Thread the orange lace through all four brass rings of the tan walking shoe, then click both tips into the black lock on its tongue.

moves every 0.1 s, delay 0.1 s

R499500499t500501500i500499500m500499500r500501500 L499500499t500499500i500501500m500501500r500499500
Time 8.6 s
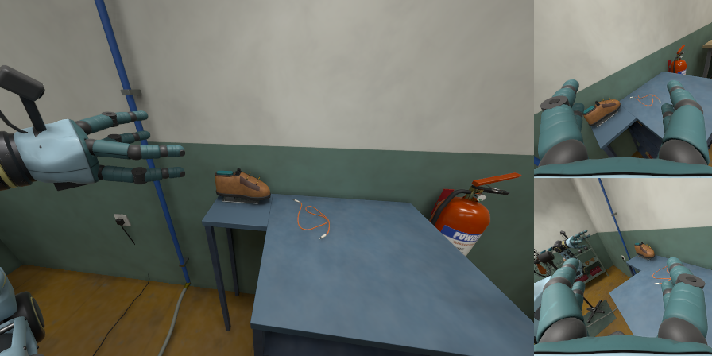C526 R603522299418507557555535576112t519434631i519566631m481566631r481434631e624576225 L456517321566507575571528435112t519566631i519434631m481434631r481566631e394584284 E520527

R496505503t500512500i500488500m500488500r500512500 L503501498t500488500i500512500m500512500r500488500
R491513509 L505502497
R490515511t500511500i500489500m500489500r500511500 Lt500489500i500511500m500511500r500489500
R493511508t500510499i500490499m500490499r500510499 Lt500489500i500511500m500511500r500489500
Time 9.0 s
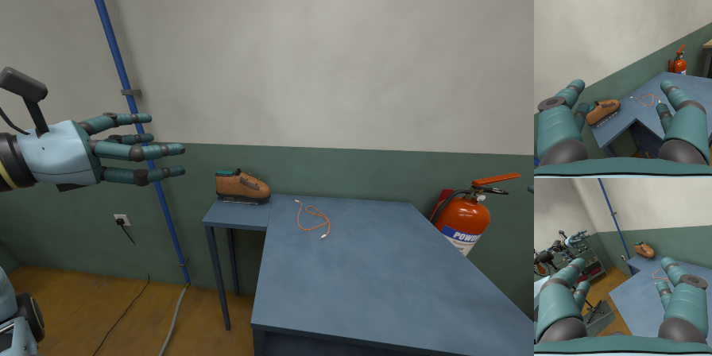C526 R601525301418507557555535576093t519446631i519555632m481555632r481445632e623578225 L458517321566507575571528435094t519554631i519445631m481445631r481555631e394584284 E520527

Rt500511500i500490500m500490500r500510500 Lt500489500i500511500m500511500r500489500
Rt500511500i500489500m500489500r500511500 Lt500489500i500511500m500511500r500489500
R499500499t500512500i500489500m500489500r500511500 Lt500489500i500511500m500511500r500489500
Rt500512500i500489500m500489500r500511500 Lt500489500i500511500m500511500r500489500
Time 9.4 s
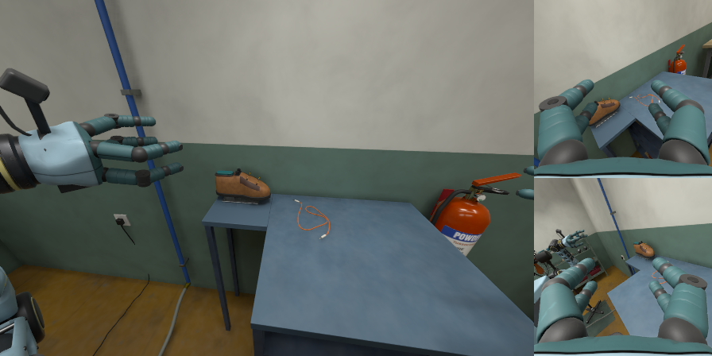C526 R600526302418507557555535576069t519458631i519544631m481544631r481456631e623579225 L458517321566507575571528435069t519542631i519456631m481456631r481544631e394584284 E520527

Rt500512500i500489500m500489500r500511500 Lt500489500i500511500m500511500r500489500
Rt500512500i500489500m500489500r500511500 Lt500495500i500511500m500511500r500489500
Rt500512500i500488500m500488500r500512500 Lt500495500i500505500m500505500r500495500
R499499498t500512500i500488500m500488500r500512500 Lt500499500i500501500m500501500r500499500
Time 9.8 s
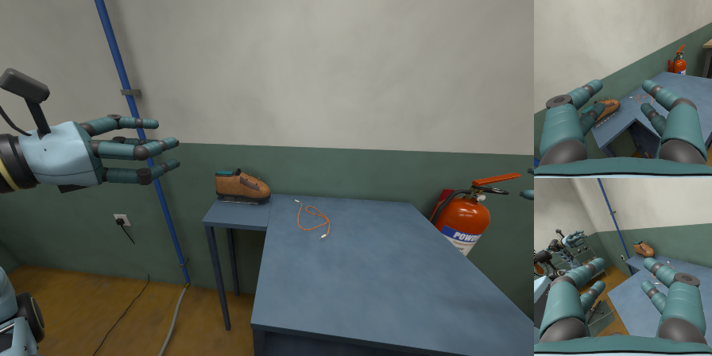C526 R600526302418507557555535576046t519471631i519533632m481533632r481467632e623579225 L458517321566507575571528435050t519533631i519467632m481467632r481533632e394584284 E520527

Rt500506500i500487500m500487500r500513500 L499499498t500494499i500505499m500505499r500495499
Rt500506500i500492500m500492500r500508500 Lt500499499i500502499m500502499r500498499
Ri500494500m500494500r500506500 Lt500496499i500507499m500507499r500493499
Rt500503499i500496499m500496499r500504499 Lt500501500i500501500m500501500r500499500
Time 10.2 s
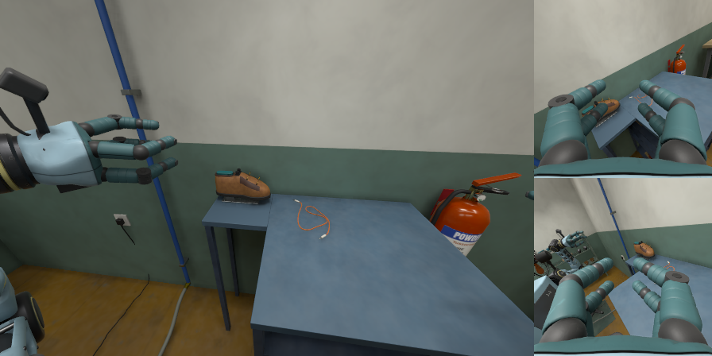C526 R600526302418507557555535576024t519481631i519521632m481521632r481479632e623579225 L458517321566507575571528435043t519529631i519470631m481470631r481530631e394584284 E520527

Rt500506498i500491497m500491497r500509497 L500500499i500499500m500499500r500501500
R500498499t500501500i500498500m500498500r500502500 L500499499
R500494499e500495501 L500495499e500496500
R499488499i500502501m500502501r500498501e500488500 L499488499e500488500
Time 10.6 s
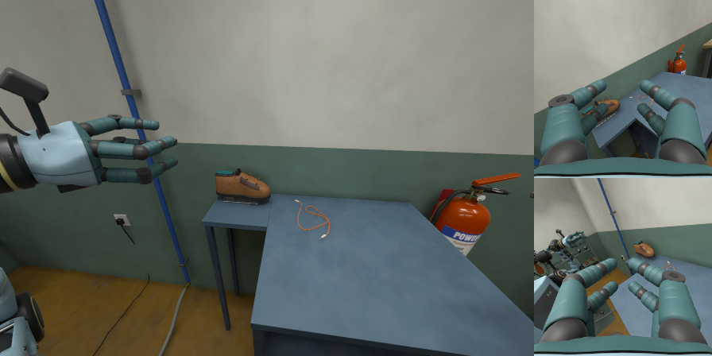C526 R600526302418507557555535576016t519484631i519516631m481516631r481484631e623579225 L458517321566507575571528435043t519530631i519470631m481470631r481530631e394584284 E520527

R499479499e500480500 L499479499e500479500
R499471498e500473502 L499471498e498471500
R500467498e500470502 L500468498e497467500
R500469499e500471502 L500469498e498469500
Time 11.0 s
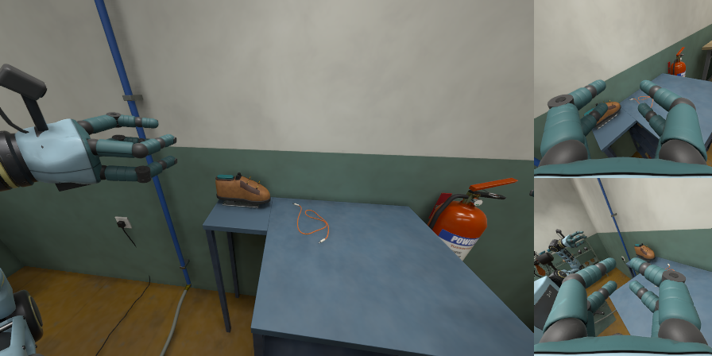C526 R600525302418507557555535576017t519483631i519517631m481517631r481483631e623578225 L458516321566507575571528435044t519530631i519470631m481470631r481530631e393583284 E520527

R499470499e500471501 L500470499e499470500
R499471499e500471501 L499471499e500471500
R499471499e500472500 L499471499e500472500
R499472499e500472500 L499472499e500472500
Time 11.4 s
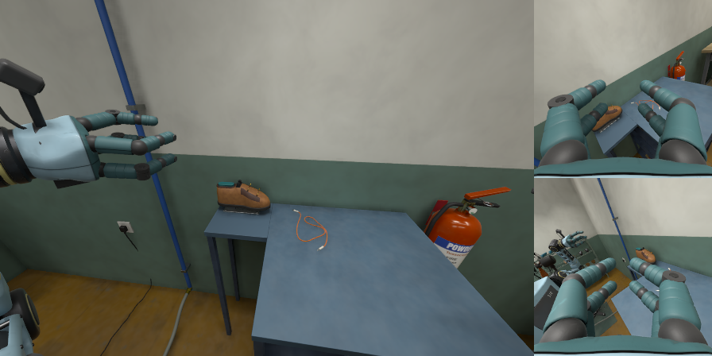C526 R600524302418507556555535576017t519483631i519517631m481517631r481483631e623578226 L458516321566507575571528435044t519530631i519470631m481470631r481530631e393582284 E520527

R500473499e500473500 L499473499e501474500
R500475499e499475499 L500476499e502477500
R500481499e499479498 L500481499e504483500
R499488499
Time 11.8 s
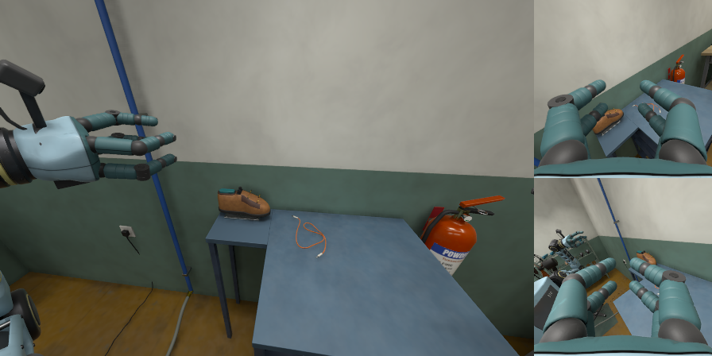C526 R600525302418507557555535576017t519483631i519517631m481517631r481483631e623578225 L458517321566507575571528435044t519530631i519470631m481470631r481530631e393583284 E520527

hold
hold
hold
hold
L499497500501500500500
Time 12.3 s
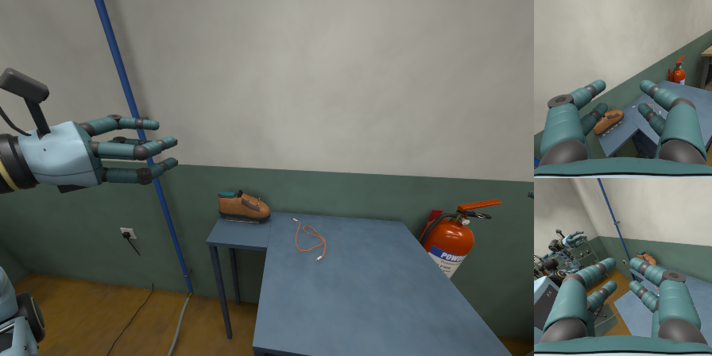C526 R600526302418507557555535576017t519483631i519517631m481517631r481483631e623579225 L458517321566507575571528435044t519530631i519470631m481470631r481530631e394584284 E520527

L500495503504499500500
L501490509508498500500e503501503
L502485515513497501500e505502506
L502479520518495502500e507502509
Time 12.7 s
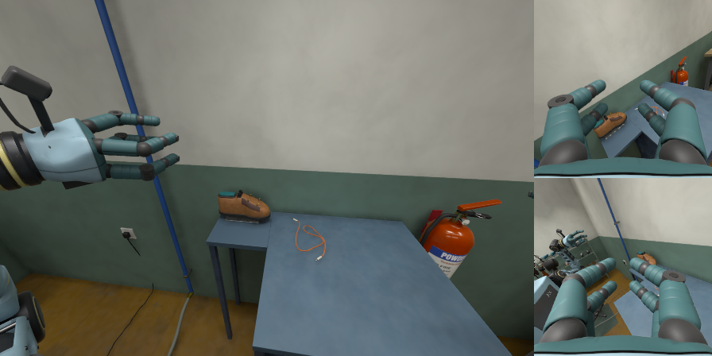C526 R600526302418507557555535576017t519483631i519517631m481517631r481483631e623579225 L458515324565502576572533438044t519530631i519470631m481470631r481530631e394584284 E520527

L503474525523493503500e509503512
L505469527529491504500e511504513
L508466527535489507500e513505514
L512463524541486510500e515505515
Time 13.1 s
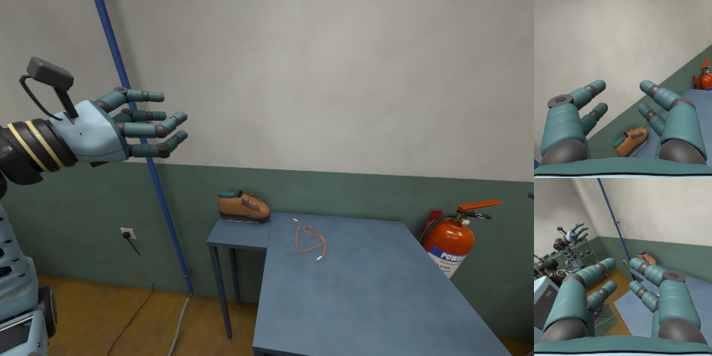C526 R600526302418507557555535576017t519483631i519517631m481517631r481483631e623579225 L459507331559486579574548453044t519530631i519470631m481470631r481530631e396585287 E520527

L518460518546483514500e518504519
L526459509551481518500e521503521
L536460498556479522500e523503523
R500500498 L547464483561477525500e525502523
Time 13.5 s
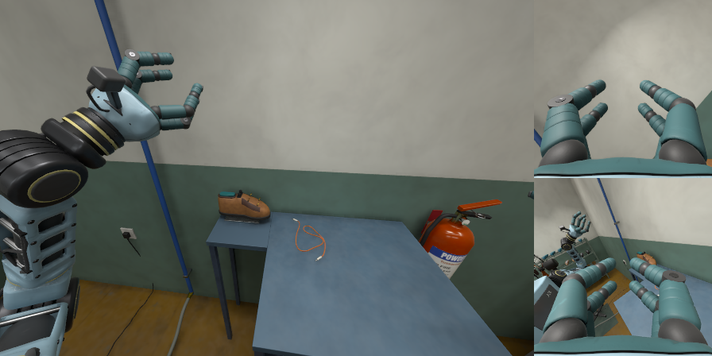C526 R600526302418507557555535576017t519483631i519517631m481517631r481483631e623579225 L467492338549451572565575506044t519530631i519470631m481470631r481530631e403585295 E520527

L560471467567475528500e526501523
L574482449572474530500e527499523
L587498432577474531500e527496522
L597519417581474532500e526493521
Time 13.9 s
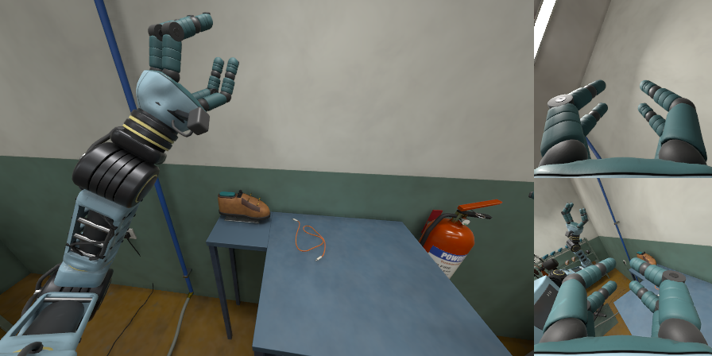C526 R600526302418507557555535576017t519483631i519517631m481517631r481483631e623579224 L489483324554424537529558576044t519530631i519470631m481470631r481530631e412585302 E520527

L602542406585476531500e526491520
L600565400590478530500
L590580399597479525500
L576590406604479519500
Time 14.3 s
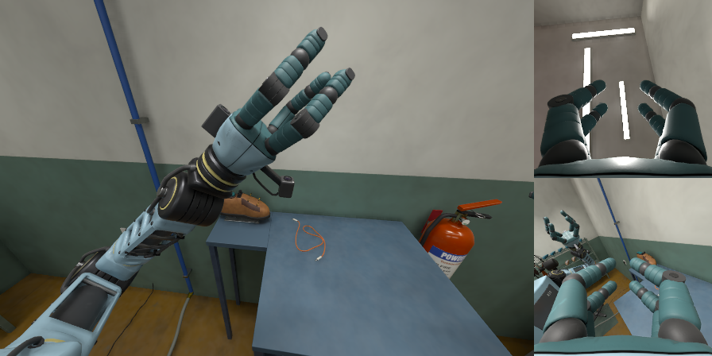C526 R600526302418507557555535576017t519483631i519517631m481517631r481483631e623579224 L522500292575437483497471596044t519530631i519470631m481470631r481530631e420582309 E520527

L564597422609482513500e531481519
L554603443609486509500e532480517
L546605468606489508500e533480515
L538601491600493508500e530478513
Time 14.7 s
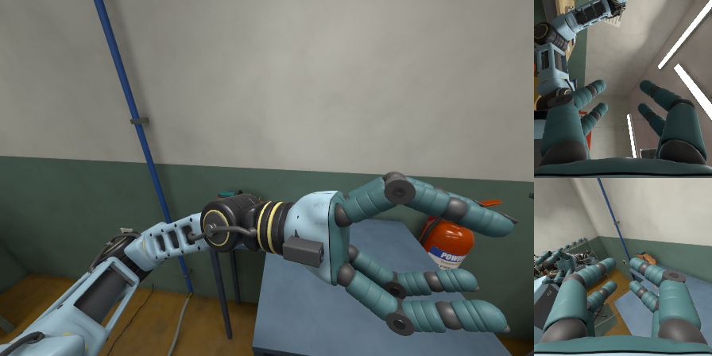C526 R600526302418507557555535576017t519483631i519517631m481517631r481483631e623579224 L542533270587491452493400506044t519530631i519470631m481470631r481530631e430577315 E520527

L530591509593495509500e527477512
L523578524585497510500e525477510
L517563532576498510500e523478508
L511548536566499510500e519481506
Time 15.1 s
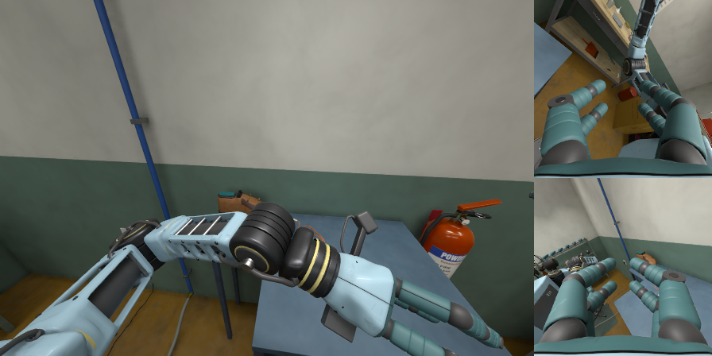C526 R600526302418507557555535576017t519483631i519517631m481517631r481483631e623579224 L551562275587540472503439421044t519530631i519470631m481470631r481530631e438570318 E520527

L507535535555499509500e517483504
L504524530544499508500e514486503
L502515523533499506500e511490502
L500508515521499504500
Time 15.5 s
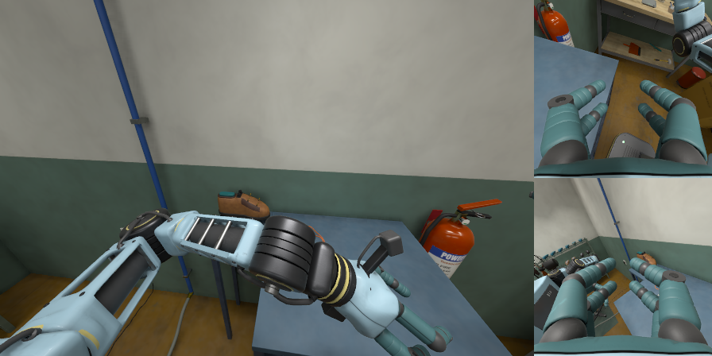C526 R600526302418507557555535576017t519483631i519517631m481517631r481483631e623579224 L553571285583555497506486401044t519530631i519470631m481470631r481530631e442566319 E520527

L499503508511499503500
hold
hold
hold
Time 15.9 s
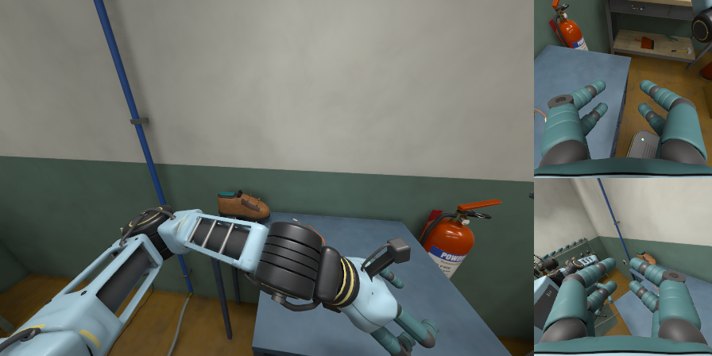C526 R600526302418507557555535576017t519483631i519517631m481517631r481483631e623579224 L553573289581558506507500400044t519530631i519470631m481470631r481530631e444564319 E520527

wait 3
L498499499
hold
hold
E493503
L498500500 E472512
E439525
E405539
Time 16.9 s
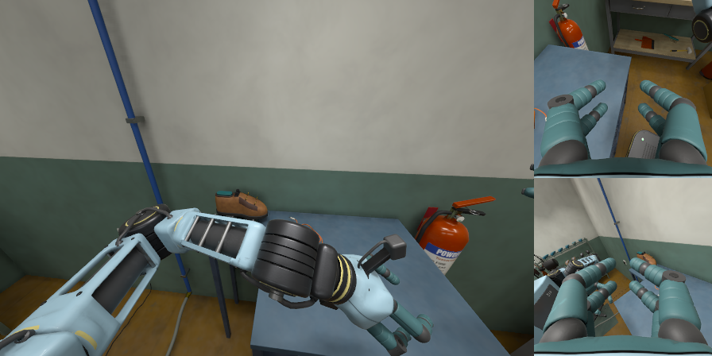C528 R595525308415507552551535579017t519483631i519517631m481517631r481483631e623578232 L550573292581558511513500401044t519530631i519470631m481470631r481530631e438564316 E517528

E381549
E372553
E382549
E408539
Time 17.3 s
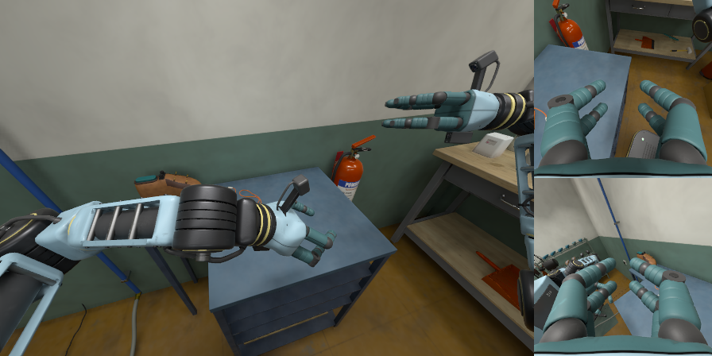C539 R547521344400507506508535593017t519483631i519517631m481517631r481483631e607574289 L514568309567558547558500418044t519530631i519470631m481470631r481530631e404559278 E489540

E444524
hold
hold
hold
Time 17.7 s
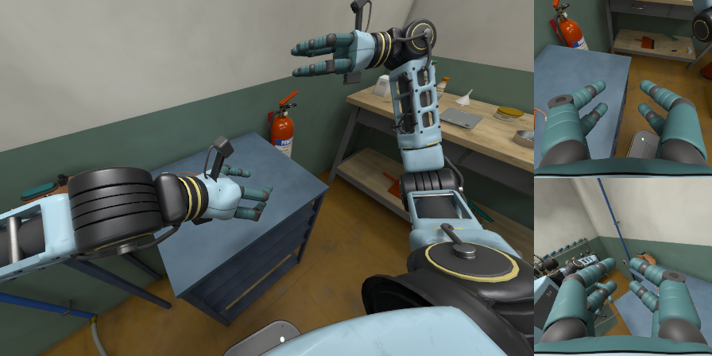C545 R518519353402507481485535592017t519483631i519517631m481517631r481483631e589572314 L494566310553558562576500435044t519530631i519470631m481470631r481530631e395557254 E475546

hold
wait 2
B500500501
B500499506
B500496515
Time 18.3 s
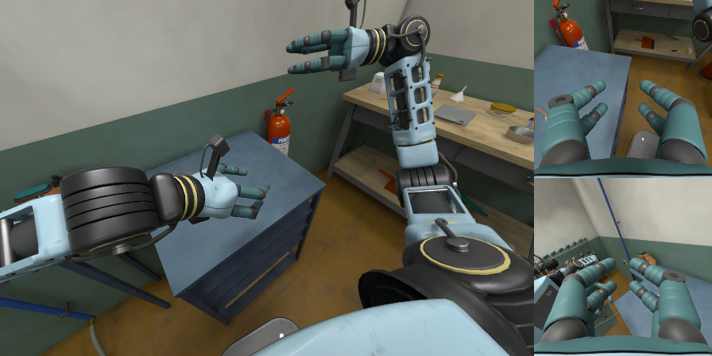C546 R516519353402507480484535592017t519483631i519517631m481517631r481483631e588572315 L493566310553558562577500436044t519530631i519470631m481470631r481530631e395557253 E474546

B500494526
B501491536
B501489545
B501487553
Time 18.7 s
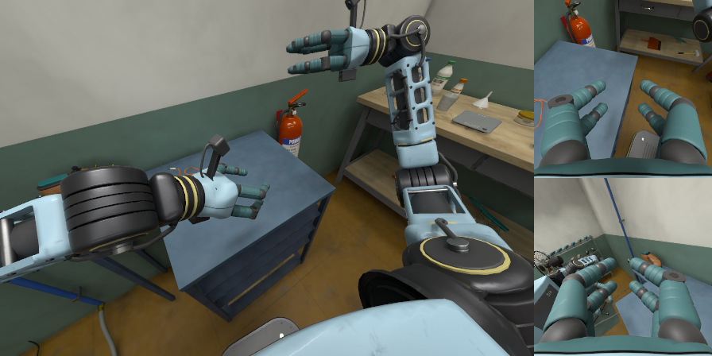C546 R516519353402507480484535592017t519483631i519517631m481517631r481483631e588572316 L493566310553558562577500436044t519530631i519470631m481470631r481530631e395557253 E474546

B502486561
B502484568
B502483573
B502482577
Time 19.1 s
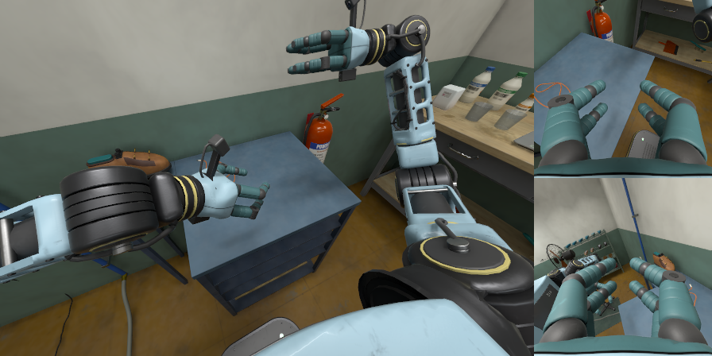C546 R516519353402507480484535592017t519483631i519517631m481517631r481483631e588572315 L493566310553558562577500436044t519530631i519470631m481470631r481530631e395557253 E474546

B503481580
B503480582
B502480582
B502481580
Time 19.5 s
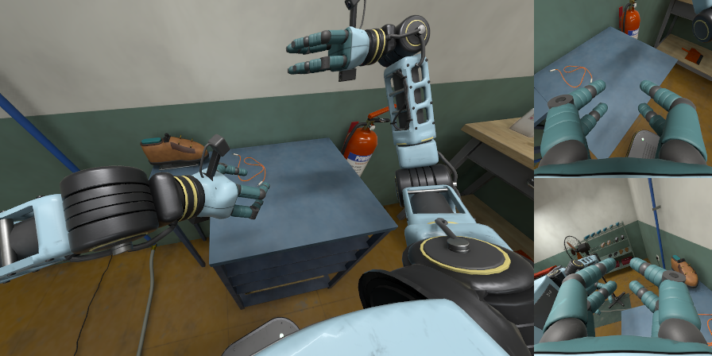C546 R516519353402507480484535592017t519483631i519517631m481517631r481483631e588572315 L493566310553558562577500436044t519530631i519470631m481470631r481530631e395557253 E474546

B502482578
B502483574
B502484569
B502485562
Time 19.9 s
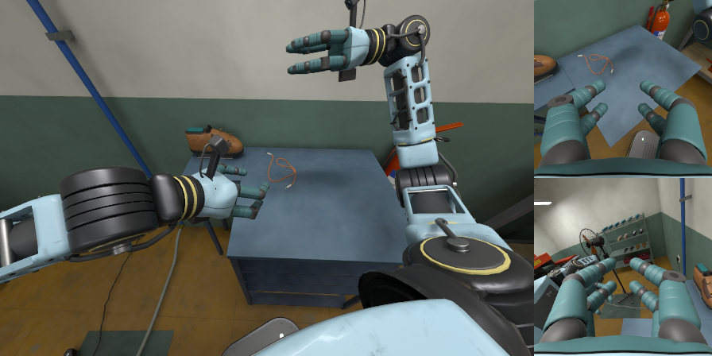C546 R516519353402507480484535592017t519483631i519517631m481517631r481483631e588572315 L493566310553558562577500436044t519530631i519470631m481470631r481530631e395557253 E474546

B501487555
B501489546
B501491537
B501493527
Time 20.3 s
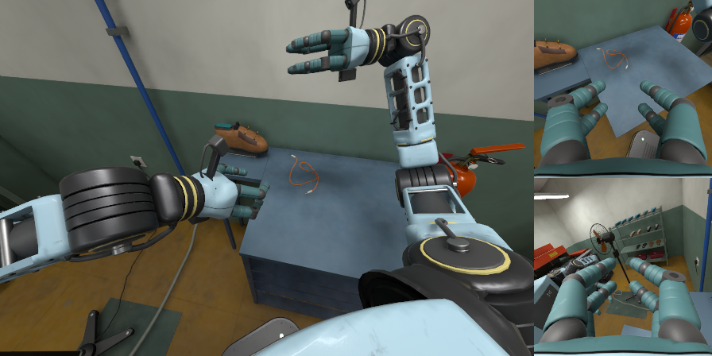C546 R516519353402507480484535592017t519483631i519517631m481517631r481483631e588572315 L493566310553558562577500436044t519530631i519470631m481470631r481530631e395557253 E474546

B500496517
B500499508
hold
hold
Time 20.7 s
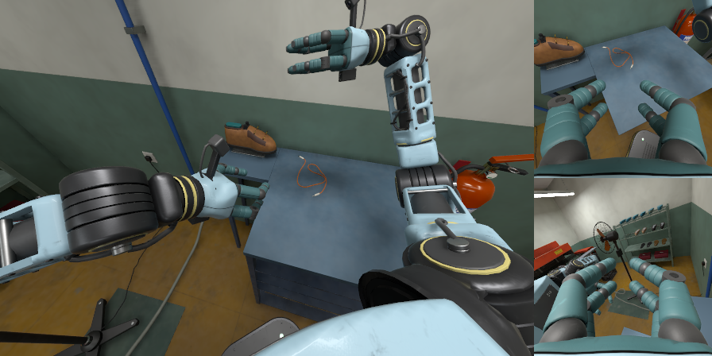C546 R516519353402507480484535592017t519483631i519517631m481517631r481483631e588572315 L493566310553558562577500436044t519530631i519470631m481470631r481530631e395557253 E474546

hold
hold
hold
R499498497499500501500
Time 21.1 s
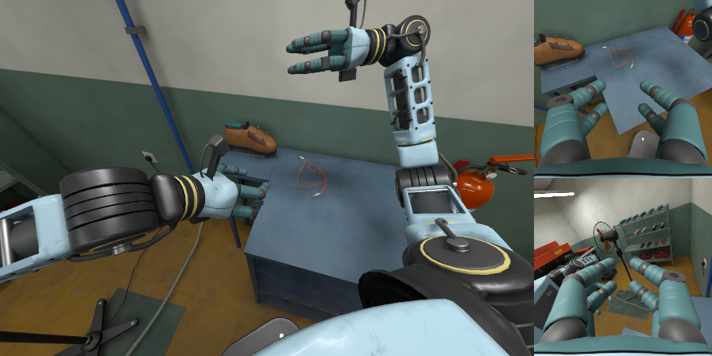C546 R516519353402507480484535592017t519483631i519517631m481517631r481483631e588572315 L493566310553558562577500436044t519530631i519470631m481470631r481530631e395557253 E474546

R498495496496499503500
R497490495491498507500e502502498
R497485494484496511500e505502496
R498479494477495515500e508502494
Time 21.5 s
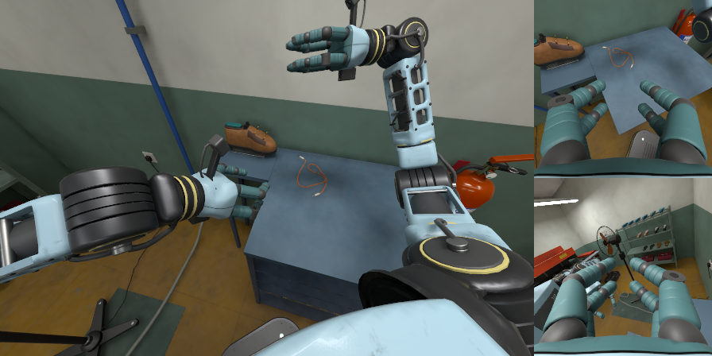C546 R516517352402501479481540590018t519483631i519517631m481517631r481483631e588572315 L493566310553558562577500436044t519530631i519470631m481470631r481530631e395557253 E474546

R500474497469494519500e508505492
R503470502461493522500e509506491
R507469511452491524500e511506489
R512471524443489526500e512506488
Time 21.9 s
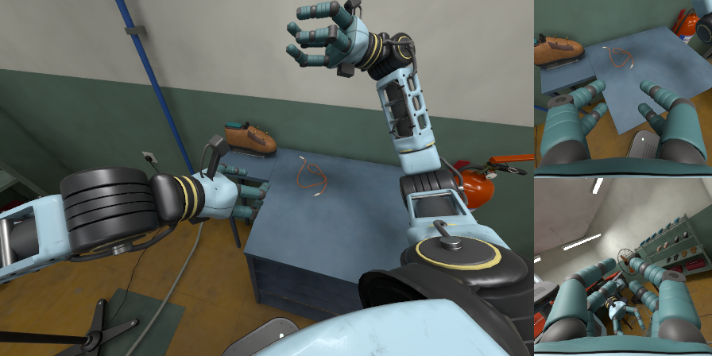C546 R517506352408468478462566564018t519483631i519517631m481517631r481483631e592574312 L493566310553558562577500436044t519530631i519470631m481470631r481530631e395557253 E474546

R516477540433488528500e514506486
R519491557424487529500e515505485
R520512573415486529500e516505483
R518541586407486528500e516503483
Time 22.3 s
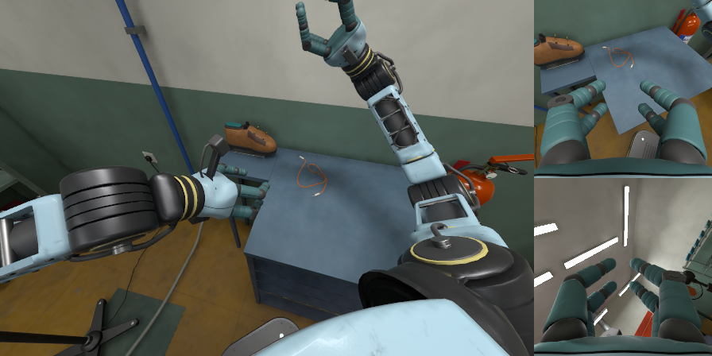C546 R523501369425434507434575496018t519483631i519517631m481517631r481483631e597575307 L493566310553558562577500436044t519530631i519470631m481470631r481530631e395557253 E474546

R513575590401486527500e516502482
R507611584395486526500e516501482
R500644565390488525500
R501671543386492525500e515497484
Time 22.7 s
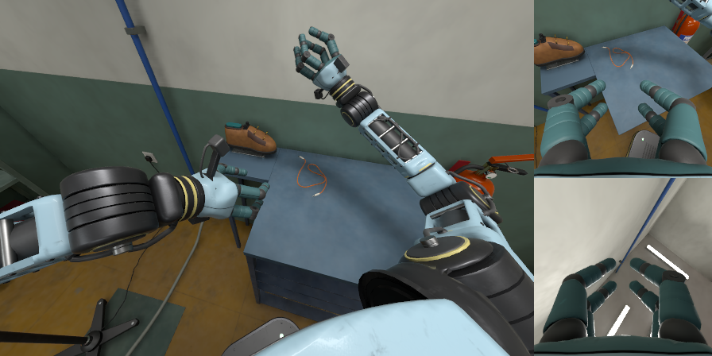C546 R526531399437457564427505431018t519483631i519517631m481517631r481483631e602575302 L493566310553558562577500436044t519530631i519470631m481470631r481530631e395557253 E474546

R519682525385501526500e510500487
R544676510388510527500e504505491
R561655492395516527500e499510495
R563630471402518528500e496513497
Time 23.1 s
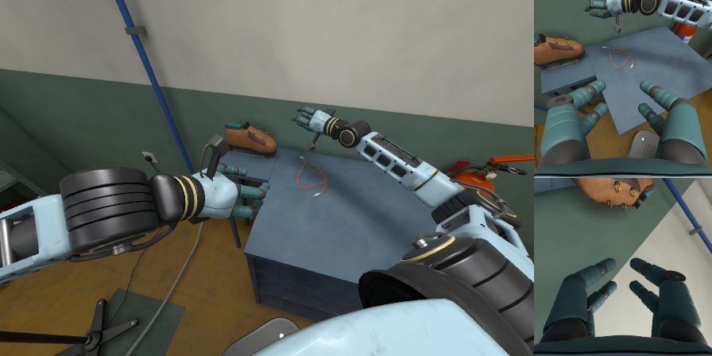C546 R538590407443535574439422489018t519483631i519517631m481517631r481483631e605576298 L493566310553558562577500436044t519530631i519470631m481470631r481530631e395557253 E474546

R552602450409516530500e495513498
R538573436417512531500e495511499
R527546430425508532500e494511499
R519523432434504532500
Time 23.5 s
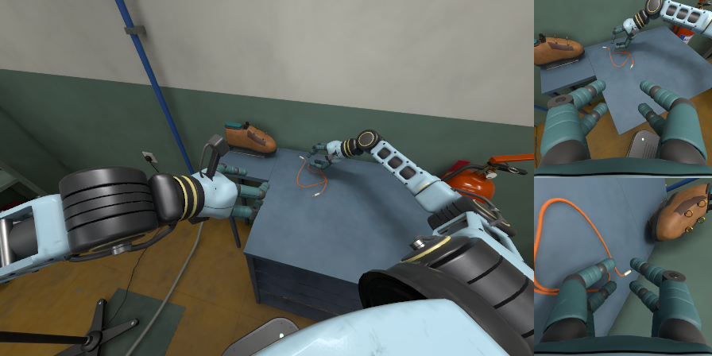C546 R552620388432567530470437572018t519483631i519517631m481517631r481483631e604580296 L493566310553558562577500436044t519530631i519470631m481470631r481530631e395557253 E474546

R515506437443501531500
R514494445453499529500
R513487453462497526500
R513484462470497522500
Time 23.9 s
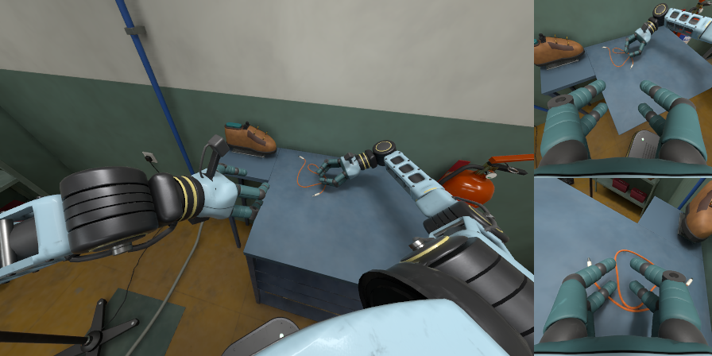C546 R556621371414551499485477596018t519483631i519517631m481517631r481483631e603582295 L493566310553558562577500436044t519530631i519470631m481470631r481530631e395557253 E474546

R511485471478496518500
R508488480485497513500
R505492488491498508500
hold
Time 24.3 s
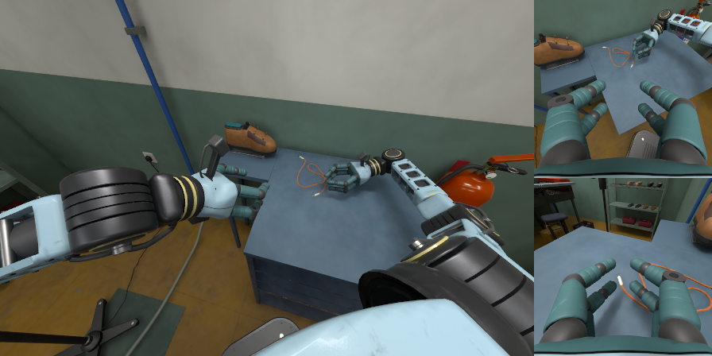C546 R560616361406530485484499599018t519483631i519517631m481517631r481483631e602584295 L493566310553558562577500436044t519530631i519470631m481470631r481530631e395557253 E474546

hold
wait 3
R499499498
R498498498
hold
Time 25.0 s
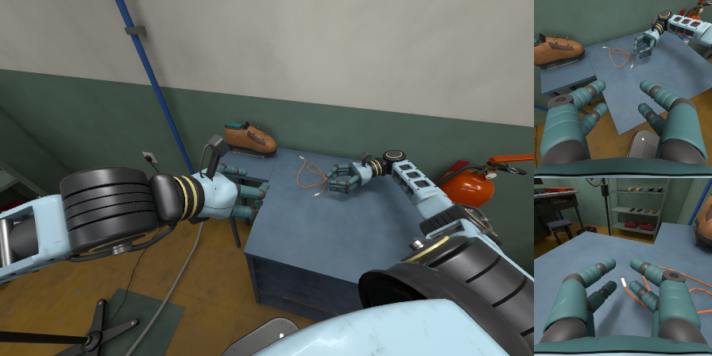C546 R560616361405528484483500599018t519483631i519517631m481517631r481483631e602584295 L493566310553558562577500436044t519530631i519470631m481470631r481530631e395557253 E474546

hold
hold
R493506498
R487513497
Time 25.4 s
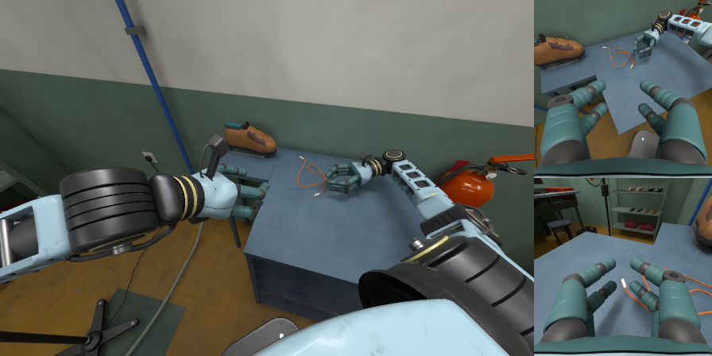C546 R560616361405528484483500599018t519483631i519517631m481517631r481483631e602584295 L493566310553558562577500436044t519530631i519470631m481470631r481530631e395557253 E474546

R480521497
R478524497501499499500
R481522497
R487517497
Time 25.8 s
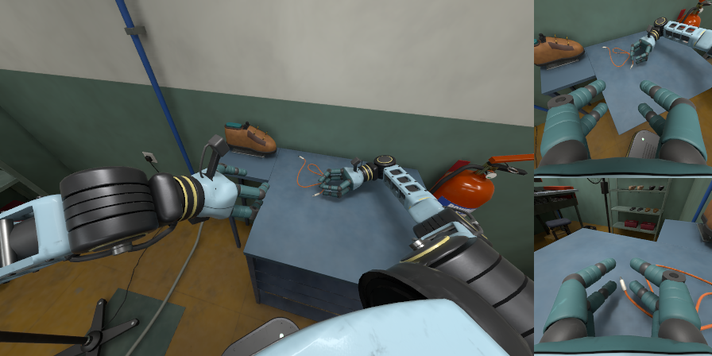C546 R553623360406529483483500598018t519483631i519517631m481517631r481483631e599588295 L493566310553558562577500436044t519530631i519470631m481470631r481530631e395557253 E474546

R493512497
R496507498
R498504498
hold
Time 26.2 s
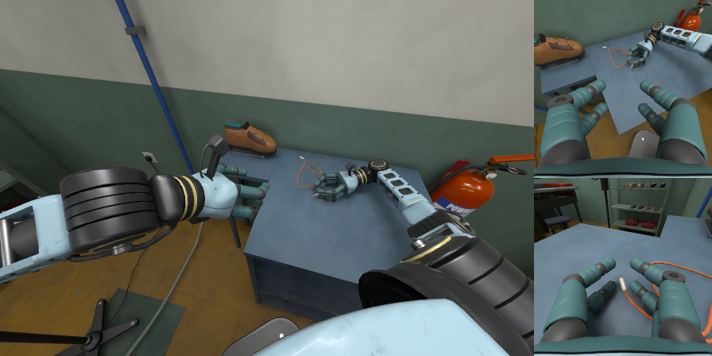C546 R552626360406529483482500598018t519483631i519517631m481517631r481483631e597590295 L493566310553558562577500436044t519530631i519470631m481470631r481530631e395557253 E474546

hold
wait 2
R500499500t500505500i500495500m500495500r500505500
hold
Rt500505500i500495500m500495500r500505500
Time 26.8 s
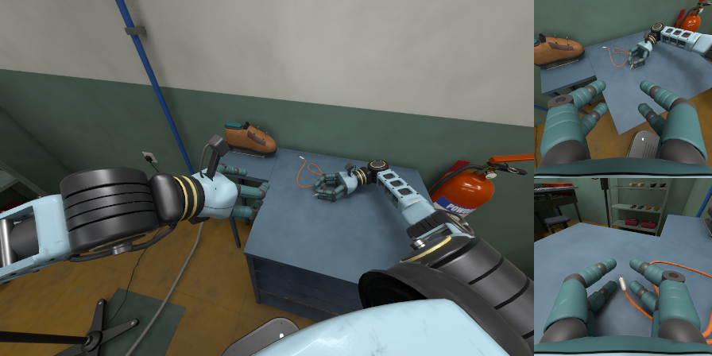C546 R552627360406529483483500598012t519487631i519514631m481514631r481485631e597590295 L493566310553558562577500436044t519530631i519470631m481470631r481530631e395557253 E474546

Rt500505500i500495500m500495500r500505500
Rt500505500i500495500m500495500r500505500
Rt500505500i500495500m500495500r500505500
Rt500505500i500495500m500494500r500506500
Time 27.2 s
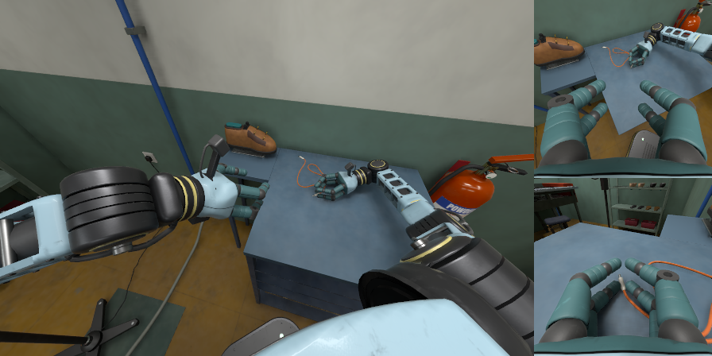C546 R552627360406529483483500598001t519492631i519509631m481510632r481489632e597590295 L493566310553558562577500436044t519530631i519470631m481470631r481530631e395557253 E474546

Rt500501499i500499499m500498499r500502499
Rt500503498i500495498m500493497r500507497
R499499499t500504497i500493496m500491495r500509495
hold
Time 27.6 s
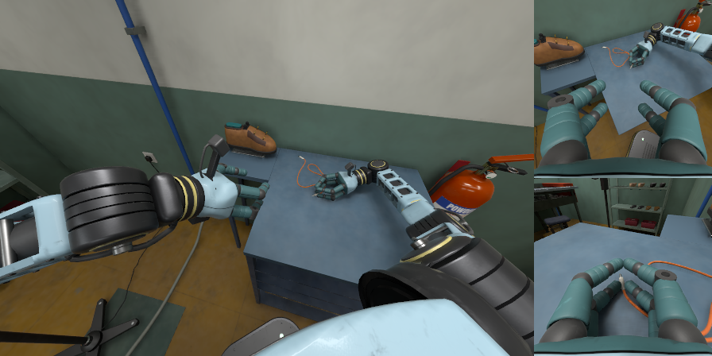C546 R552627360406529483483500598000t519494630i519507631m481509631r481491631e597590295 L493566310553558562577500436044t519530631i519470631m481470631r481530631e395557253 E474546

Rt500502500i500497499m500495498r500505498
Ri500497499r500505498
R500498499
R500495499t500502499
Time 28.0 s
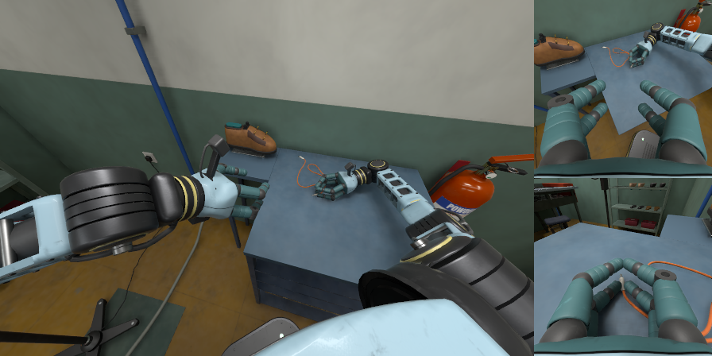C546 R552627360406529483483500598000t519494631i519507631m481509631r481490631e597590295 L493566310553558562577500436044t519530631i519470631m481470631r481530631e395557253 E474546

R501489499
R503482499
R504479499
R504481499
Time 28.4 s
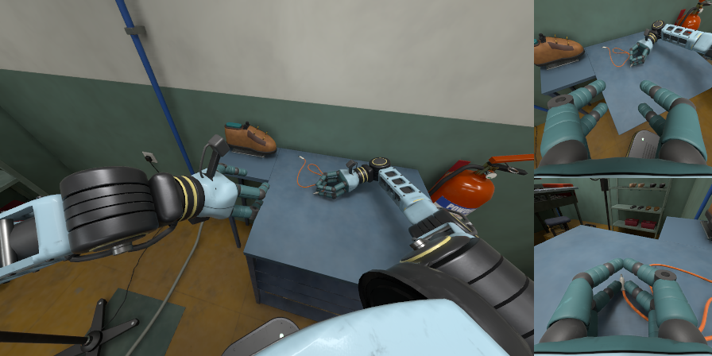C546 R552622360406529484483500598000t519494631i519507631m481509631r481491631e599588295 L493566310553558562577500436044t519530631i519470631m481470631r481530631e395557253 E474546

R503487499
hold
hold
hold
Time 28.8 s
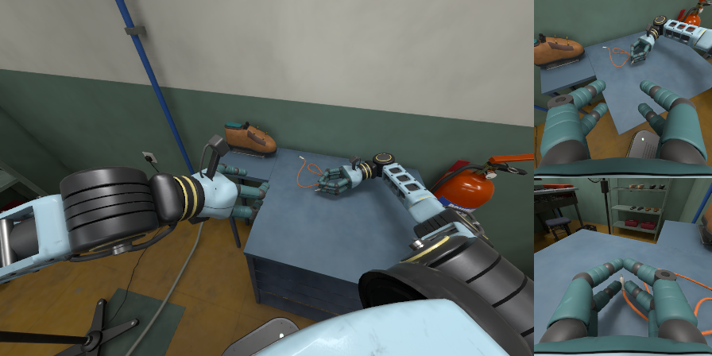C546 R553619360406529483483500598000t519494631i519507631m481509631r481491631e600587294 L493566310553558562577500436044t519530631i519470631m481470631r481530631e395557253 E474546

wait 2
R495494495501498497500
R490488491502494494500
R484481486503491491500
R480477482503488489500
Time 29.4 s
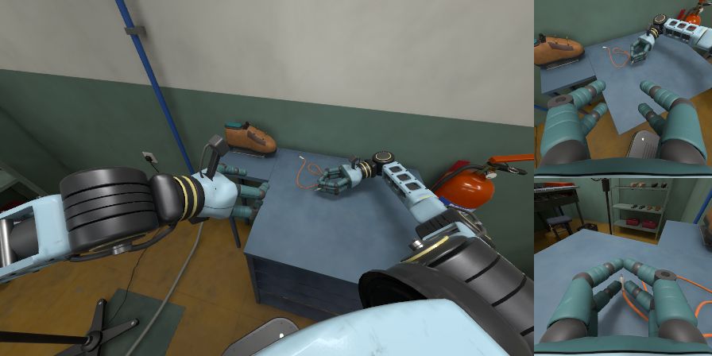C546 R551617359408533481479499598000t519494631i519507631m481509631r481491631e601585294 L493566310553558562577500436044t519530631i519470631m481470631r481530631e395557253 E474546

R478475480504487488500e511481502
R477474479504486487500
R477475480504486487500
R479476481504487488500
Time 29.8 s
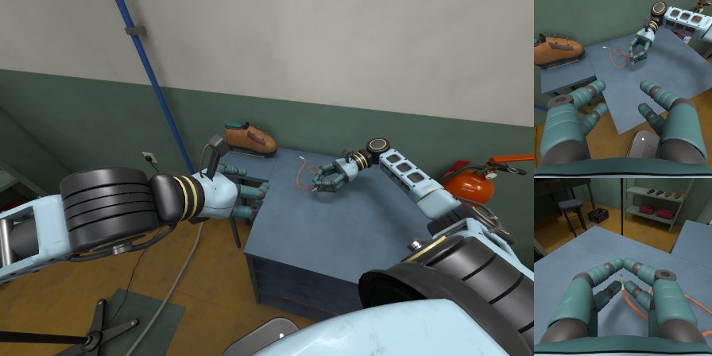C546 R545610353417547470465499594000t519494631i519507631m481509631r481491631e605579295 L493566310553558562577500436044t519530631i519470631m481470631r481530631e395557253 E474546

R483481484503489490500
R488486488502492493500
R493492493
R497496496
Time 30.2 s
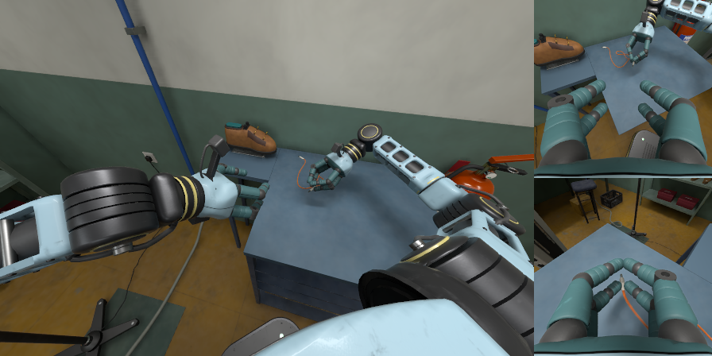C546 R540605348427557462454501589000t519494631i519507631m481509631r481491631e605576297 L493566310553558562577500436044t519530631i519470631m481470631r481530631e395557253 E474546

hold
R500498498
hold
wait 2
B501502499
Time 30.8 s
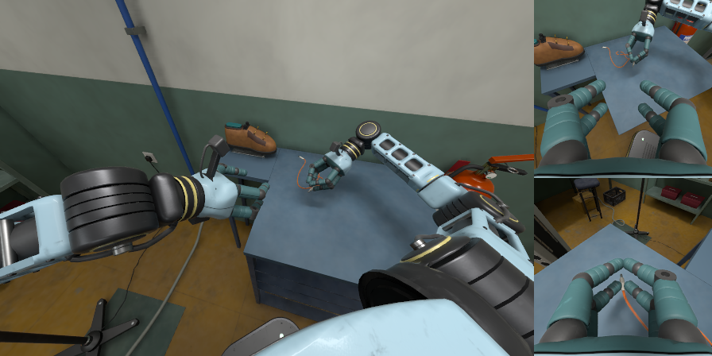C546 R539604348427557461453501588000t519494631i519507631m481509631r481491631e605576297 L493566310553558562577500436044t519530631i519470631m481470631r481530631e395557253 E474546

B505508494
B509517488
B514526483
B519534478
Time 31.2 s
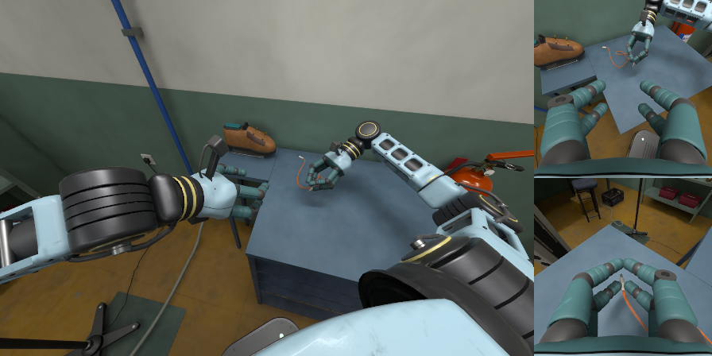C546 R538604348427557461453501588000t519494631i519507631m481509631r481491631e603576297 L492566310552558562577500436044t519530631i519470631m481470631r481530631e393558252 E474546

R497499498 B524541473
B527547468
B529552465
B532556462
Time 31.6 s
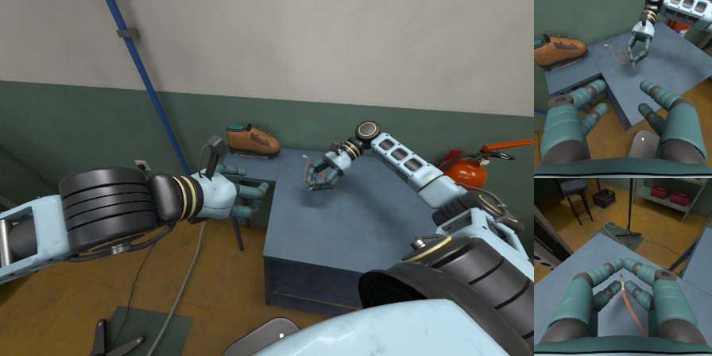C546 R539604348427557461453501588000t519494631i519507631m481509631r481491631e605576297 L493566311553558562577500436044t519530631i519470631m481470631r481530631e394558253 E474546

B534559460
B535560459
B536561459
B535560460
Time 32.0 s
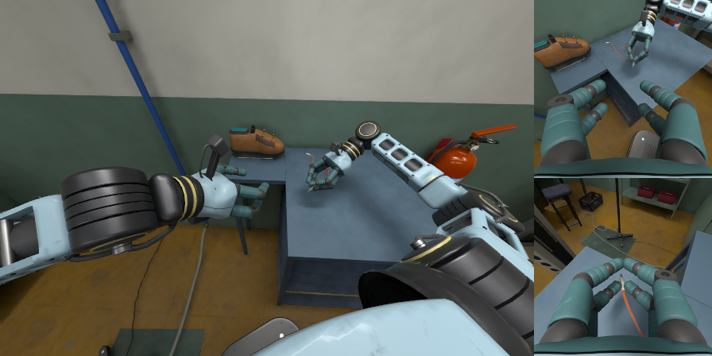C546 R539604348427557461453501588000t519494631i519507631m481509631r481491631e605576297 L493566311553558562577500436044t519530631i519470631m481470631r481530631e395558253 E474546

B534558461
B532554463
B529550466
B525545469
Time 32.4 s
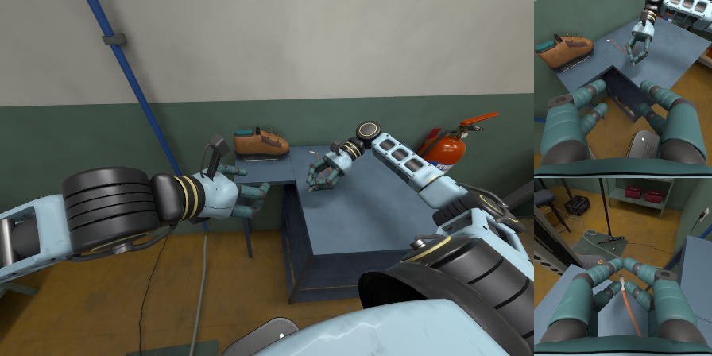C546 R540604348427557461453501589000t519494631i519507631m481509631r481491631e606576297 L493566310553558562577499436044t519530631i519470631m481470631r481530631e396557253 E474546

B522539474
B518532479
B513524484
B508515489
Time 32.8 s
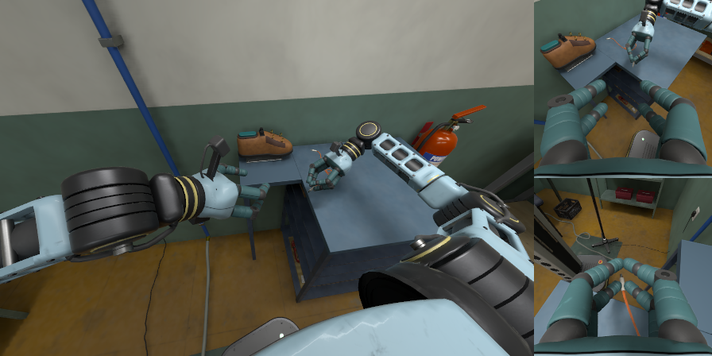C546 R540604348428557461453501589000t519494631i519507631m481509631r481491631e606576297 L494566310553558562577499436044t519530631i519470631m481470631r481530631e396557253 E474546

B504507496
B505503498
B511502495
B521503489
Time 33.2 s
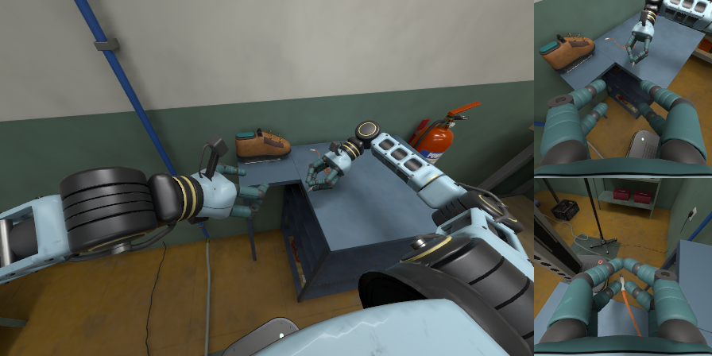C545 R538604348427557462453500588000t519494631i519507631m481509631r481491631e603576298 L492566311552558563577500436044t519530631i519470631m481470631r481530631e392558254 E474546

B530503483
B538504479
B544504475
B550504472
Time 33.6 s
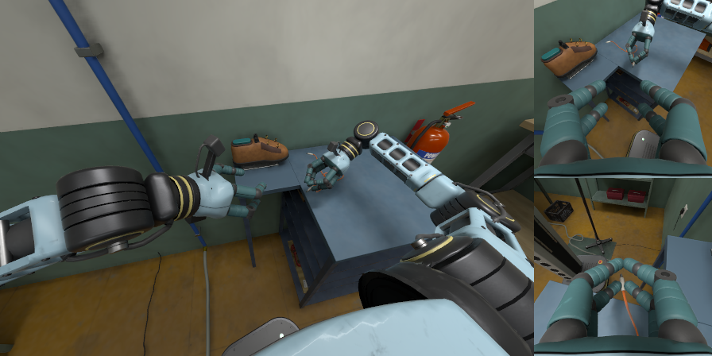C545 R537604349427557461453500589000t519494631i519507631m481509631r481491631e601577299 L491566311552558563577500436044t519530631i519470631m481470631r481530631e390558253 E474546

Rt500501499i500497498 B554504469
B557504467
Rt500502499 B559503466
Ri500497499 B559503465
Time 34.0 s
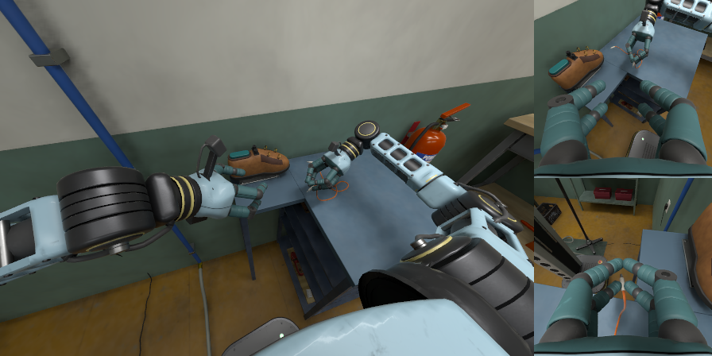C546 R539604348428557461453501589000t519494630i519507630m481509631r481491631e607576295 L493566310553557562577499436044t519530631i519470631m481470631r481530631e397558248 E474546

B558504465
B554504467
B550504471
B545504475
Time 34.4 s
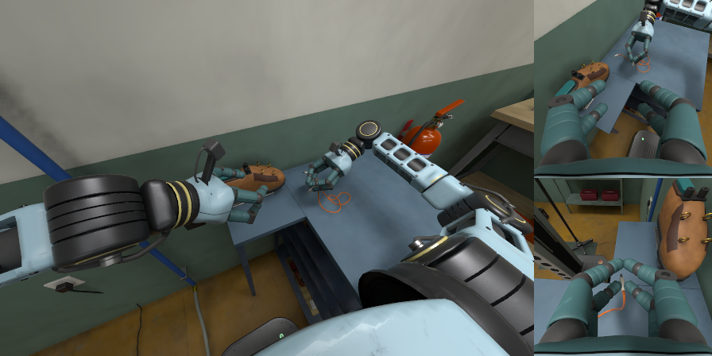C546 R538604345428557461453501588000t519494630i519507630m481509631r481491631e606575292 L492566307553558562577500436044t519530631i519470631m481470631r481530631e393557247 E474546

B538503479
R504501497 B530501483
B522501488
R502499493 B514501493
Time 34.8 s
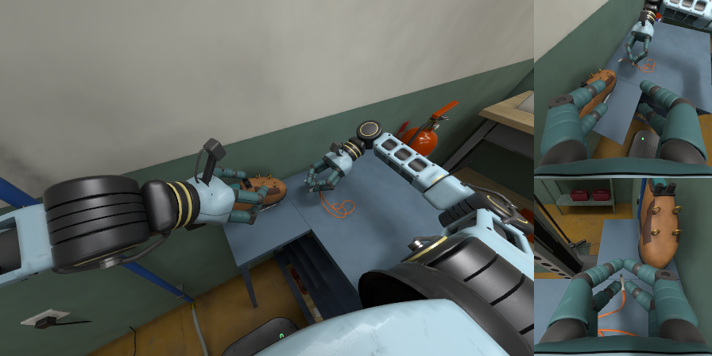C546 R538604344427557461453501588000t519494630i519507630m481509631r481491631e606574291 L492566307553558562577499436044t519530631i519470631m481470631r481530631e393557247 E474546

R500498492
hold
hold
hold
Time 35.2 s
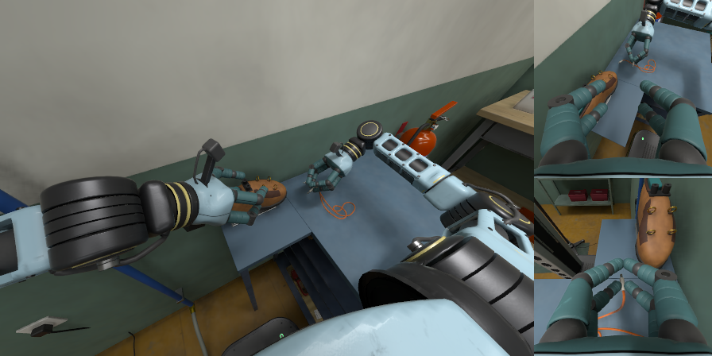C546 R538603344428557461453501588000t519494630i519507630m481509631r481491631e606574292 L492566307553558563577500436044t519530631i519470631m481470631r481530631e393557248 E474546

R501501498
hold
hold
hold
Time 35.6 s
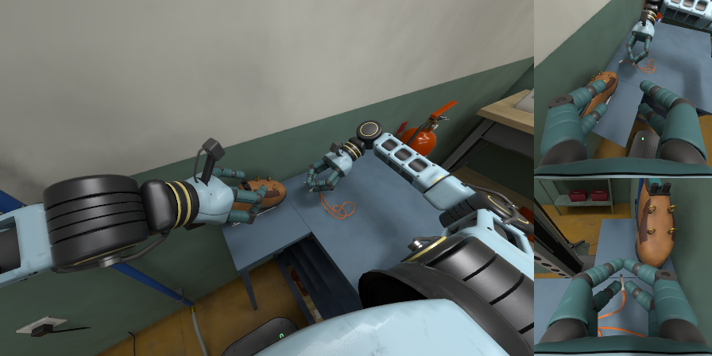C546 R538604344427557461453501588000t519494630i519507630m481509631r481491631e606575292 L492566307553558562577500436044t519530631i519470631m481470631r481530631e392557248 E474546

hold
hold
hold
L499501498t500504500i500496500m500503500r500497500
Lt500510501i500494501m500502501r500498501
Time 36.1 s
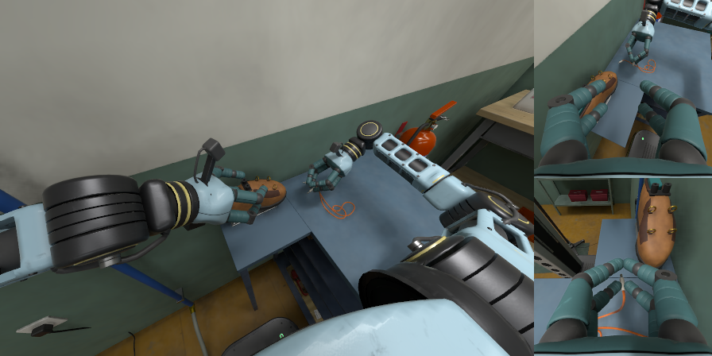C546 R538604344427557461453501588000t519494630i519507630m481509631r481491631e606575292 L492566307553558562577500436045t519530631i519469631m481470631r481530631e392557248 E474546

Lm500502501r500498501
Lt500510500i500494500m500502501r500498501
Lt500510500i500494500m500503500r500498501
Lt500510499i500494500m500504500r500498501
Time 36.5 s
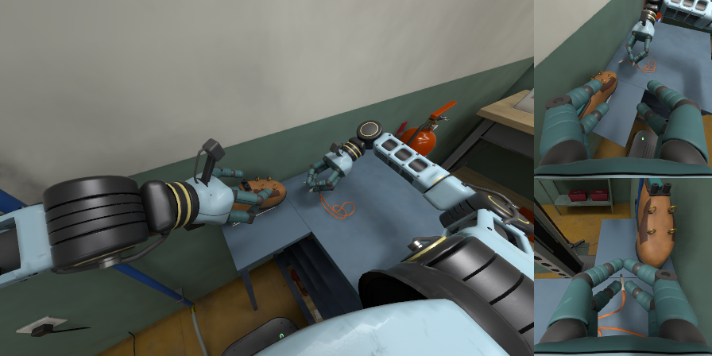C546 R538604344427557461453501588000t519494630i519507630m481509631r481491631e606575292 L492566307553558562577500436064t519542631i519462631m481472632r481528632e392557248 E474546

Lt500508500i500494500m500504500r500498501
Li500494500r500497501
Lt500502500i500494500m500504500r500497500
Li500495500m500504500r500496500
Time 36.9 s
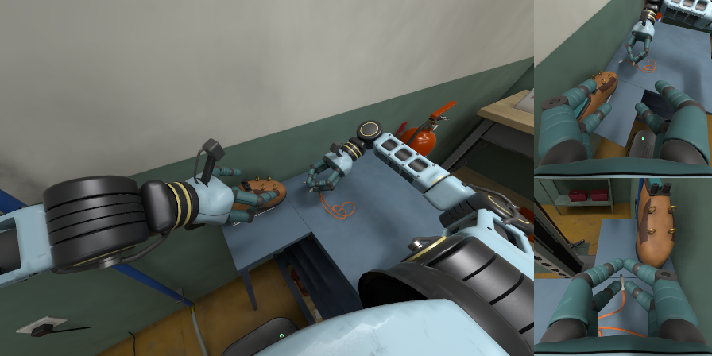C546 R538604344427557461453501588000t519494630i519507630m481509631r481491631e606575292 L492566307553558562577500436078t519550631i519456631m481476632r481525633e392557248 E474546

Lm500504500r500496500
Lm500504500r500496500
Lm500504500r500496500
Lr500496500
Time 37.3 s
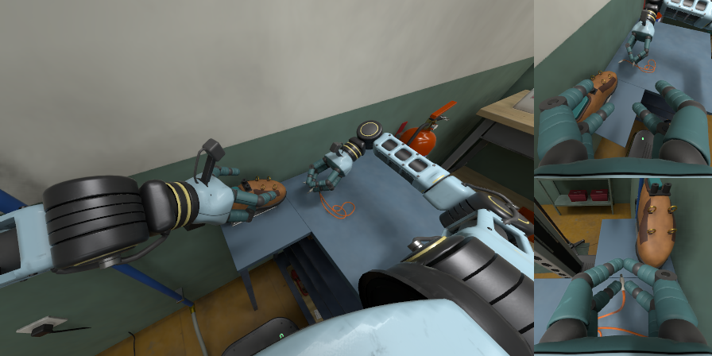C546 R538604344427557461453501588000t519494630i519507630m481509631r481491631e606575292 L492566307553558562577500436081t519550631i519453631m481481632r481521633e392557248 E474546

Lr500495499
Lr500495499
L499501498r500495499
hold
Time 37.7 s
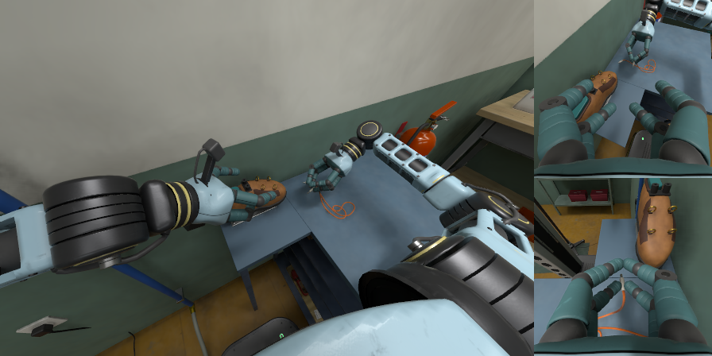C546 R538604344427557461453501588000t519494630i519507630m481509631r481491631e606575292 L492566307553558562577500436081t519550631i519453631m481483631r481516632e392557248 E474546

Lr500496500
Lr500496500
hold
hold
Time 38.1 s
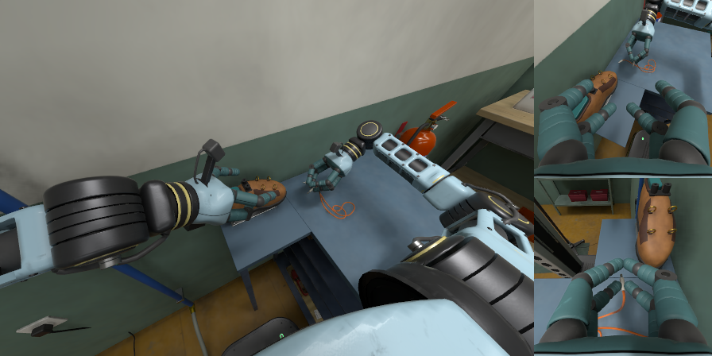C546 R538604344427557461453501588000t519494630i519507630m481509631r481491631e606575292 L492566307553558562577500436081t519550631i519453631m481483631r481512632e392557248 E474546

R497500498498501504500 L503506506500502502500
R494500500495502509500 L507511516499505505500
R490501503492503514500 L511518527498509508500
R487501505490504518500 L514522535498511509500
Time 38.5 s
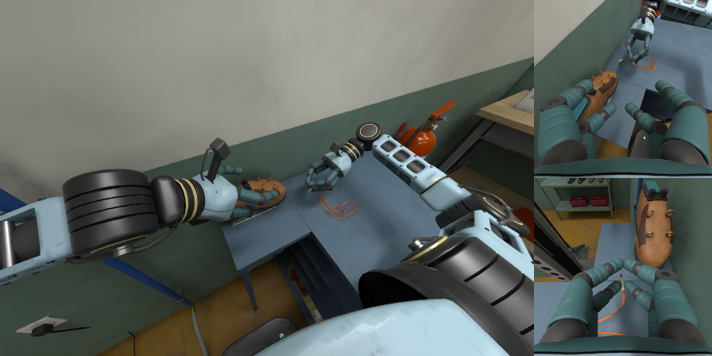C546 R536603345423549460455501589000t519494630i519507630m481509631r481491631e604578293 L494569312553561559574502432081t519550631i519453631m481483631r481511632e395557251 E474546

R485501505489505520500 L516526539498512510500
R484501504489505521500 L517526541498512511500
R484500504488505521500 L517526541499513511500
R484500504488505521500 L517526540499513511500
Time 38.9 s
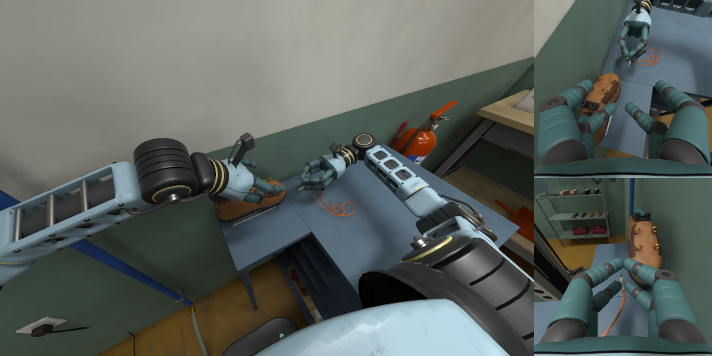C546 R531603348412525459459503591000t519494630i519507630m481509631r481491631e598586293 L499578325553569550563508423081t519550631i519453631m481483631r481511632e404557259 E474546

R485501504488505521500 L516526539499513511500
R485502503488505521500 L515526537498512511500
R483503502489505520500 L513525531498511510500
R481504501490505518500 L510524524499509508500
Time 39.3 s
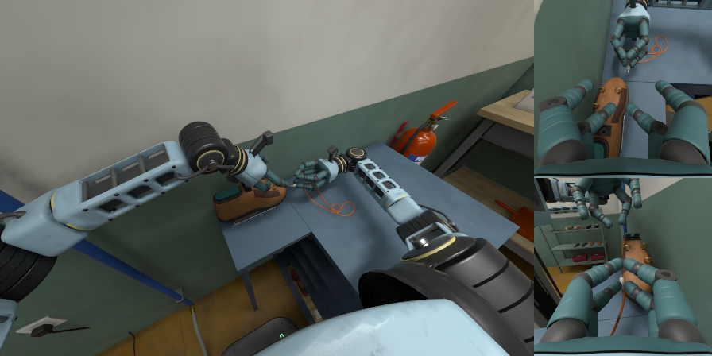C546 R526603350407498462462506592000t519494630i519507630m481509631r481491631e590594293 L505586338550577540549513414081t519550631i519453631m481483631r481511632e416556266 E474546

R478506499492504514500 L506522514500507506500
R478507497495503510500 L503521506500505504500
R481506495497502506500 L500516501500503503500
R486505495498501504500 L499511499
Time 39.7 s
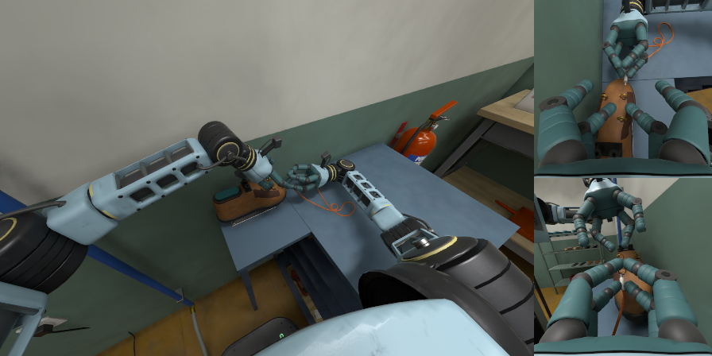C546 R520605350407483466464508593000t519494630i519507630m481509631r481491631e585599292 L506593342549579536543515411081t519550631i519453631m481483631r481511632e421557268 E474546

L499506498
hold
hold
R499500497
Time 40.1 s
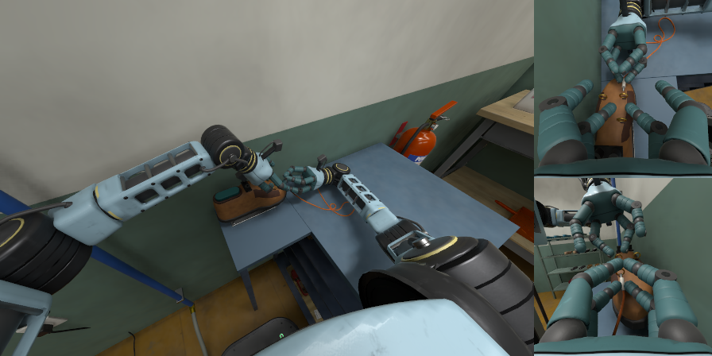C546 R518606350408480467465509593000t519494630i519507630m481509631r481491631e582601292 L506595342548580536542515411081t519550631i519453631m481483631r481511632e422558269 E474546

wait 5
R500500497
hold
hold
R498500496 L501505498
R497500495 L502510499
R495499494500500501500 L504515500
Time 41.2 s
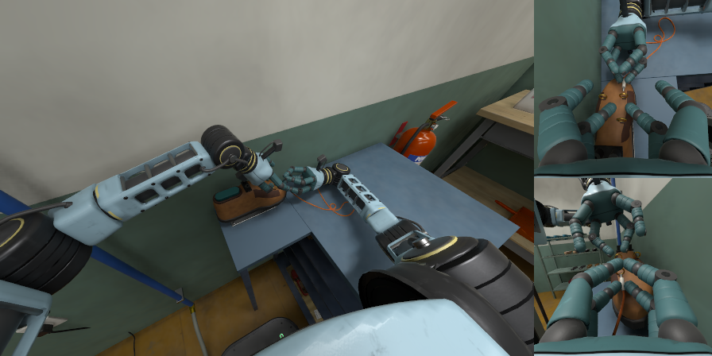C546 R517606350408480467465509593000t519494630i519507630m481509631r481491631e582601292 L507595342548580536542515411081t519550631i519453631m481483631r481511632e422558269 E474546

R494498494 L505516501
R494497494 L505515500
R494497495 L503513500
R495497495 L502510499
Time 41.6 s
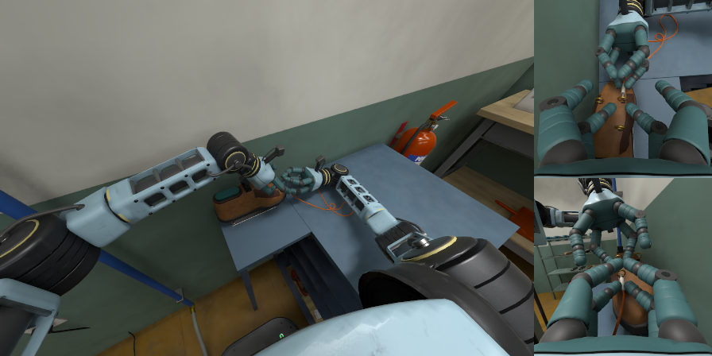C546 R516605349408479467464509593000t519494630i519507630m481509631r481491631e582601291 L508600343548580536542515411081t519550631i519453631m481483631r481511632e424560269 E474546

L501506499
hold
R499499497 L500501498
hold
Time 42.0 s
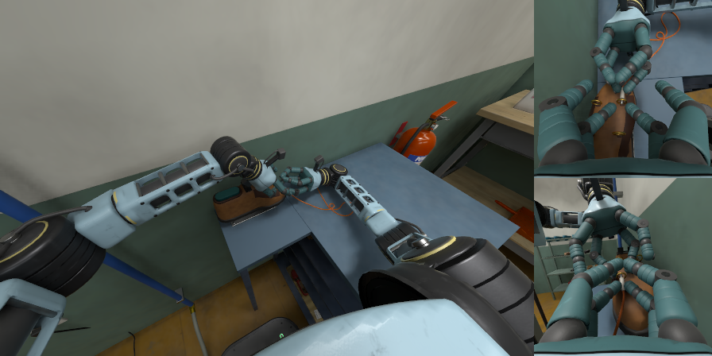C546 R515605348408479467464509593000t519494630i519507630m481509631r481491631e582602291 L509602344548580536542515411081t519550631i519453631m481483631r481511632e425561269 E474546

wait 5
R499499497
R498499497
R498498496
R498498496
R498499496
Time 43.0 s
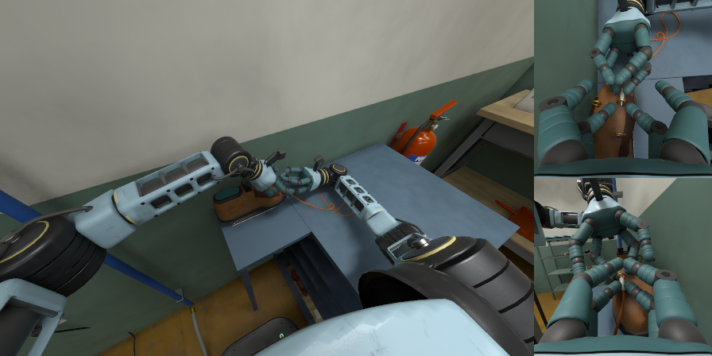C546 R514605348408479467464509593000t519494630i519507630m481509631r481491631e582602290 L509602344548580536542515411081t519550631i519453631m481483631r481511632e425561269 E474546

R498499497
R498499497
hold
hold
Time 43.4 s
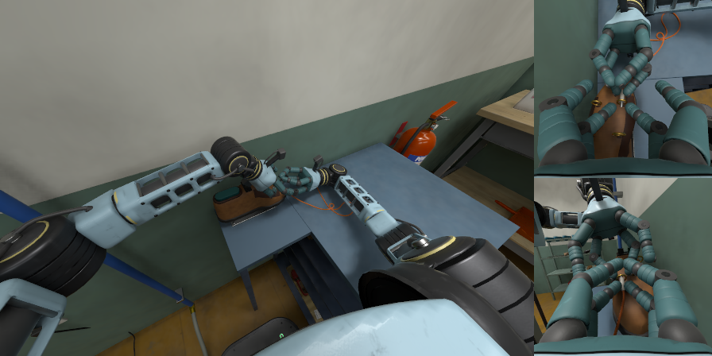C546 R514604348408479467464509593000t519494630i519507630m481509631r481491631e582602290 L509602344548580536542515411081t519550631i519453631m481483631r481511632e425561269 E474546

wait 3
R498499496501499500500
R496498496
R495497495501499499500
hold
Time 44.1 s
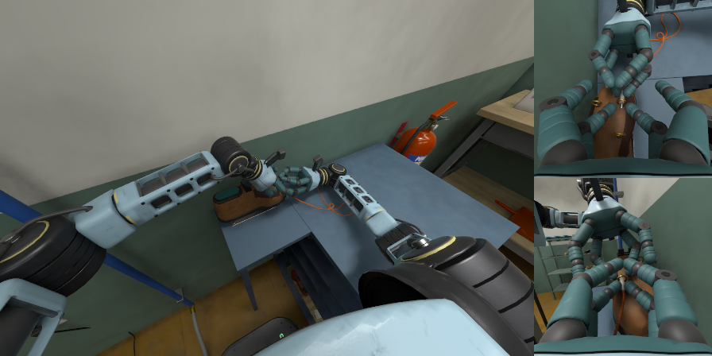C546 R513604348408479466464508593000t519494630i519507630m481509631r481491631e582602290 L509602344548580536542515411081t519550631i519453631m481483631r481511632e425561269 E474546

R497498496
hold
hold
hold
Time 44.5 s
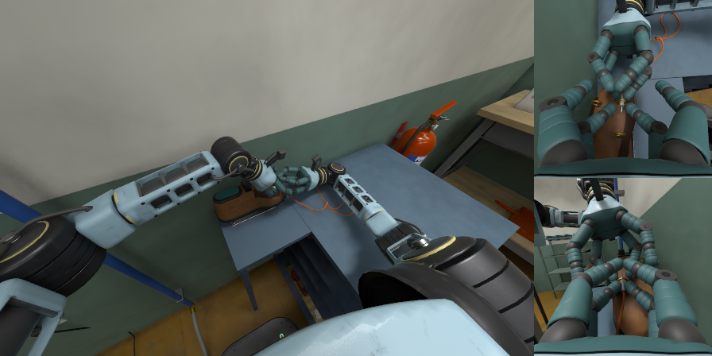C546 R512604347408480465463508593000t519494630i519507630m481509631r481490631e582602290 L509602344548580536542515411081t519550631i519453631m481483631r481511632e425561269 E474546

hold
hold
hold
hold
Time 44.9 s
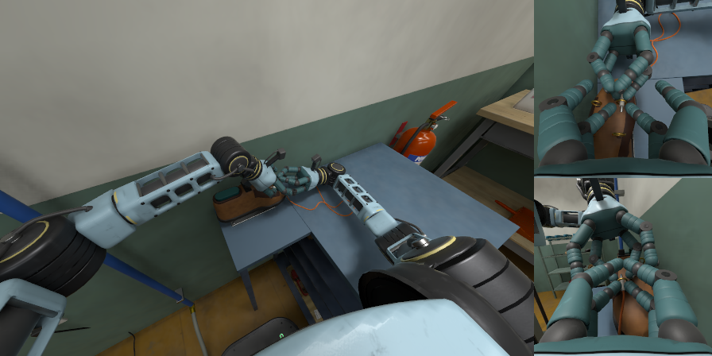C546 R512603347408480465463508593000t519494630i519507630m481509631r481490631e582602290 L509602344548580536542515411081t519550631i519453631m481483631r481511632e425561269 E474546

hold
Lm500503500r500495498
hold
Lr500495498
Lm500503500r500496498
Lm500503500
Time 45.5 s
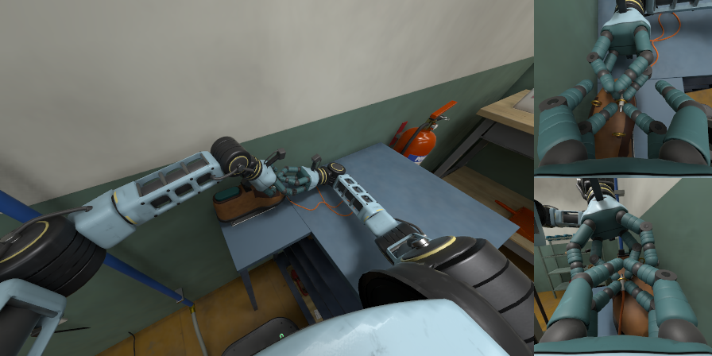C546 R512603347408480465463508593000t519494630i519507630m481509631r481490631e582602290 L509602344548580536542515411081t519550631i519453631m481485631r481507630e425561269 E474546

Lm500503500r500496498
Lm500504500r500495498
Lm500504499r500495498
Lm500505499
Lr500495498
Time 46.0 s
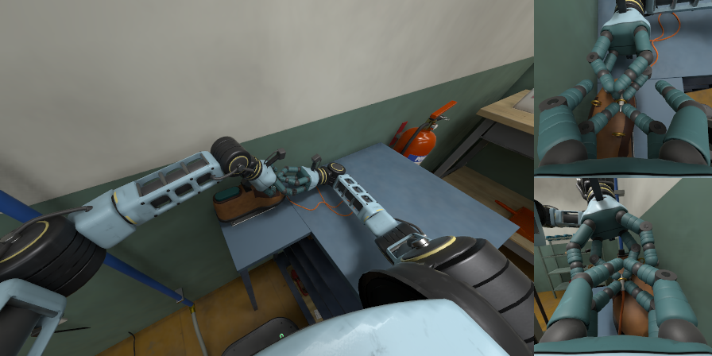C546 R512603347408480465463508593000t519494630i519507630m481509631r481490631e582602290 L509602344548580536542515411081t519550631i519453631m481488632r481505629e425561269 E474546

hold
Lm500504498
hold
hold
Rt500501500i500498499m500496498r500505498
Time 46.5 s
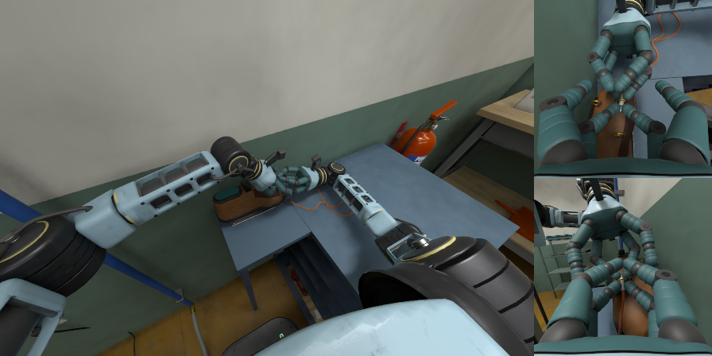C546 R512603347408480465463508593000t519494630i519507630m481509631r481490631e582602290 L509602344548580536542515411081t519550631i519453631m481488631r481505629e425561269 E474546

Rt500497500i500502500m500500499r500501499
Rt500493501i500506501m500505500r500496500
Rt500492501i500507501m500506501r500495500
Rm500506501r500495500
Ri500504500m500503500
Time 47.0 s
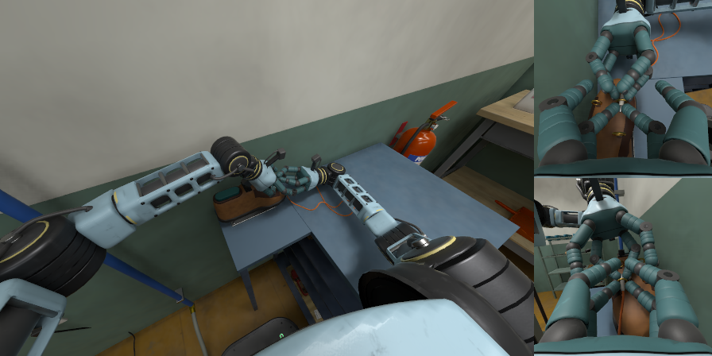C546 R512603347408480465463508593007t519488631i519511631m481512631r481488631e582602290 L509602344548580536542515411081t519550631i519453631m481488631r481505629e425561269 E474546

hold
hold
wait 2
R500497498 L498499496
R500494498 L495498495
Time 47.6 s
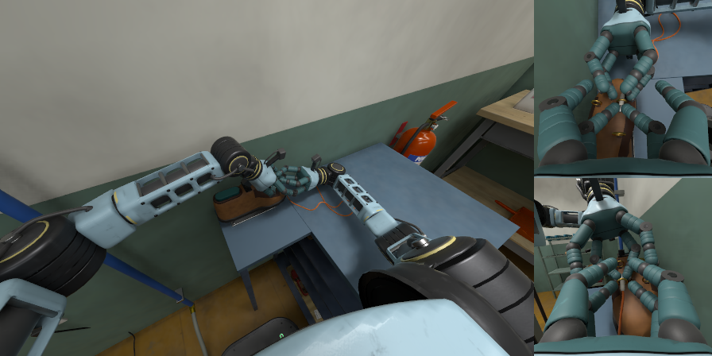C546 R512603347408480465463508593014t519485632i519515631m481515631r481484631e582602290 L509602344548580536542515411081t519550631i519453631m481488632r481505629e425561269 E474546

R498492496 L493497494
R494492494 L491495494
R491492493502500499500e498497507 L490494493
R489493492505500498500 L490493493
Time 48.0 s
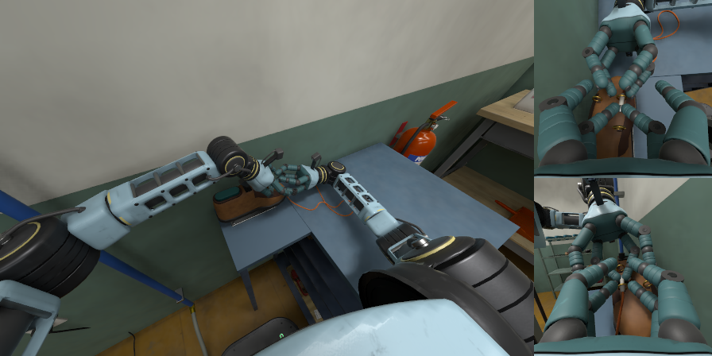C546 R511601346408481465463508593014t519485632i519515631m481515631r481484631e583602290 L507601342548580536542515411081t519550631i519453631m481488632r481505629e422561268 E474546

R490494491511500496500 L493492494501499500500
R491495490516499494500 L494491495502498500500
R493496491516499494500 L497492495
R495498493513499495500 L498494496
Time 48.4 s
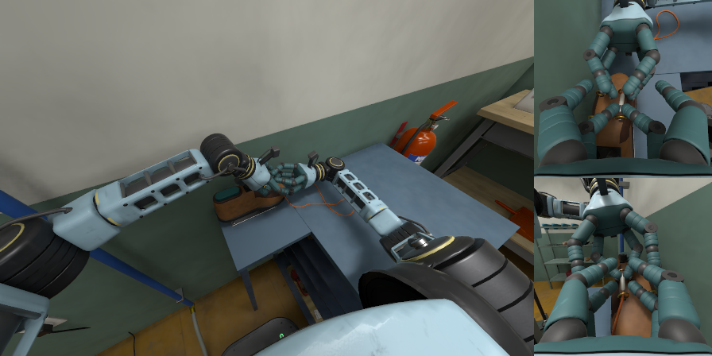C546 R508599344408491463463497593014t519485632i519515631m481515631r481484631e585600290 L505598341547579538543517411081t519550631i519453631m481488632r481505629e419559268 E474546

R497499495
hold
hold
L499500497
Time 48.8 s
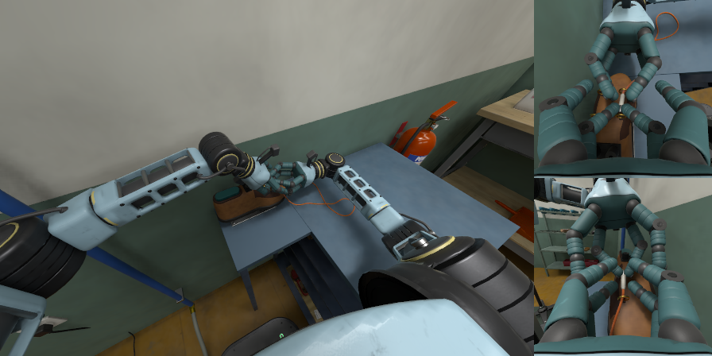C546 R507599344408495462462492592014t519485632i519515631m481515631r481484631e585599291 L505597341547579538544517412081t519550631i519453631m481488632r481505629e419559268 E474546

hold
hold
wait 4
R499499497502501497500t500506500i500495500m500495500r500505500
R499498497503501494500
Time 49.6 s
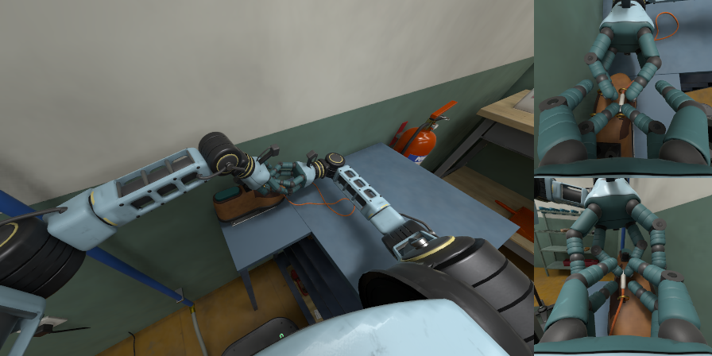C546 R507599343408495462462492592014t519485632i519515631m481515631r481485631e586599291 L505597341547579538544517412081t519550631i519453631m481488632r481505629e419559268 E474546

Rt500506499i500495500r500505500
R500498497t500506499i500495500m500495500r500505500
Rt500505500i500495500m500495500r500505500
Rt500504500i500495500m500500499r500501500
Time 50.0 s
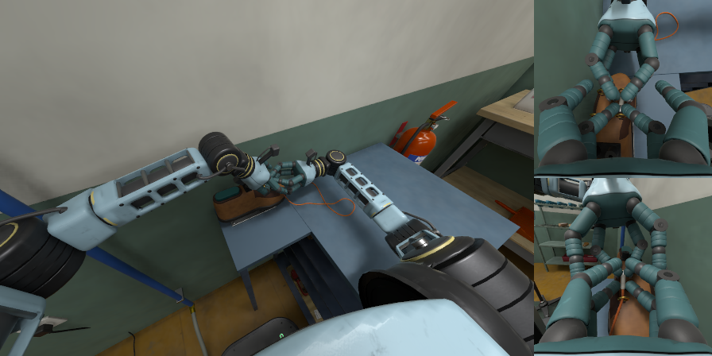C546 R507599343407501462462491592000t519493631i519509631m481510631r481489632e587598291 L505597341547579538544517412081t519550631i519453631m481488632r481505629e419559268 E474546

Rt500501500i500499500m500497499r500503499
Rt500503498i500494497m500492497r500508497
Rt500502498i500495497m500493497r500507497
hold
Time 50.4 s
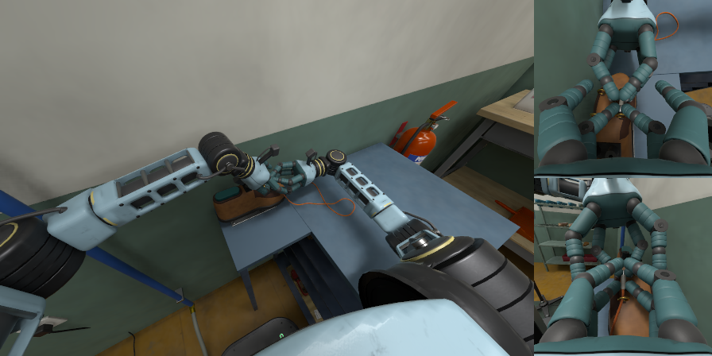C546 R507598343407501462462491592000t519495631i519508631m481510631r481490632e587598291 L505597341547579538544517412081t519550631i519453631m481488631r481505629e419559268 E474546

Ri500496498m500494498
Rm500494498
Lm500498500r500504501
hold
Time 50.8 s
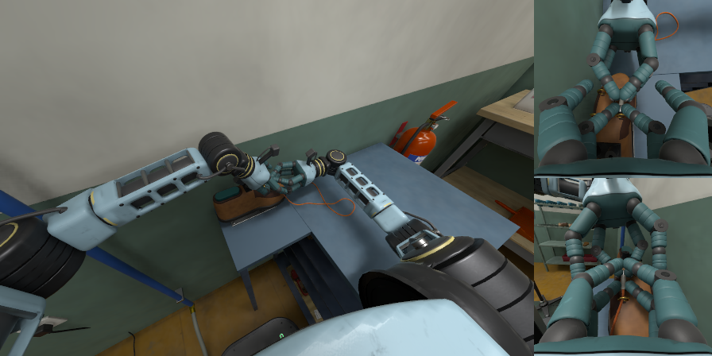C546 R507599343407501462462491592000t519494631i519507631m481510631r481490631e587598291 L505597341547579538544517412081t519550631i519453631m481488632r481505629e419559268 E474546

hold
Lm500497500r500504501
hold
hold
hold
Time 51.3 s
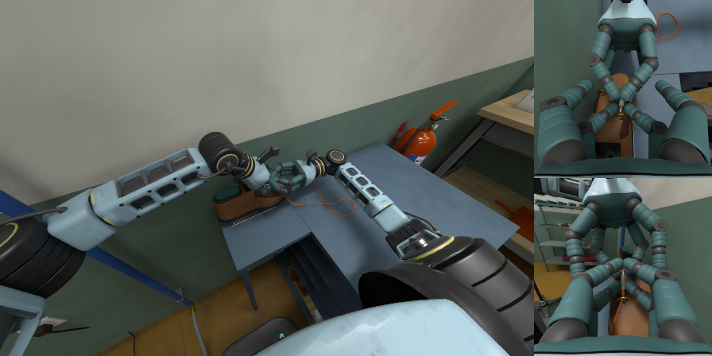C546 R507599343407501462462491592000t519494630i519508630m481510631r481490631e587598291 L505597341547579538544517412081t519550631i519453631m481484632r481510630e419559268 E474546

hold
Rt500502499i500497498
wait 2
R499501498500499499500i500497499 L498498497
R498503498500498497500 L496496496500499500500
R497504498500497496500 L493495495499498499500
R497505498500497495500 L490496495498496499500
R496504498500497496500 L488497495497495498500
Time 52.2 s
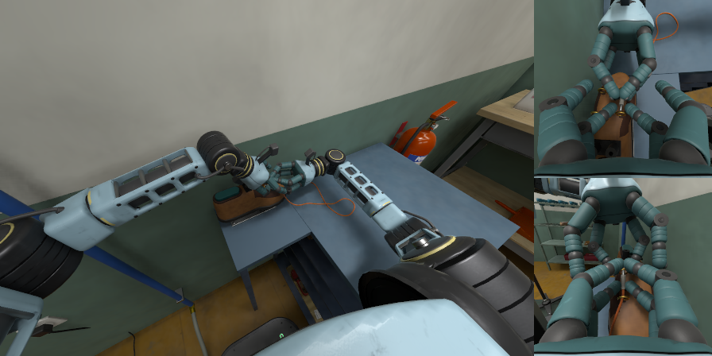C546 R506600343408503460460493591000t519495630i519508631m481510631r481490631e586597292 L503596341547579538545516412081t519550631i519453631m481484632r481510630e417559267 E474546

R495502497500498497500 L488499495496494498500
R495500496 L490502495
R495498495i500496499 L493504495
R496498496 L496505496
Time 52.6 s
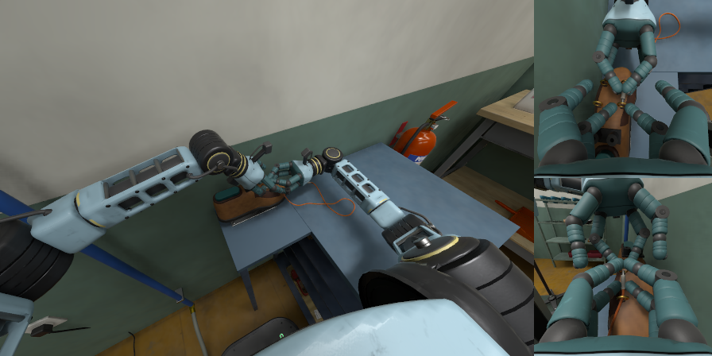C546 R505600343409506458458494590000t519495630i519508631m481510631r481490631e586597293 L500596340547580538550512414081t519550631i519453631m481484632r481510630e415559266 E474546

R497498496 L497505497
hold
Ri500496498
hold
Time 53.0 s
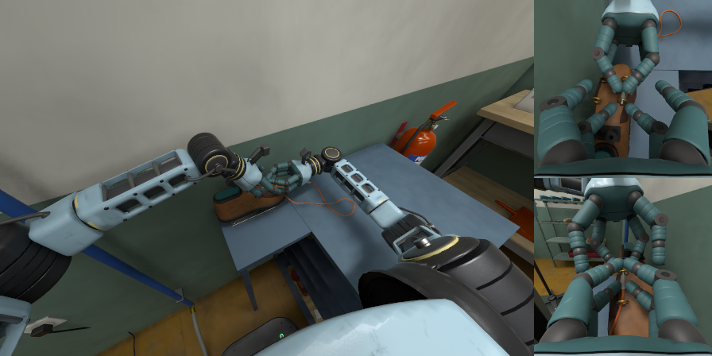C546 R504600343409506458458494590000t519494630i519507631m481510631r481490631e586597293 L499597339546580538550512414081t519550631i519453631m481484632r481510630e415559266 E474546

hold
Ri500497498
hold
R499500498
Ri500497499
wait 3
Ri500496499
R499499497
R498499497
R497499497
R497499497
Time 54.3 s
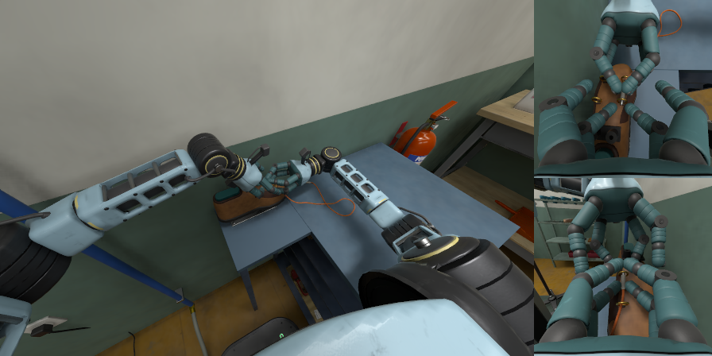C546 R504599342409506458458494590000t519494630i519507631m481510631r481490631e585597294 L499597339546580538550512414081t519550631i519453631m481484632r481510630e415559266 E474546

hold
R498499497
hold
hold
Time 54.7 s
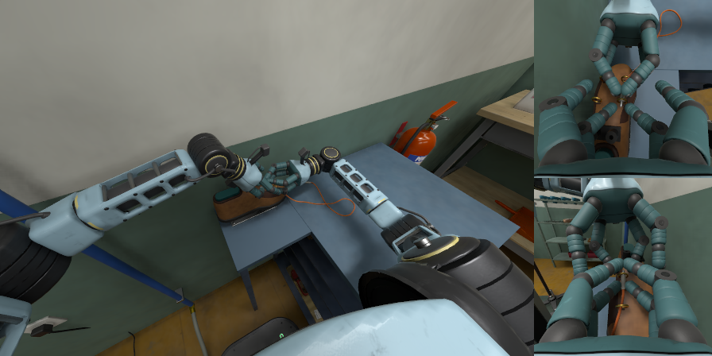C546 R503599342409506458458494590000t519494630i519507631m481510631r481490631e585597294 L499597339546580538550512414081t519550631i519453631m481484632r481510630e415559266 E474546

R500500497
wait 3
R498499497500499501500
R497499496499499502500
R497498496
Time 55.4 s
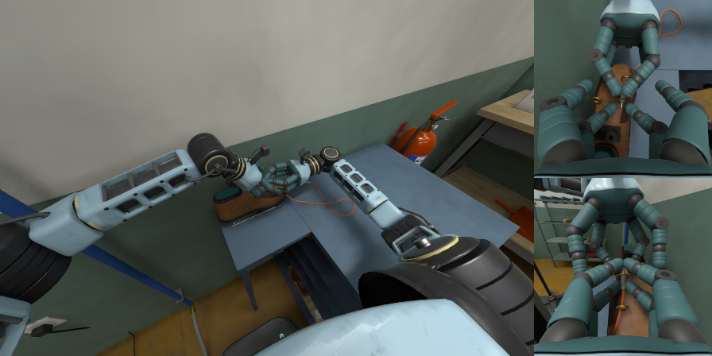C546 R503599342410506458457494590000t519494630i519507631m481510631r481490631e585598294 L499597339546580538550512414081t519550631i519453631m481484632r481510630e415559266 E474546

R497499496499500502500i500497498
hold
hold
hold
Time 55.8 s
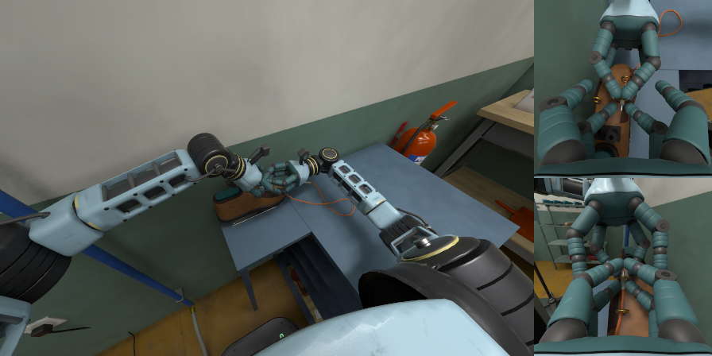C546 R502599342410503457457494590000t519494630i519508630m481510631r481490631e584598293 L499597339546580538550512414081t519550631i519453631m481484632r481510630e415559266 E474546

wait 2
Lm500503500r500496499
hold
Lm500503500r500496499
Lm500504500r500496499
Ri500496499 Lm500504499
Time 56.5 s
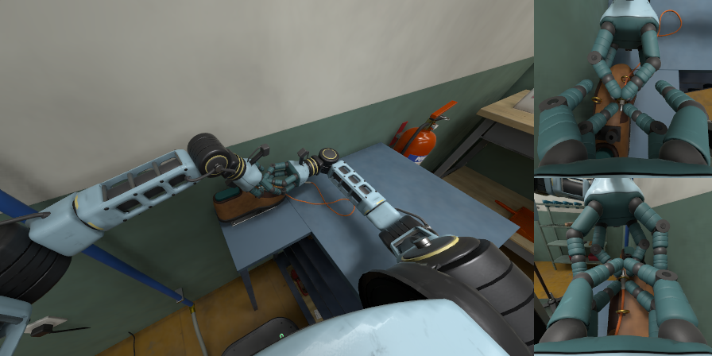C546 R502599342410503457457494590000t519494630i519508630m481510631r481490631e584598293 L499597339546580538550512414081t519550631i519453631m481486632r481507630e415559266 E474546

Lm500504499
Lm500505499r500497499
Lr500496498
Lm500504499r500495498
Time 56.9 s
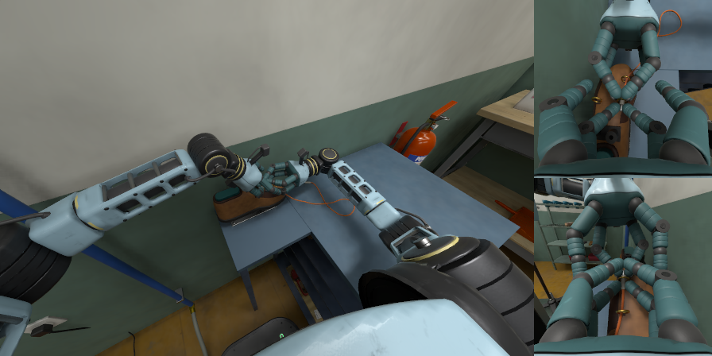C546 R502599342410503457457494590000t519494630i519507631m481510631r481490631e584598293 L499597339546580538550512414081t519550631i519453631m481489631r481506630e415559266 E474546

hold
hold
Rt500501500i500498499m500495498r500505498 Lr500495498
Rt500496500i500502500m500499499r500501499
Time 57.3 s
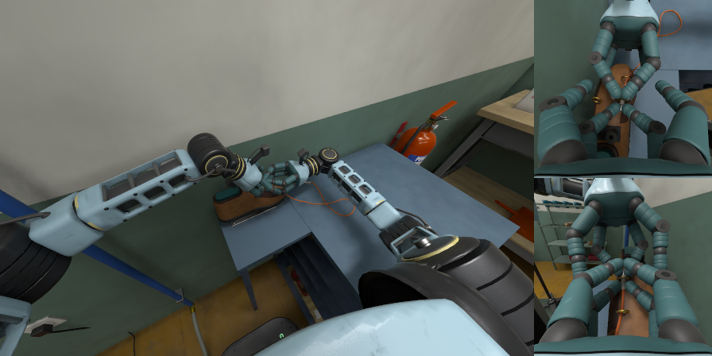C546 R502599342410503457457494590000t519494630i519507631m481510631r481490631e584598293 L499597339546580538550512414081t519550631i519453631m481489632r481506629e415559266 E474546

Rt500492500i500506500m500503499r500496499
Rt500491501i500507501m500505500r500495500
Rt500494501m500505500r500495500
Ri500504500m500503500
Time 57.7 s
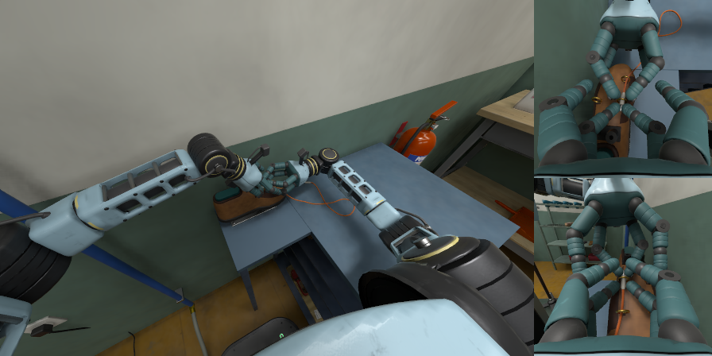C546 R502599342410503457457494590010t519487631i519512631m481513631r481487631e584598293 L499597339546580538550512414081t519550631i519453631m481489632r481505629e415559266 E474546

Rt500499500i500502500
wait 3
R502500499t500498500i500502500m500502500r500499500 L498499497
R505500500 L496498496
R508500502 L493496494
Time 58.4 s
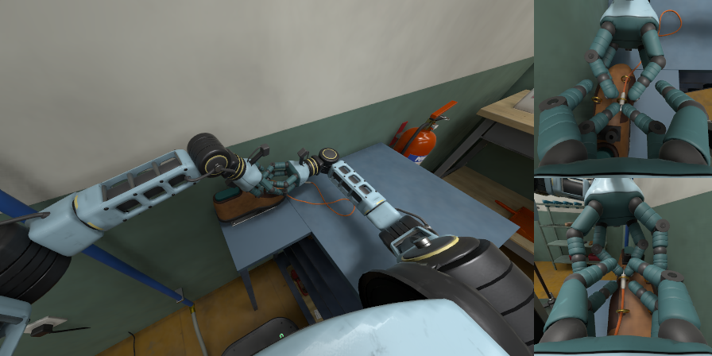C546 R503599342410503457457494590016t519484631i519516631m481516631r481484631e584598293 L499597339546580538550512414081t519550631i519453631m481489632r481505629e414559265 E474546

R511499502 L492495494
R516496502 L492492494
R523493502 L493489494
R528491503500501500500 L493487489501498498500
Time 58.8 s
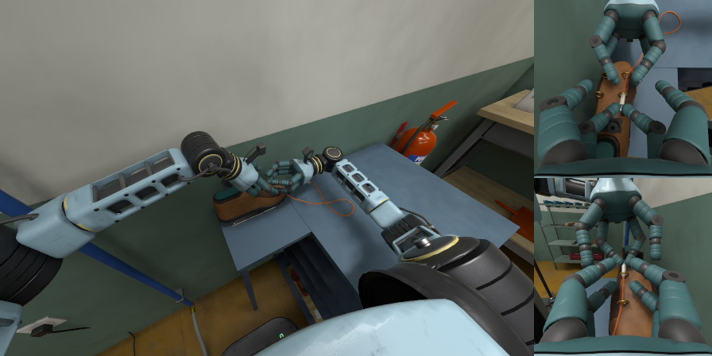C546 R507598343410503457457494590018t519483631i519517631m481517631r481484631e585597293 L497595338546580538550512414081t519550631i519453631m481489632r481505629e413559264 E474546

R532492504500503499500 L491486483503497496500
R534497509501509496500e516487498 L488487475505495494500
R536502514501515494500e521486493 L484488468507493493500
R538507519501520492500 L479493464507493491500
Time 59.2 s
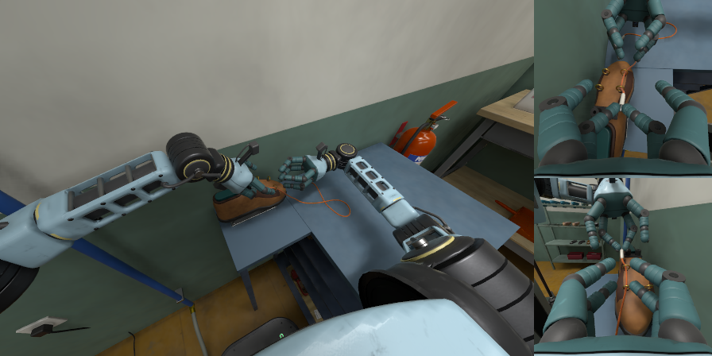C546 R518597347407506465465495593018t519483631i519517631m481517631r481483631e593593291 L493590332548575544555513418081t519550631i519453631m481489632r481505629e404558259 E474546

R540509521501522491500 L474498462506494490500
R541510523500523490500 L466506461505497489500
R542511523500523490500 L460512460504500489500
R544512523499523490500 L455517459503502488500
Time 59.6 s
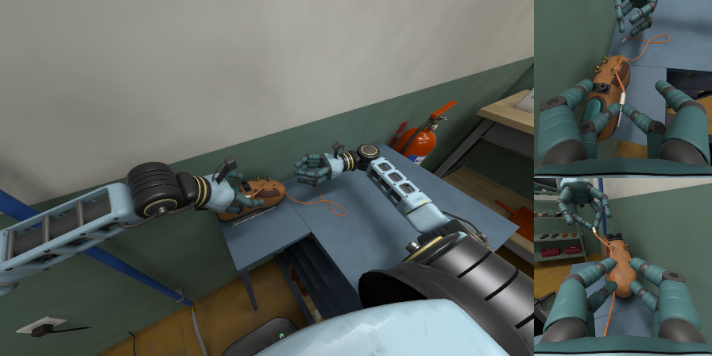C546 R532600356402516489489497599018t519483631i519517631m481517631r481483631e601589284 L484590320554566552561512421081t519550631i519453631m481489632r481505629e391563244 E474546

R545512522498523491500 L453520459503502488500
R545511521498523491500 L452521460502502488500
R543510520498522492500 L452521460502502488500
R535508515498517493500e506493497 L451521460503502488500
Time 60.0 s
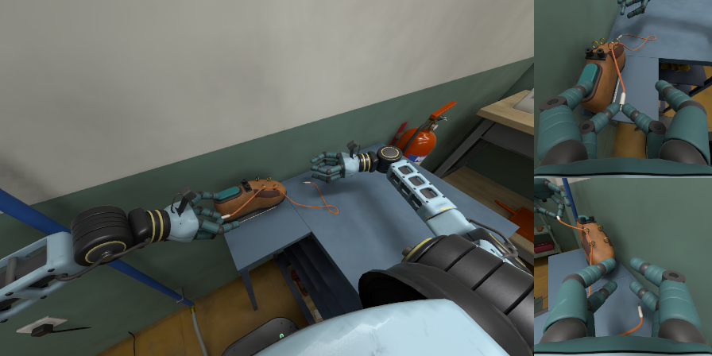C546 R547604365404526513514499599018t519483631i519517631m481517631r481483631e606587278 L469596308564556552560506420081t519550631i519453631m481489632r481505629e381567220 E474546

R526506511498513495500e504494501 L452521461503502488500
R514504505e501495505 L461521467503502489500
R506502501 L476521476502502491500
L505522492500503495500
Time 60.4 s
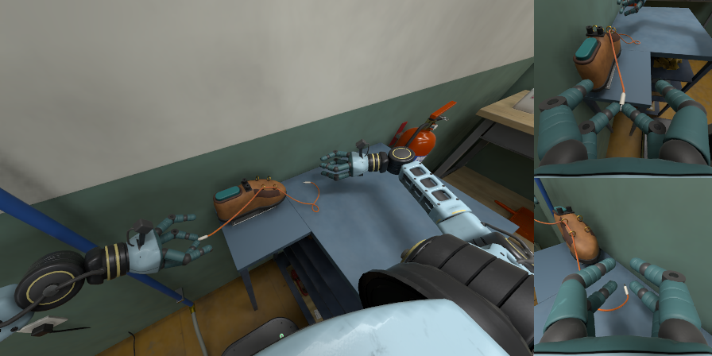C546 R554606369408531523524500597018t519483631i519517631m481517631r481483631e608585277 L457602297572546552559501419081t519550631i519453631m481489632r481505629e379565200 E474546

L532522507499504499500
L553522517498504502500
L562521522498504503500
L565520523498504504500
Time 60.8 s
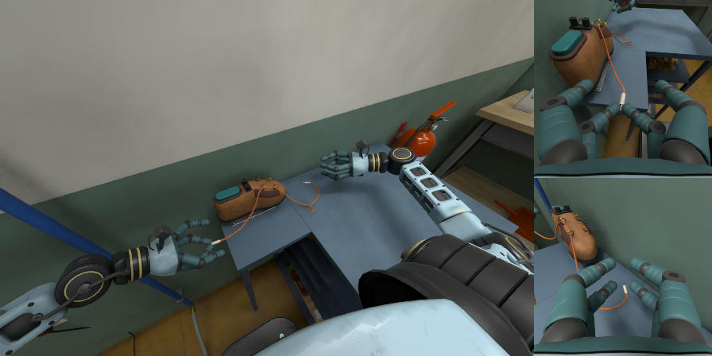C546 R554606369408531524525500597018t519483631i519517631m481517631r481483631e608585277 L471609301574547548555499416081t519550631i519453631m481489632r481505629e381573213 E474546

L566520524498504504500
L567520524498504504500
L567520524499504504500
L568520524499504504500
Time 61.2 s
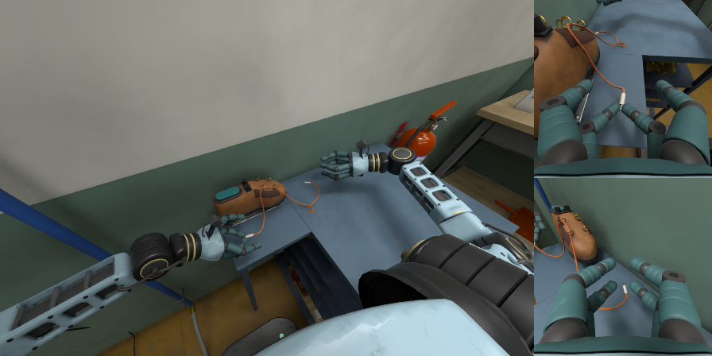C546 R554606369408531524525500597018t519483631i519517631m481517631r481483631e608585276 L492616309575551543550500413081t519550631i519453631m481489632r481505629e392582234 E474546

L565519523498503504500e556517558
L551517517498503503500
L533515510
L511512501500501502500
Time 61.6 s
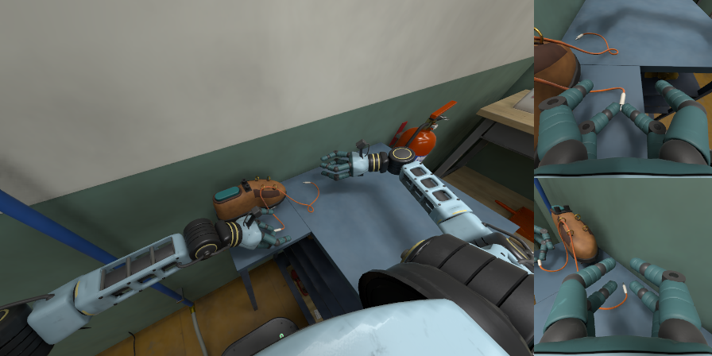C546 R553606368408531524525500597018t519483631i519517631m481517631r481483631e607585276 L509621315574554539547499412081t519550631i519453631m481489632r481505629e403586245 E474546

L495510494
L485508490
L480508488
L479508488
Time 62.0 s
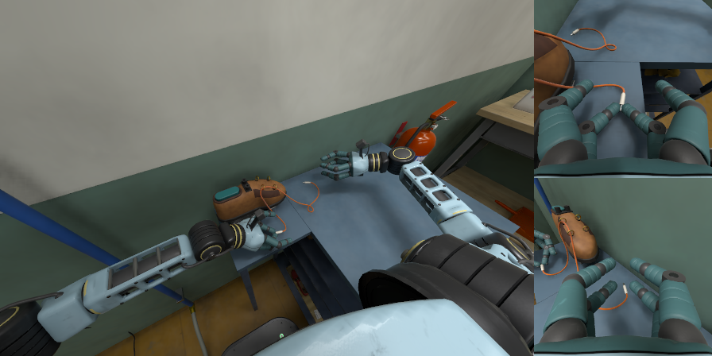C546 R553606368408531523525500597018t519483631i519517631m481517631r481483631e607585276 L508624315574555539546500411081t519550631i519453631m481489632r481505629e405587247 E474546

L480507488
L484506490
L488504492
hold
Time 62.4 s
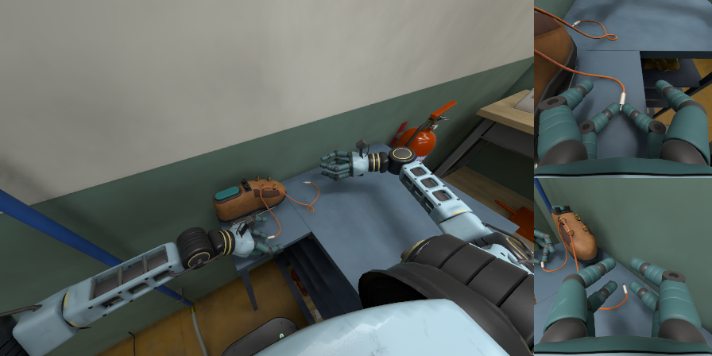C546 R553606368408531523525500597018t519483631i519517631m481517631r481483631e608585276 L502626311574555539546500411081t519550631i519453631m481489632r481505629e400586241 E474546

hold
L499501497
hold
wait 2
Li500504500m500498500r500504501
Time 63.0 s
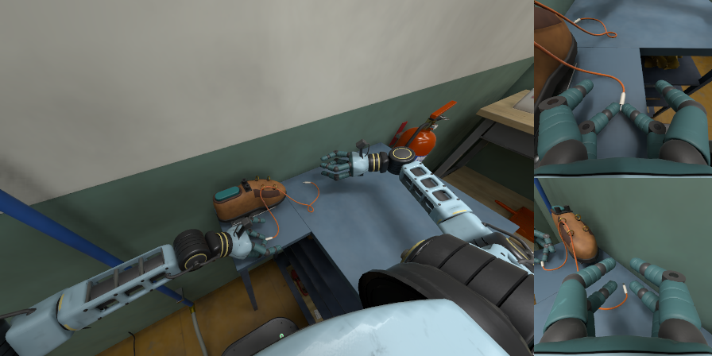C546 R553606368408531523525500597018t519483631i519517631m481517631r481483631e607585276 L501627311574555539546500411081t519550631i519453631m481488632r481505629e399586241 E474546

hold
hold
Li500503500m500498500r500504501
Lr500502501
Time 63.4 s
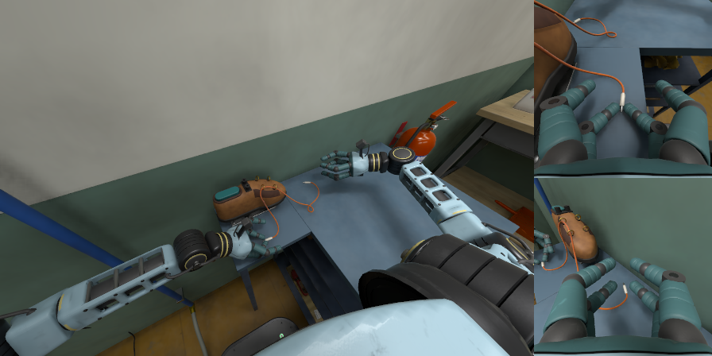C546 R553606369408531523525500597018t519483631i519517631m481517631r481483631e607585276 L501627311574555539546500411078t519550631i519457631m481487632r481509630e399586241 E474546

Li500502500m500498500r500501500
Lm500497500
hold
Lm500497500
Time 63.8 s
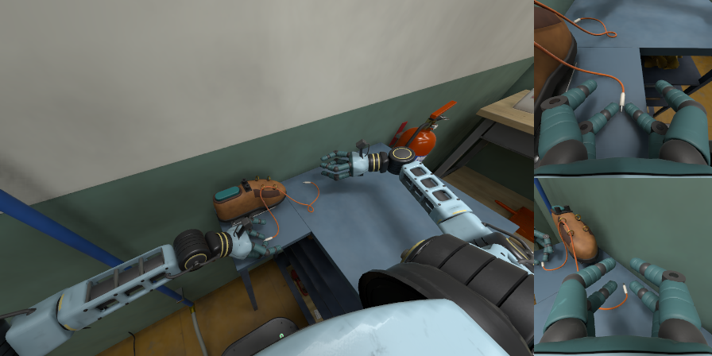C546 R553606369408531523525500597018t519483631i519517631m481517631r481483631e607585276 L501627311574555539546500411076t519550631i519458631m481486631r481510630e399586241 E474546

Lm500496501
hold
Lm500498501
Lm500499501
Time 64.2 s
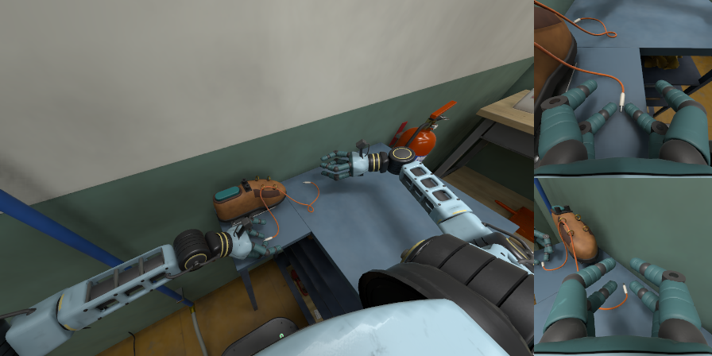C546 R553606369408531523525500597018t519483631i519517631m481517631r481483631e607585276 L501627311574555539546500411076t519550631i519458631m481483632r481510630e399586241 E474546

Lm500500501
Lm500501501
Lm500502500
hold
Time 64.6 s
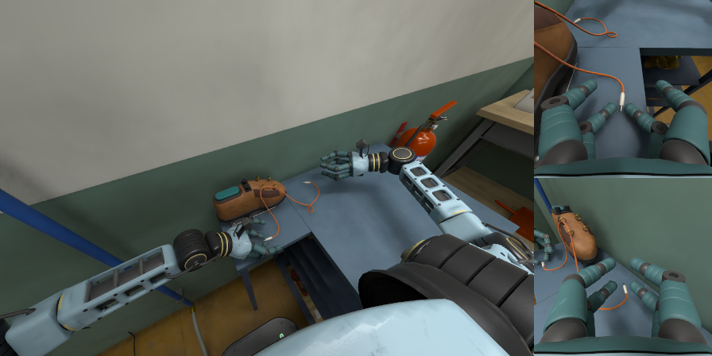C546 R553606369408531523525500597018t519483631i519517631m481517631r481483631e608585276 L501627311574555539546500411076t519550631i519458631m481484633r481510630e399586241 E474546

Lm500501499
Lm500500499
Lm500499499
hold
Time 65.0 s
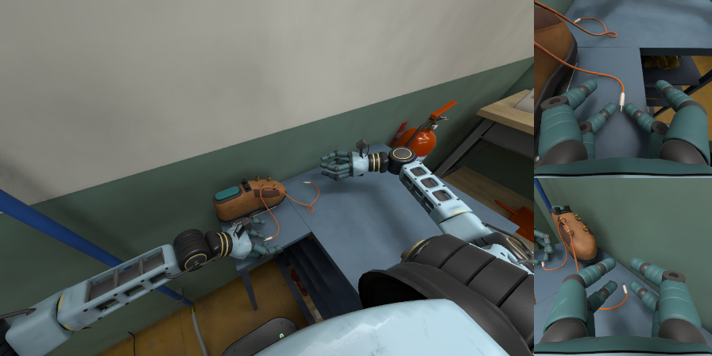C546 R553606368408531523525500597018t519483631i519517631m481517631r481483631e607585276 L501627311574555539546500411076t519550631i519458631m481484632r481510630e399586241 E474546

hold
hold
Lm500501500
Lm500502501
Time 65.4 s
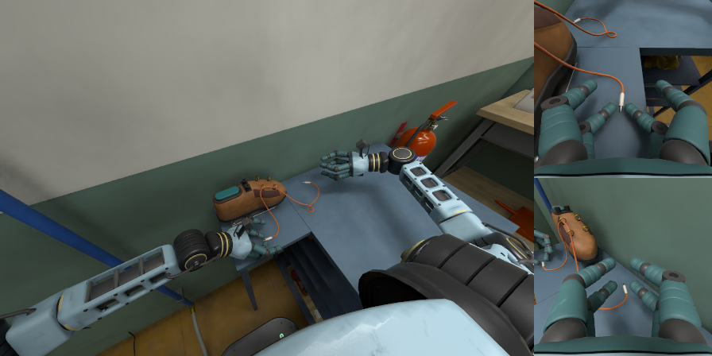C546 R553606368408531523525500597018t519483631i519517631m481517631r481483631e607585276 L501627311574555539546500411076t519550631i519458631m481483631r481510630e399586241 E474546

hold
hold
R499500497 L500500498m500502500
R498504498 L498495497
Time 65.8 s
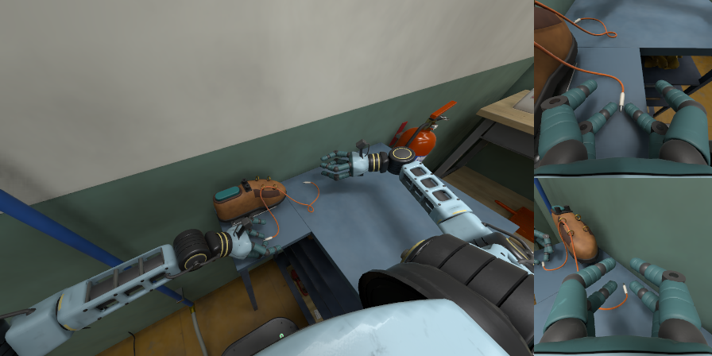C546 R553606369408531523525500597018t519483631i519517631m481517631r481483631e608585276 L501627311574555539546500411076t519550631i519458631m481484632r481510630e399586241 E474546

R496508499500499500500 L496489495m500501499
R493514499500498500500 L494481494m500499499
R491517500501497500500 L493474493m500498500r500501501
R490520500500497500500 L493461493m500498500
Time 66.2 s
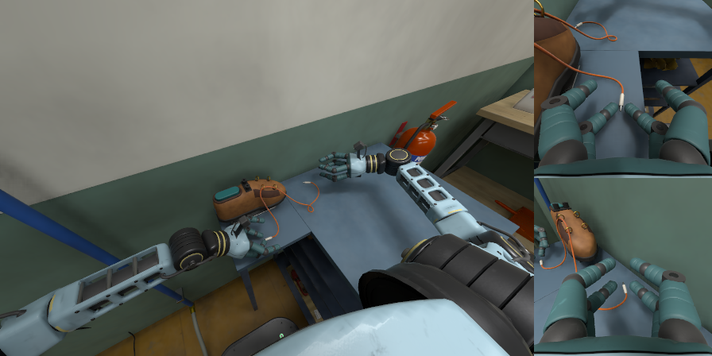C546 R552609369407531522523500597018t519483631i519517631m481517631r481483631e606586278 L499621310574555539547500411076t519550631i519458631m481485632r481510630e397584240 E474546

R490520501500497500500 L494449495
R490520501500497500500 L495439496m500499499
R490520501501497500500 L496436498
R490520501501497500500 L496438502
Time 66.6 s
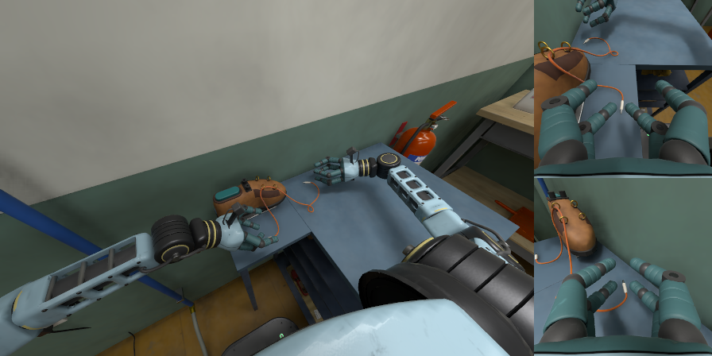C546 R549616371406530518519500598018t519483631i519517631m481517631r481483631e603589282 L497603309574555539547500412076t519550631i519458631m481483631r481511631e393577241 E474546

R491520501500497500500 L495445509500500500500
R492519500500497500500 L495455520498498503500
R493516500 L495465531496496506500
R494513499 L494477544494494509500e527472540
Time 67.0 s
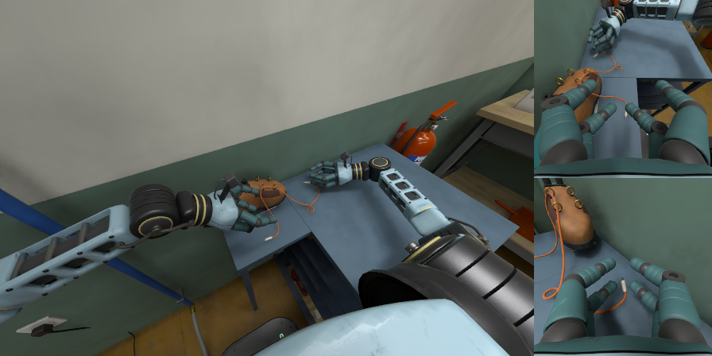C546 R546623372406530515515500599018t519483631i519517631m481517631r481483631e599591285 L496587315571558539548500412076t519550631i519458631m481483631r481511631e394568247 E474546

R495510498 L494486554493493510500e534472542
R496508497 L493493558493492511500
R497507497 L494496557494492511500
R498505497 L494498546496494509500
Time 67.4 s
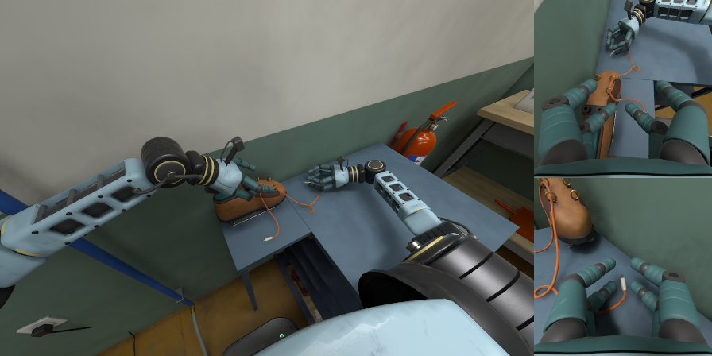C546 R545626372406530515515500599018t519483631i519517631m481517631r481483631e597592286 L494584331562568538554498416076t519550631i519458631m481483631r481511631e401561256 E474546

R499503497 L495499533497495507500
L497501518
R499500496 L497501508
Rr500499500
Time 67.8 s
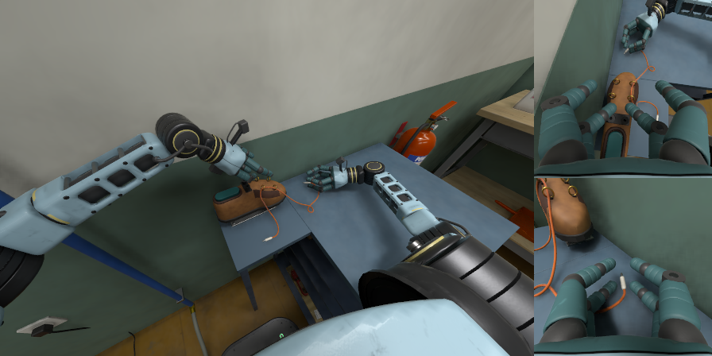C546 R545627372406530515515500599018t519483631i519517631m481517631r481484631e597593286 L493584342555574538558499418076t519550631i519458631m481483631r481511631e409556263 E474546

hold
Rr500499500
hold
Rr500498500
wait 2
R499500497t500505500i500495500m500495500r500504500
R498500498
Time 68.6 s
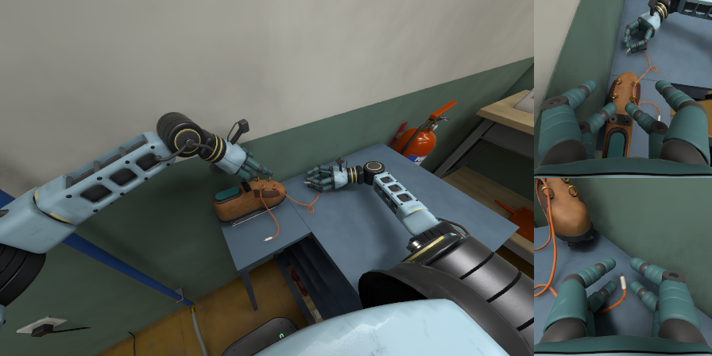C546 R545627372406530515515500599017t519484631i519516631m481517631r481483631e597593286 L492584343555574539558500419076t519550631i519458631m481483631r481511631e410556263 E474546

Rt500505500i500495500
Rt500506500i500495500m500495500r500505500
Rt500505500i500495500m500495500r500505500
Rt500506500i500495500m500495500r500505500
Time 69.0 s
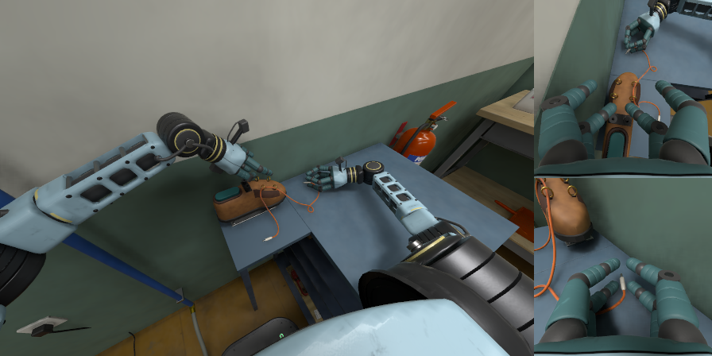C546 R544627372406530515515500599003t519491631i519510631m481512631r481487631e596593287 L492584343555574539558500419076t519550631i519458631m481483631r481511631e410556263 E474546

Rt500505500i500495500m500494500r500506500
Ri500495500m500494500r500506500
Rm500494500r500507500
Rt500503498i500495497m500495497r500506497
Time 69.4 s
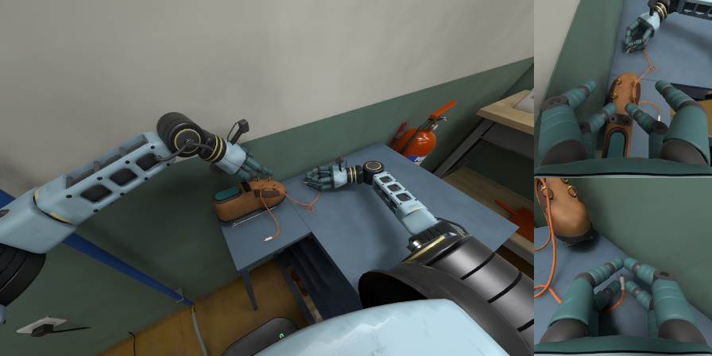C546 R544627372406530515515500599000t519494632i519507632m481509633r481490633e596593287 L492584343555574539558500419076t519550631i519458631m481483631r481511631e410556263 E474546

Rt500504498i500494497m500494497r500507497
Rm500494496r500506496
Rt500504498
R500499497
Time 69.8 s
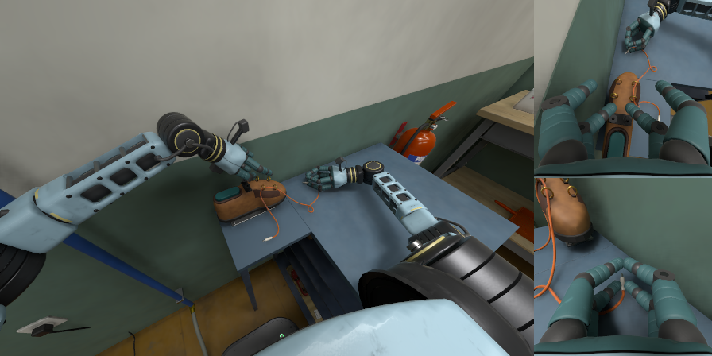C546 R544627372406530515515500599000t519494631i519507631m481509631r481490632e596593287 L492584343555574539558500419076t519550631i519458631m481483631r481511631e410556263 E474546

R500496497
R501490497
R503482496i500495498
R505479496t500503499
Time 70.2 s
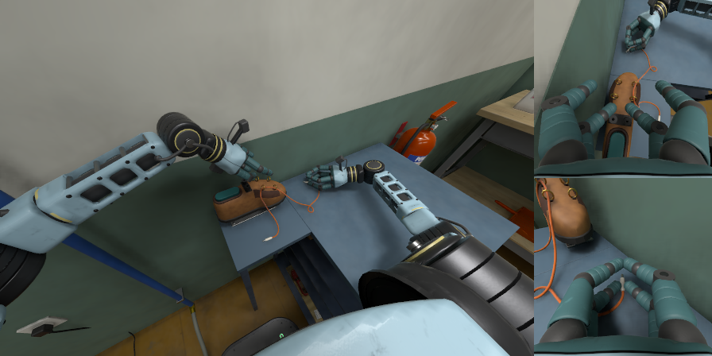C546 R544625372406530515515500599000t519495631i519507631m481509631r481490631e597592286 L492584343555574539558500419076t519550631i519458631m481483631r481511631e410556263 E474546

R505481496i500496498
R503487496
hold
Rt500503498
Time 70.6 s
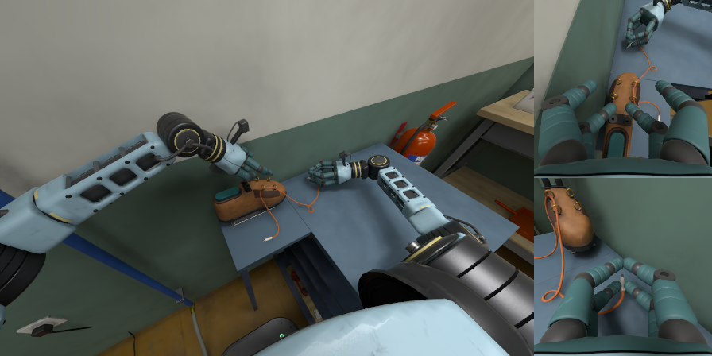C546 R546620372406530515515500599000t519495631i519507631m481509631r481490631e599591285 L492584343555574539558500419076t519550631i519458631m481483631r481511631e410556263 E474546

hold
hold
Rt500502499i500496498
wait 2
R490494493500495502500e491500514
R480489489501491505500e488501518
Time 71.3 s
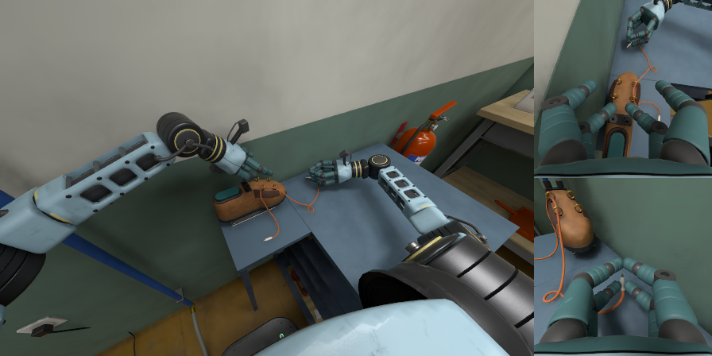C546 R545619372405530514514500599000t519494631i519507631m481509631r481490631e599590286 L492584343555574539558500419076t519550631i519458631m481483631r481511631e410556263 E474546

R468482484501485508500
R461478480501481510500i500497498
R457470477500478512500t500502499
R457466476499477512500
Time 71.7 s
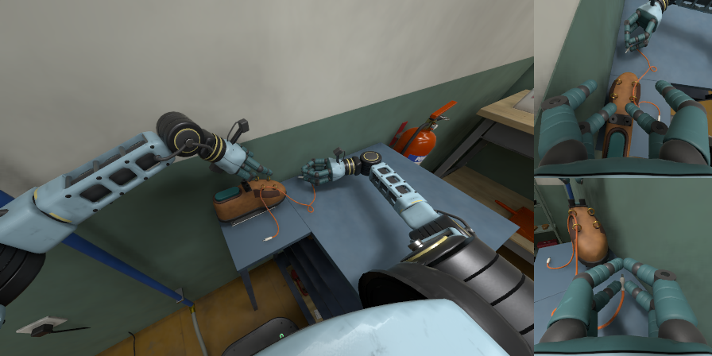C546 R534612367402520495495500600000t519494631i519507631m481509631r481490631e595591290 L492584343555574539558500419076t519550631i519458631m481483631r481511631e410556263 E474546

R459469476498478512500
R463476478498479511500
R470485482498484509500
R478492487499488506500
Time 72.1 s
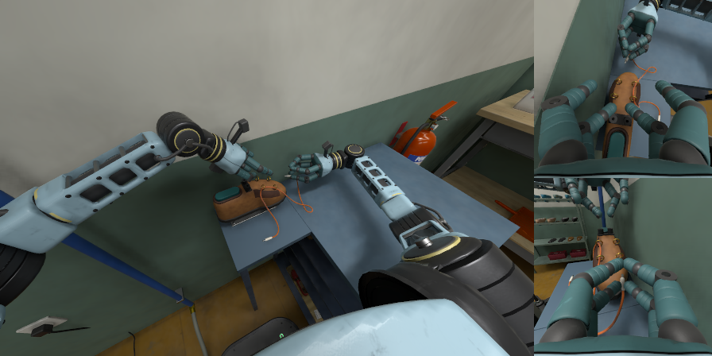C546 R522604360404507472472500596000t519494631i519507630m481509631r481490631e587593297 L492584343555574539558500419076t519550631i519458631m481483631r481511631e410556263 E474546

R487497491499493504500
L500500497
hold
hold
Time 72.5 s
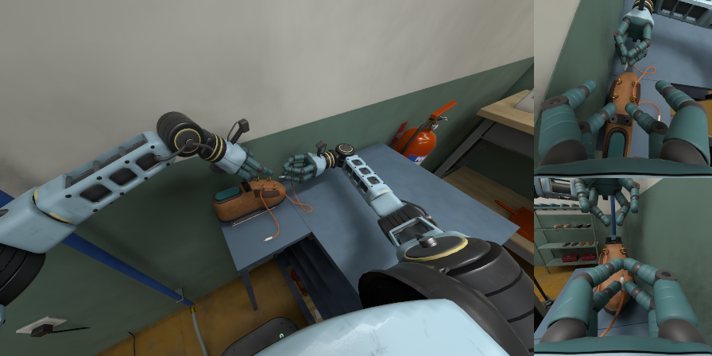C546 R519603358406503466466500594000t519494631i519507630m481509631r481490631e584594299 L493584343555574539558500419076t519550631i519458631m481483631r481511631e410556263 E474546

hold
R498501498500500503500 L507504505501502504500
R495503498499499506500 L515509513502504509500
R491505498497498510500 L524514520503506514500
R489507498496497513500 L526518521504506516500
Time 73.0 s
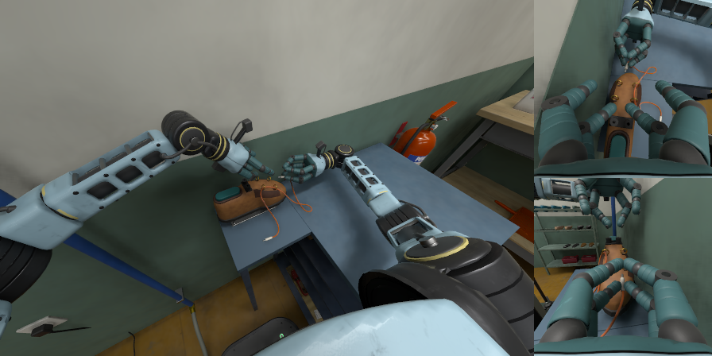C546 R518603358406499465465499594000t519494631i519507630m481509631r481490631e581595300 L495585346552577538556504417076t519550631i519458631m481483631r481511631e417554267 E474546

R488507498496497514500 L520520516504505513500
R487506497496497513500 L512521508503503509500
R489503496497497511500 L504519502
R491502495498498508500 L500514499
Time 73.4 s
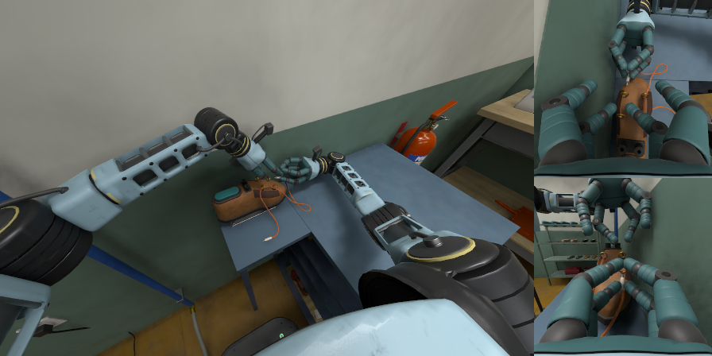C546 R514605359409483462462499593000t519494631i519507630m481509631r481490631e572597303 L501592351543582538550514414076t519550631i519458631m481483631r481511631e426553270 E474546

R495500495 L500509497
L500504497
hold
R500498495500500500500
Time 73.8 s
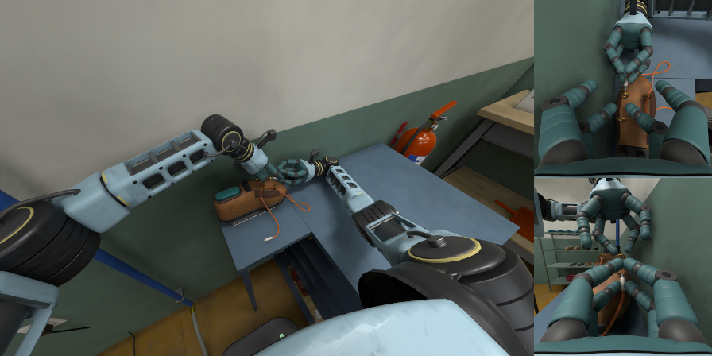C546 R513606359411478461461498592000t519494631i519507630m481509631r481490631e569597304 L502595352542582538550514415076t519550631i519458631m481483631r481511631e426554270 E474546

hold
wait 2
R498499495 L501505498500501501500
R496499494 L502509498
R495498493501500500500 L504514499
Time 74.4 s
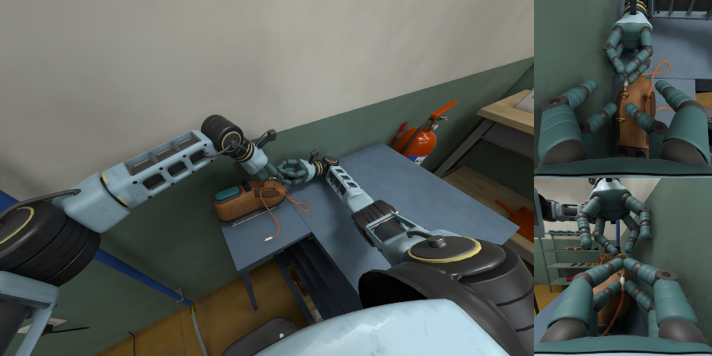C546 R513606359411478461461498592000t519494631i519507630m481509631r481490631e569597304 L502595352542582538549515414076t519550631i519458631m481483631r481511631e427554271 E474546

R494497492 L504516500500501501500
R493496492 L504515499
R493496492 L504513499
R495497493 L502509498
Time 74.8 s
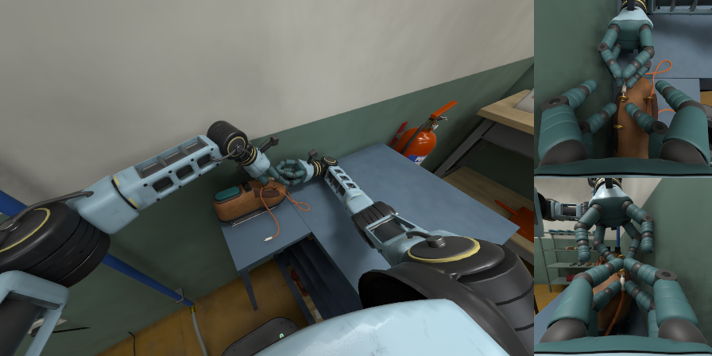C546 R511605358411478461460497592000t519494631i519507630m481509631r481490631e569598303 L504600353541583537548515414076t519550631i519458631m481483631r481511631e430556271 E474546

R496497494 L501506498
hold
hold
hold
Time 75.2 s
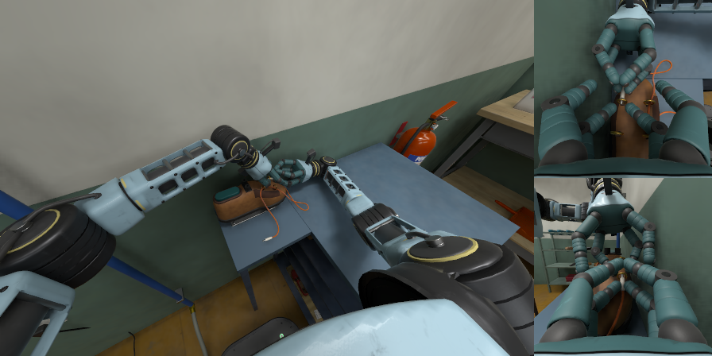C546 R510605357411478461460497592000t519494631i519507630m481509631r481490631e569598302 L504602353541583537548515414076t519550631i519458631m481483631r481511631e430557271 E474546

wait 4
R499499495
hold
hold
R498498495
hold
R497498494
hold
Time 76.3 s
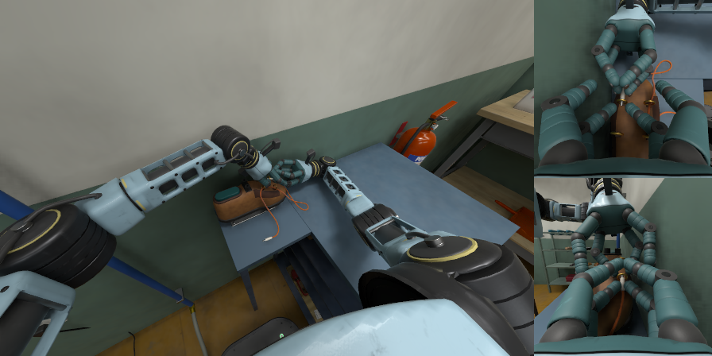C546 R509605357411478461460497592000t519494631i519507630m481509631r481490631e570599302 L504602353541583537548515414076t519550631i519458631m481483631r481511631e430557271 E474546

R498498495
hold
Rt500501499
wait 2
Rt500502499
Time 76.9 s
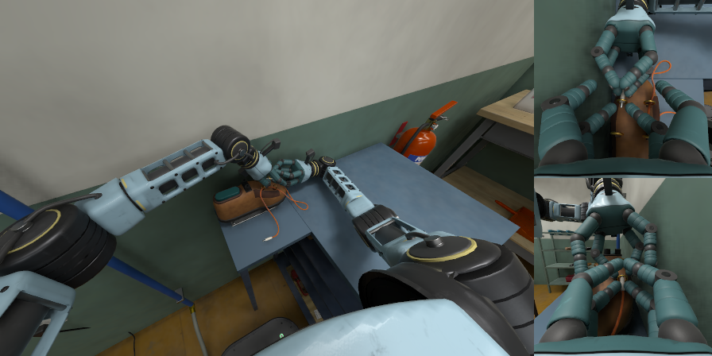C546 R509604357411478461460497592000t519494630i519507630m481509631r481490631e570599302 L504602353541583537548515414076t519550631i519458631m481483631r481511631e430557271 E474546

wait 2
R498498495
R497497495501501499500
R497497494
R497497495
hold
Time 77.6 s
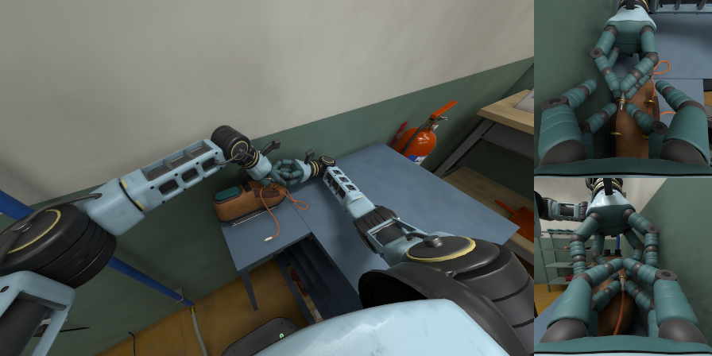C546 R508604356410479461461497592000t519494630i519507630m481509631r481490631e570599301 L504602353541583537548515414076t519550631i519458631m481483631r481511631e430557271 E474546

hold
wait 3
Lm500502501r500495498
hold
Lr500495498
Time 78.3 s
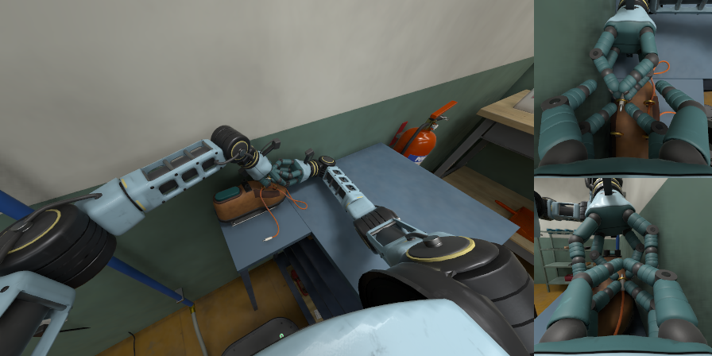C546 R508604356410479461461497592000t519494630i519507630m481509631r481490631e570599301 L504602353541583537548515414076t519550631i519458631m481484631r481508630e430557271 E474546

Lm500503500r500496499
Lm500504500r500498499
Lm500504499r500497499
Lm500504499r500496498
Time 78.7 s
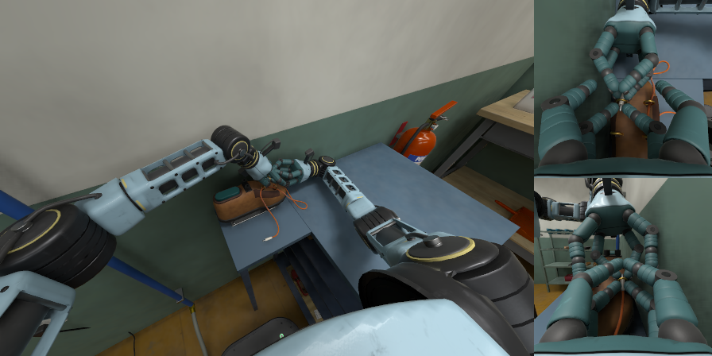C546 R508604356410479461461497592000t519494630i519507630m481509631r481490631e570599301 L504602353541583537548515414076t519550631i519458631m481487632r481506629e430557271 E474546

Lm500505499r500495498
hold
hold
Rt500501500i500498499m500496498r500505498
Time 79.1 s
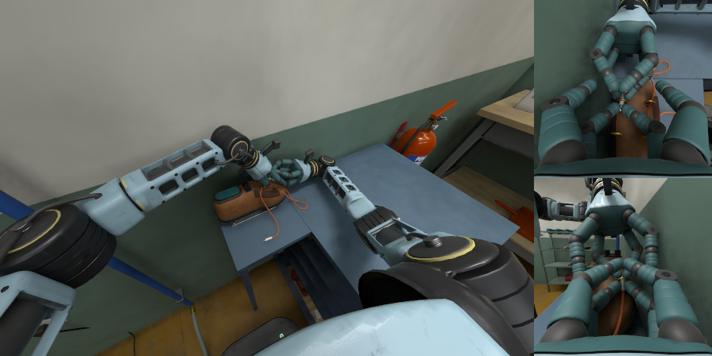C546 R508604356410479461461497592000t519494630i519507630m481509631r481490631e570599301 L504602353541583537548515414076t519550631i519458631m481488632r481505629e430557271 E474546

Rt500496500i500502500m500500499r500501499
Rt500491501i500508501m500505500r500496500
Rt500490501i500509501m500506500r500495500
Rm500506501r500495500
Rt500497500i500504500m500503500r500497500
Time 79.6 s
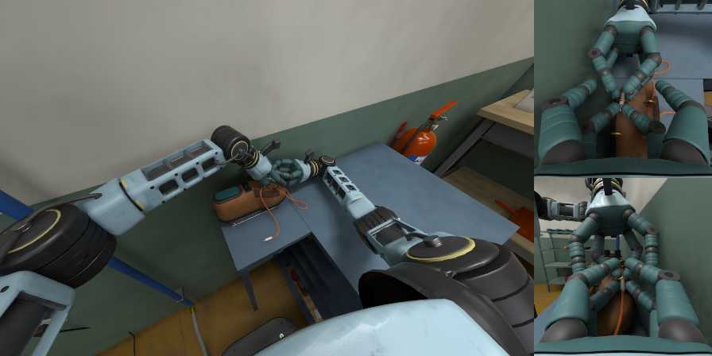C546 R508604356410479461461497592012t519485631i519514631m481513631r481487631e570599301 L504602353541583537548515414076t519550631i519458631m481488632r481505629e430557271 E474546

Ri500501500
hold
Rt500501500
Ri500499500
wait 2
R500496496 L498499496
R500494496 L496498495
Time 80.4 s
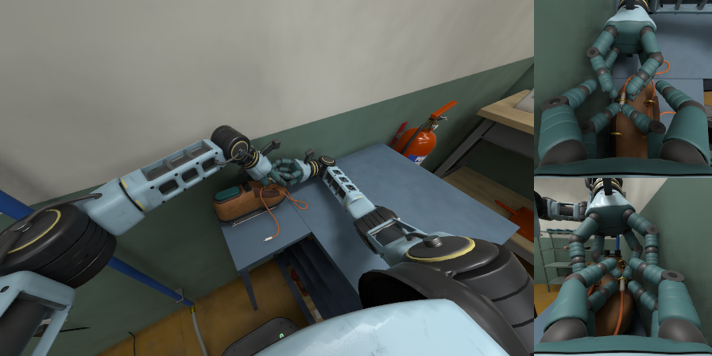C546 R508603356410479461461497592014t519485631i519515631m481515631r481485631e570599301 L504602353541583537548515414076t519550631i519458631m481488632r481504629e430557271 E474546

R498492496 L494497494
R495491494 L492496494
R492492493 L491496494
R491493492 L491495494
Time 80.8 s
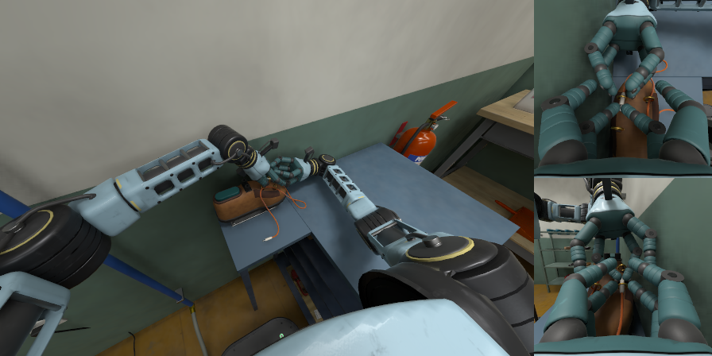C546 R507601355410479461461497592014t519485631i519515631m481515631r481485631e571600300 L503601352541583537548515414076t519550631i519458631m481488632r481504629e428557271 E474546

R490494492502503495500e505496502 L491495493500499500500r500498499
R491494492504505489500 L492494493
R492494491506507485500 L494493493499499501500
R494495491507508483500 L497492494499499501500
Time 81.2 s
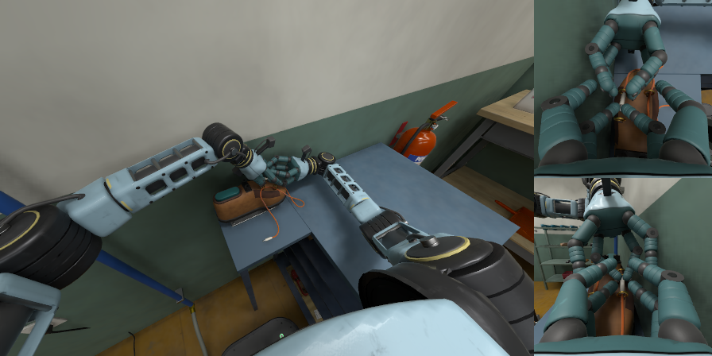C546 R504600354407488465465497594014t519485631i519515631m481515631r481485631e577600297 L500599351541583538549515414076t519550631i519458631m481488632r481505629e426556270 E474546

R496496492506507486500 L499493495498498501500r500497499
R497497494504505489500 L499495496
R497498495
L498498497
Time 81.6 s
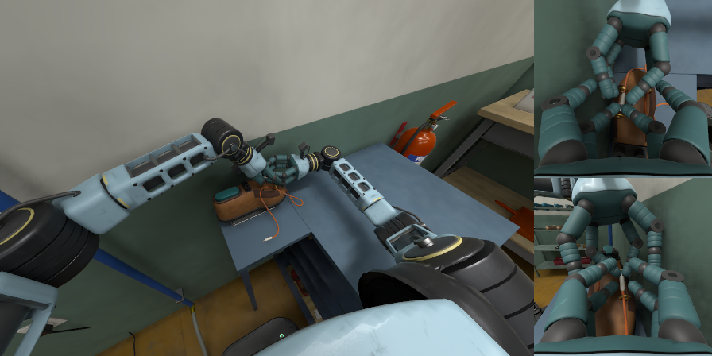C546 R502599353405502470470497595014t519485631i519515631m481515631r481485631e582598295 L500597351539584537550513415076t519550631i519458631m481488632r481505629e425554270 E474546

hold
hold
hold
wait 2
R499501497501500497500t500505500i500495500m500495500r500505500
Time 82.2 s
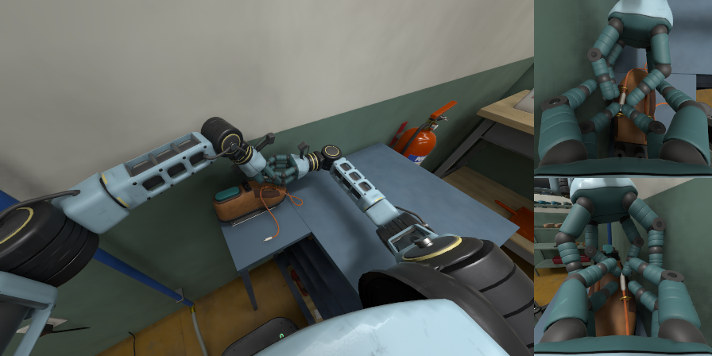C546 R502599352405504471470497595014t519485631i519515631m481515631r481485631e583598295 L500597351539584537550513415076t519550631i519458631m481488632r481505629e426554270 E474546

R499501497502500495500
Rt500505500i500495500r500505500
Rt500505500i500495500m500495500r500505500
Rt500505500i500495500m500498500r500505500
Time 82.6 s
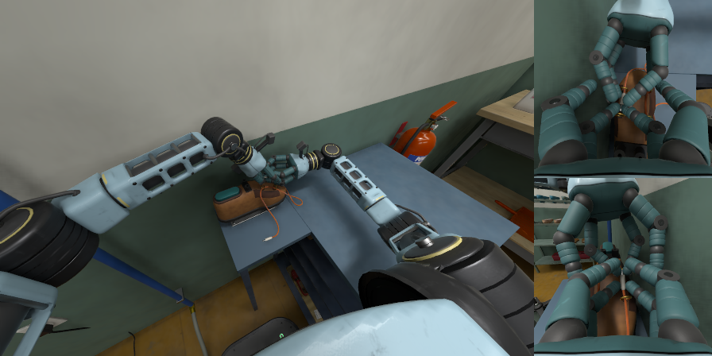C546 R502599352405508471470497595004t519490631i519510631m481511631r481489631e584597295 L500597351539584537550513415076t519550631i519458631m481488632r481505629e426554270 E474546

Rt500505500i500495500m500500499r500500499
Rt500501500i500499500m500497499r500503499
Rt500503498i500495497m500492497r500508496
Rt500504497i500493496m500490496r500510496
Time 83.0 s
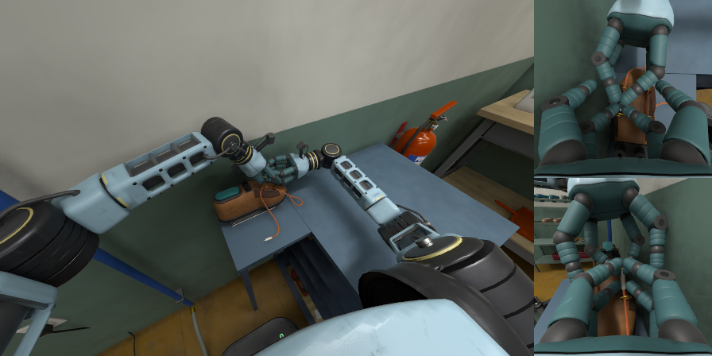C546 R502599352405508471470496595000t519493631i519507631m481511631r481490631e584597295 L500597351539584537550513415076t519550631i519458631m481488632r481505629e426554270 E474546

R500500498
Rt500502499i500497499m500494498r500506498
hold
Lm500498500r500504501
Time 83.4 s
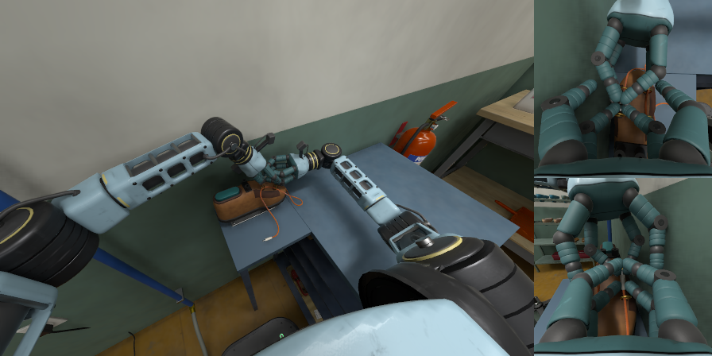C546 R502599352405508470470496595000t519494630i519507631m481510631r481490631e584597295 L500597351539584537550513415076t519550631i519458631m481488632r481505629e426554270 E474546

hold
hold
Lm500498500r500504501
Lm500497500r500502501
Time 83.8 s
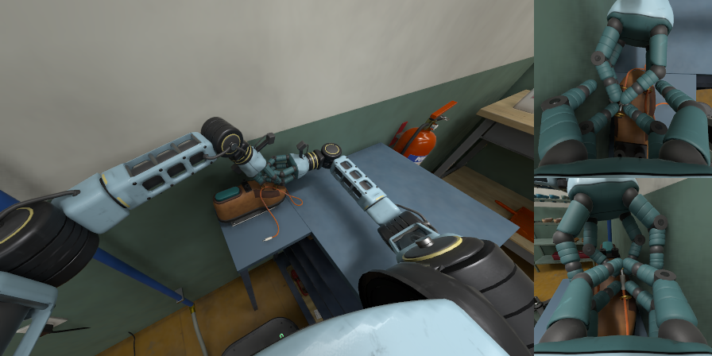C546 R502599352405508471470496595000t519494630i519507631m481510631r481490631e584597295 L500597351539584537550513415076t519550631i519458631m481487632r481508630e426554270 E474546

Lr500501500
Lr500501500
Lm500499499r500501500
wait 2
R499501498501498496500 L498498496
R497501498503496493500 L496496495
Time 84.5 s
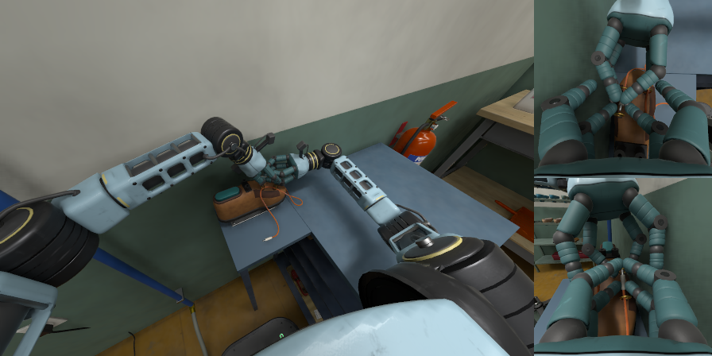C546 R502599352405508470470497595000t519494630i519507631m481510631r481491631e584597296 L500597351539584537550513415076t519550631i519458631m481484631r481510631e426554270 E474546

R495502499504493489500 L492495494502498497500
R494502499505491488500 L489496494504495494500
R493501498504492489500 L486498494506493491500
R494500497503494491500 L486500494506492491500
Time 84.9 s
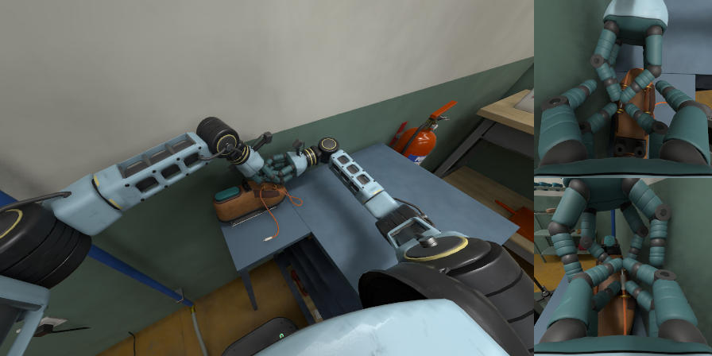C546 R501600352409520464462496592000t519494630i519507631m481510631r481491631e581593301 L498595350541582540554514417076t519550631i519458631m481484631r481511631e420555268 E474546

R494498496 L489502494505494493500
R495498496 L493505495
R495498496 L496505496
L498505497
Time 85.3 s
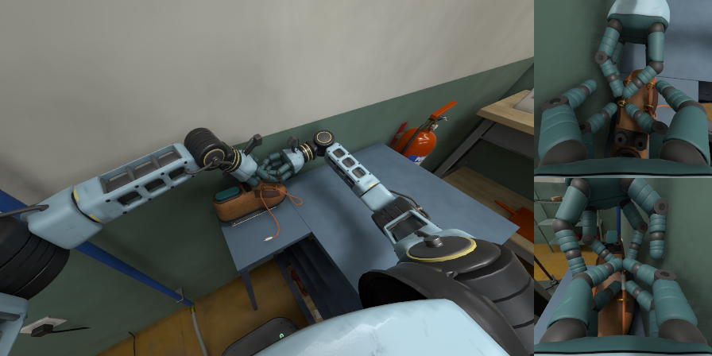C546 R499600352412526460458497591000t519494630i519507631m481510631r481491631e581592303 L495596349544576547560514421076t519550631i519458631m481484631r481511631e415557266 E474546

R498499497
hold
L499501497
R499500497
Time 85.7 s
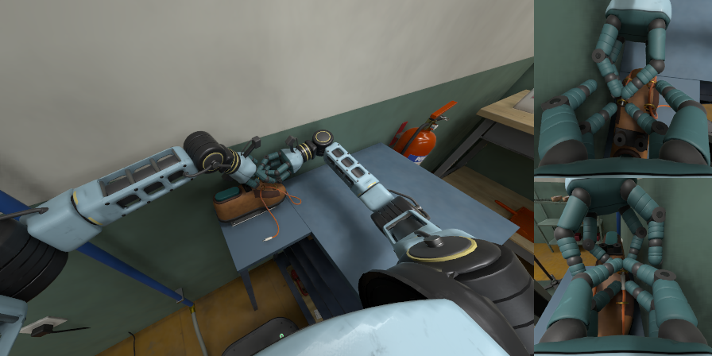C546 R498599352412526461458497591000t519494630i519507631m481510631r481491631e580592303 L495597349544576547560514421076t519550631i519458631m481484631r481511631e415557266 E474546

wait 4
R499500497
hold
R498499496
R497499496
R497499496
hold
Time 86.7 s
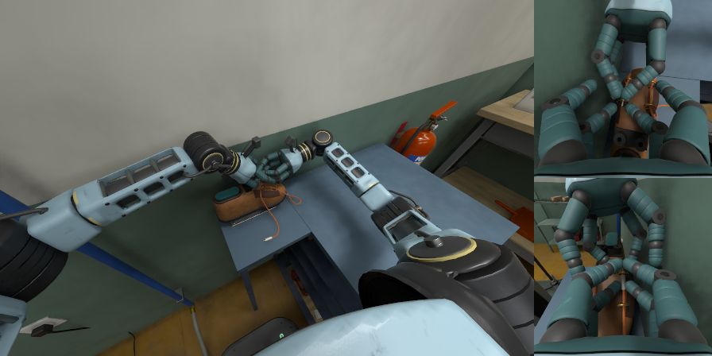C546 R498599351412526461458497591000t519494630i519507631m481510631r481491631e580592303 L495597349544576547560514421076t519550631i519458631m481484631r481511631e415557266 E474546

R498499497
R498500497
hold
R499500497
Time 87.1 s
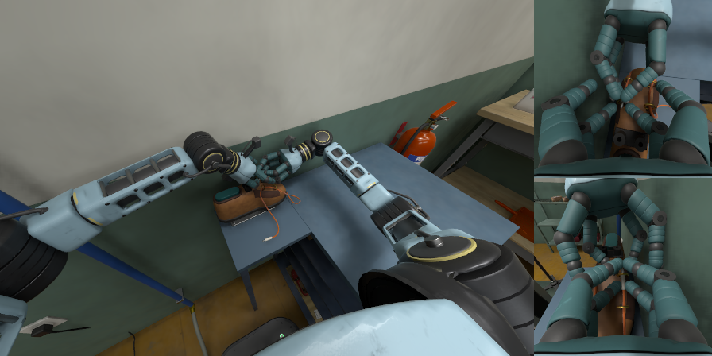C546 R497599351412526461458497591000t519494630i519507631m481510631r481491631e580592303 L495597349544576547560514421076t519550631i519458631m481484631r481511631e415557266 E474546

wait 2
R498500497499500503500
R497500496497500507500
R497500496495500510500
R498500496495500511500
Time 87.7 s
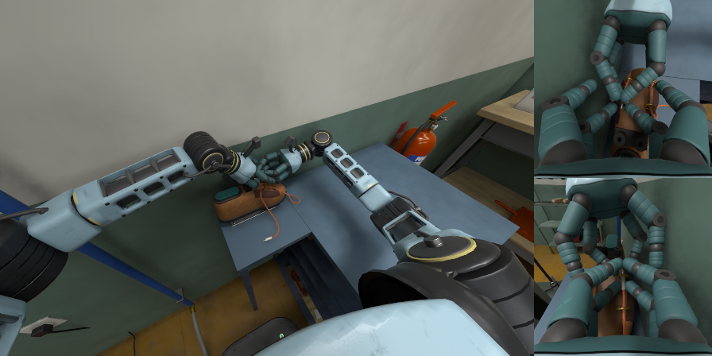C546 R497599351411522460458497591000t519494630i519507631m481510631r481491631e579594302 L495597349544576547560514421076t519550631i519458631m481484631r481511631e415557266 E474546

R498501497496500508500t500502499
hold
hold
hold
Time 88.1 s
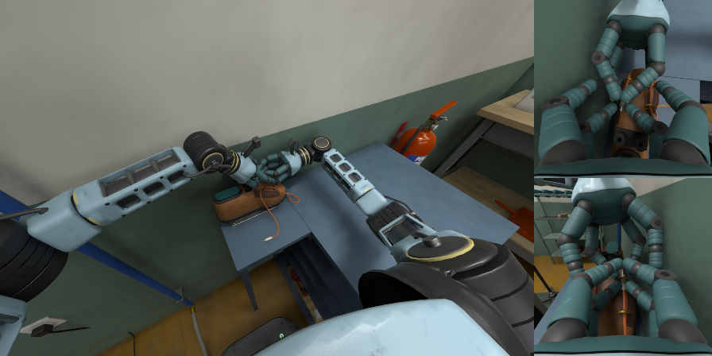C546 R497598351410512459458498591000t519494630i519507631m481510631r481491631e578596301 L495597349544576547560514421076t519550631i519458631m481484631r481511631e415557266 E474546

hold
Lm500502501r500496499
hold
Lm500503500r500496499
Lm500504500r500496499
Lm500504499
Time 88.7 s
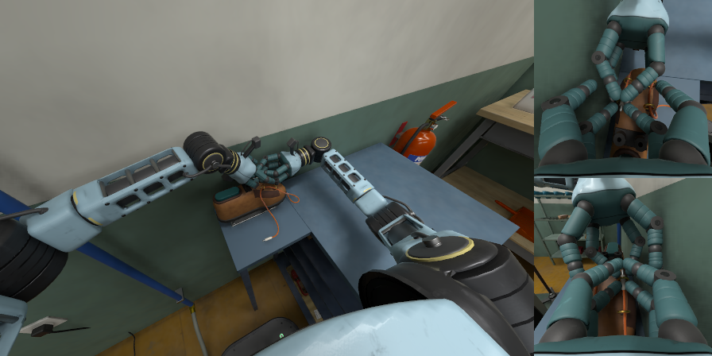C546 R497598351410512459458498591000t519494630i519507631m481510631r481491631e578596301 L494597349544576547560514421076t519550631i519458631m481486632r481507630e415558266 E474546

Lm500504499r500495498
Lm500505499r500495498
Lr500495498
Lr500495498
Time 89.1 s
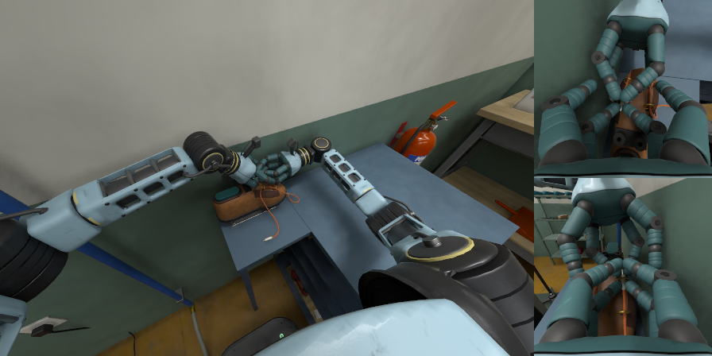C546 R497598351410512459458498591000t519494630i519507631m481510631r481491631e577596301 L494597349544576547560514421076t519550631i519458631m481488632r481506630e415558266 E474546

hold
hold
Rt500501500i500498499m500495498r500504498
Rt500497500i500502500m500499499r500500499
Rt500493501i500507501m500503500r500496500
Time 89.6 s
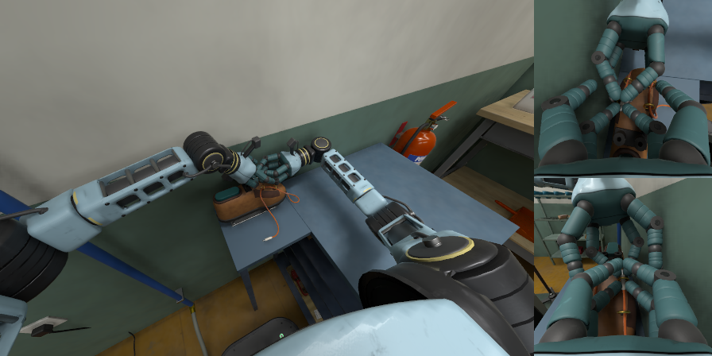C546 R497598351410512459458498591000t519493631i519507631m481511631r481491631e578596301 L494597349544576547560514421076t519550631i519458631m481489632r481506630e415557266 E474546

R499500497t500492500i500508500m500504499r500494500
Rm500504500r500493501
Rt500497500r500493501
Rr500493501
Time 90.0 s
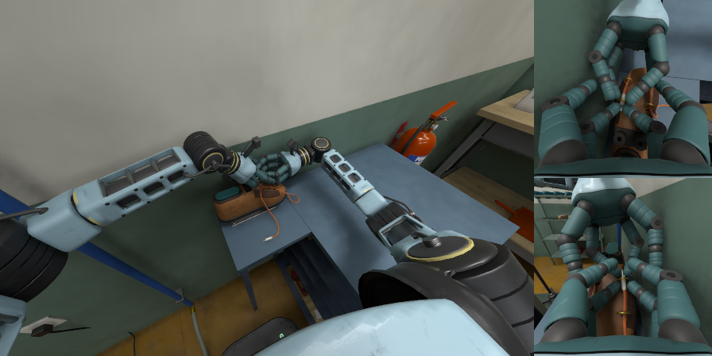C546 R497598351410512459458498591013t519485631i519514631m481515631r481488630e578596301 L495597349544576547560514421076t519550631i519458631m481489632r481506630e415557266 E474546

Rr500494501
Rr500494501
Rr500495502
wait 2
R499499497 L497499497
R498498497 L496498496
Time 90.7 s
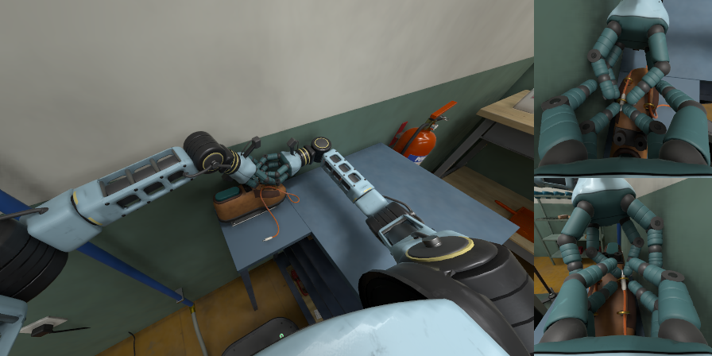C546 R497598351410512459458498591014t519485631i519515631m481515631r481484631e578596301 L495597349544576547560514421076t519550631i519458631m481489632r481506630e415557266 E474546

R497496496 L493496495
R497494496r500498501 L492495493
R497492496r500501500 L492491493
R497492496r500503499 L493489494500500499500
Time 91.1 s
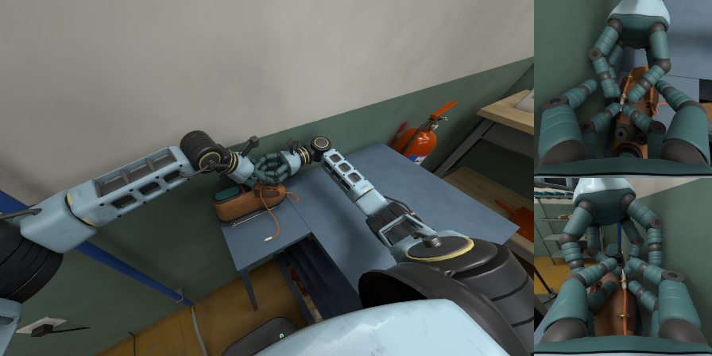C546 R496597350410512459458498591014t519485631i519515631m481515631r481481632e578595301 L493596348544576547560514421076t519550631i519458631m481489632r481506630e413557265 E474546

R497491496 L494487494502501496500
R497491495r500503499 L494488493503502491500
R497490494500500501500 L493490491505503486500
R497489493499501502500 L492491490507504482500
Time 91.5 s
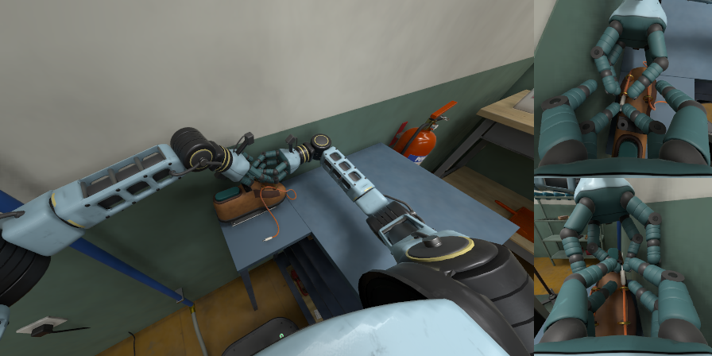C546 R495595350410512459458498591014t519485631i519515631m481515631r481484631e578595301 L491592347548574548559513421076t519550631i519458631m481489632r481506630e410557263 E474546

R498489492498502503500 L491492490508505480500
R498488491497503504500 L491492490509505479500
R499489490497503504500 L491493490509505479500
R498489490497503504500 L491493489509505479500
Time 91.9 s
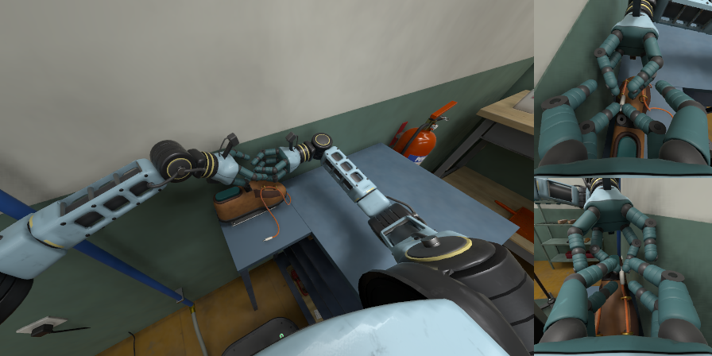C546 R495590348408508461460499592014t519485631i519515631m481515631r481485631e580596299 L489588344566556550557506418076t519550631i519458631m481489632r481506630e401567254 E474546

R498489490497503504500 L491493490509505479500
R498489490 L492494490508504480500
R499492492498502503500e501500500 L493495492507503484500
R499494494 L495496494505502488500
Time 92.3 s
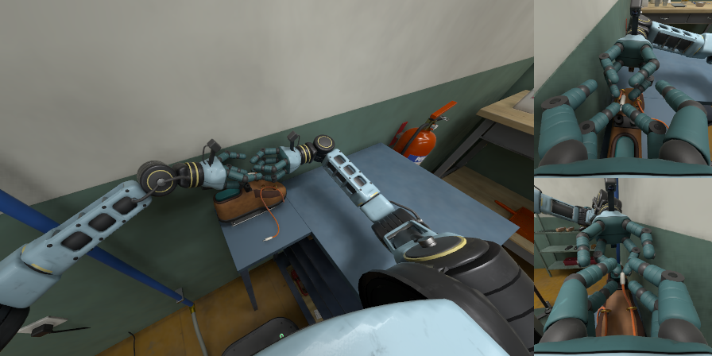C546 R494587345407504463463500593014t519485631i519515631m481515631r481485631e582597297 L487585341579534551554501416076t519550631i519458631m481489632r481506630e399578247 E474546

hold
hold
R500499498
hold
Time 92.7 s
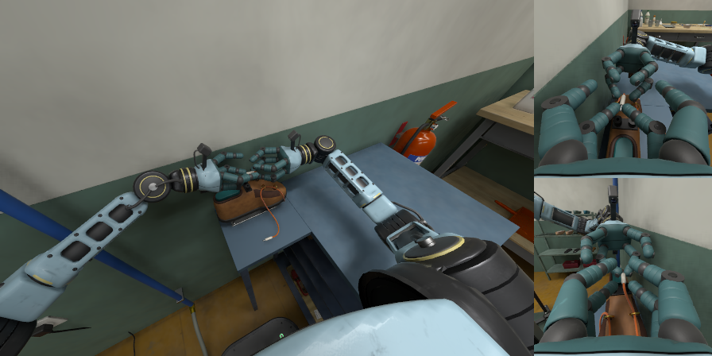C546 R494585345407502464464500593014t519485631i519515631m481515631r481485631e583597297 L486584341582527551552500415076t519550631i519458631m481489632r481506630e400581246 E474546

hold
hold
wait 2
Rt500505500i500496500m500494500r500505500
R499499498
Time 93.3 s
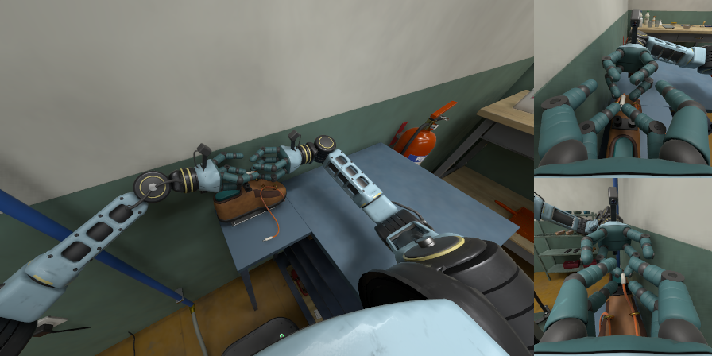C546 R494585345407502464464500593013t519486631i519515631m481515631r481485631e583597297 L486584341582526551552500415076t519550631i519458631m481489632r481506630e400581246 E474546

Rt500505500r500505500
Rt500505500i500496500m500494500r500505500
Rt500505500i500496500m500494500r500505500
R500500498t500505500i500496500m500494500r500505500
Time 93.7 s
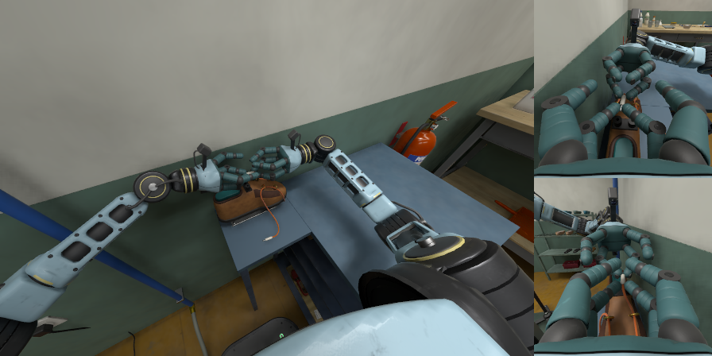C546 R494585345407502464464500593002t519492631i519510631m481509632r481490632e582597297 L486584341582526551552500415076t519550631i519458631m481489632r481506629e400581246 E474546

Rt500505500i500496500m500500499r500500499
Rt500505500i500496500m500500499r500500499
Rt500505500i500495500
Ri500494499
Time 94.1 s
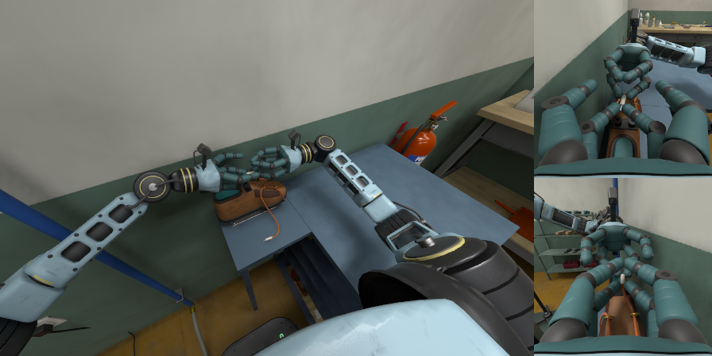C546 R494585345407502464464500593000t519496632i519509632m481509632r481490631e582597297 L486584341582527550552500415076t519550631i519458631m481488632r481505629e400581246 E474546

Rt500504499i500493499
Ri500492499
Rt500505498i500495498m500496499r500503499
Rt500508496i500490495m500491496r500508497 Lt500488500i500511500m500502499r500503502
Rt500510496i500488494m500490496r500510497
Rt500509496r500509496 Lt500488500i500511500r500503501
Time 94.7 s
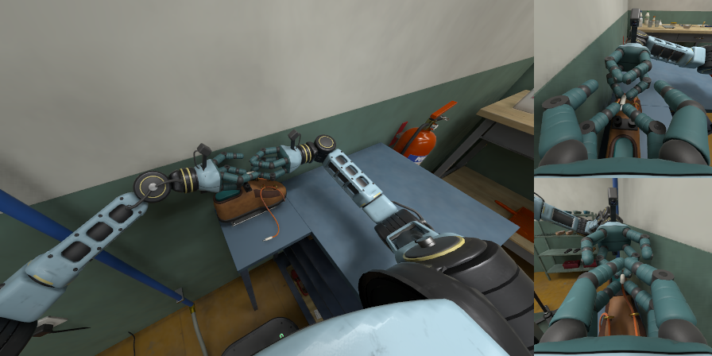C546 R494585345407502464464500593000t519497632i519508633m481508631r481491631e582597297 L486584341582526550552500415061t519542631i519465632m481489632r481507631e400581246 E474546

Lt500488500i500505500
Lt500488500i500506500
Lt500490500m500488500r500514501
Lt500494500m500487499r500522500
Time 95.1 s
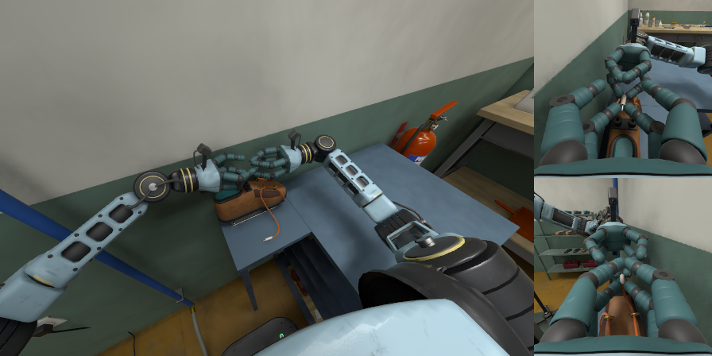C546 R494585345407502464464500593000t519497632i519508633m481508631r481491631e582597297 L486584341582527550552500415043t519530631i519471632m481489631r481509631e400581246 E474546

Lm500484500r500518500
L495500495m500491500r500509500
L488499490r500502500
L483498486
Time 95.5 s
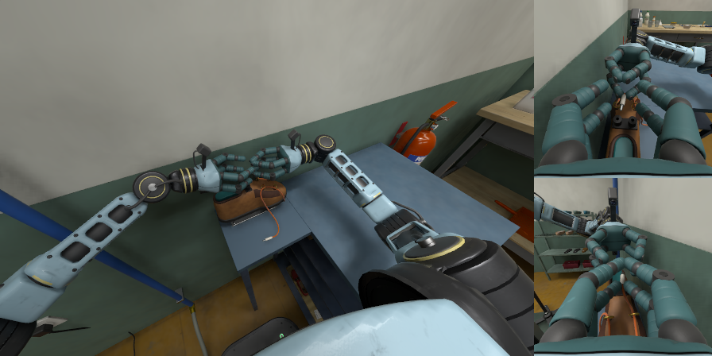C546 R494585345407502464464500593000t519497632i519508633m481508631r481491631e582597297 L485584340582527551552500415037t519526631i519473632m481474631r481527631e399581245 E474546

L483498486
L487499489
L493500493
hold
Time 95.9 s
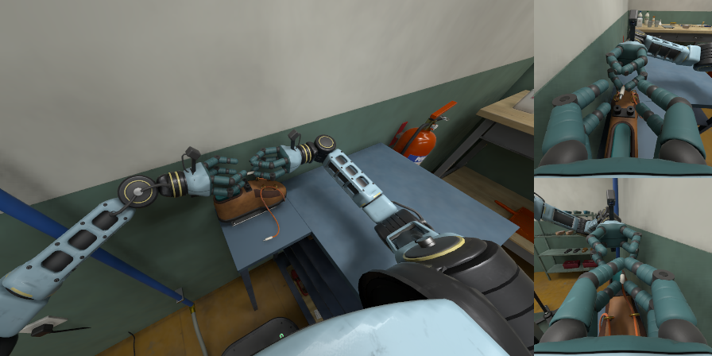C546 R494585345407502464464500593000t519497632i519508633m481508631r481491631e583597297 L480584337582527551553500415037t519526631i519473632m481474631r481527631e396581241 E474546

hold
hold
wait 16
R500498498502500496500 L501501490501499499500t500489500i500512500m500511500r500488500
R500496498505499491500 L503501481501498498500t500496499i500507498m500506498r500494498
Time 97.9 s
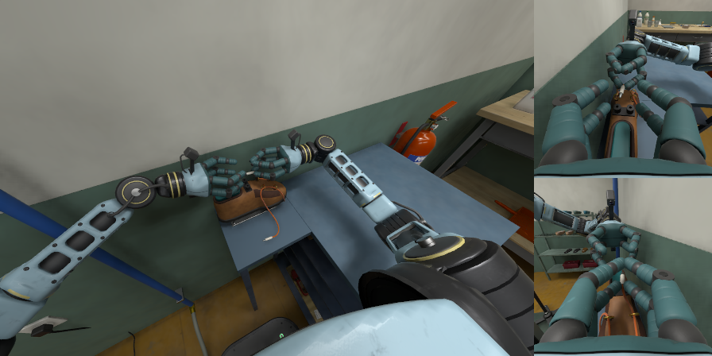C546 R494585345407502464464500593000t519497632i519508633m481508631r481491631e583597297 L480584336582526551553500415034t519525631i519475632m481475631r481525631e396581240 E474546

R499493497508499485500 L505502470502496497500t500496500i500505500m500505500r500495500
R499490497510498482500m500491496 L507503464503495497500t500495500i500505500m500506500r500495500
R498490497511499480500 L508505460503495496500t500495499i500505499m500505499r500495499
R498491497511499479500 L510506459503495496500t500496500i500504500m500504500r500496500
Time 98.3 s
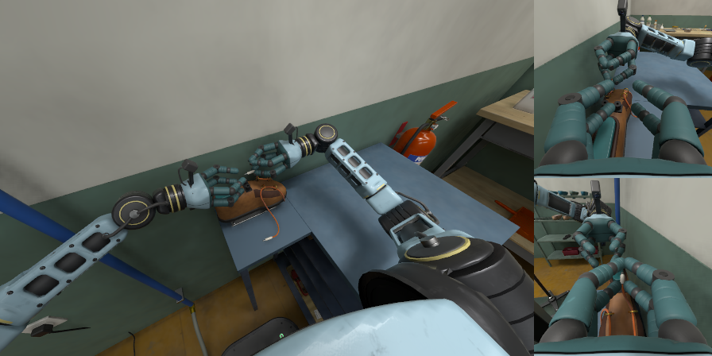C546 R494583345410523464462498593000t519497632i519508633m481508631r481490631e585590302 L483584327580522556557500418018t519517631i519483631m481483631r481518631e391581233 E474546

R497493497511499478500 L513508460503496496500t500497499i500505499m500504499r500496499
R496494496511498478500 L516510461503496496500t500495499i500508498m500508498r500492498
R494496496512498478500 L518512464503497496500t500499500i500502500m500502500r500498500
R492497495512498478500 L519514467503497495500t500496499i500506498m500506498r500494498
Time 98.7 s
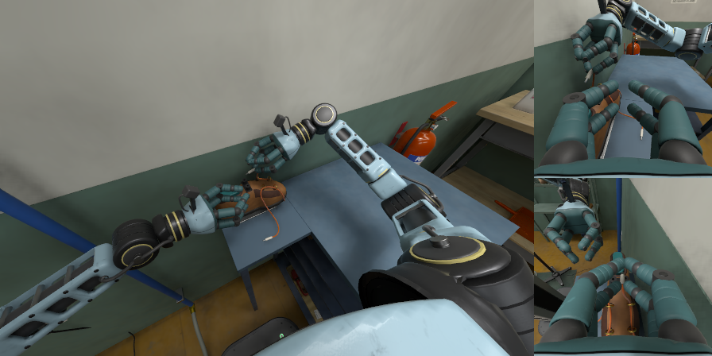C546 R493581344419548466459496591000t519497632i519508633m481508631r481490631e584583308 L487587315578517560561500421008t519513630i519489630m481489630r481512630e390585224 E474546

R491498495512498479500 L521516470504497495500t500502501i500496501m500496501r500503501
R490498494512499479500 L523518472504497495500
R490499494512499479500 L524519473504497496500
R490499494512499478500 L525520474504497496500
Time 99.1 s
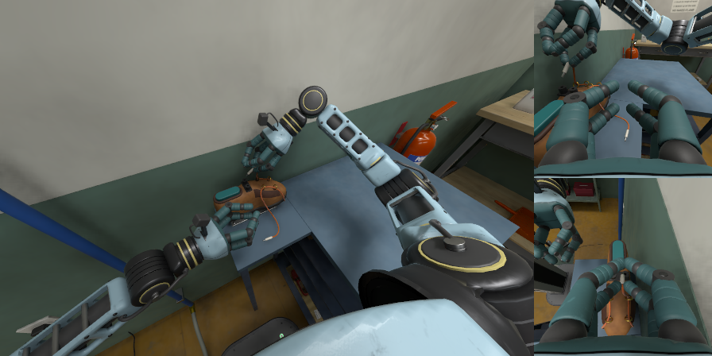C546 R490581343434570473456494590000t519497632i519508633m481508631r481490631e579577314 L494592306577510564564500423012t519514631i519486631m481486630r481514630e397598215 E474546

R489499494511498478500 L524521475503498496500m500499501
R489500493511498478500 L523520476503498496500
R489500493511498479500 L518516480503498497500
R489500494512498479500 L513512485e523516490
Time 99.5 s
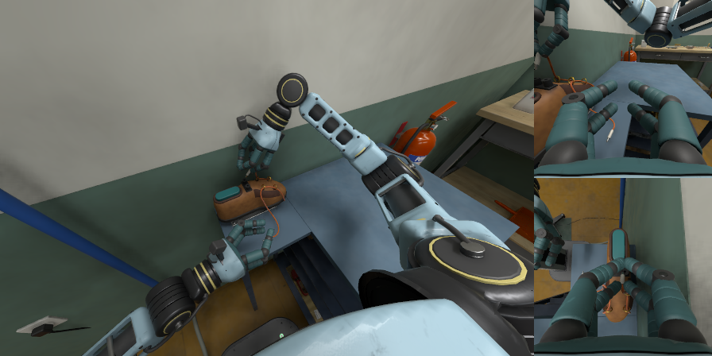C546 R487582342454587482453494588000t519497632i519508633m481508631r481490631e570571320 L502599299575505566566500425013t519515631i519485631m481485631r481514631e406606206 E474546

R489500494512498479500e473477513 L507507491501499498500e516510497
R489501494512498478500e474473512
R488502494512499478500e476471510
R488504494512498479500e475472508
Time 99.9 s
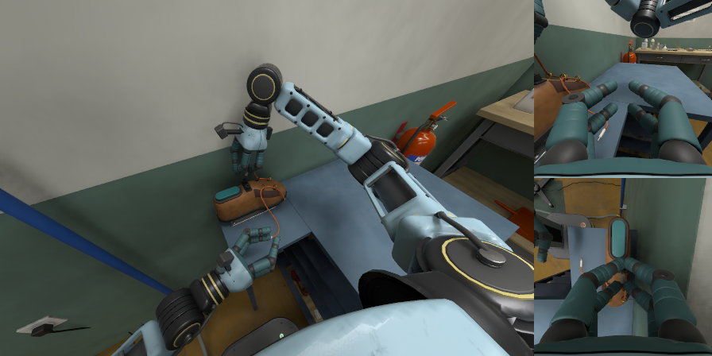C546 R484582341477597493449494586000t519497632i519508633m481508631r481490631e561563324 L504600297575503567567500425013t519515631i519485631m481485631r481514631e410609203 E474546

R488505495511499480500e474473506
R489506495510499481500e475475504
R491506496508499485500e481481502
R494505497506499489500e486486501
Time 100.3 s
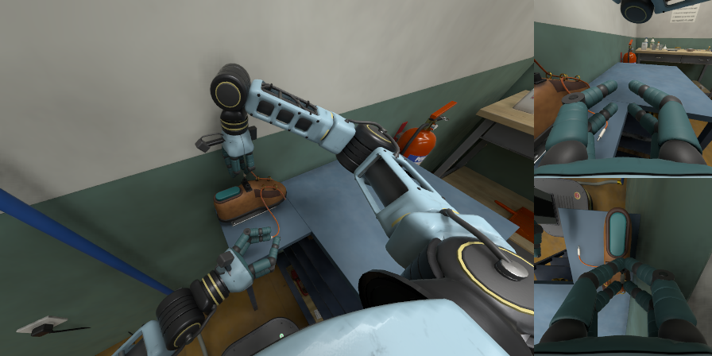C546 R481584340499600504447495585000t519497632i519508633m481508631r481490631e552554325 L504600297575503567567499425013t519515631i519485631m481485631r481514631e410609203 E474546

R496503497504499494500e495493500
Re499497500
R499500498
hold
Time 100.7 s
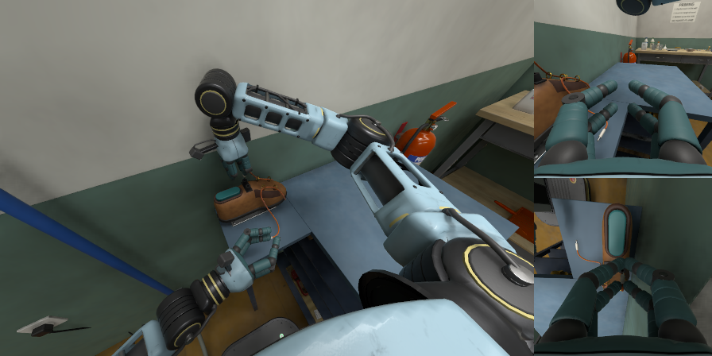C546 R481585340504600508446495584000t519497632i519508633m481508631r481491631e550552326 L504600297575503566567500425013t519515631i519485631m481485631r481514631e410609203 E474546

hold
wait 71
R499502497
R499504497e505499500
R499507496e505496501
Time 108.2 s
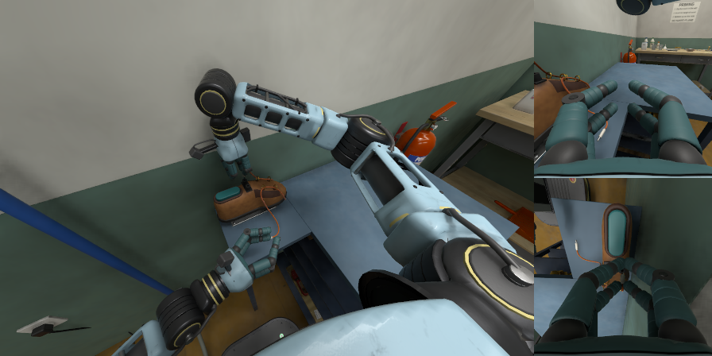C546 R481586340504600508446495584000t519497632i519508633m481508631r481490631e550552325 L504600297575503566567499425013t519515631i519485631m481485631r481514631e410609203 E474546

R499507497e506495500
R499507497e505496500
R499506498e505498501
R500506498e505497500
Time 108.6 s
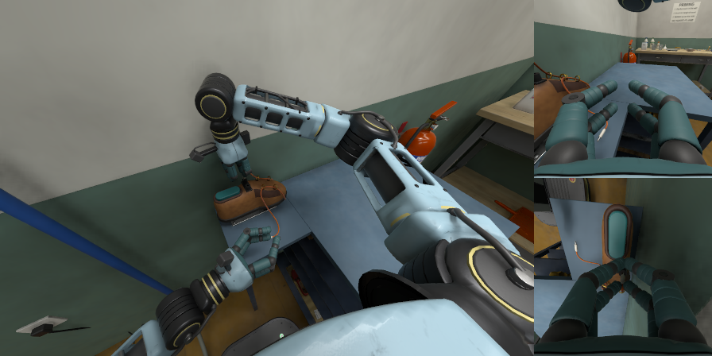C546 R480587340504600508446495584000t519497632i519508633m481508631r481490631e551550326 L504600297575503566567500425013t519515631i519485631m481485631r481514631e410609203 E474546

Re505497500 Le502500509
R500504499m500491496
hold
hold
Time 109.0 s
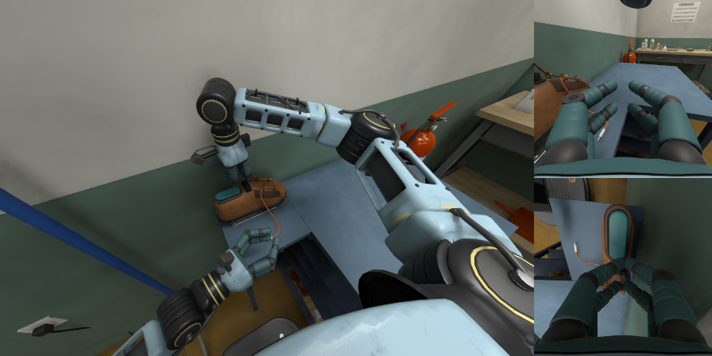C546 R480589340504600508446495584000t519497632i519508633m481508631r481490631e552549326 L504601297575503566567500425013t519515631i519485631m481485631r481514631e410609203 E474546

hold
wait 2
R500504499
R500505500
R501508500
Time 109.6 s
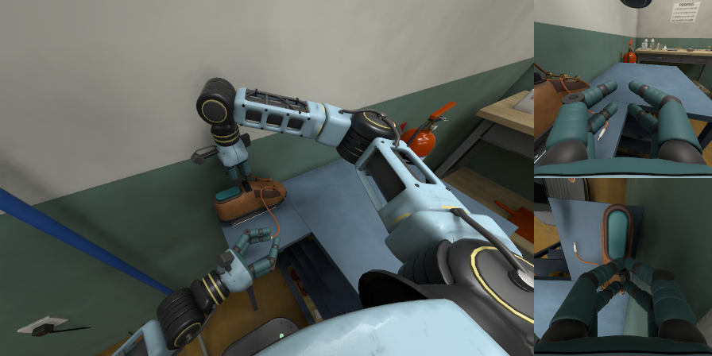C546 R480589340504600508446495584000t519497632i519508633m481508631r481490631e552549326 L504601297575503566567500425013t519515631i519485631m481485631r481514631e410609204 E474546

R500509500
R500510499r500509497
hold
R500507498
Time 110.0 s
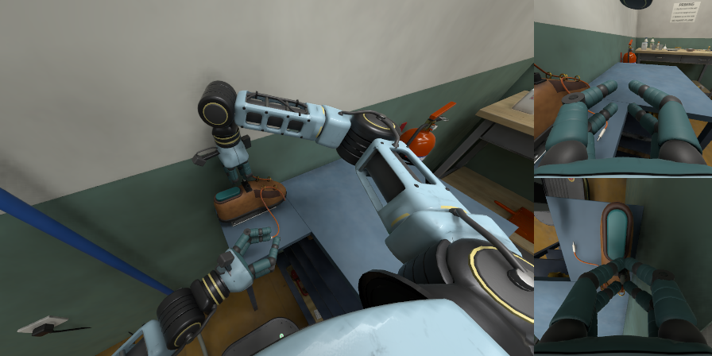C546 R481590341504600508446495584000t519497632i519508633m481508631r481491631e552549326 L504601297575503566567500425013t519515631i519485631m481485631r481514631e410609204 E474546

hold
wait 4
R500501498
R499497498
R499497498
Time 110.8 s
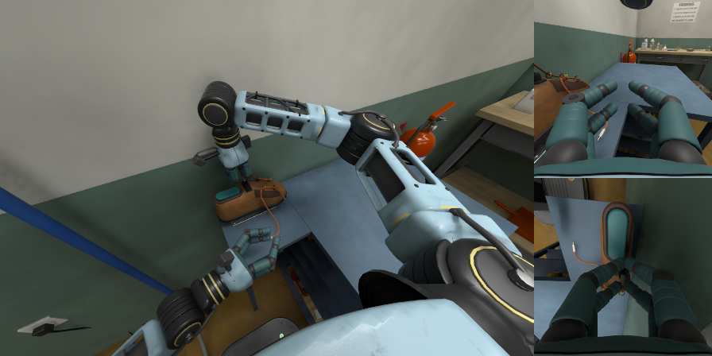C546 R481590340504600508446495584000t519497632i519508633m481508631r481491631e552549326 L504601297575503566567500425013t519515631i519485631m481485631r481514631e410609204 E474546

hold
hold
hold
hold
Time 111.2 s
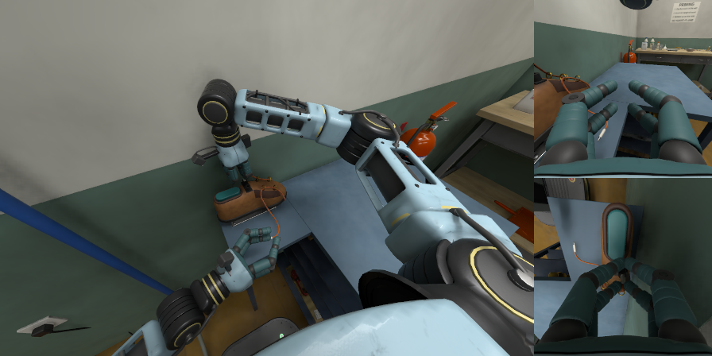C546 R481589340504600508446495584000t519497632i519508633m481508631r481491631e552549325 L504601297575503566567499425013t519515631i519485631m481485631r481514631e410609203 E474546

hold
Rt500505497i500491495m500493497r500506497
Rt500497498i500499497m500500499r500500499
Rt500490499i500505499m500505500r500496500
Rt500489499i500506499m500506500r500495500
Rm500506500r500495500
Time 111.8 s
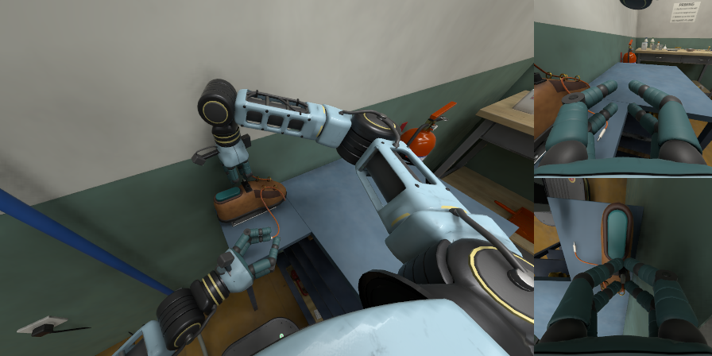C546 R481589340504600508446495584006t519489631i519511631m481511631r481488631e552549326 L504601297575503566567500425013t519515631i519485631m481485631r481514631e410609203 E474546

R500500498t500496500m500503500
hold
hold
hold
R497495497497500504500t500497500i500503500m500503500r500498500
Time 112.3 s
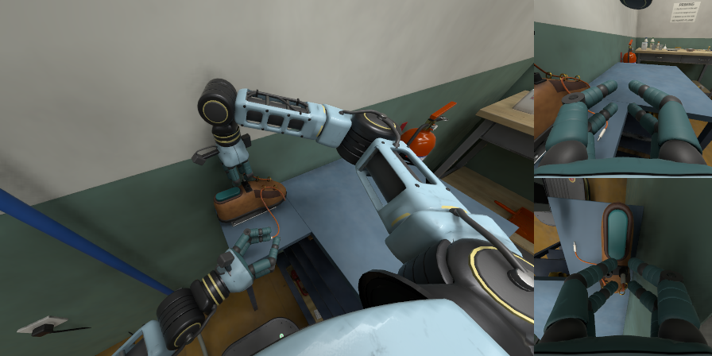C546 R481589340504600508446495584013t519485631i519514631m481514631r481485631e552549326 L504601297575503566567500425013t519515631i519485631m481485631r481514631e410609203 E474546

R497489495495500508500
R504486490492501513500t500498500m500502500
R514486484491501517500
R525488477490502520500
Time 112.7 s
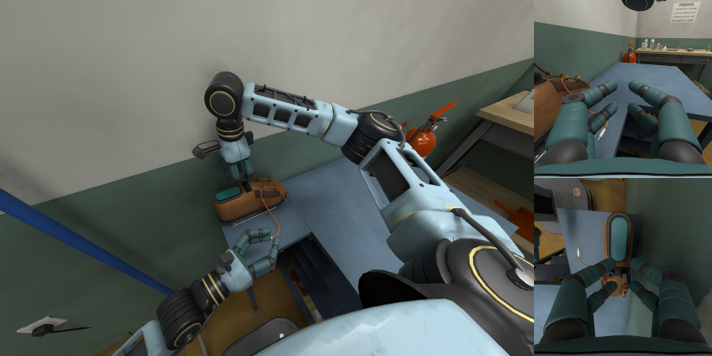C546 R481586338494600502447495585018t519483631i519517631m481517631r481483631e555549325 L504601297575503566566499425013t519515631i519485631m481485631r481514631e410609203 E474546

R533491472489503521500
R537494470489504521500e571512478
R538498470488504521500e575510469
R535504472488504521500
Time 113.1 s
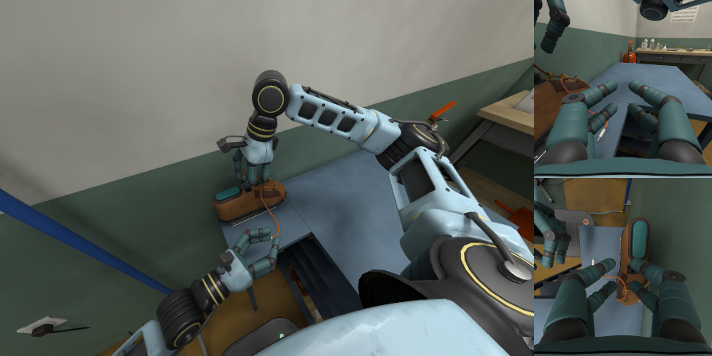C546 R492582329468594490452493587018t519483631i519517631m481517631r481483631e580553319 L504600297575503566566500425013t519515631i519485631m481485631r481514631e409609203 E474546

R532510474488504521500
R528518478488504521500
R523523482489504521500
R519528485489504521500
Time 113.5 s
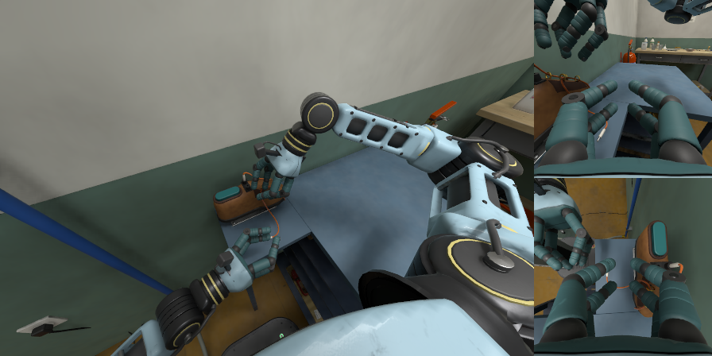C546 R501587322446582480457494590018t519483631i519517631m481517631r481483631e601554305 L504600297575503566566500425013t519515631i519485631m481485631r481514631e409608203 E474546

R517532488489504521500
R515537490489504521500
R514539491489504522500
R513542492489504521500
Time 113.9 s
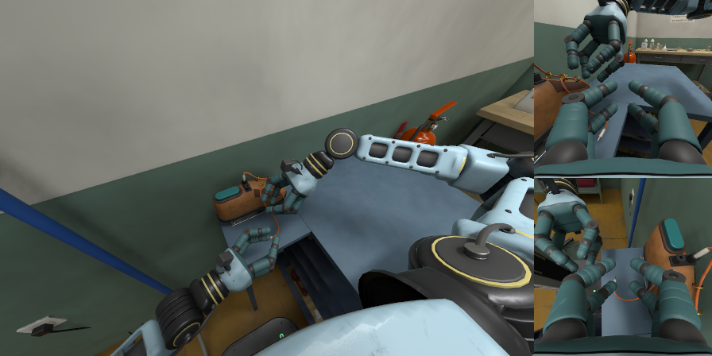C546 R506597318427563473462496593018t519483631i519517631m481517631r481483631e611551293 L504600297575503566566500425013t519515631i519485631m481485631r481514631e409608204 E474546

R513542492490505521500
R512541492490505520500
R511538492491504519500
R508528493494503513500
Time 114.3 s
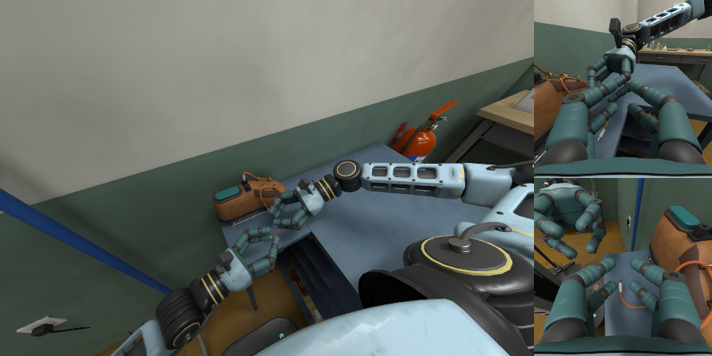C546 R510610316413541471468499595018t519483631i519517631m481517631r481483631e612551290 L504600297575503566567500425013t519515631i519485631m481485631r481514631e409608203 E474546

R504517495497502508500
hold
hold
hold
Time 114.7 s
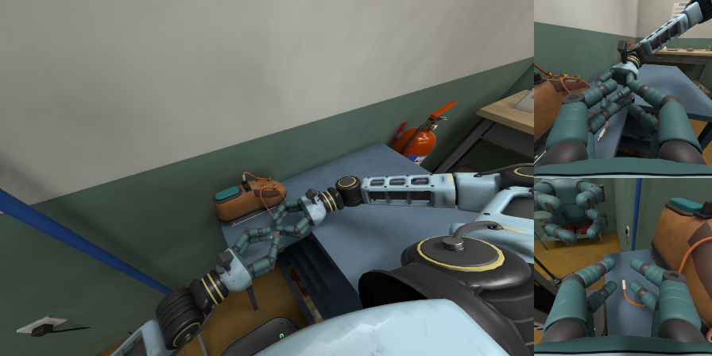C546 R511614315410534471470500595018t519483631i519517631m481517631r481483631e611553291 L504600297575503566567500425013t519515631i519485631m481485631r481514631e409608203 E474546

hold
R496506498
R492512497500500501500
R489519495500500502500
R486526495499500502500e489529511
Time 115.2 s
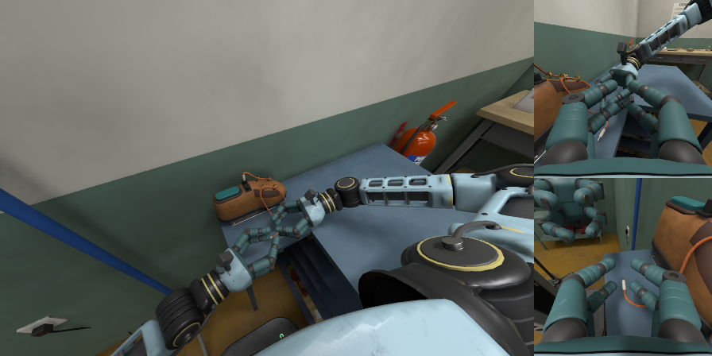C546 R509616315410533471469500595018t519483631i519517631m481517631r481483631e610556293 L504600297575503566567500425013t519515631i519485631m481485631r481514631e409608203 E474546

R485528494499500502500
R488525495
R492518496
R495512497
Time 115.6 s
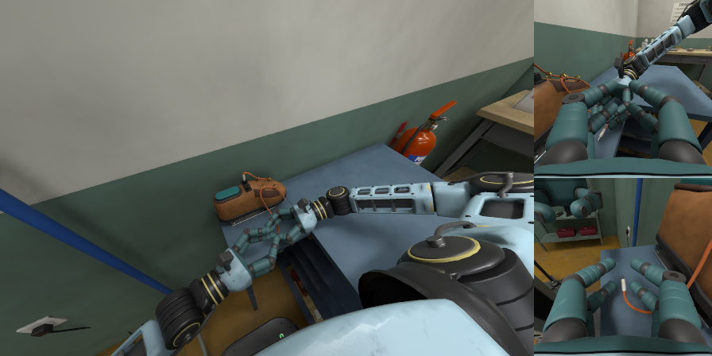C546 R505624314409531471469500595018t519483631i519517631m481517631r481483631e608563295 L504600297575503567567499425013t519515631i519485631m481485631r481514631e409608203 E474546

hold
hold
R499501498
hold
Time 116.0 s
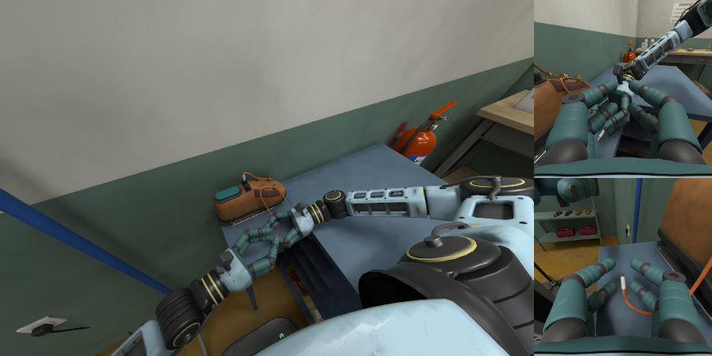C546 R504627314409531471469500595018t519483631i519517631m481517631r481483631e607565295 L504600297575503566567500425013t519515631i519485631m481485631r481514631e409608203 E474546

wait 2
Rt500505500i500495500m500495500r500504500
hold
Rt500505500i500495500m500494500r500504500
R500501498t500505500i500495500m500494500r500505500
Rt500505500i500495500m500494500
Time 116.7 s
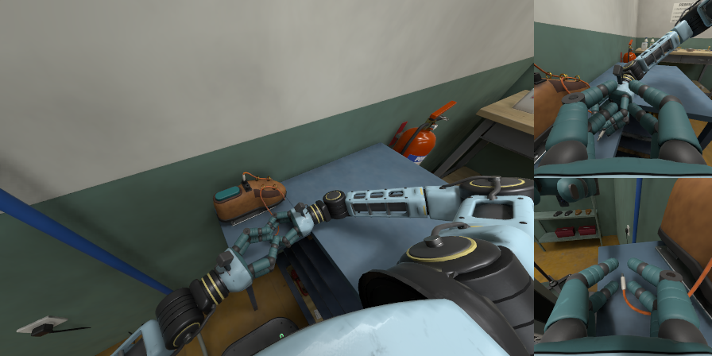C546 R504627314409531471469500595009t519488631i519513631m481512631r481487631e607565295 L504600297575503566567500425013t519515631i519485631m481485631r481514631e409608203 E474546

Rt500505500i500495500m500494500r500505500
Rt500505500i500495500m500494499r500505500
Rt500502500i500497500m500497499r500501500
Rt500503499i500496498m500492497r500505498
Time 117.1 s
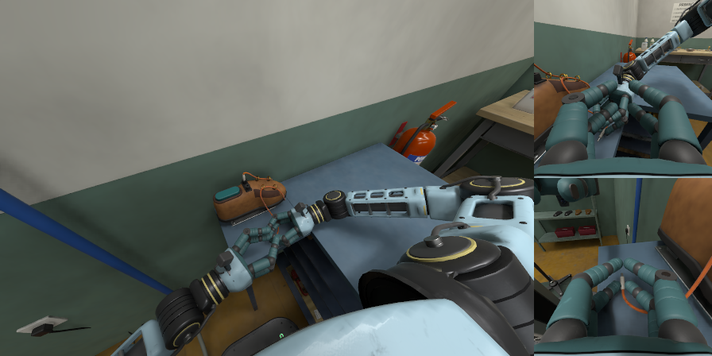C546 R505627314409531471469500595000t519493631i519508631m481510632r481490632e607565295 L504600297575503566567500425013t519515631i519485631m481485631r481514631e409608203 E474546

Rt500504497i500493496m500489495r500508496
hold
Rt500503499i500495498m500491497r500506498
Rm500492497
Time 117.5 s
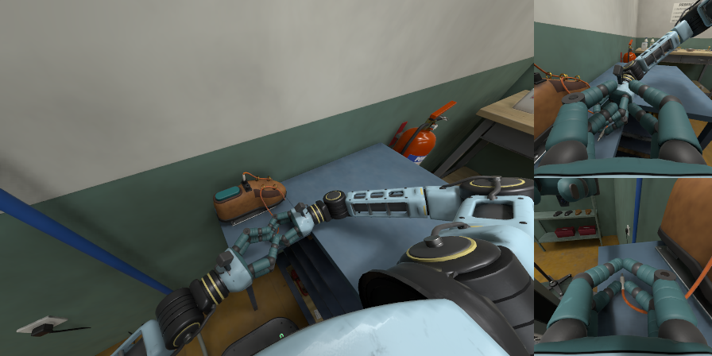C546 R505627314409531471469500595000t519494630i519506630m481509632r481491631e607565295 L504600297575503566567500425013t519515631i519485631m481485631r481514631e409608203 E474546

hold
hold
hold
R499498498i500496498
R500494498
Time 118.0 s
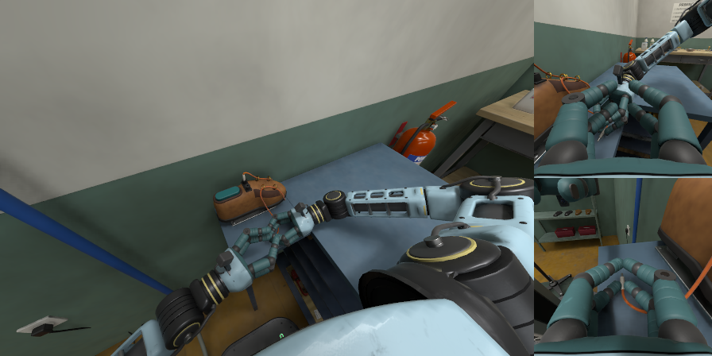C546 R505627314409531471469500595000t519494631i519507631m481508632r481490631e607564295 L504600297575503566567500425013t519515631i519485631m481485631r481514631e409608203 E474546

R502487499
R504481500t500502499
R504481500
R503485499
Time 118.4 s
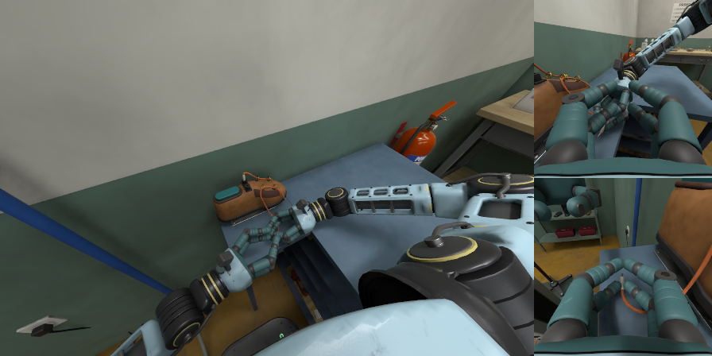C546 R506622314409531471470500595000t519494631i519507631m481508632r481490631e609561294 L504600297575503566567500425013t519515631i519485631m481485631r481514631e409608203 E474546

R502491499
hold
hold
hold
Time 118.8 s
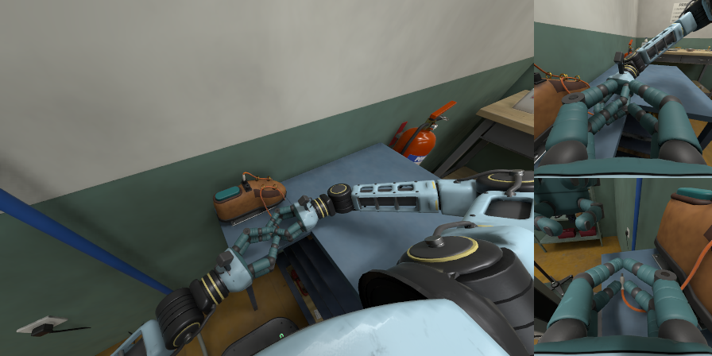C546 R506619314409531471469500595000t519494631i519507631m481508632r481490631e609559294 L504600297575503566567500425013t519515631i519485631m481485631r481514631e409608203 E474546

hold
R503494496499497503500
R507486493497493507500
R512477490495488510500
R515472487494485513500e500516495
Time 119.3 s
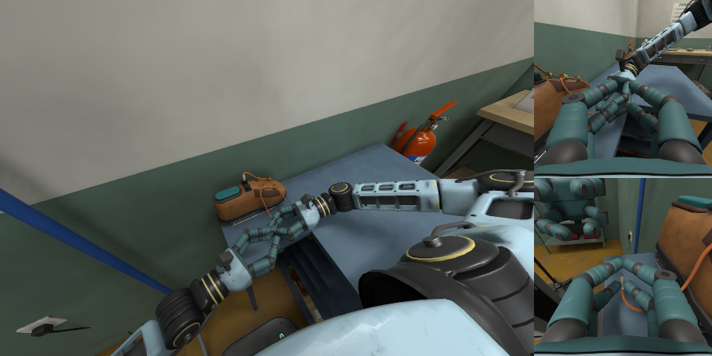C546 R508616313410525464464501593000t519494631i519507631m481508632r481490631e610559293 L504600297575503566567499425013t519515631i519485631m481485631r481514631e409608203 E474546

R517468485494483514500e499519495
R517468484493483515500t500502499e499522494
R512472485494485512500
R504478485496489509500
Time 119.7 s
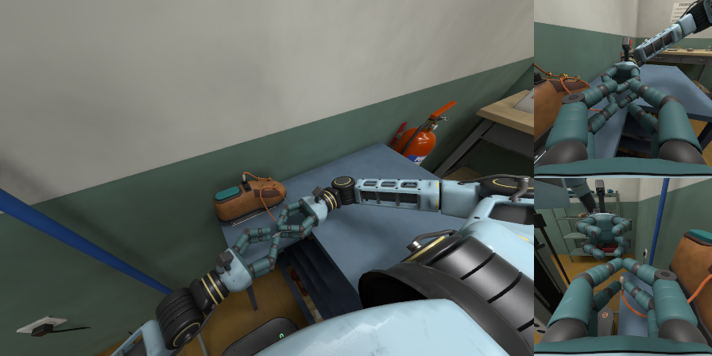C546 R513605308415508447447500585000t519494631i519507631m481508632r481490631e610562292 L504600297575503566567500425013t519515631i519485631m481485631r481514631e409608203 E474546

R496485485
R491490485499497503500
R490494488
R492497491i500497499
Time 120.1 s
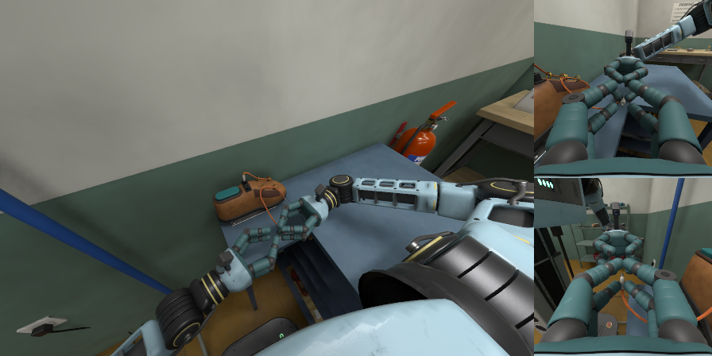C546 R511601304418504442442500582000t519494631i519507631m481508632r481490631e610564292 L504600297575503566567500425013t519515631i519485631m481485631r481514631e409608203 E474546

hold
R498499496
Rt500501499i500497498
hold
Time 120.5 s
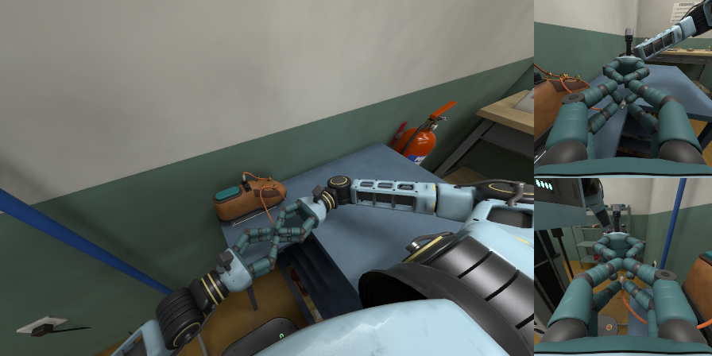C546 R510601303418503442442500582000t519494631i519507630m481508632r481490631e610564291 L504600297575503566567499425013t519515631i519485631m481485631r481514631e409608203 E474546

hold
Rt500502499
Ri500497499
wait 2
Lt500495500i500504500m500505500r500496500
L499500499
Ri500496499 Lt500495500i500504500m500505500
Lt500495500i500504500m500506500r500496500
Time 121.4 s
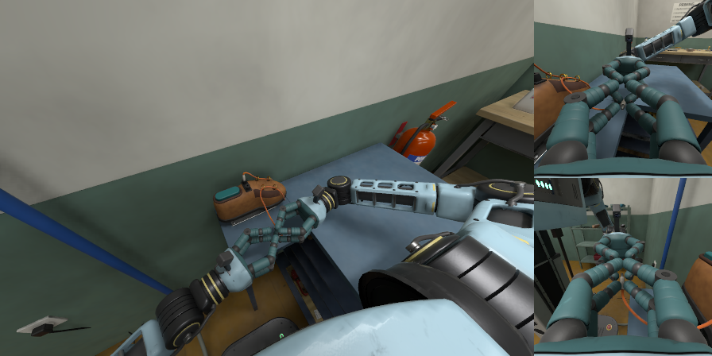C546 R510601303418503442442500582000t519494630i519507630m481508632r481490631e610564291 L504600297575503566567500425006t519510631i519488631m481489631r481511631e409608204 E474546

Lt500495500i500504500m500505500r500496500
Lt500495500i500504500m500505500
Li500504500m500501499r500501500
Li500505500m500500499
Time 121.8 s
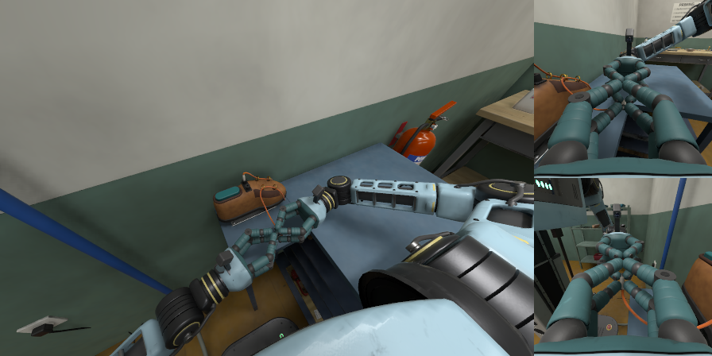C546 R510601303418503442442500582000t519494630i519507631m481508632r481490631e610564291 L504600297575503566567500425000t519506631i519491631m481492632r481510631e409608204 E474546

Lt500497498i500504498m500506497r500496498
Li500504497m500507497r500494498
hold
Lt500497499i500504498r500494498
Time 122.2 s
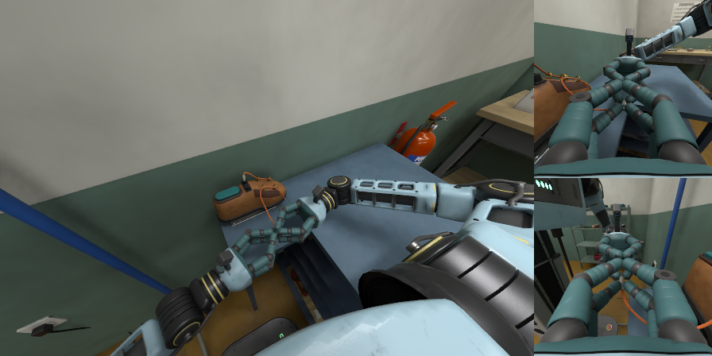C546 R510601303418503442442500582000t519494630i519507631m481508632r481490631e610564291 L504600297575503566567500425000t519505631i519492630m481493631r481510631e409608204 E474546

Rt500501500i500498499m500494498r500505498 Lm500506498
Rt500497500i500502499m500499498r500501498
Rt500492500i500507500m500504499r500497499
Rt500491500i500509500m500506499r500496499
Ri500507501m500506499r500496500
Rt500497501m500504500
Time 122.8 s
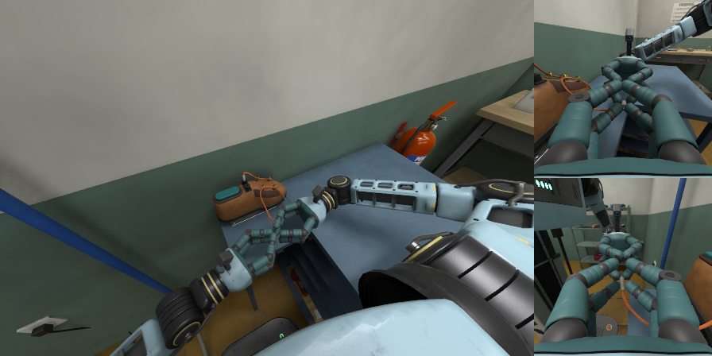C546 R510601303418503442442500582013t519485631i519514631m481513631r481487630e610564291 L504600297575503566567500425000t519505631i519492631m481493631r481510631e409608204 E474546

hold
hold
R501502499498500502500t500501500i500499500
R503505500495500507500 Lt500498499
R504507500494500510500e493534493
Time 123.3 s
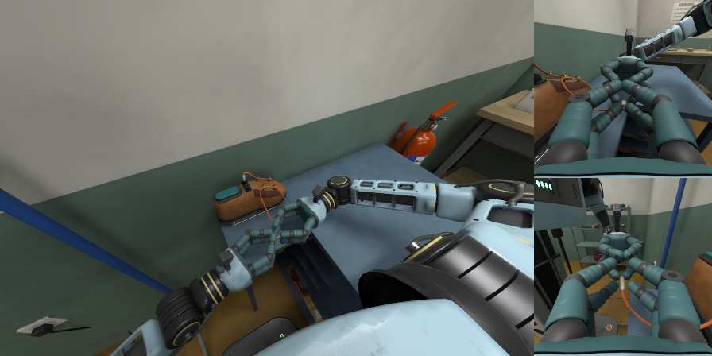C546 R510601303418502442442500582014t519485631i519515631m481515631r481485631e609566291 L504600297575503566567500425000t519505631i519492631m481493631r481510631e409608204 E474546

R505507500494500510500e493535491
R504505499495500507500
R502503499497500504500 Li500504499
hold
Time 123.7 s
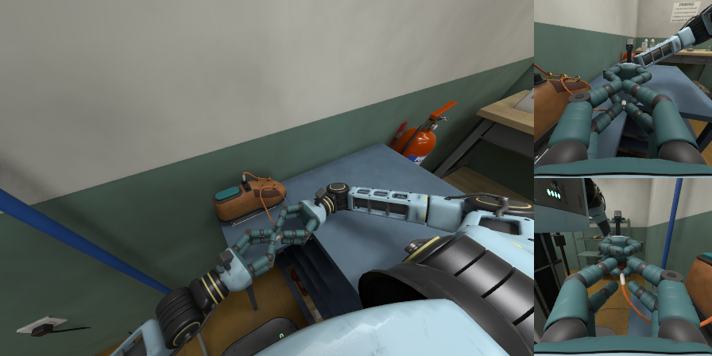C546 R512603304419490443442500582013t519485631i519514631m481515631r481485631e608574289 L504600297575503566567500425000t519505631i519492631m481493631r481510631e409608204 E474546

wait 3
Li500503498
hold
hold
R500499498t500506500i500496500m500495500r500504500
R501498498
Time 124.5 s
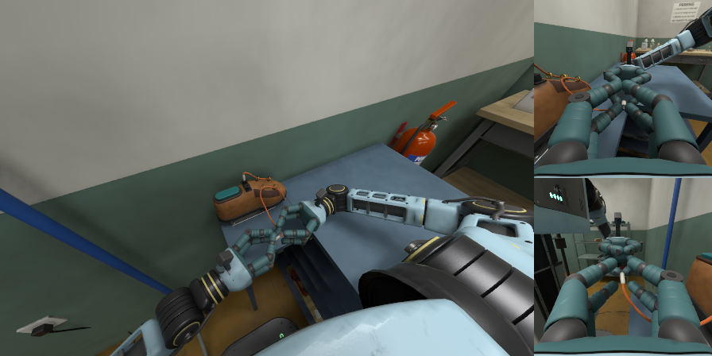C546 R512603304419488443442500582012t519486631i519514631m481514631r481486631e608574289 L504600297575503566567500425000t519505631i519492630m481493631r481510631e409608204 E474546

Rt500506500i500495500
Rt500506500i500495500m500495500r500504500
R500499498t500505499i500495500m500495500r500504500
Rt500506499i500495500m500495500r500504500
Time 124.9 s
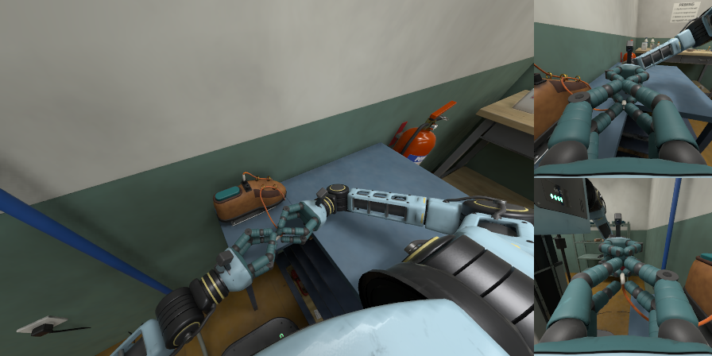C546 R512602304419488443442500582000t519493631i519509631m481509631r481490631e608574289 L504600297575503566567500425000t519505631i519492630m481493631r481510631e409608204 E474546

Rt500506500i500495500m500495500r500504500
Ri500494500m500500499r500505500
Ri500493499m500500499r500506499
Rt500504498i500495498m500495498r500503499
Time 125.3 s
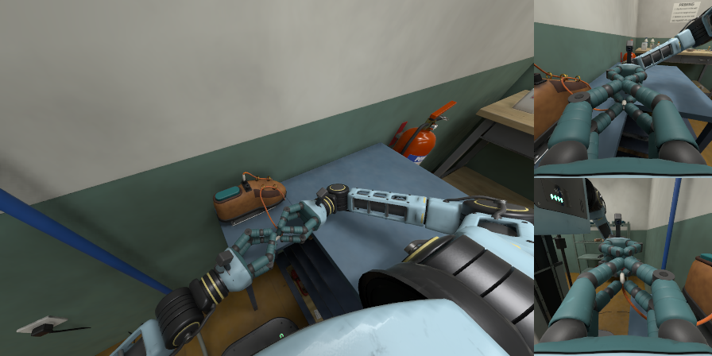C546 R512602304419488443442500582000t519496633i519508633m481510632r481492632e608573289 L504600297575503566567500425000t519505631i519492630m481493631r481510631e409608204 E474546

Rt500508496i500490495m500488496r500508496
Rt500509496i500488494m500486496r500509496
Rt500509496m500487495
Lt500499499i500502499m500505498r500495499
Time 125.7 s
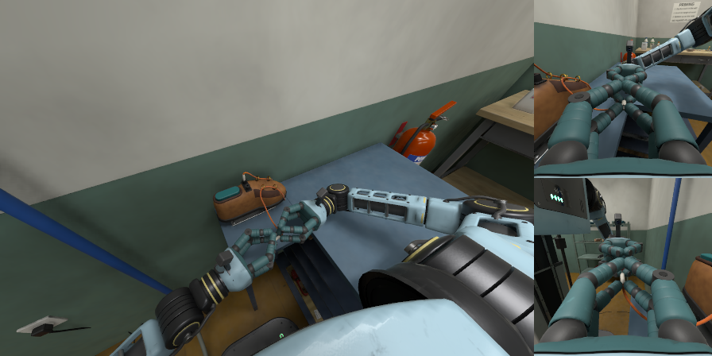C546 R512602304419489443442500582000t519497632i519508633m481508632r481491632e608573289 L504600297575503566567500425000t519505631i519492630m481493631r481510631e409608204 E474546

Lt500504500i500498500m500500499r500499499
Lt500509500i500494500m500494500r500504500
Lt500510501i500493501m500492500r500505500
Lm500492500r500506501
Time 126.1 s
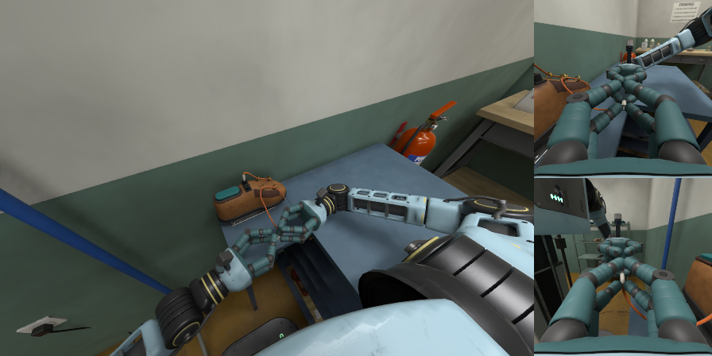C546 R512602304419488443442500582000t519497632i519508633m481508632r481491632e608573289 L504600297575503566567499425008t519512631i519488631m481489631r481512631e409608204 E474546

Lm500496500r500505500
Lt500501500i500499500r500502500
hold
Lr500499500
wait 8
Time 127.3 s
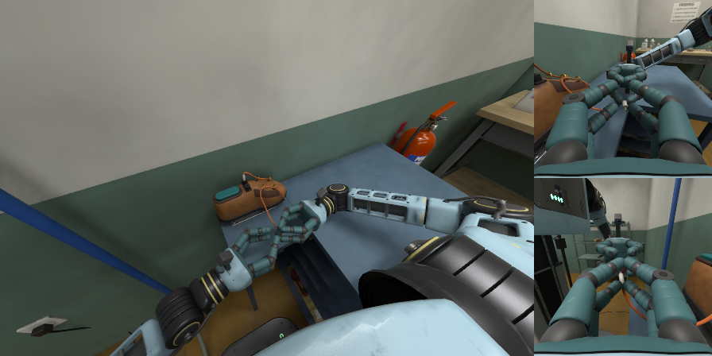C546 R512602304419488443442500582000t519497632i519508633m481508632r481491632e608574289 L504600297575503566567500425014t519515631i519485631m481485631r481515631e409608204 E474546

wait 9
R504500502503500497500r500511495e499502500
R508499505506501493500e502495499
R510497509510501488500e506484500
R508493510513501485500e506477503
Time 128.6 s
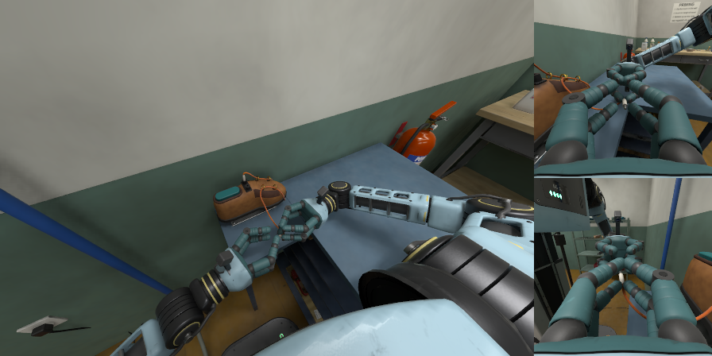C546 R514602306418496443443499582000t519497632i519508633m481508632r481491632e609570289 L504600297575503566567499425014t519515631i519485631m481485631r481515631e409608204 E474546

R504488511515501482500e505471506
R500484510516501481500e503474505
R496482510516501481500e502487501
R494481509516501481500e501495500
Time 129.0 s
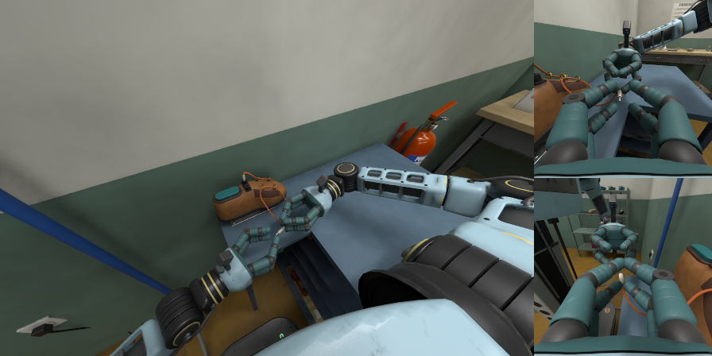C546 R514599310420523445442497582000t519497632i519508633m481508632r481491632e611560290 L504600297575503566567499425014t519515631i519485631m481485631r481515631e409608204 E474546

R494480510516502481500e499495503
R494481510516502481500e497494507
R493482510516502482500e494496511
R491483510516503482500e491506513
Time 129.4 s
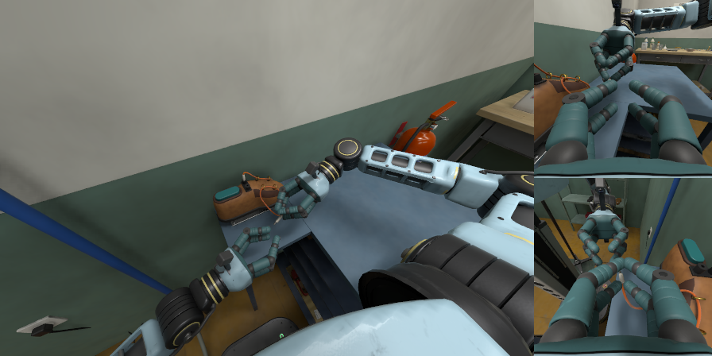C546 R511593315427549452443494582000t519497632i519508633m481508632r481491632e610558292 L504600297575503567567500425014t519515631i519485631m481485631r481515631e409608204 E474546

R489484511516503482500e485522517
R486485511516502482500e477534523
R483485512516502482500e468537530
R481485513517502481500
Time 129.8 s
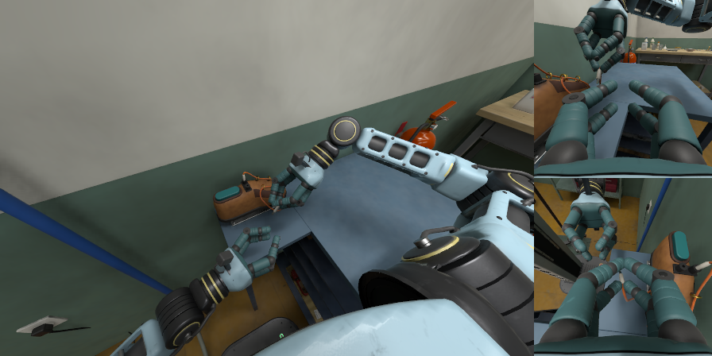C546 R508589319438570464443492582000t519497632i519508633m481508632r481491632e605565298 L504600298575503567567500425014t519515631i519485631m481485631r481515631e409609204 E474546

R478486513517502481500
R476486513517502481500
R474487513517502481500
R473488513517502481500
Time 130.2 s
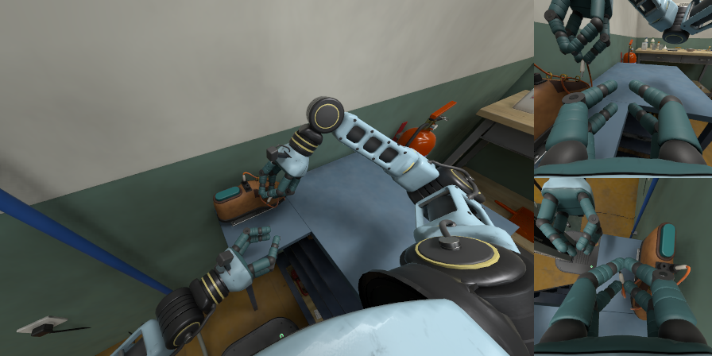C546 R501586325455587480442489581000t519497632i519508633m481508632r481491632e589571310 L504600297575503567567499425014t519515631i519485631m481485631r481515631e409609203 E474546

R473489513517502481500e449488532
R472490512517502481500e454477528
R472491512517502481500e458468524
R472492511517501481500e459462520
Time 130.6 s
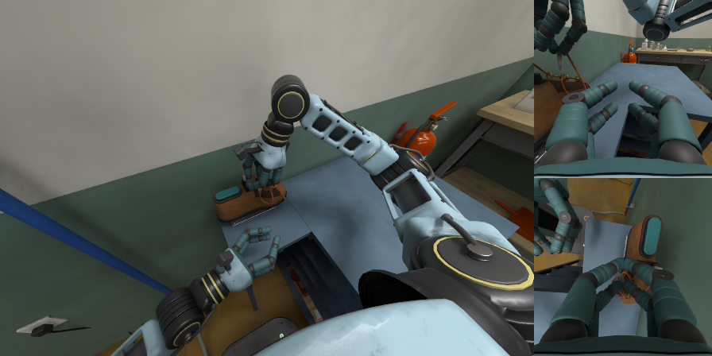C546 R493583330475597498441487580000t519497632i519508633m481508632r481491632e572565321 L504600297575503567567499425014t519515631i519485631m481485631r481515631e410609203 E474546

R475495510516501482500e463463515
R478499507515501483500e467468510
R483505504514502485500e473473506
R486509501513501487500e478479503
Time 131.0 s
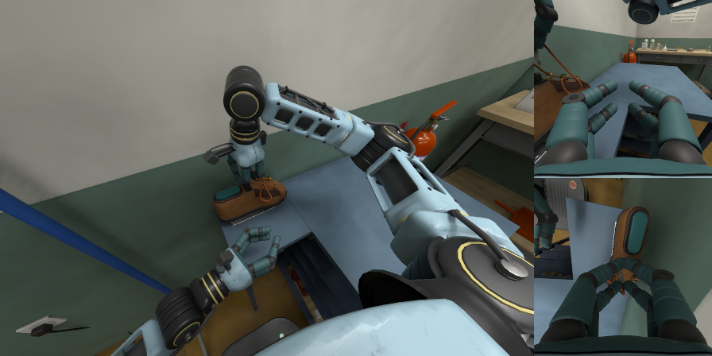C546 R486582333495599515439486578000t519497632i519508633m481508632r481491632e559553325 L504600297575503567567499425014t519515631i519485631m481485631r481515631e410609203 E474546

R490510499510501490500e484485502
R493508498507500493500e490488501 Le504501508
R496505498504500496500e496493500
R498503498502500498500
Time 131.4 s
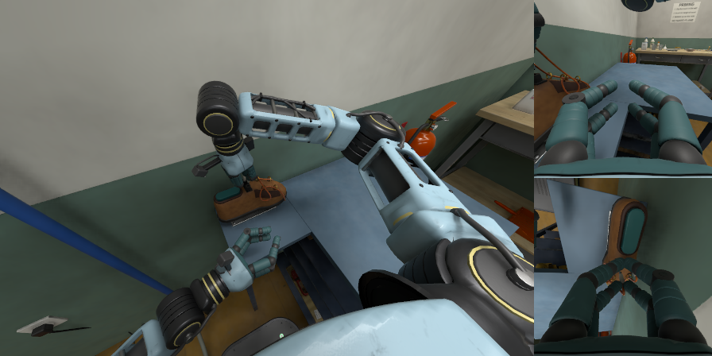C546 R484585334505597524438484577000t519497632i519508633m481508632r481491632e554548326 L504600297575503567567500425014t519515631i519485631m481485631r481515631e410609203 E474546

hold
R499500498
hold
hold
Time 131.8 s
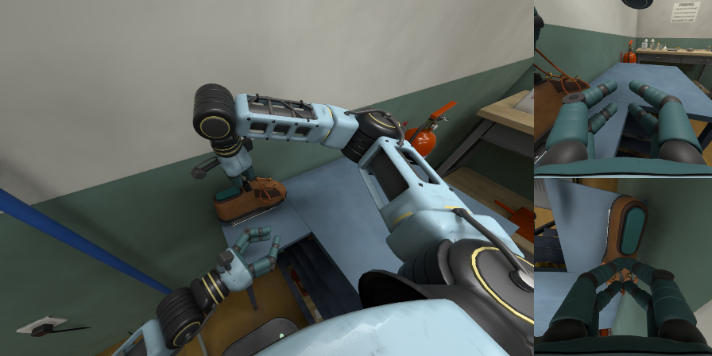C546 R484585334506597525438484577000t519497632i519508633m481508632r481491632e553548326 L504600297575503566567499425014t519515631i519485631m481485631r481515631e410609203 E474546

hold
hold
hold
hold
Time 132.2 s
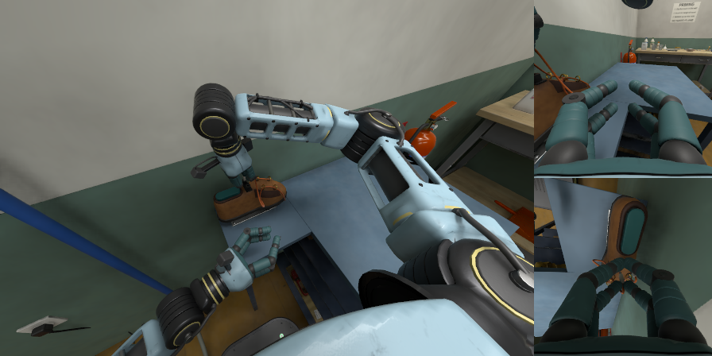C546 R484585334506597524438484577000t519497632i519508633m481508632r481491632e553548326 L504600297575503566567500425014t519515631i519485631m481485631r481515631e410609203 E474546

hold
hold
hold
hold
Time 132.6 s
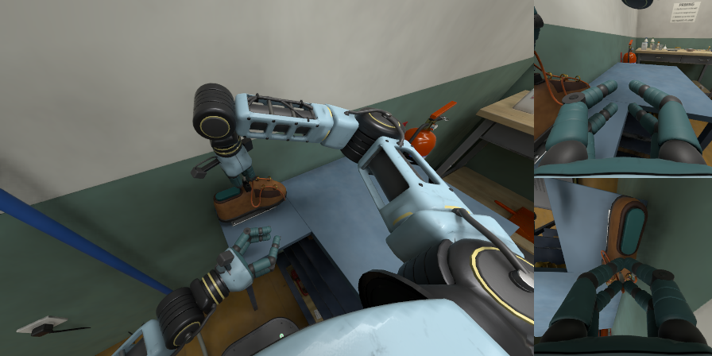C546 R484585334506597524438484577000t519497632i519508633m481508632r481491632e553548326 L504600297575503566567500425014t519515631i519485631m481485631r481515631e410609203 E474546

hold
hold
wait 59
R498502498
R498504497e505499500
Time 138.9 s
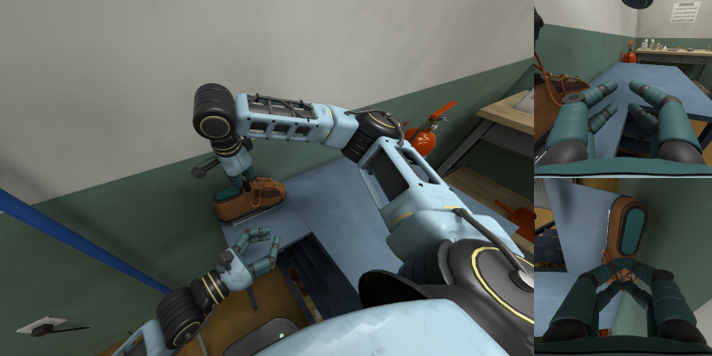C546 R484585334506597524438484577000t519497632i519508633m481508632r481491632e553548326 L504600297575503566567500425014t519515631i519485631m481485631r481515631e410609203 E474546

R497506497e505496500 Le503502510
R498507497e506493499
R499508498e506495499 Le503504510
R499507498e506497500
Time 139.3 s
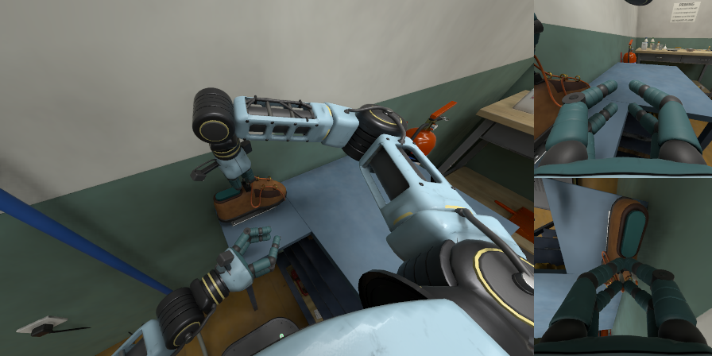C546 R483586334506597525438484577000t519497632i519508633m481508632r481491632e554545325 L504599297575503566567500425014t519515631i519485631m481485631r481515631e410609203 E474546

R500506498e506496500 Le502498509
Re507498500
R500505499 Le503505509
Re506501500
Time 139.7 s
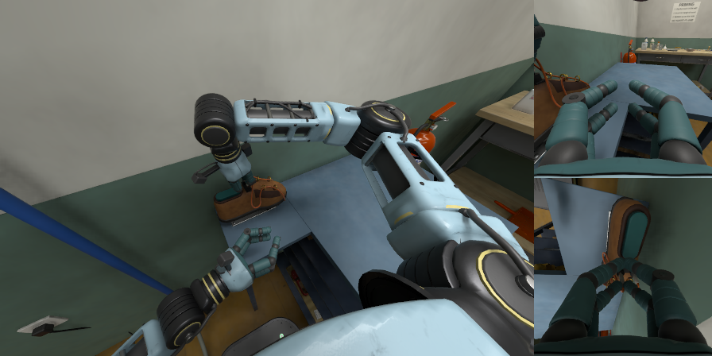C546 R483589334506597525438484577000t519497632i519508633m481508632r481491632e554545326 L504601298575503566567500425014t519515631i519485631m481485631r481515631e410609203 E474546

Le503505509
hold
hold
hold
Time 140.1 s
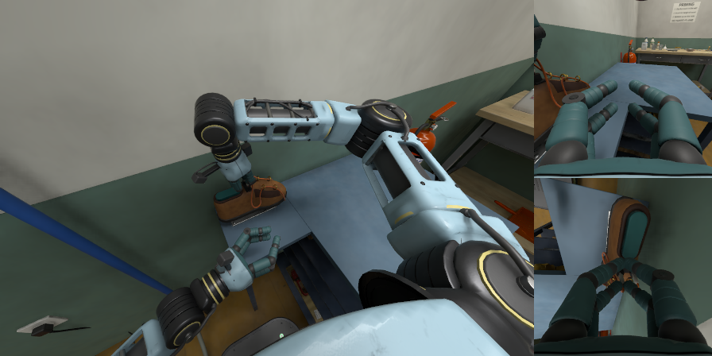C546 R483588334506597525438484577000t519497632i519508633m481508632r481492632e554544326 L504600298575503566567500425014t519515631i519485631m481485631r481515631e410609204 E474546

hold
hold
R501504499
R502506499
R502508499
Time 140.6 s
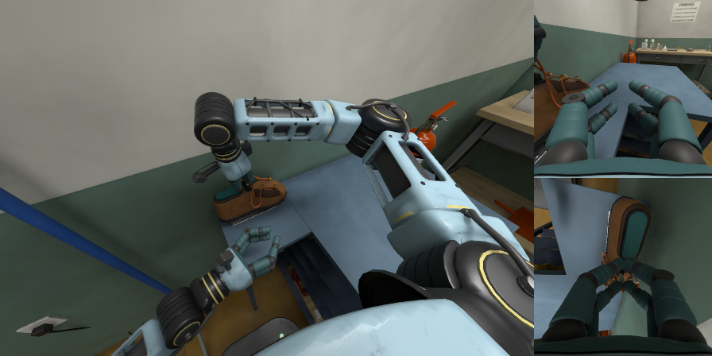C546 R483588334506597525438484577000t519497632i519508633m481508632r481492632e555544326 L504600298575503566567500425014t519515631i519485631m481485631r481515631e410609204 E474546

R501510499
R500511499
R499509498r500510496
hold
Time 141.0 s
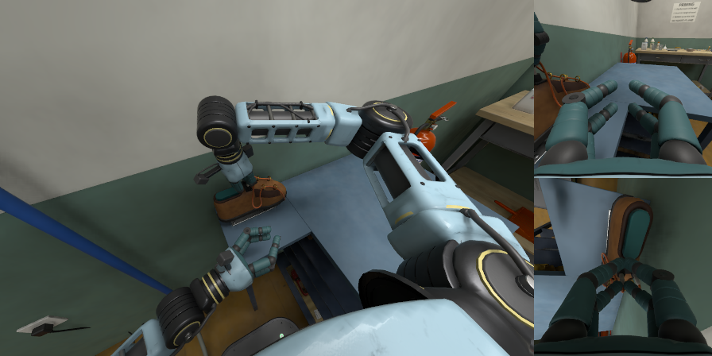C546 R484590334506597525438484577000t519497632i519508633m481508632r481492631e555545326 L504600298575503566567500425014t519515631i519485631m481485631r481515631e410609204 E474546

hold
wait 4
R499501498
R499497498
R499496498
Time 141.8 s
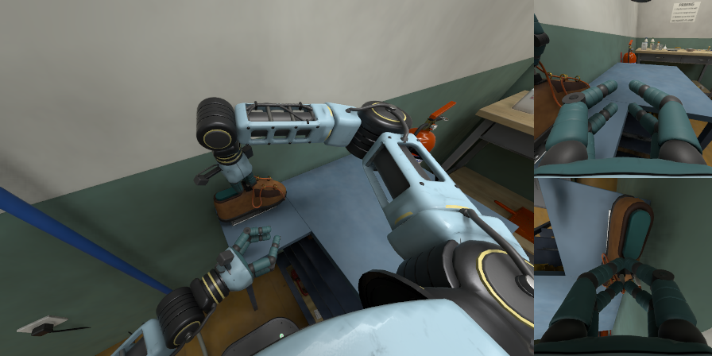C546 R484590334506597525438484577000t519497632i519508633m481509632r481493631e554545326 L504600298575503566567500425014t519515631i519485631m481485631r481515631e410609204 E474546

hold
hold
hold
hold
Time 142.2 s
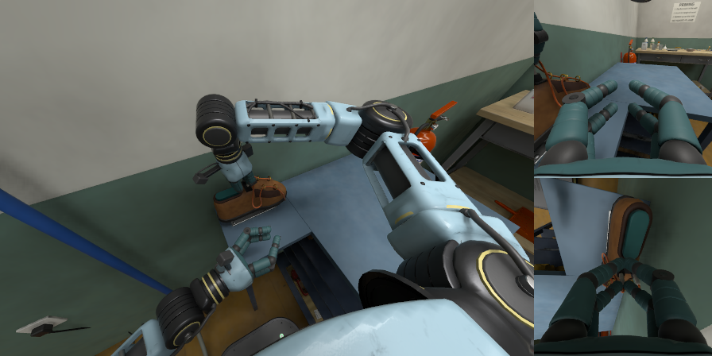C546 R484589333506597524438484577000t519497632i519508633m481508632r481492631e555544325 L504600297575503566567499425014t519515631i519485631m481485631r481515631e410609203 E474546

hold
Rt500507496i500489495m500489495r500509496
Rt500500498i500495497m500496497r500503498
Rt500492499i500503498m500503498r500496499
Rt500490500i500507499m500507499r500494500
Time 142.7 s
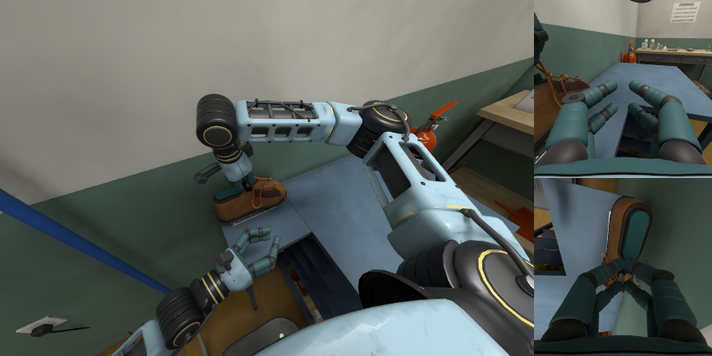C546 R484589333506597524438484577000t519495632i519508632m481508632r481491631e555544325 L504600297575503566567499425014t519515631i519485631m481485631r481515631e410609203 E474546

Rt500491500r500494500
Rt500495500
hold
hold
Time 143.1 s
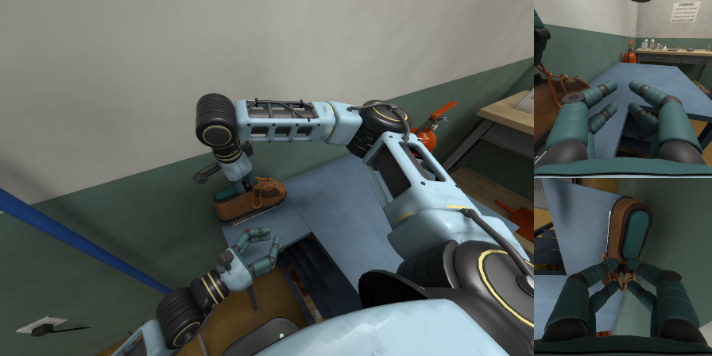C546 R484589334506597524438484577012t519486631i519514631m481514631r481486631e555544325 L504600297575503566567500425014t519515631i519485631m481485631r481515631e410609203 E474546

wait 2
R497495497497499503500
R496490496495499506500
R495488496494499508500
R496489497495499507500e512499499
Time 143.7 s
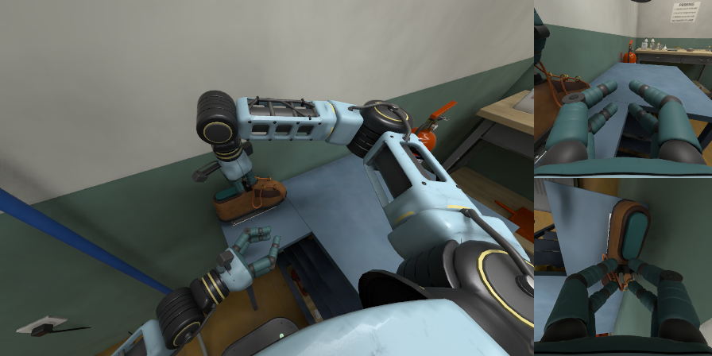C546 R483587333502598521438484577013t519486631i519515631m481515631r481485631e556544325 L504600297575503566567499425014t519515631i519485631m481485631r481515631e410609203 E474546

R497493497
hold
R498499498499500501500
R499500498
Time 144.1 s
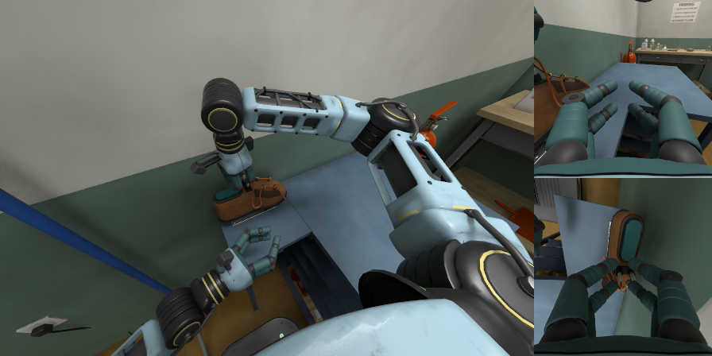C546 R482585333497598518439484577013t519486631i519515631m481515631r481485631e557543325 L504600297575503566567500425014t519515631i519485631m481485631r481515631e410609203 E474546

hold
hold
hold
hold
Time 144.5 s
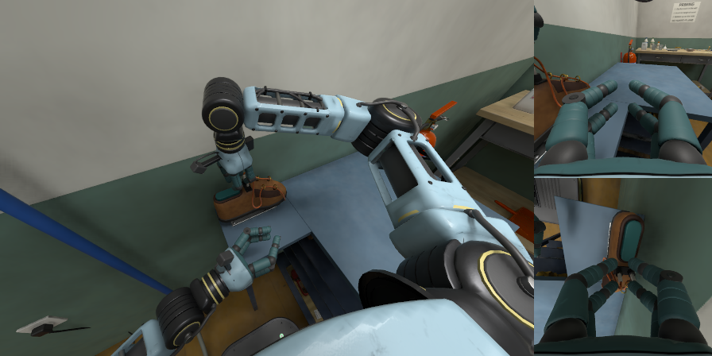C546 R482585333496598517439484577013t519486631i519515631m481515631r481485631e558543325 L504600297575503566567500425014t519515631i519485631m481485631r481515631e410609203 E474546

R499501498
hold
R499501498
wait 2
R500492496498502504500t500488500i500511500m500511500r500489500 Lt500512500i500488500m500488500r500512500
R502484495496504508500t500481500i500518500m500518500r500482500 Lt500518500i500482500m500482500r500518500
R507476493494507513500
R512473492493509516500
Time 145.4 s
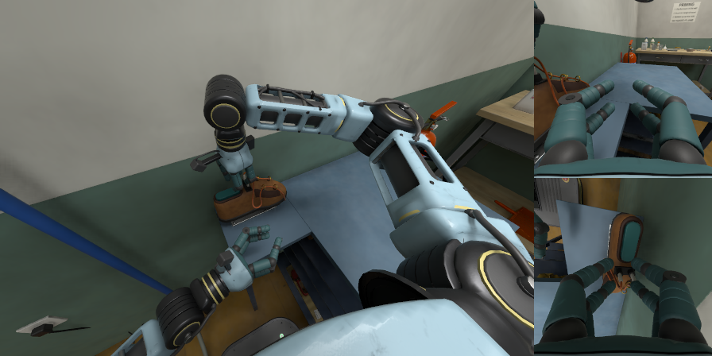C546 R482582332492599515442483579036t519473632i519525632m481525632r481475632e561543325 L504600297575503566567499425037t519528632i519474631m481474631r481526631e410609203 E474546

R516472491492510518500
R518473491491511518500
R519474491490511518500
R519474491490511518500
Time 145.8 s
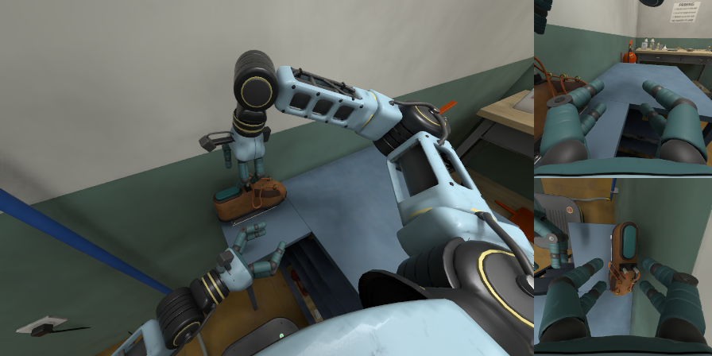C546 R486574330476597509453480586050t519467631i519532632m481532631r481467631e571544323 L504600297575503566566500425050t519533631i519467631m481467631r481533631e410609203 E474546

R519475491491511518500
R517477492491510517500
R514482493493508514500
R510487494495506510500
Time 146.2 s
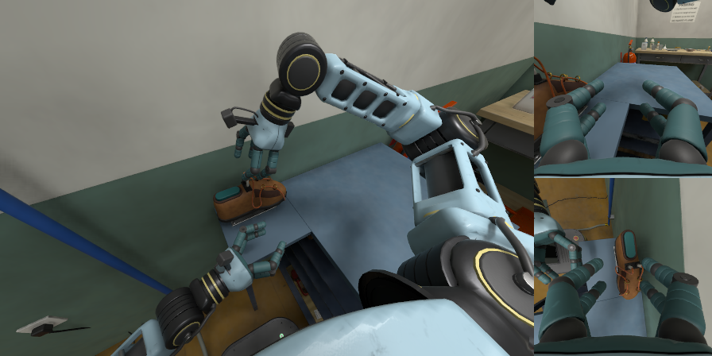C546 R493564327455589503470482594050t519467631i519533632m481533631r481467631e587546316 L504600297575503566566500425050t519533631i519467631m481467631r481533631e410609203 E474546

hold
hold
hold
R499500498
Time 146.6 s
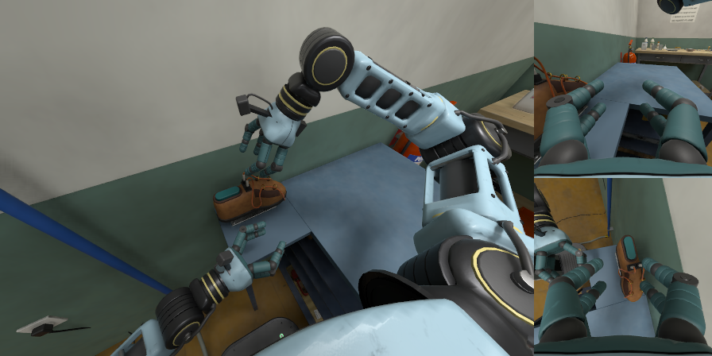C546 R494562326449586502475483595050t519467631i519533632m481533631r481467631e590546314 L504600297575503566567500425050t519533631i519467631m481467631r481533631e410609203 E474546

hold
hold
hold
hold
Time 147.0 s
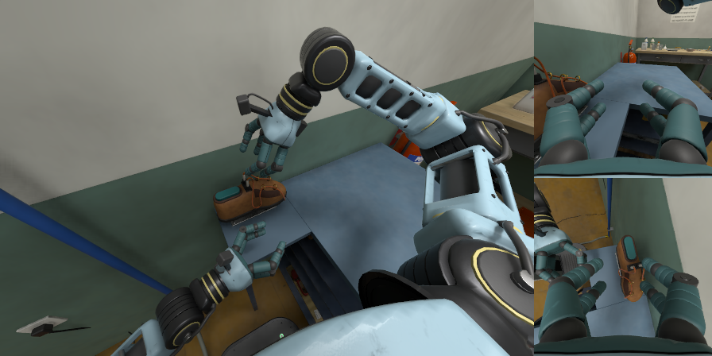C546 R495562326449586502475483595050t519467631i519533632m481533631r481467631e590546314 L504600297575503566567500425050t519533631i519467631m481467631r481533631e410609203 E474546

hold
hold
hold
hold
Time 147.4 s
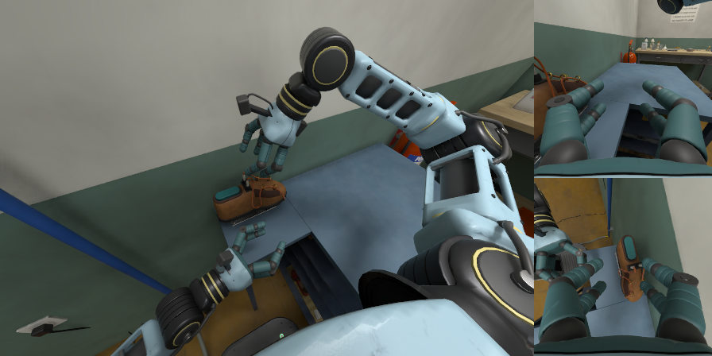C546 R495562326449586502475483595050t519467631i519533632m481533631r481467631e590546314 L504600297575503566567499425050t519533631i519467631m481467631r481533631e410609203 E474546

done
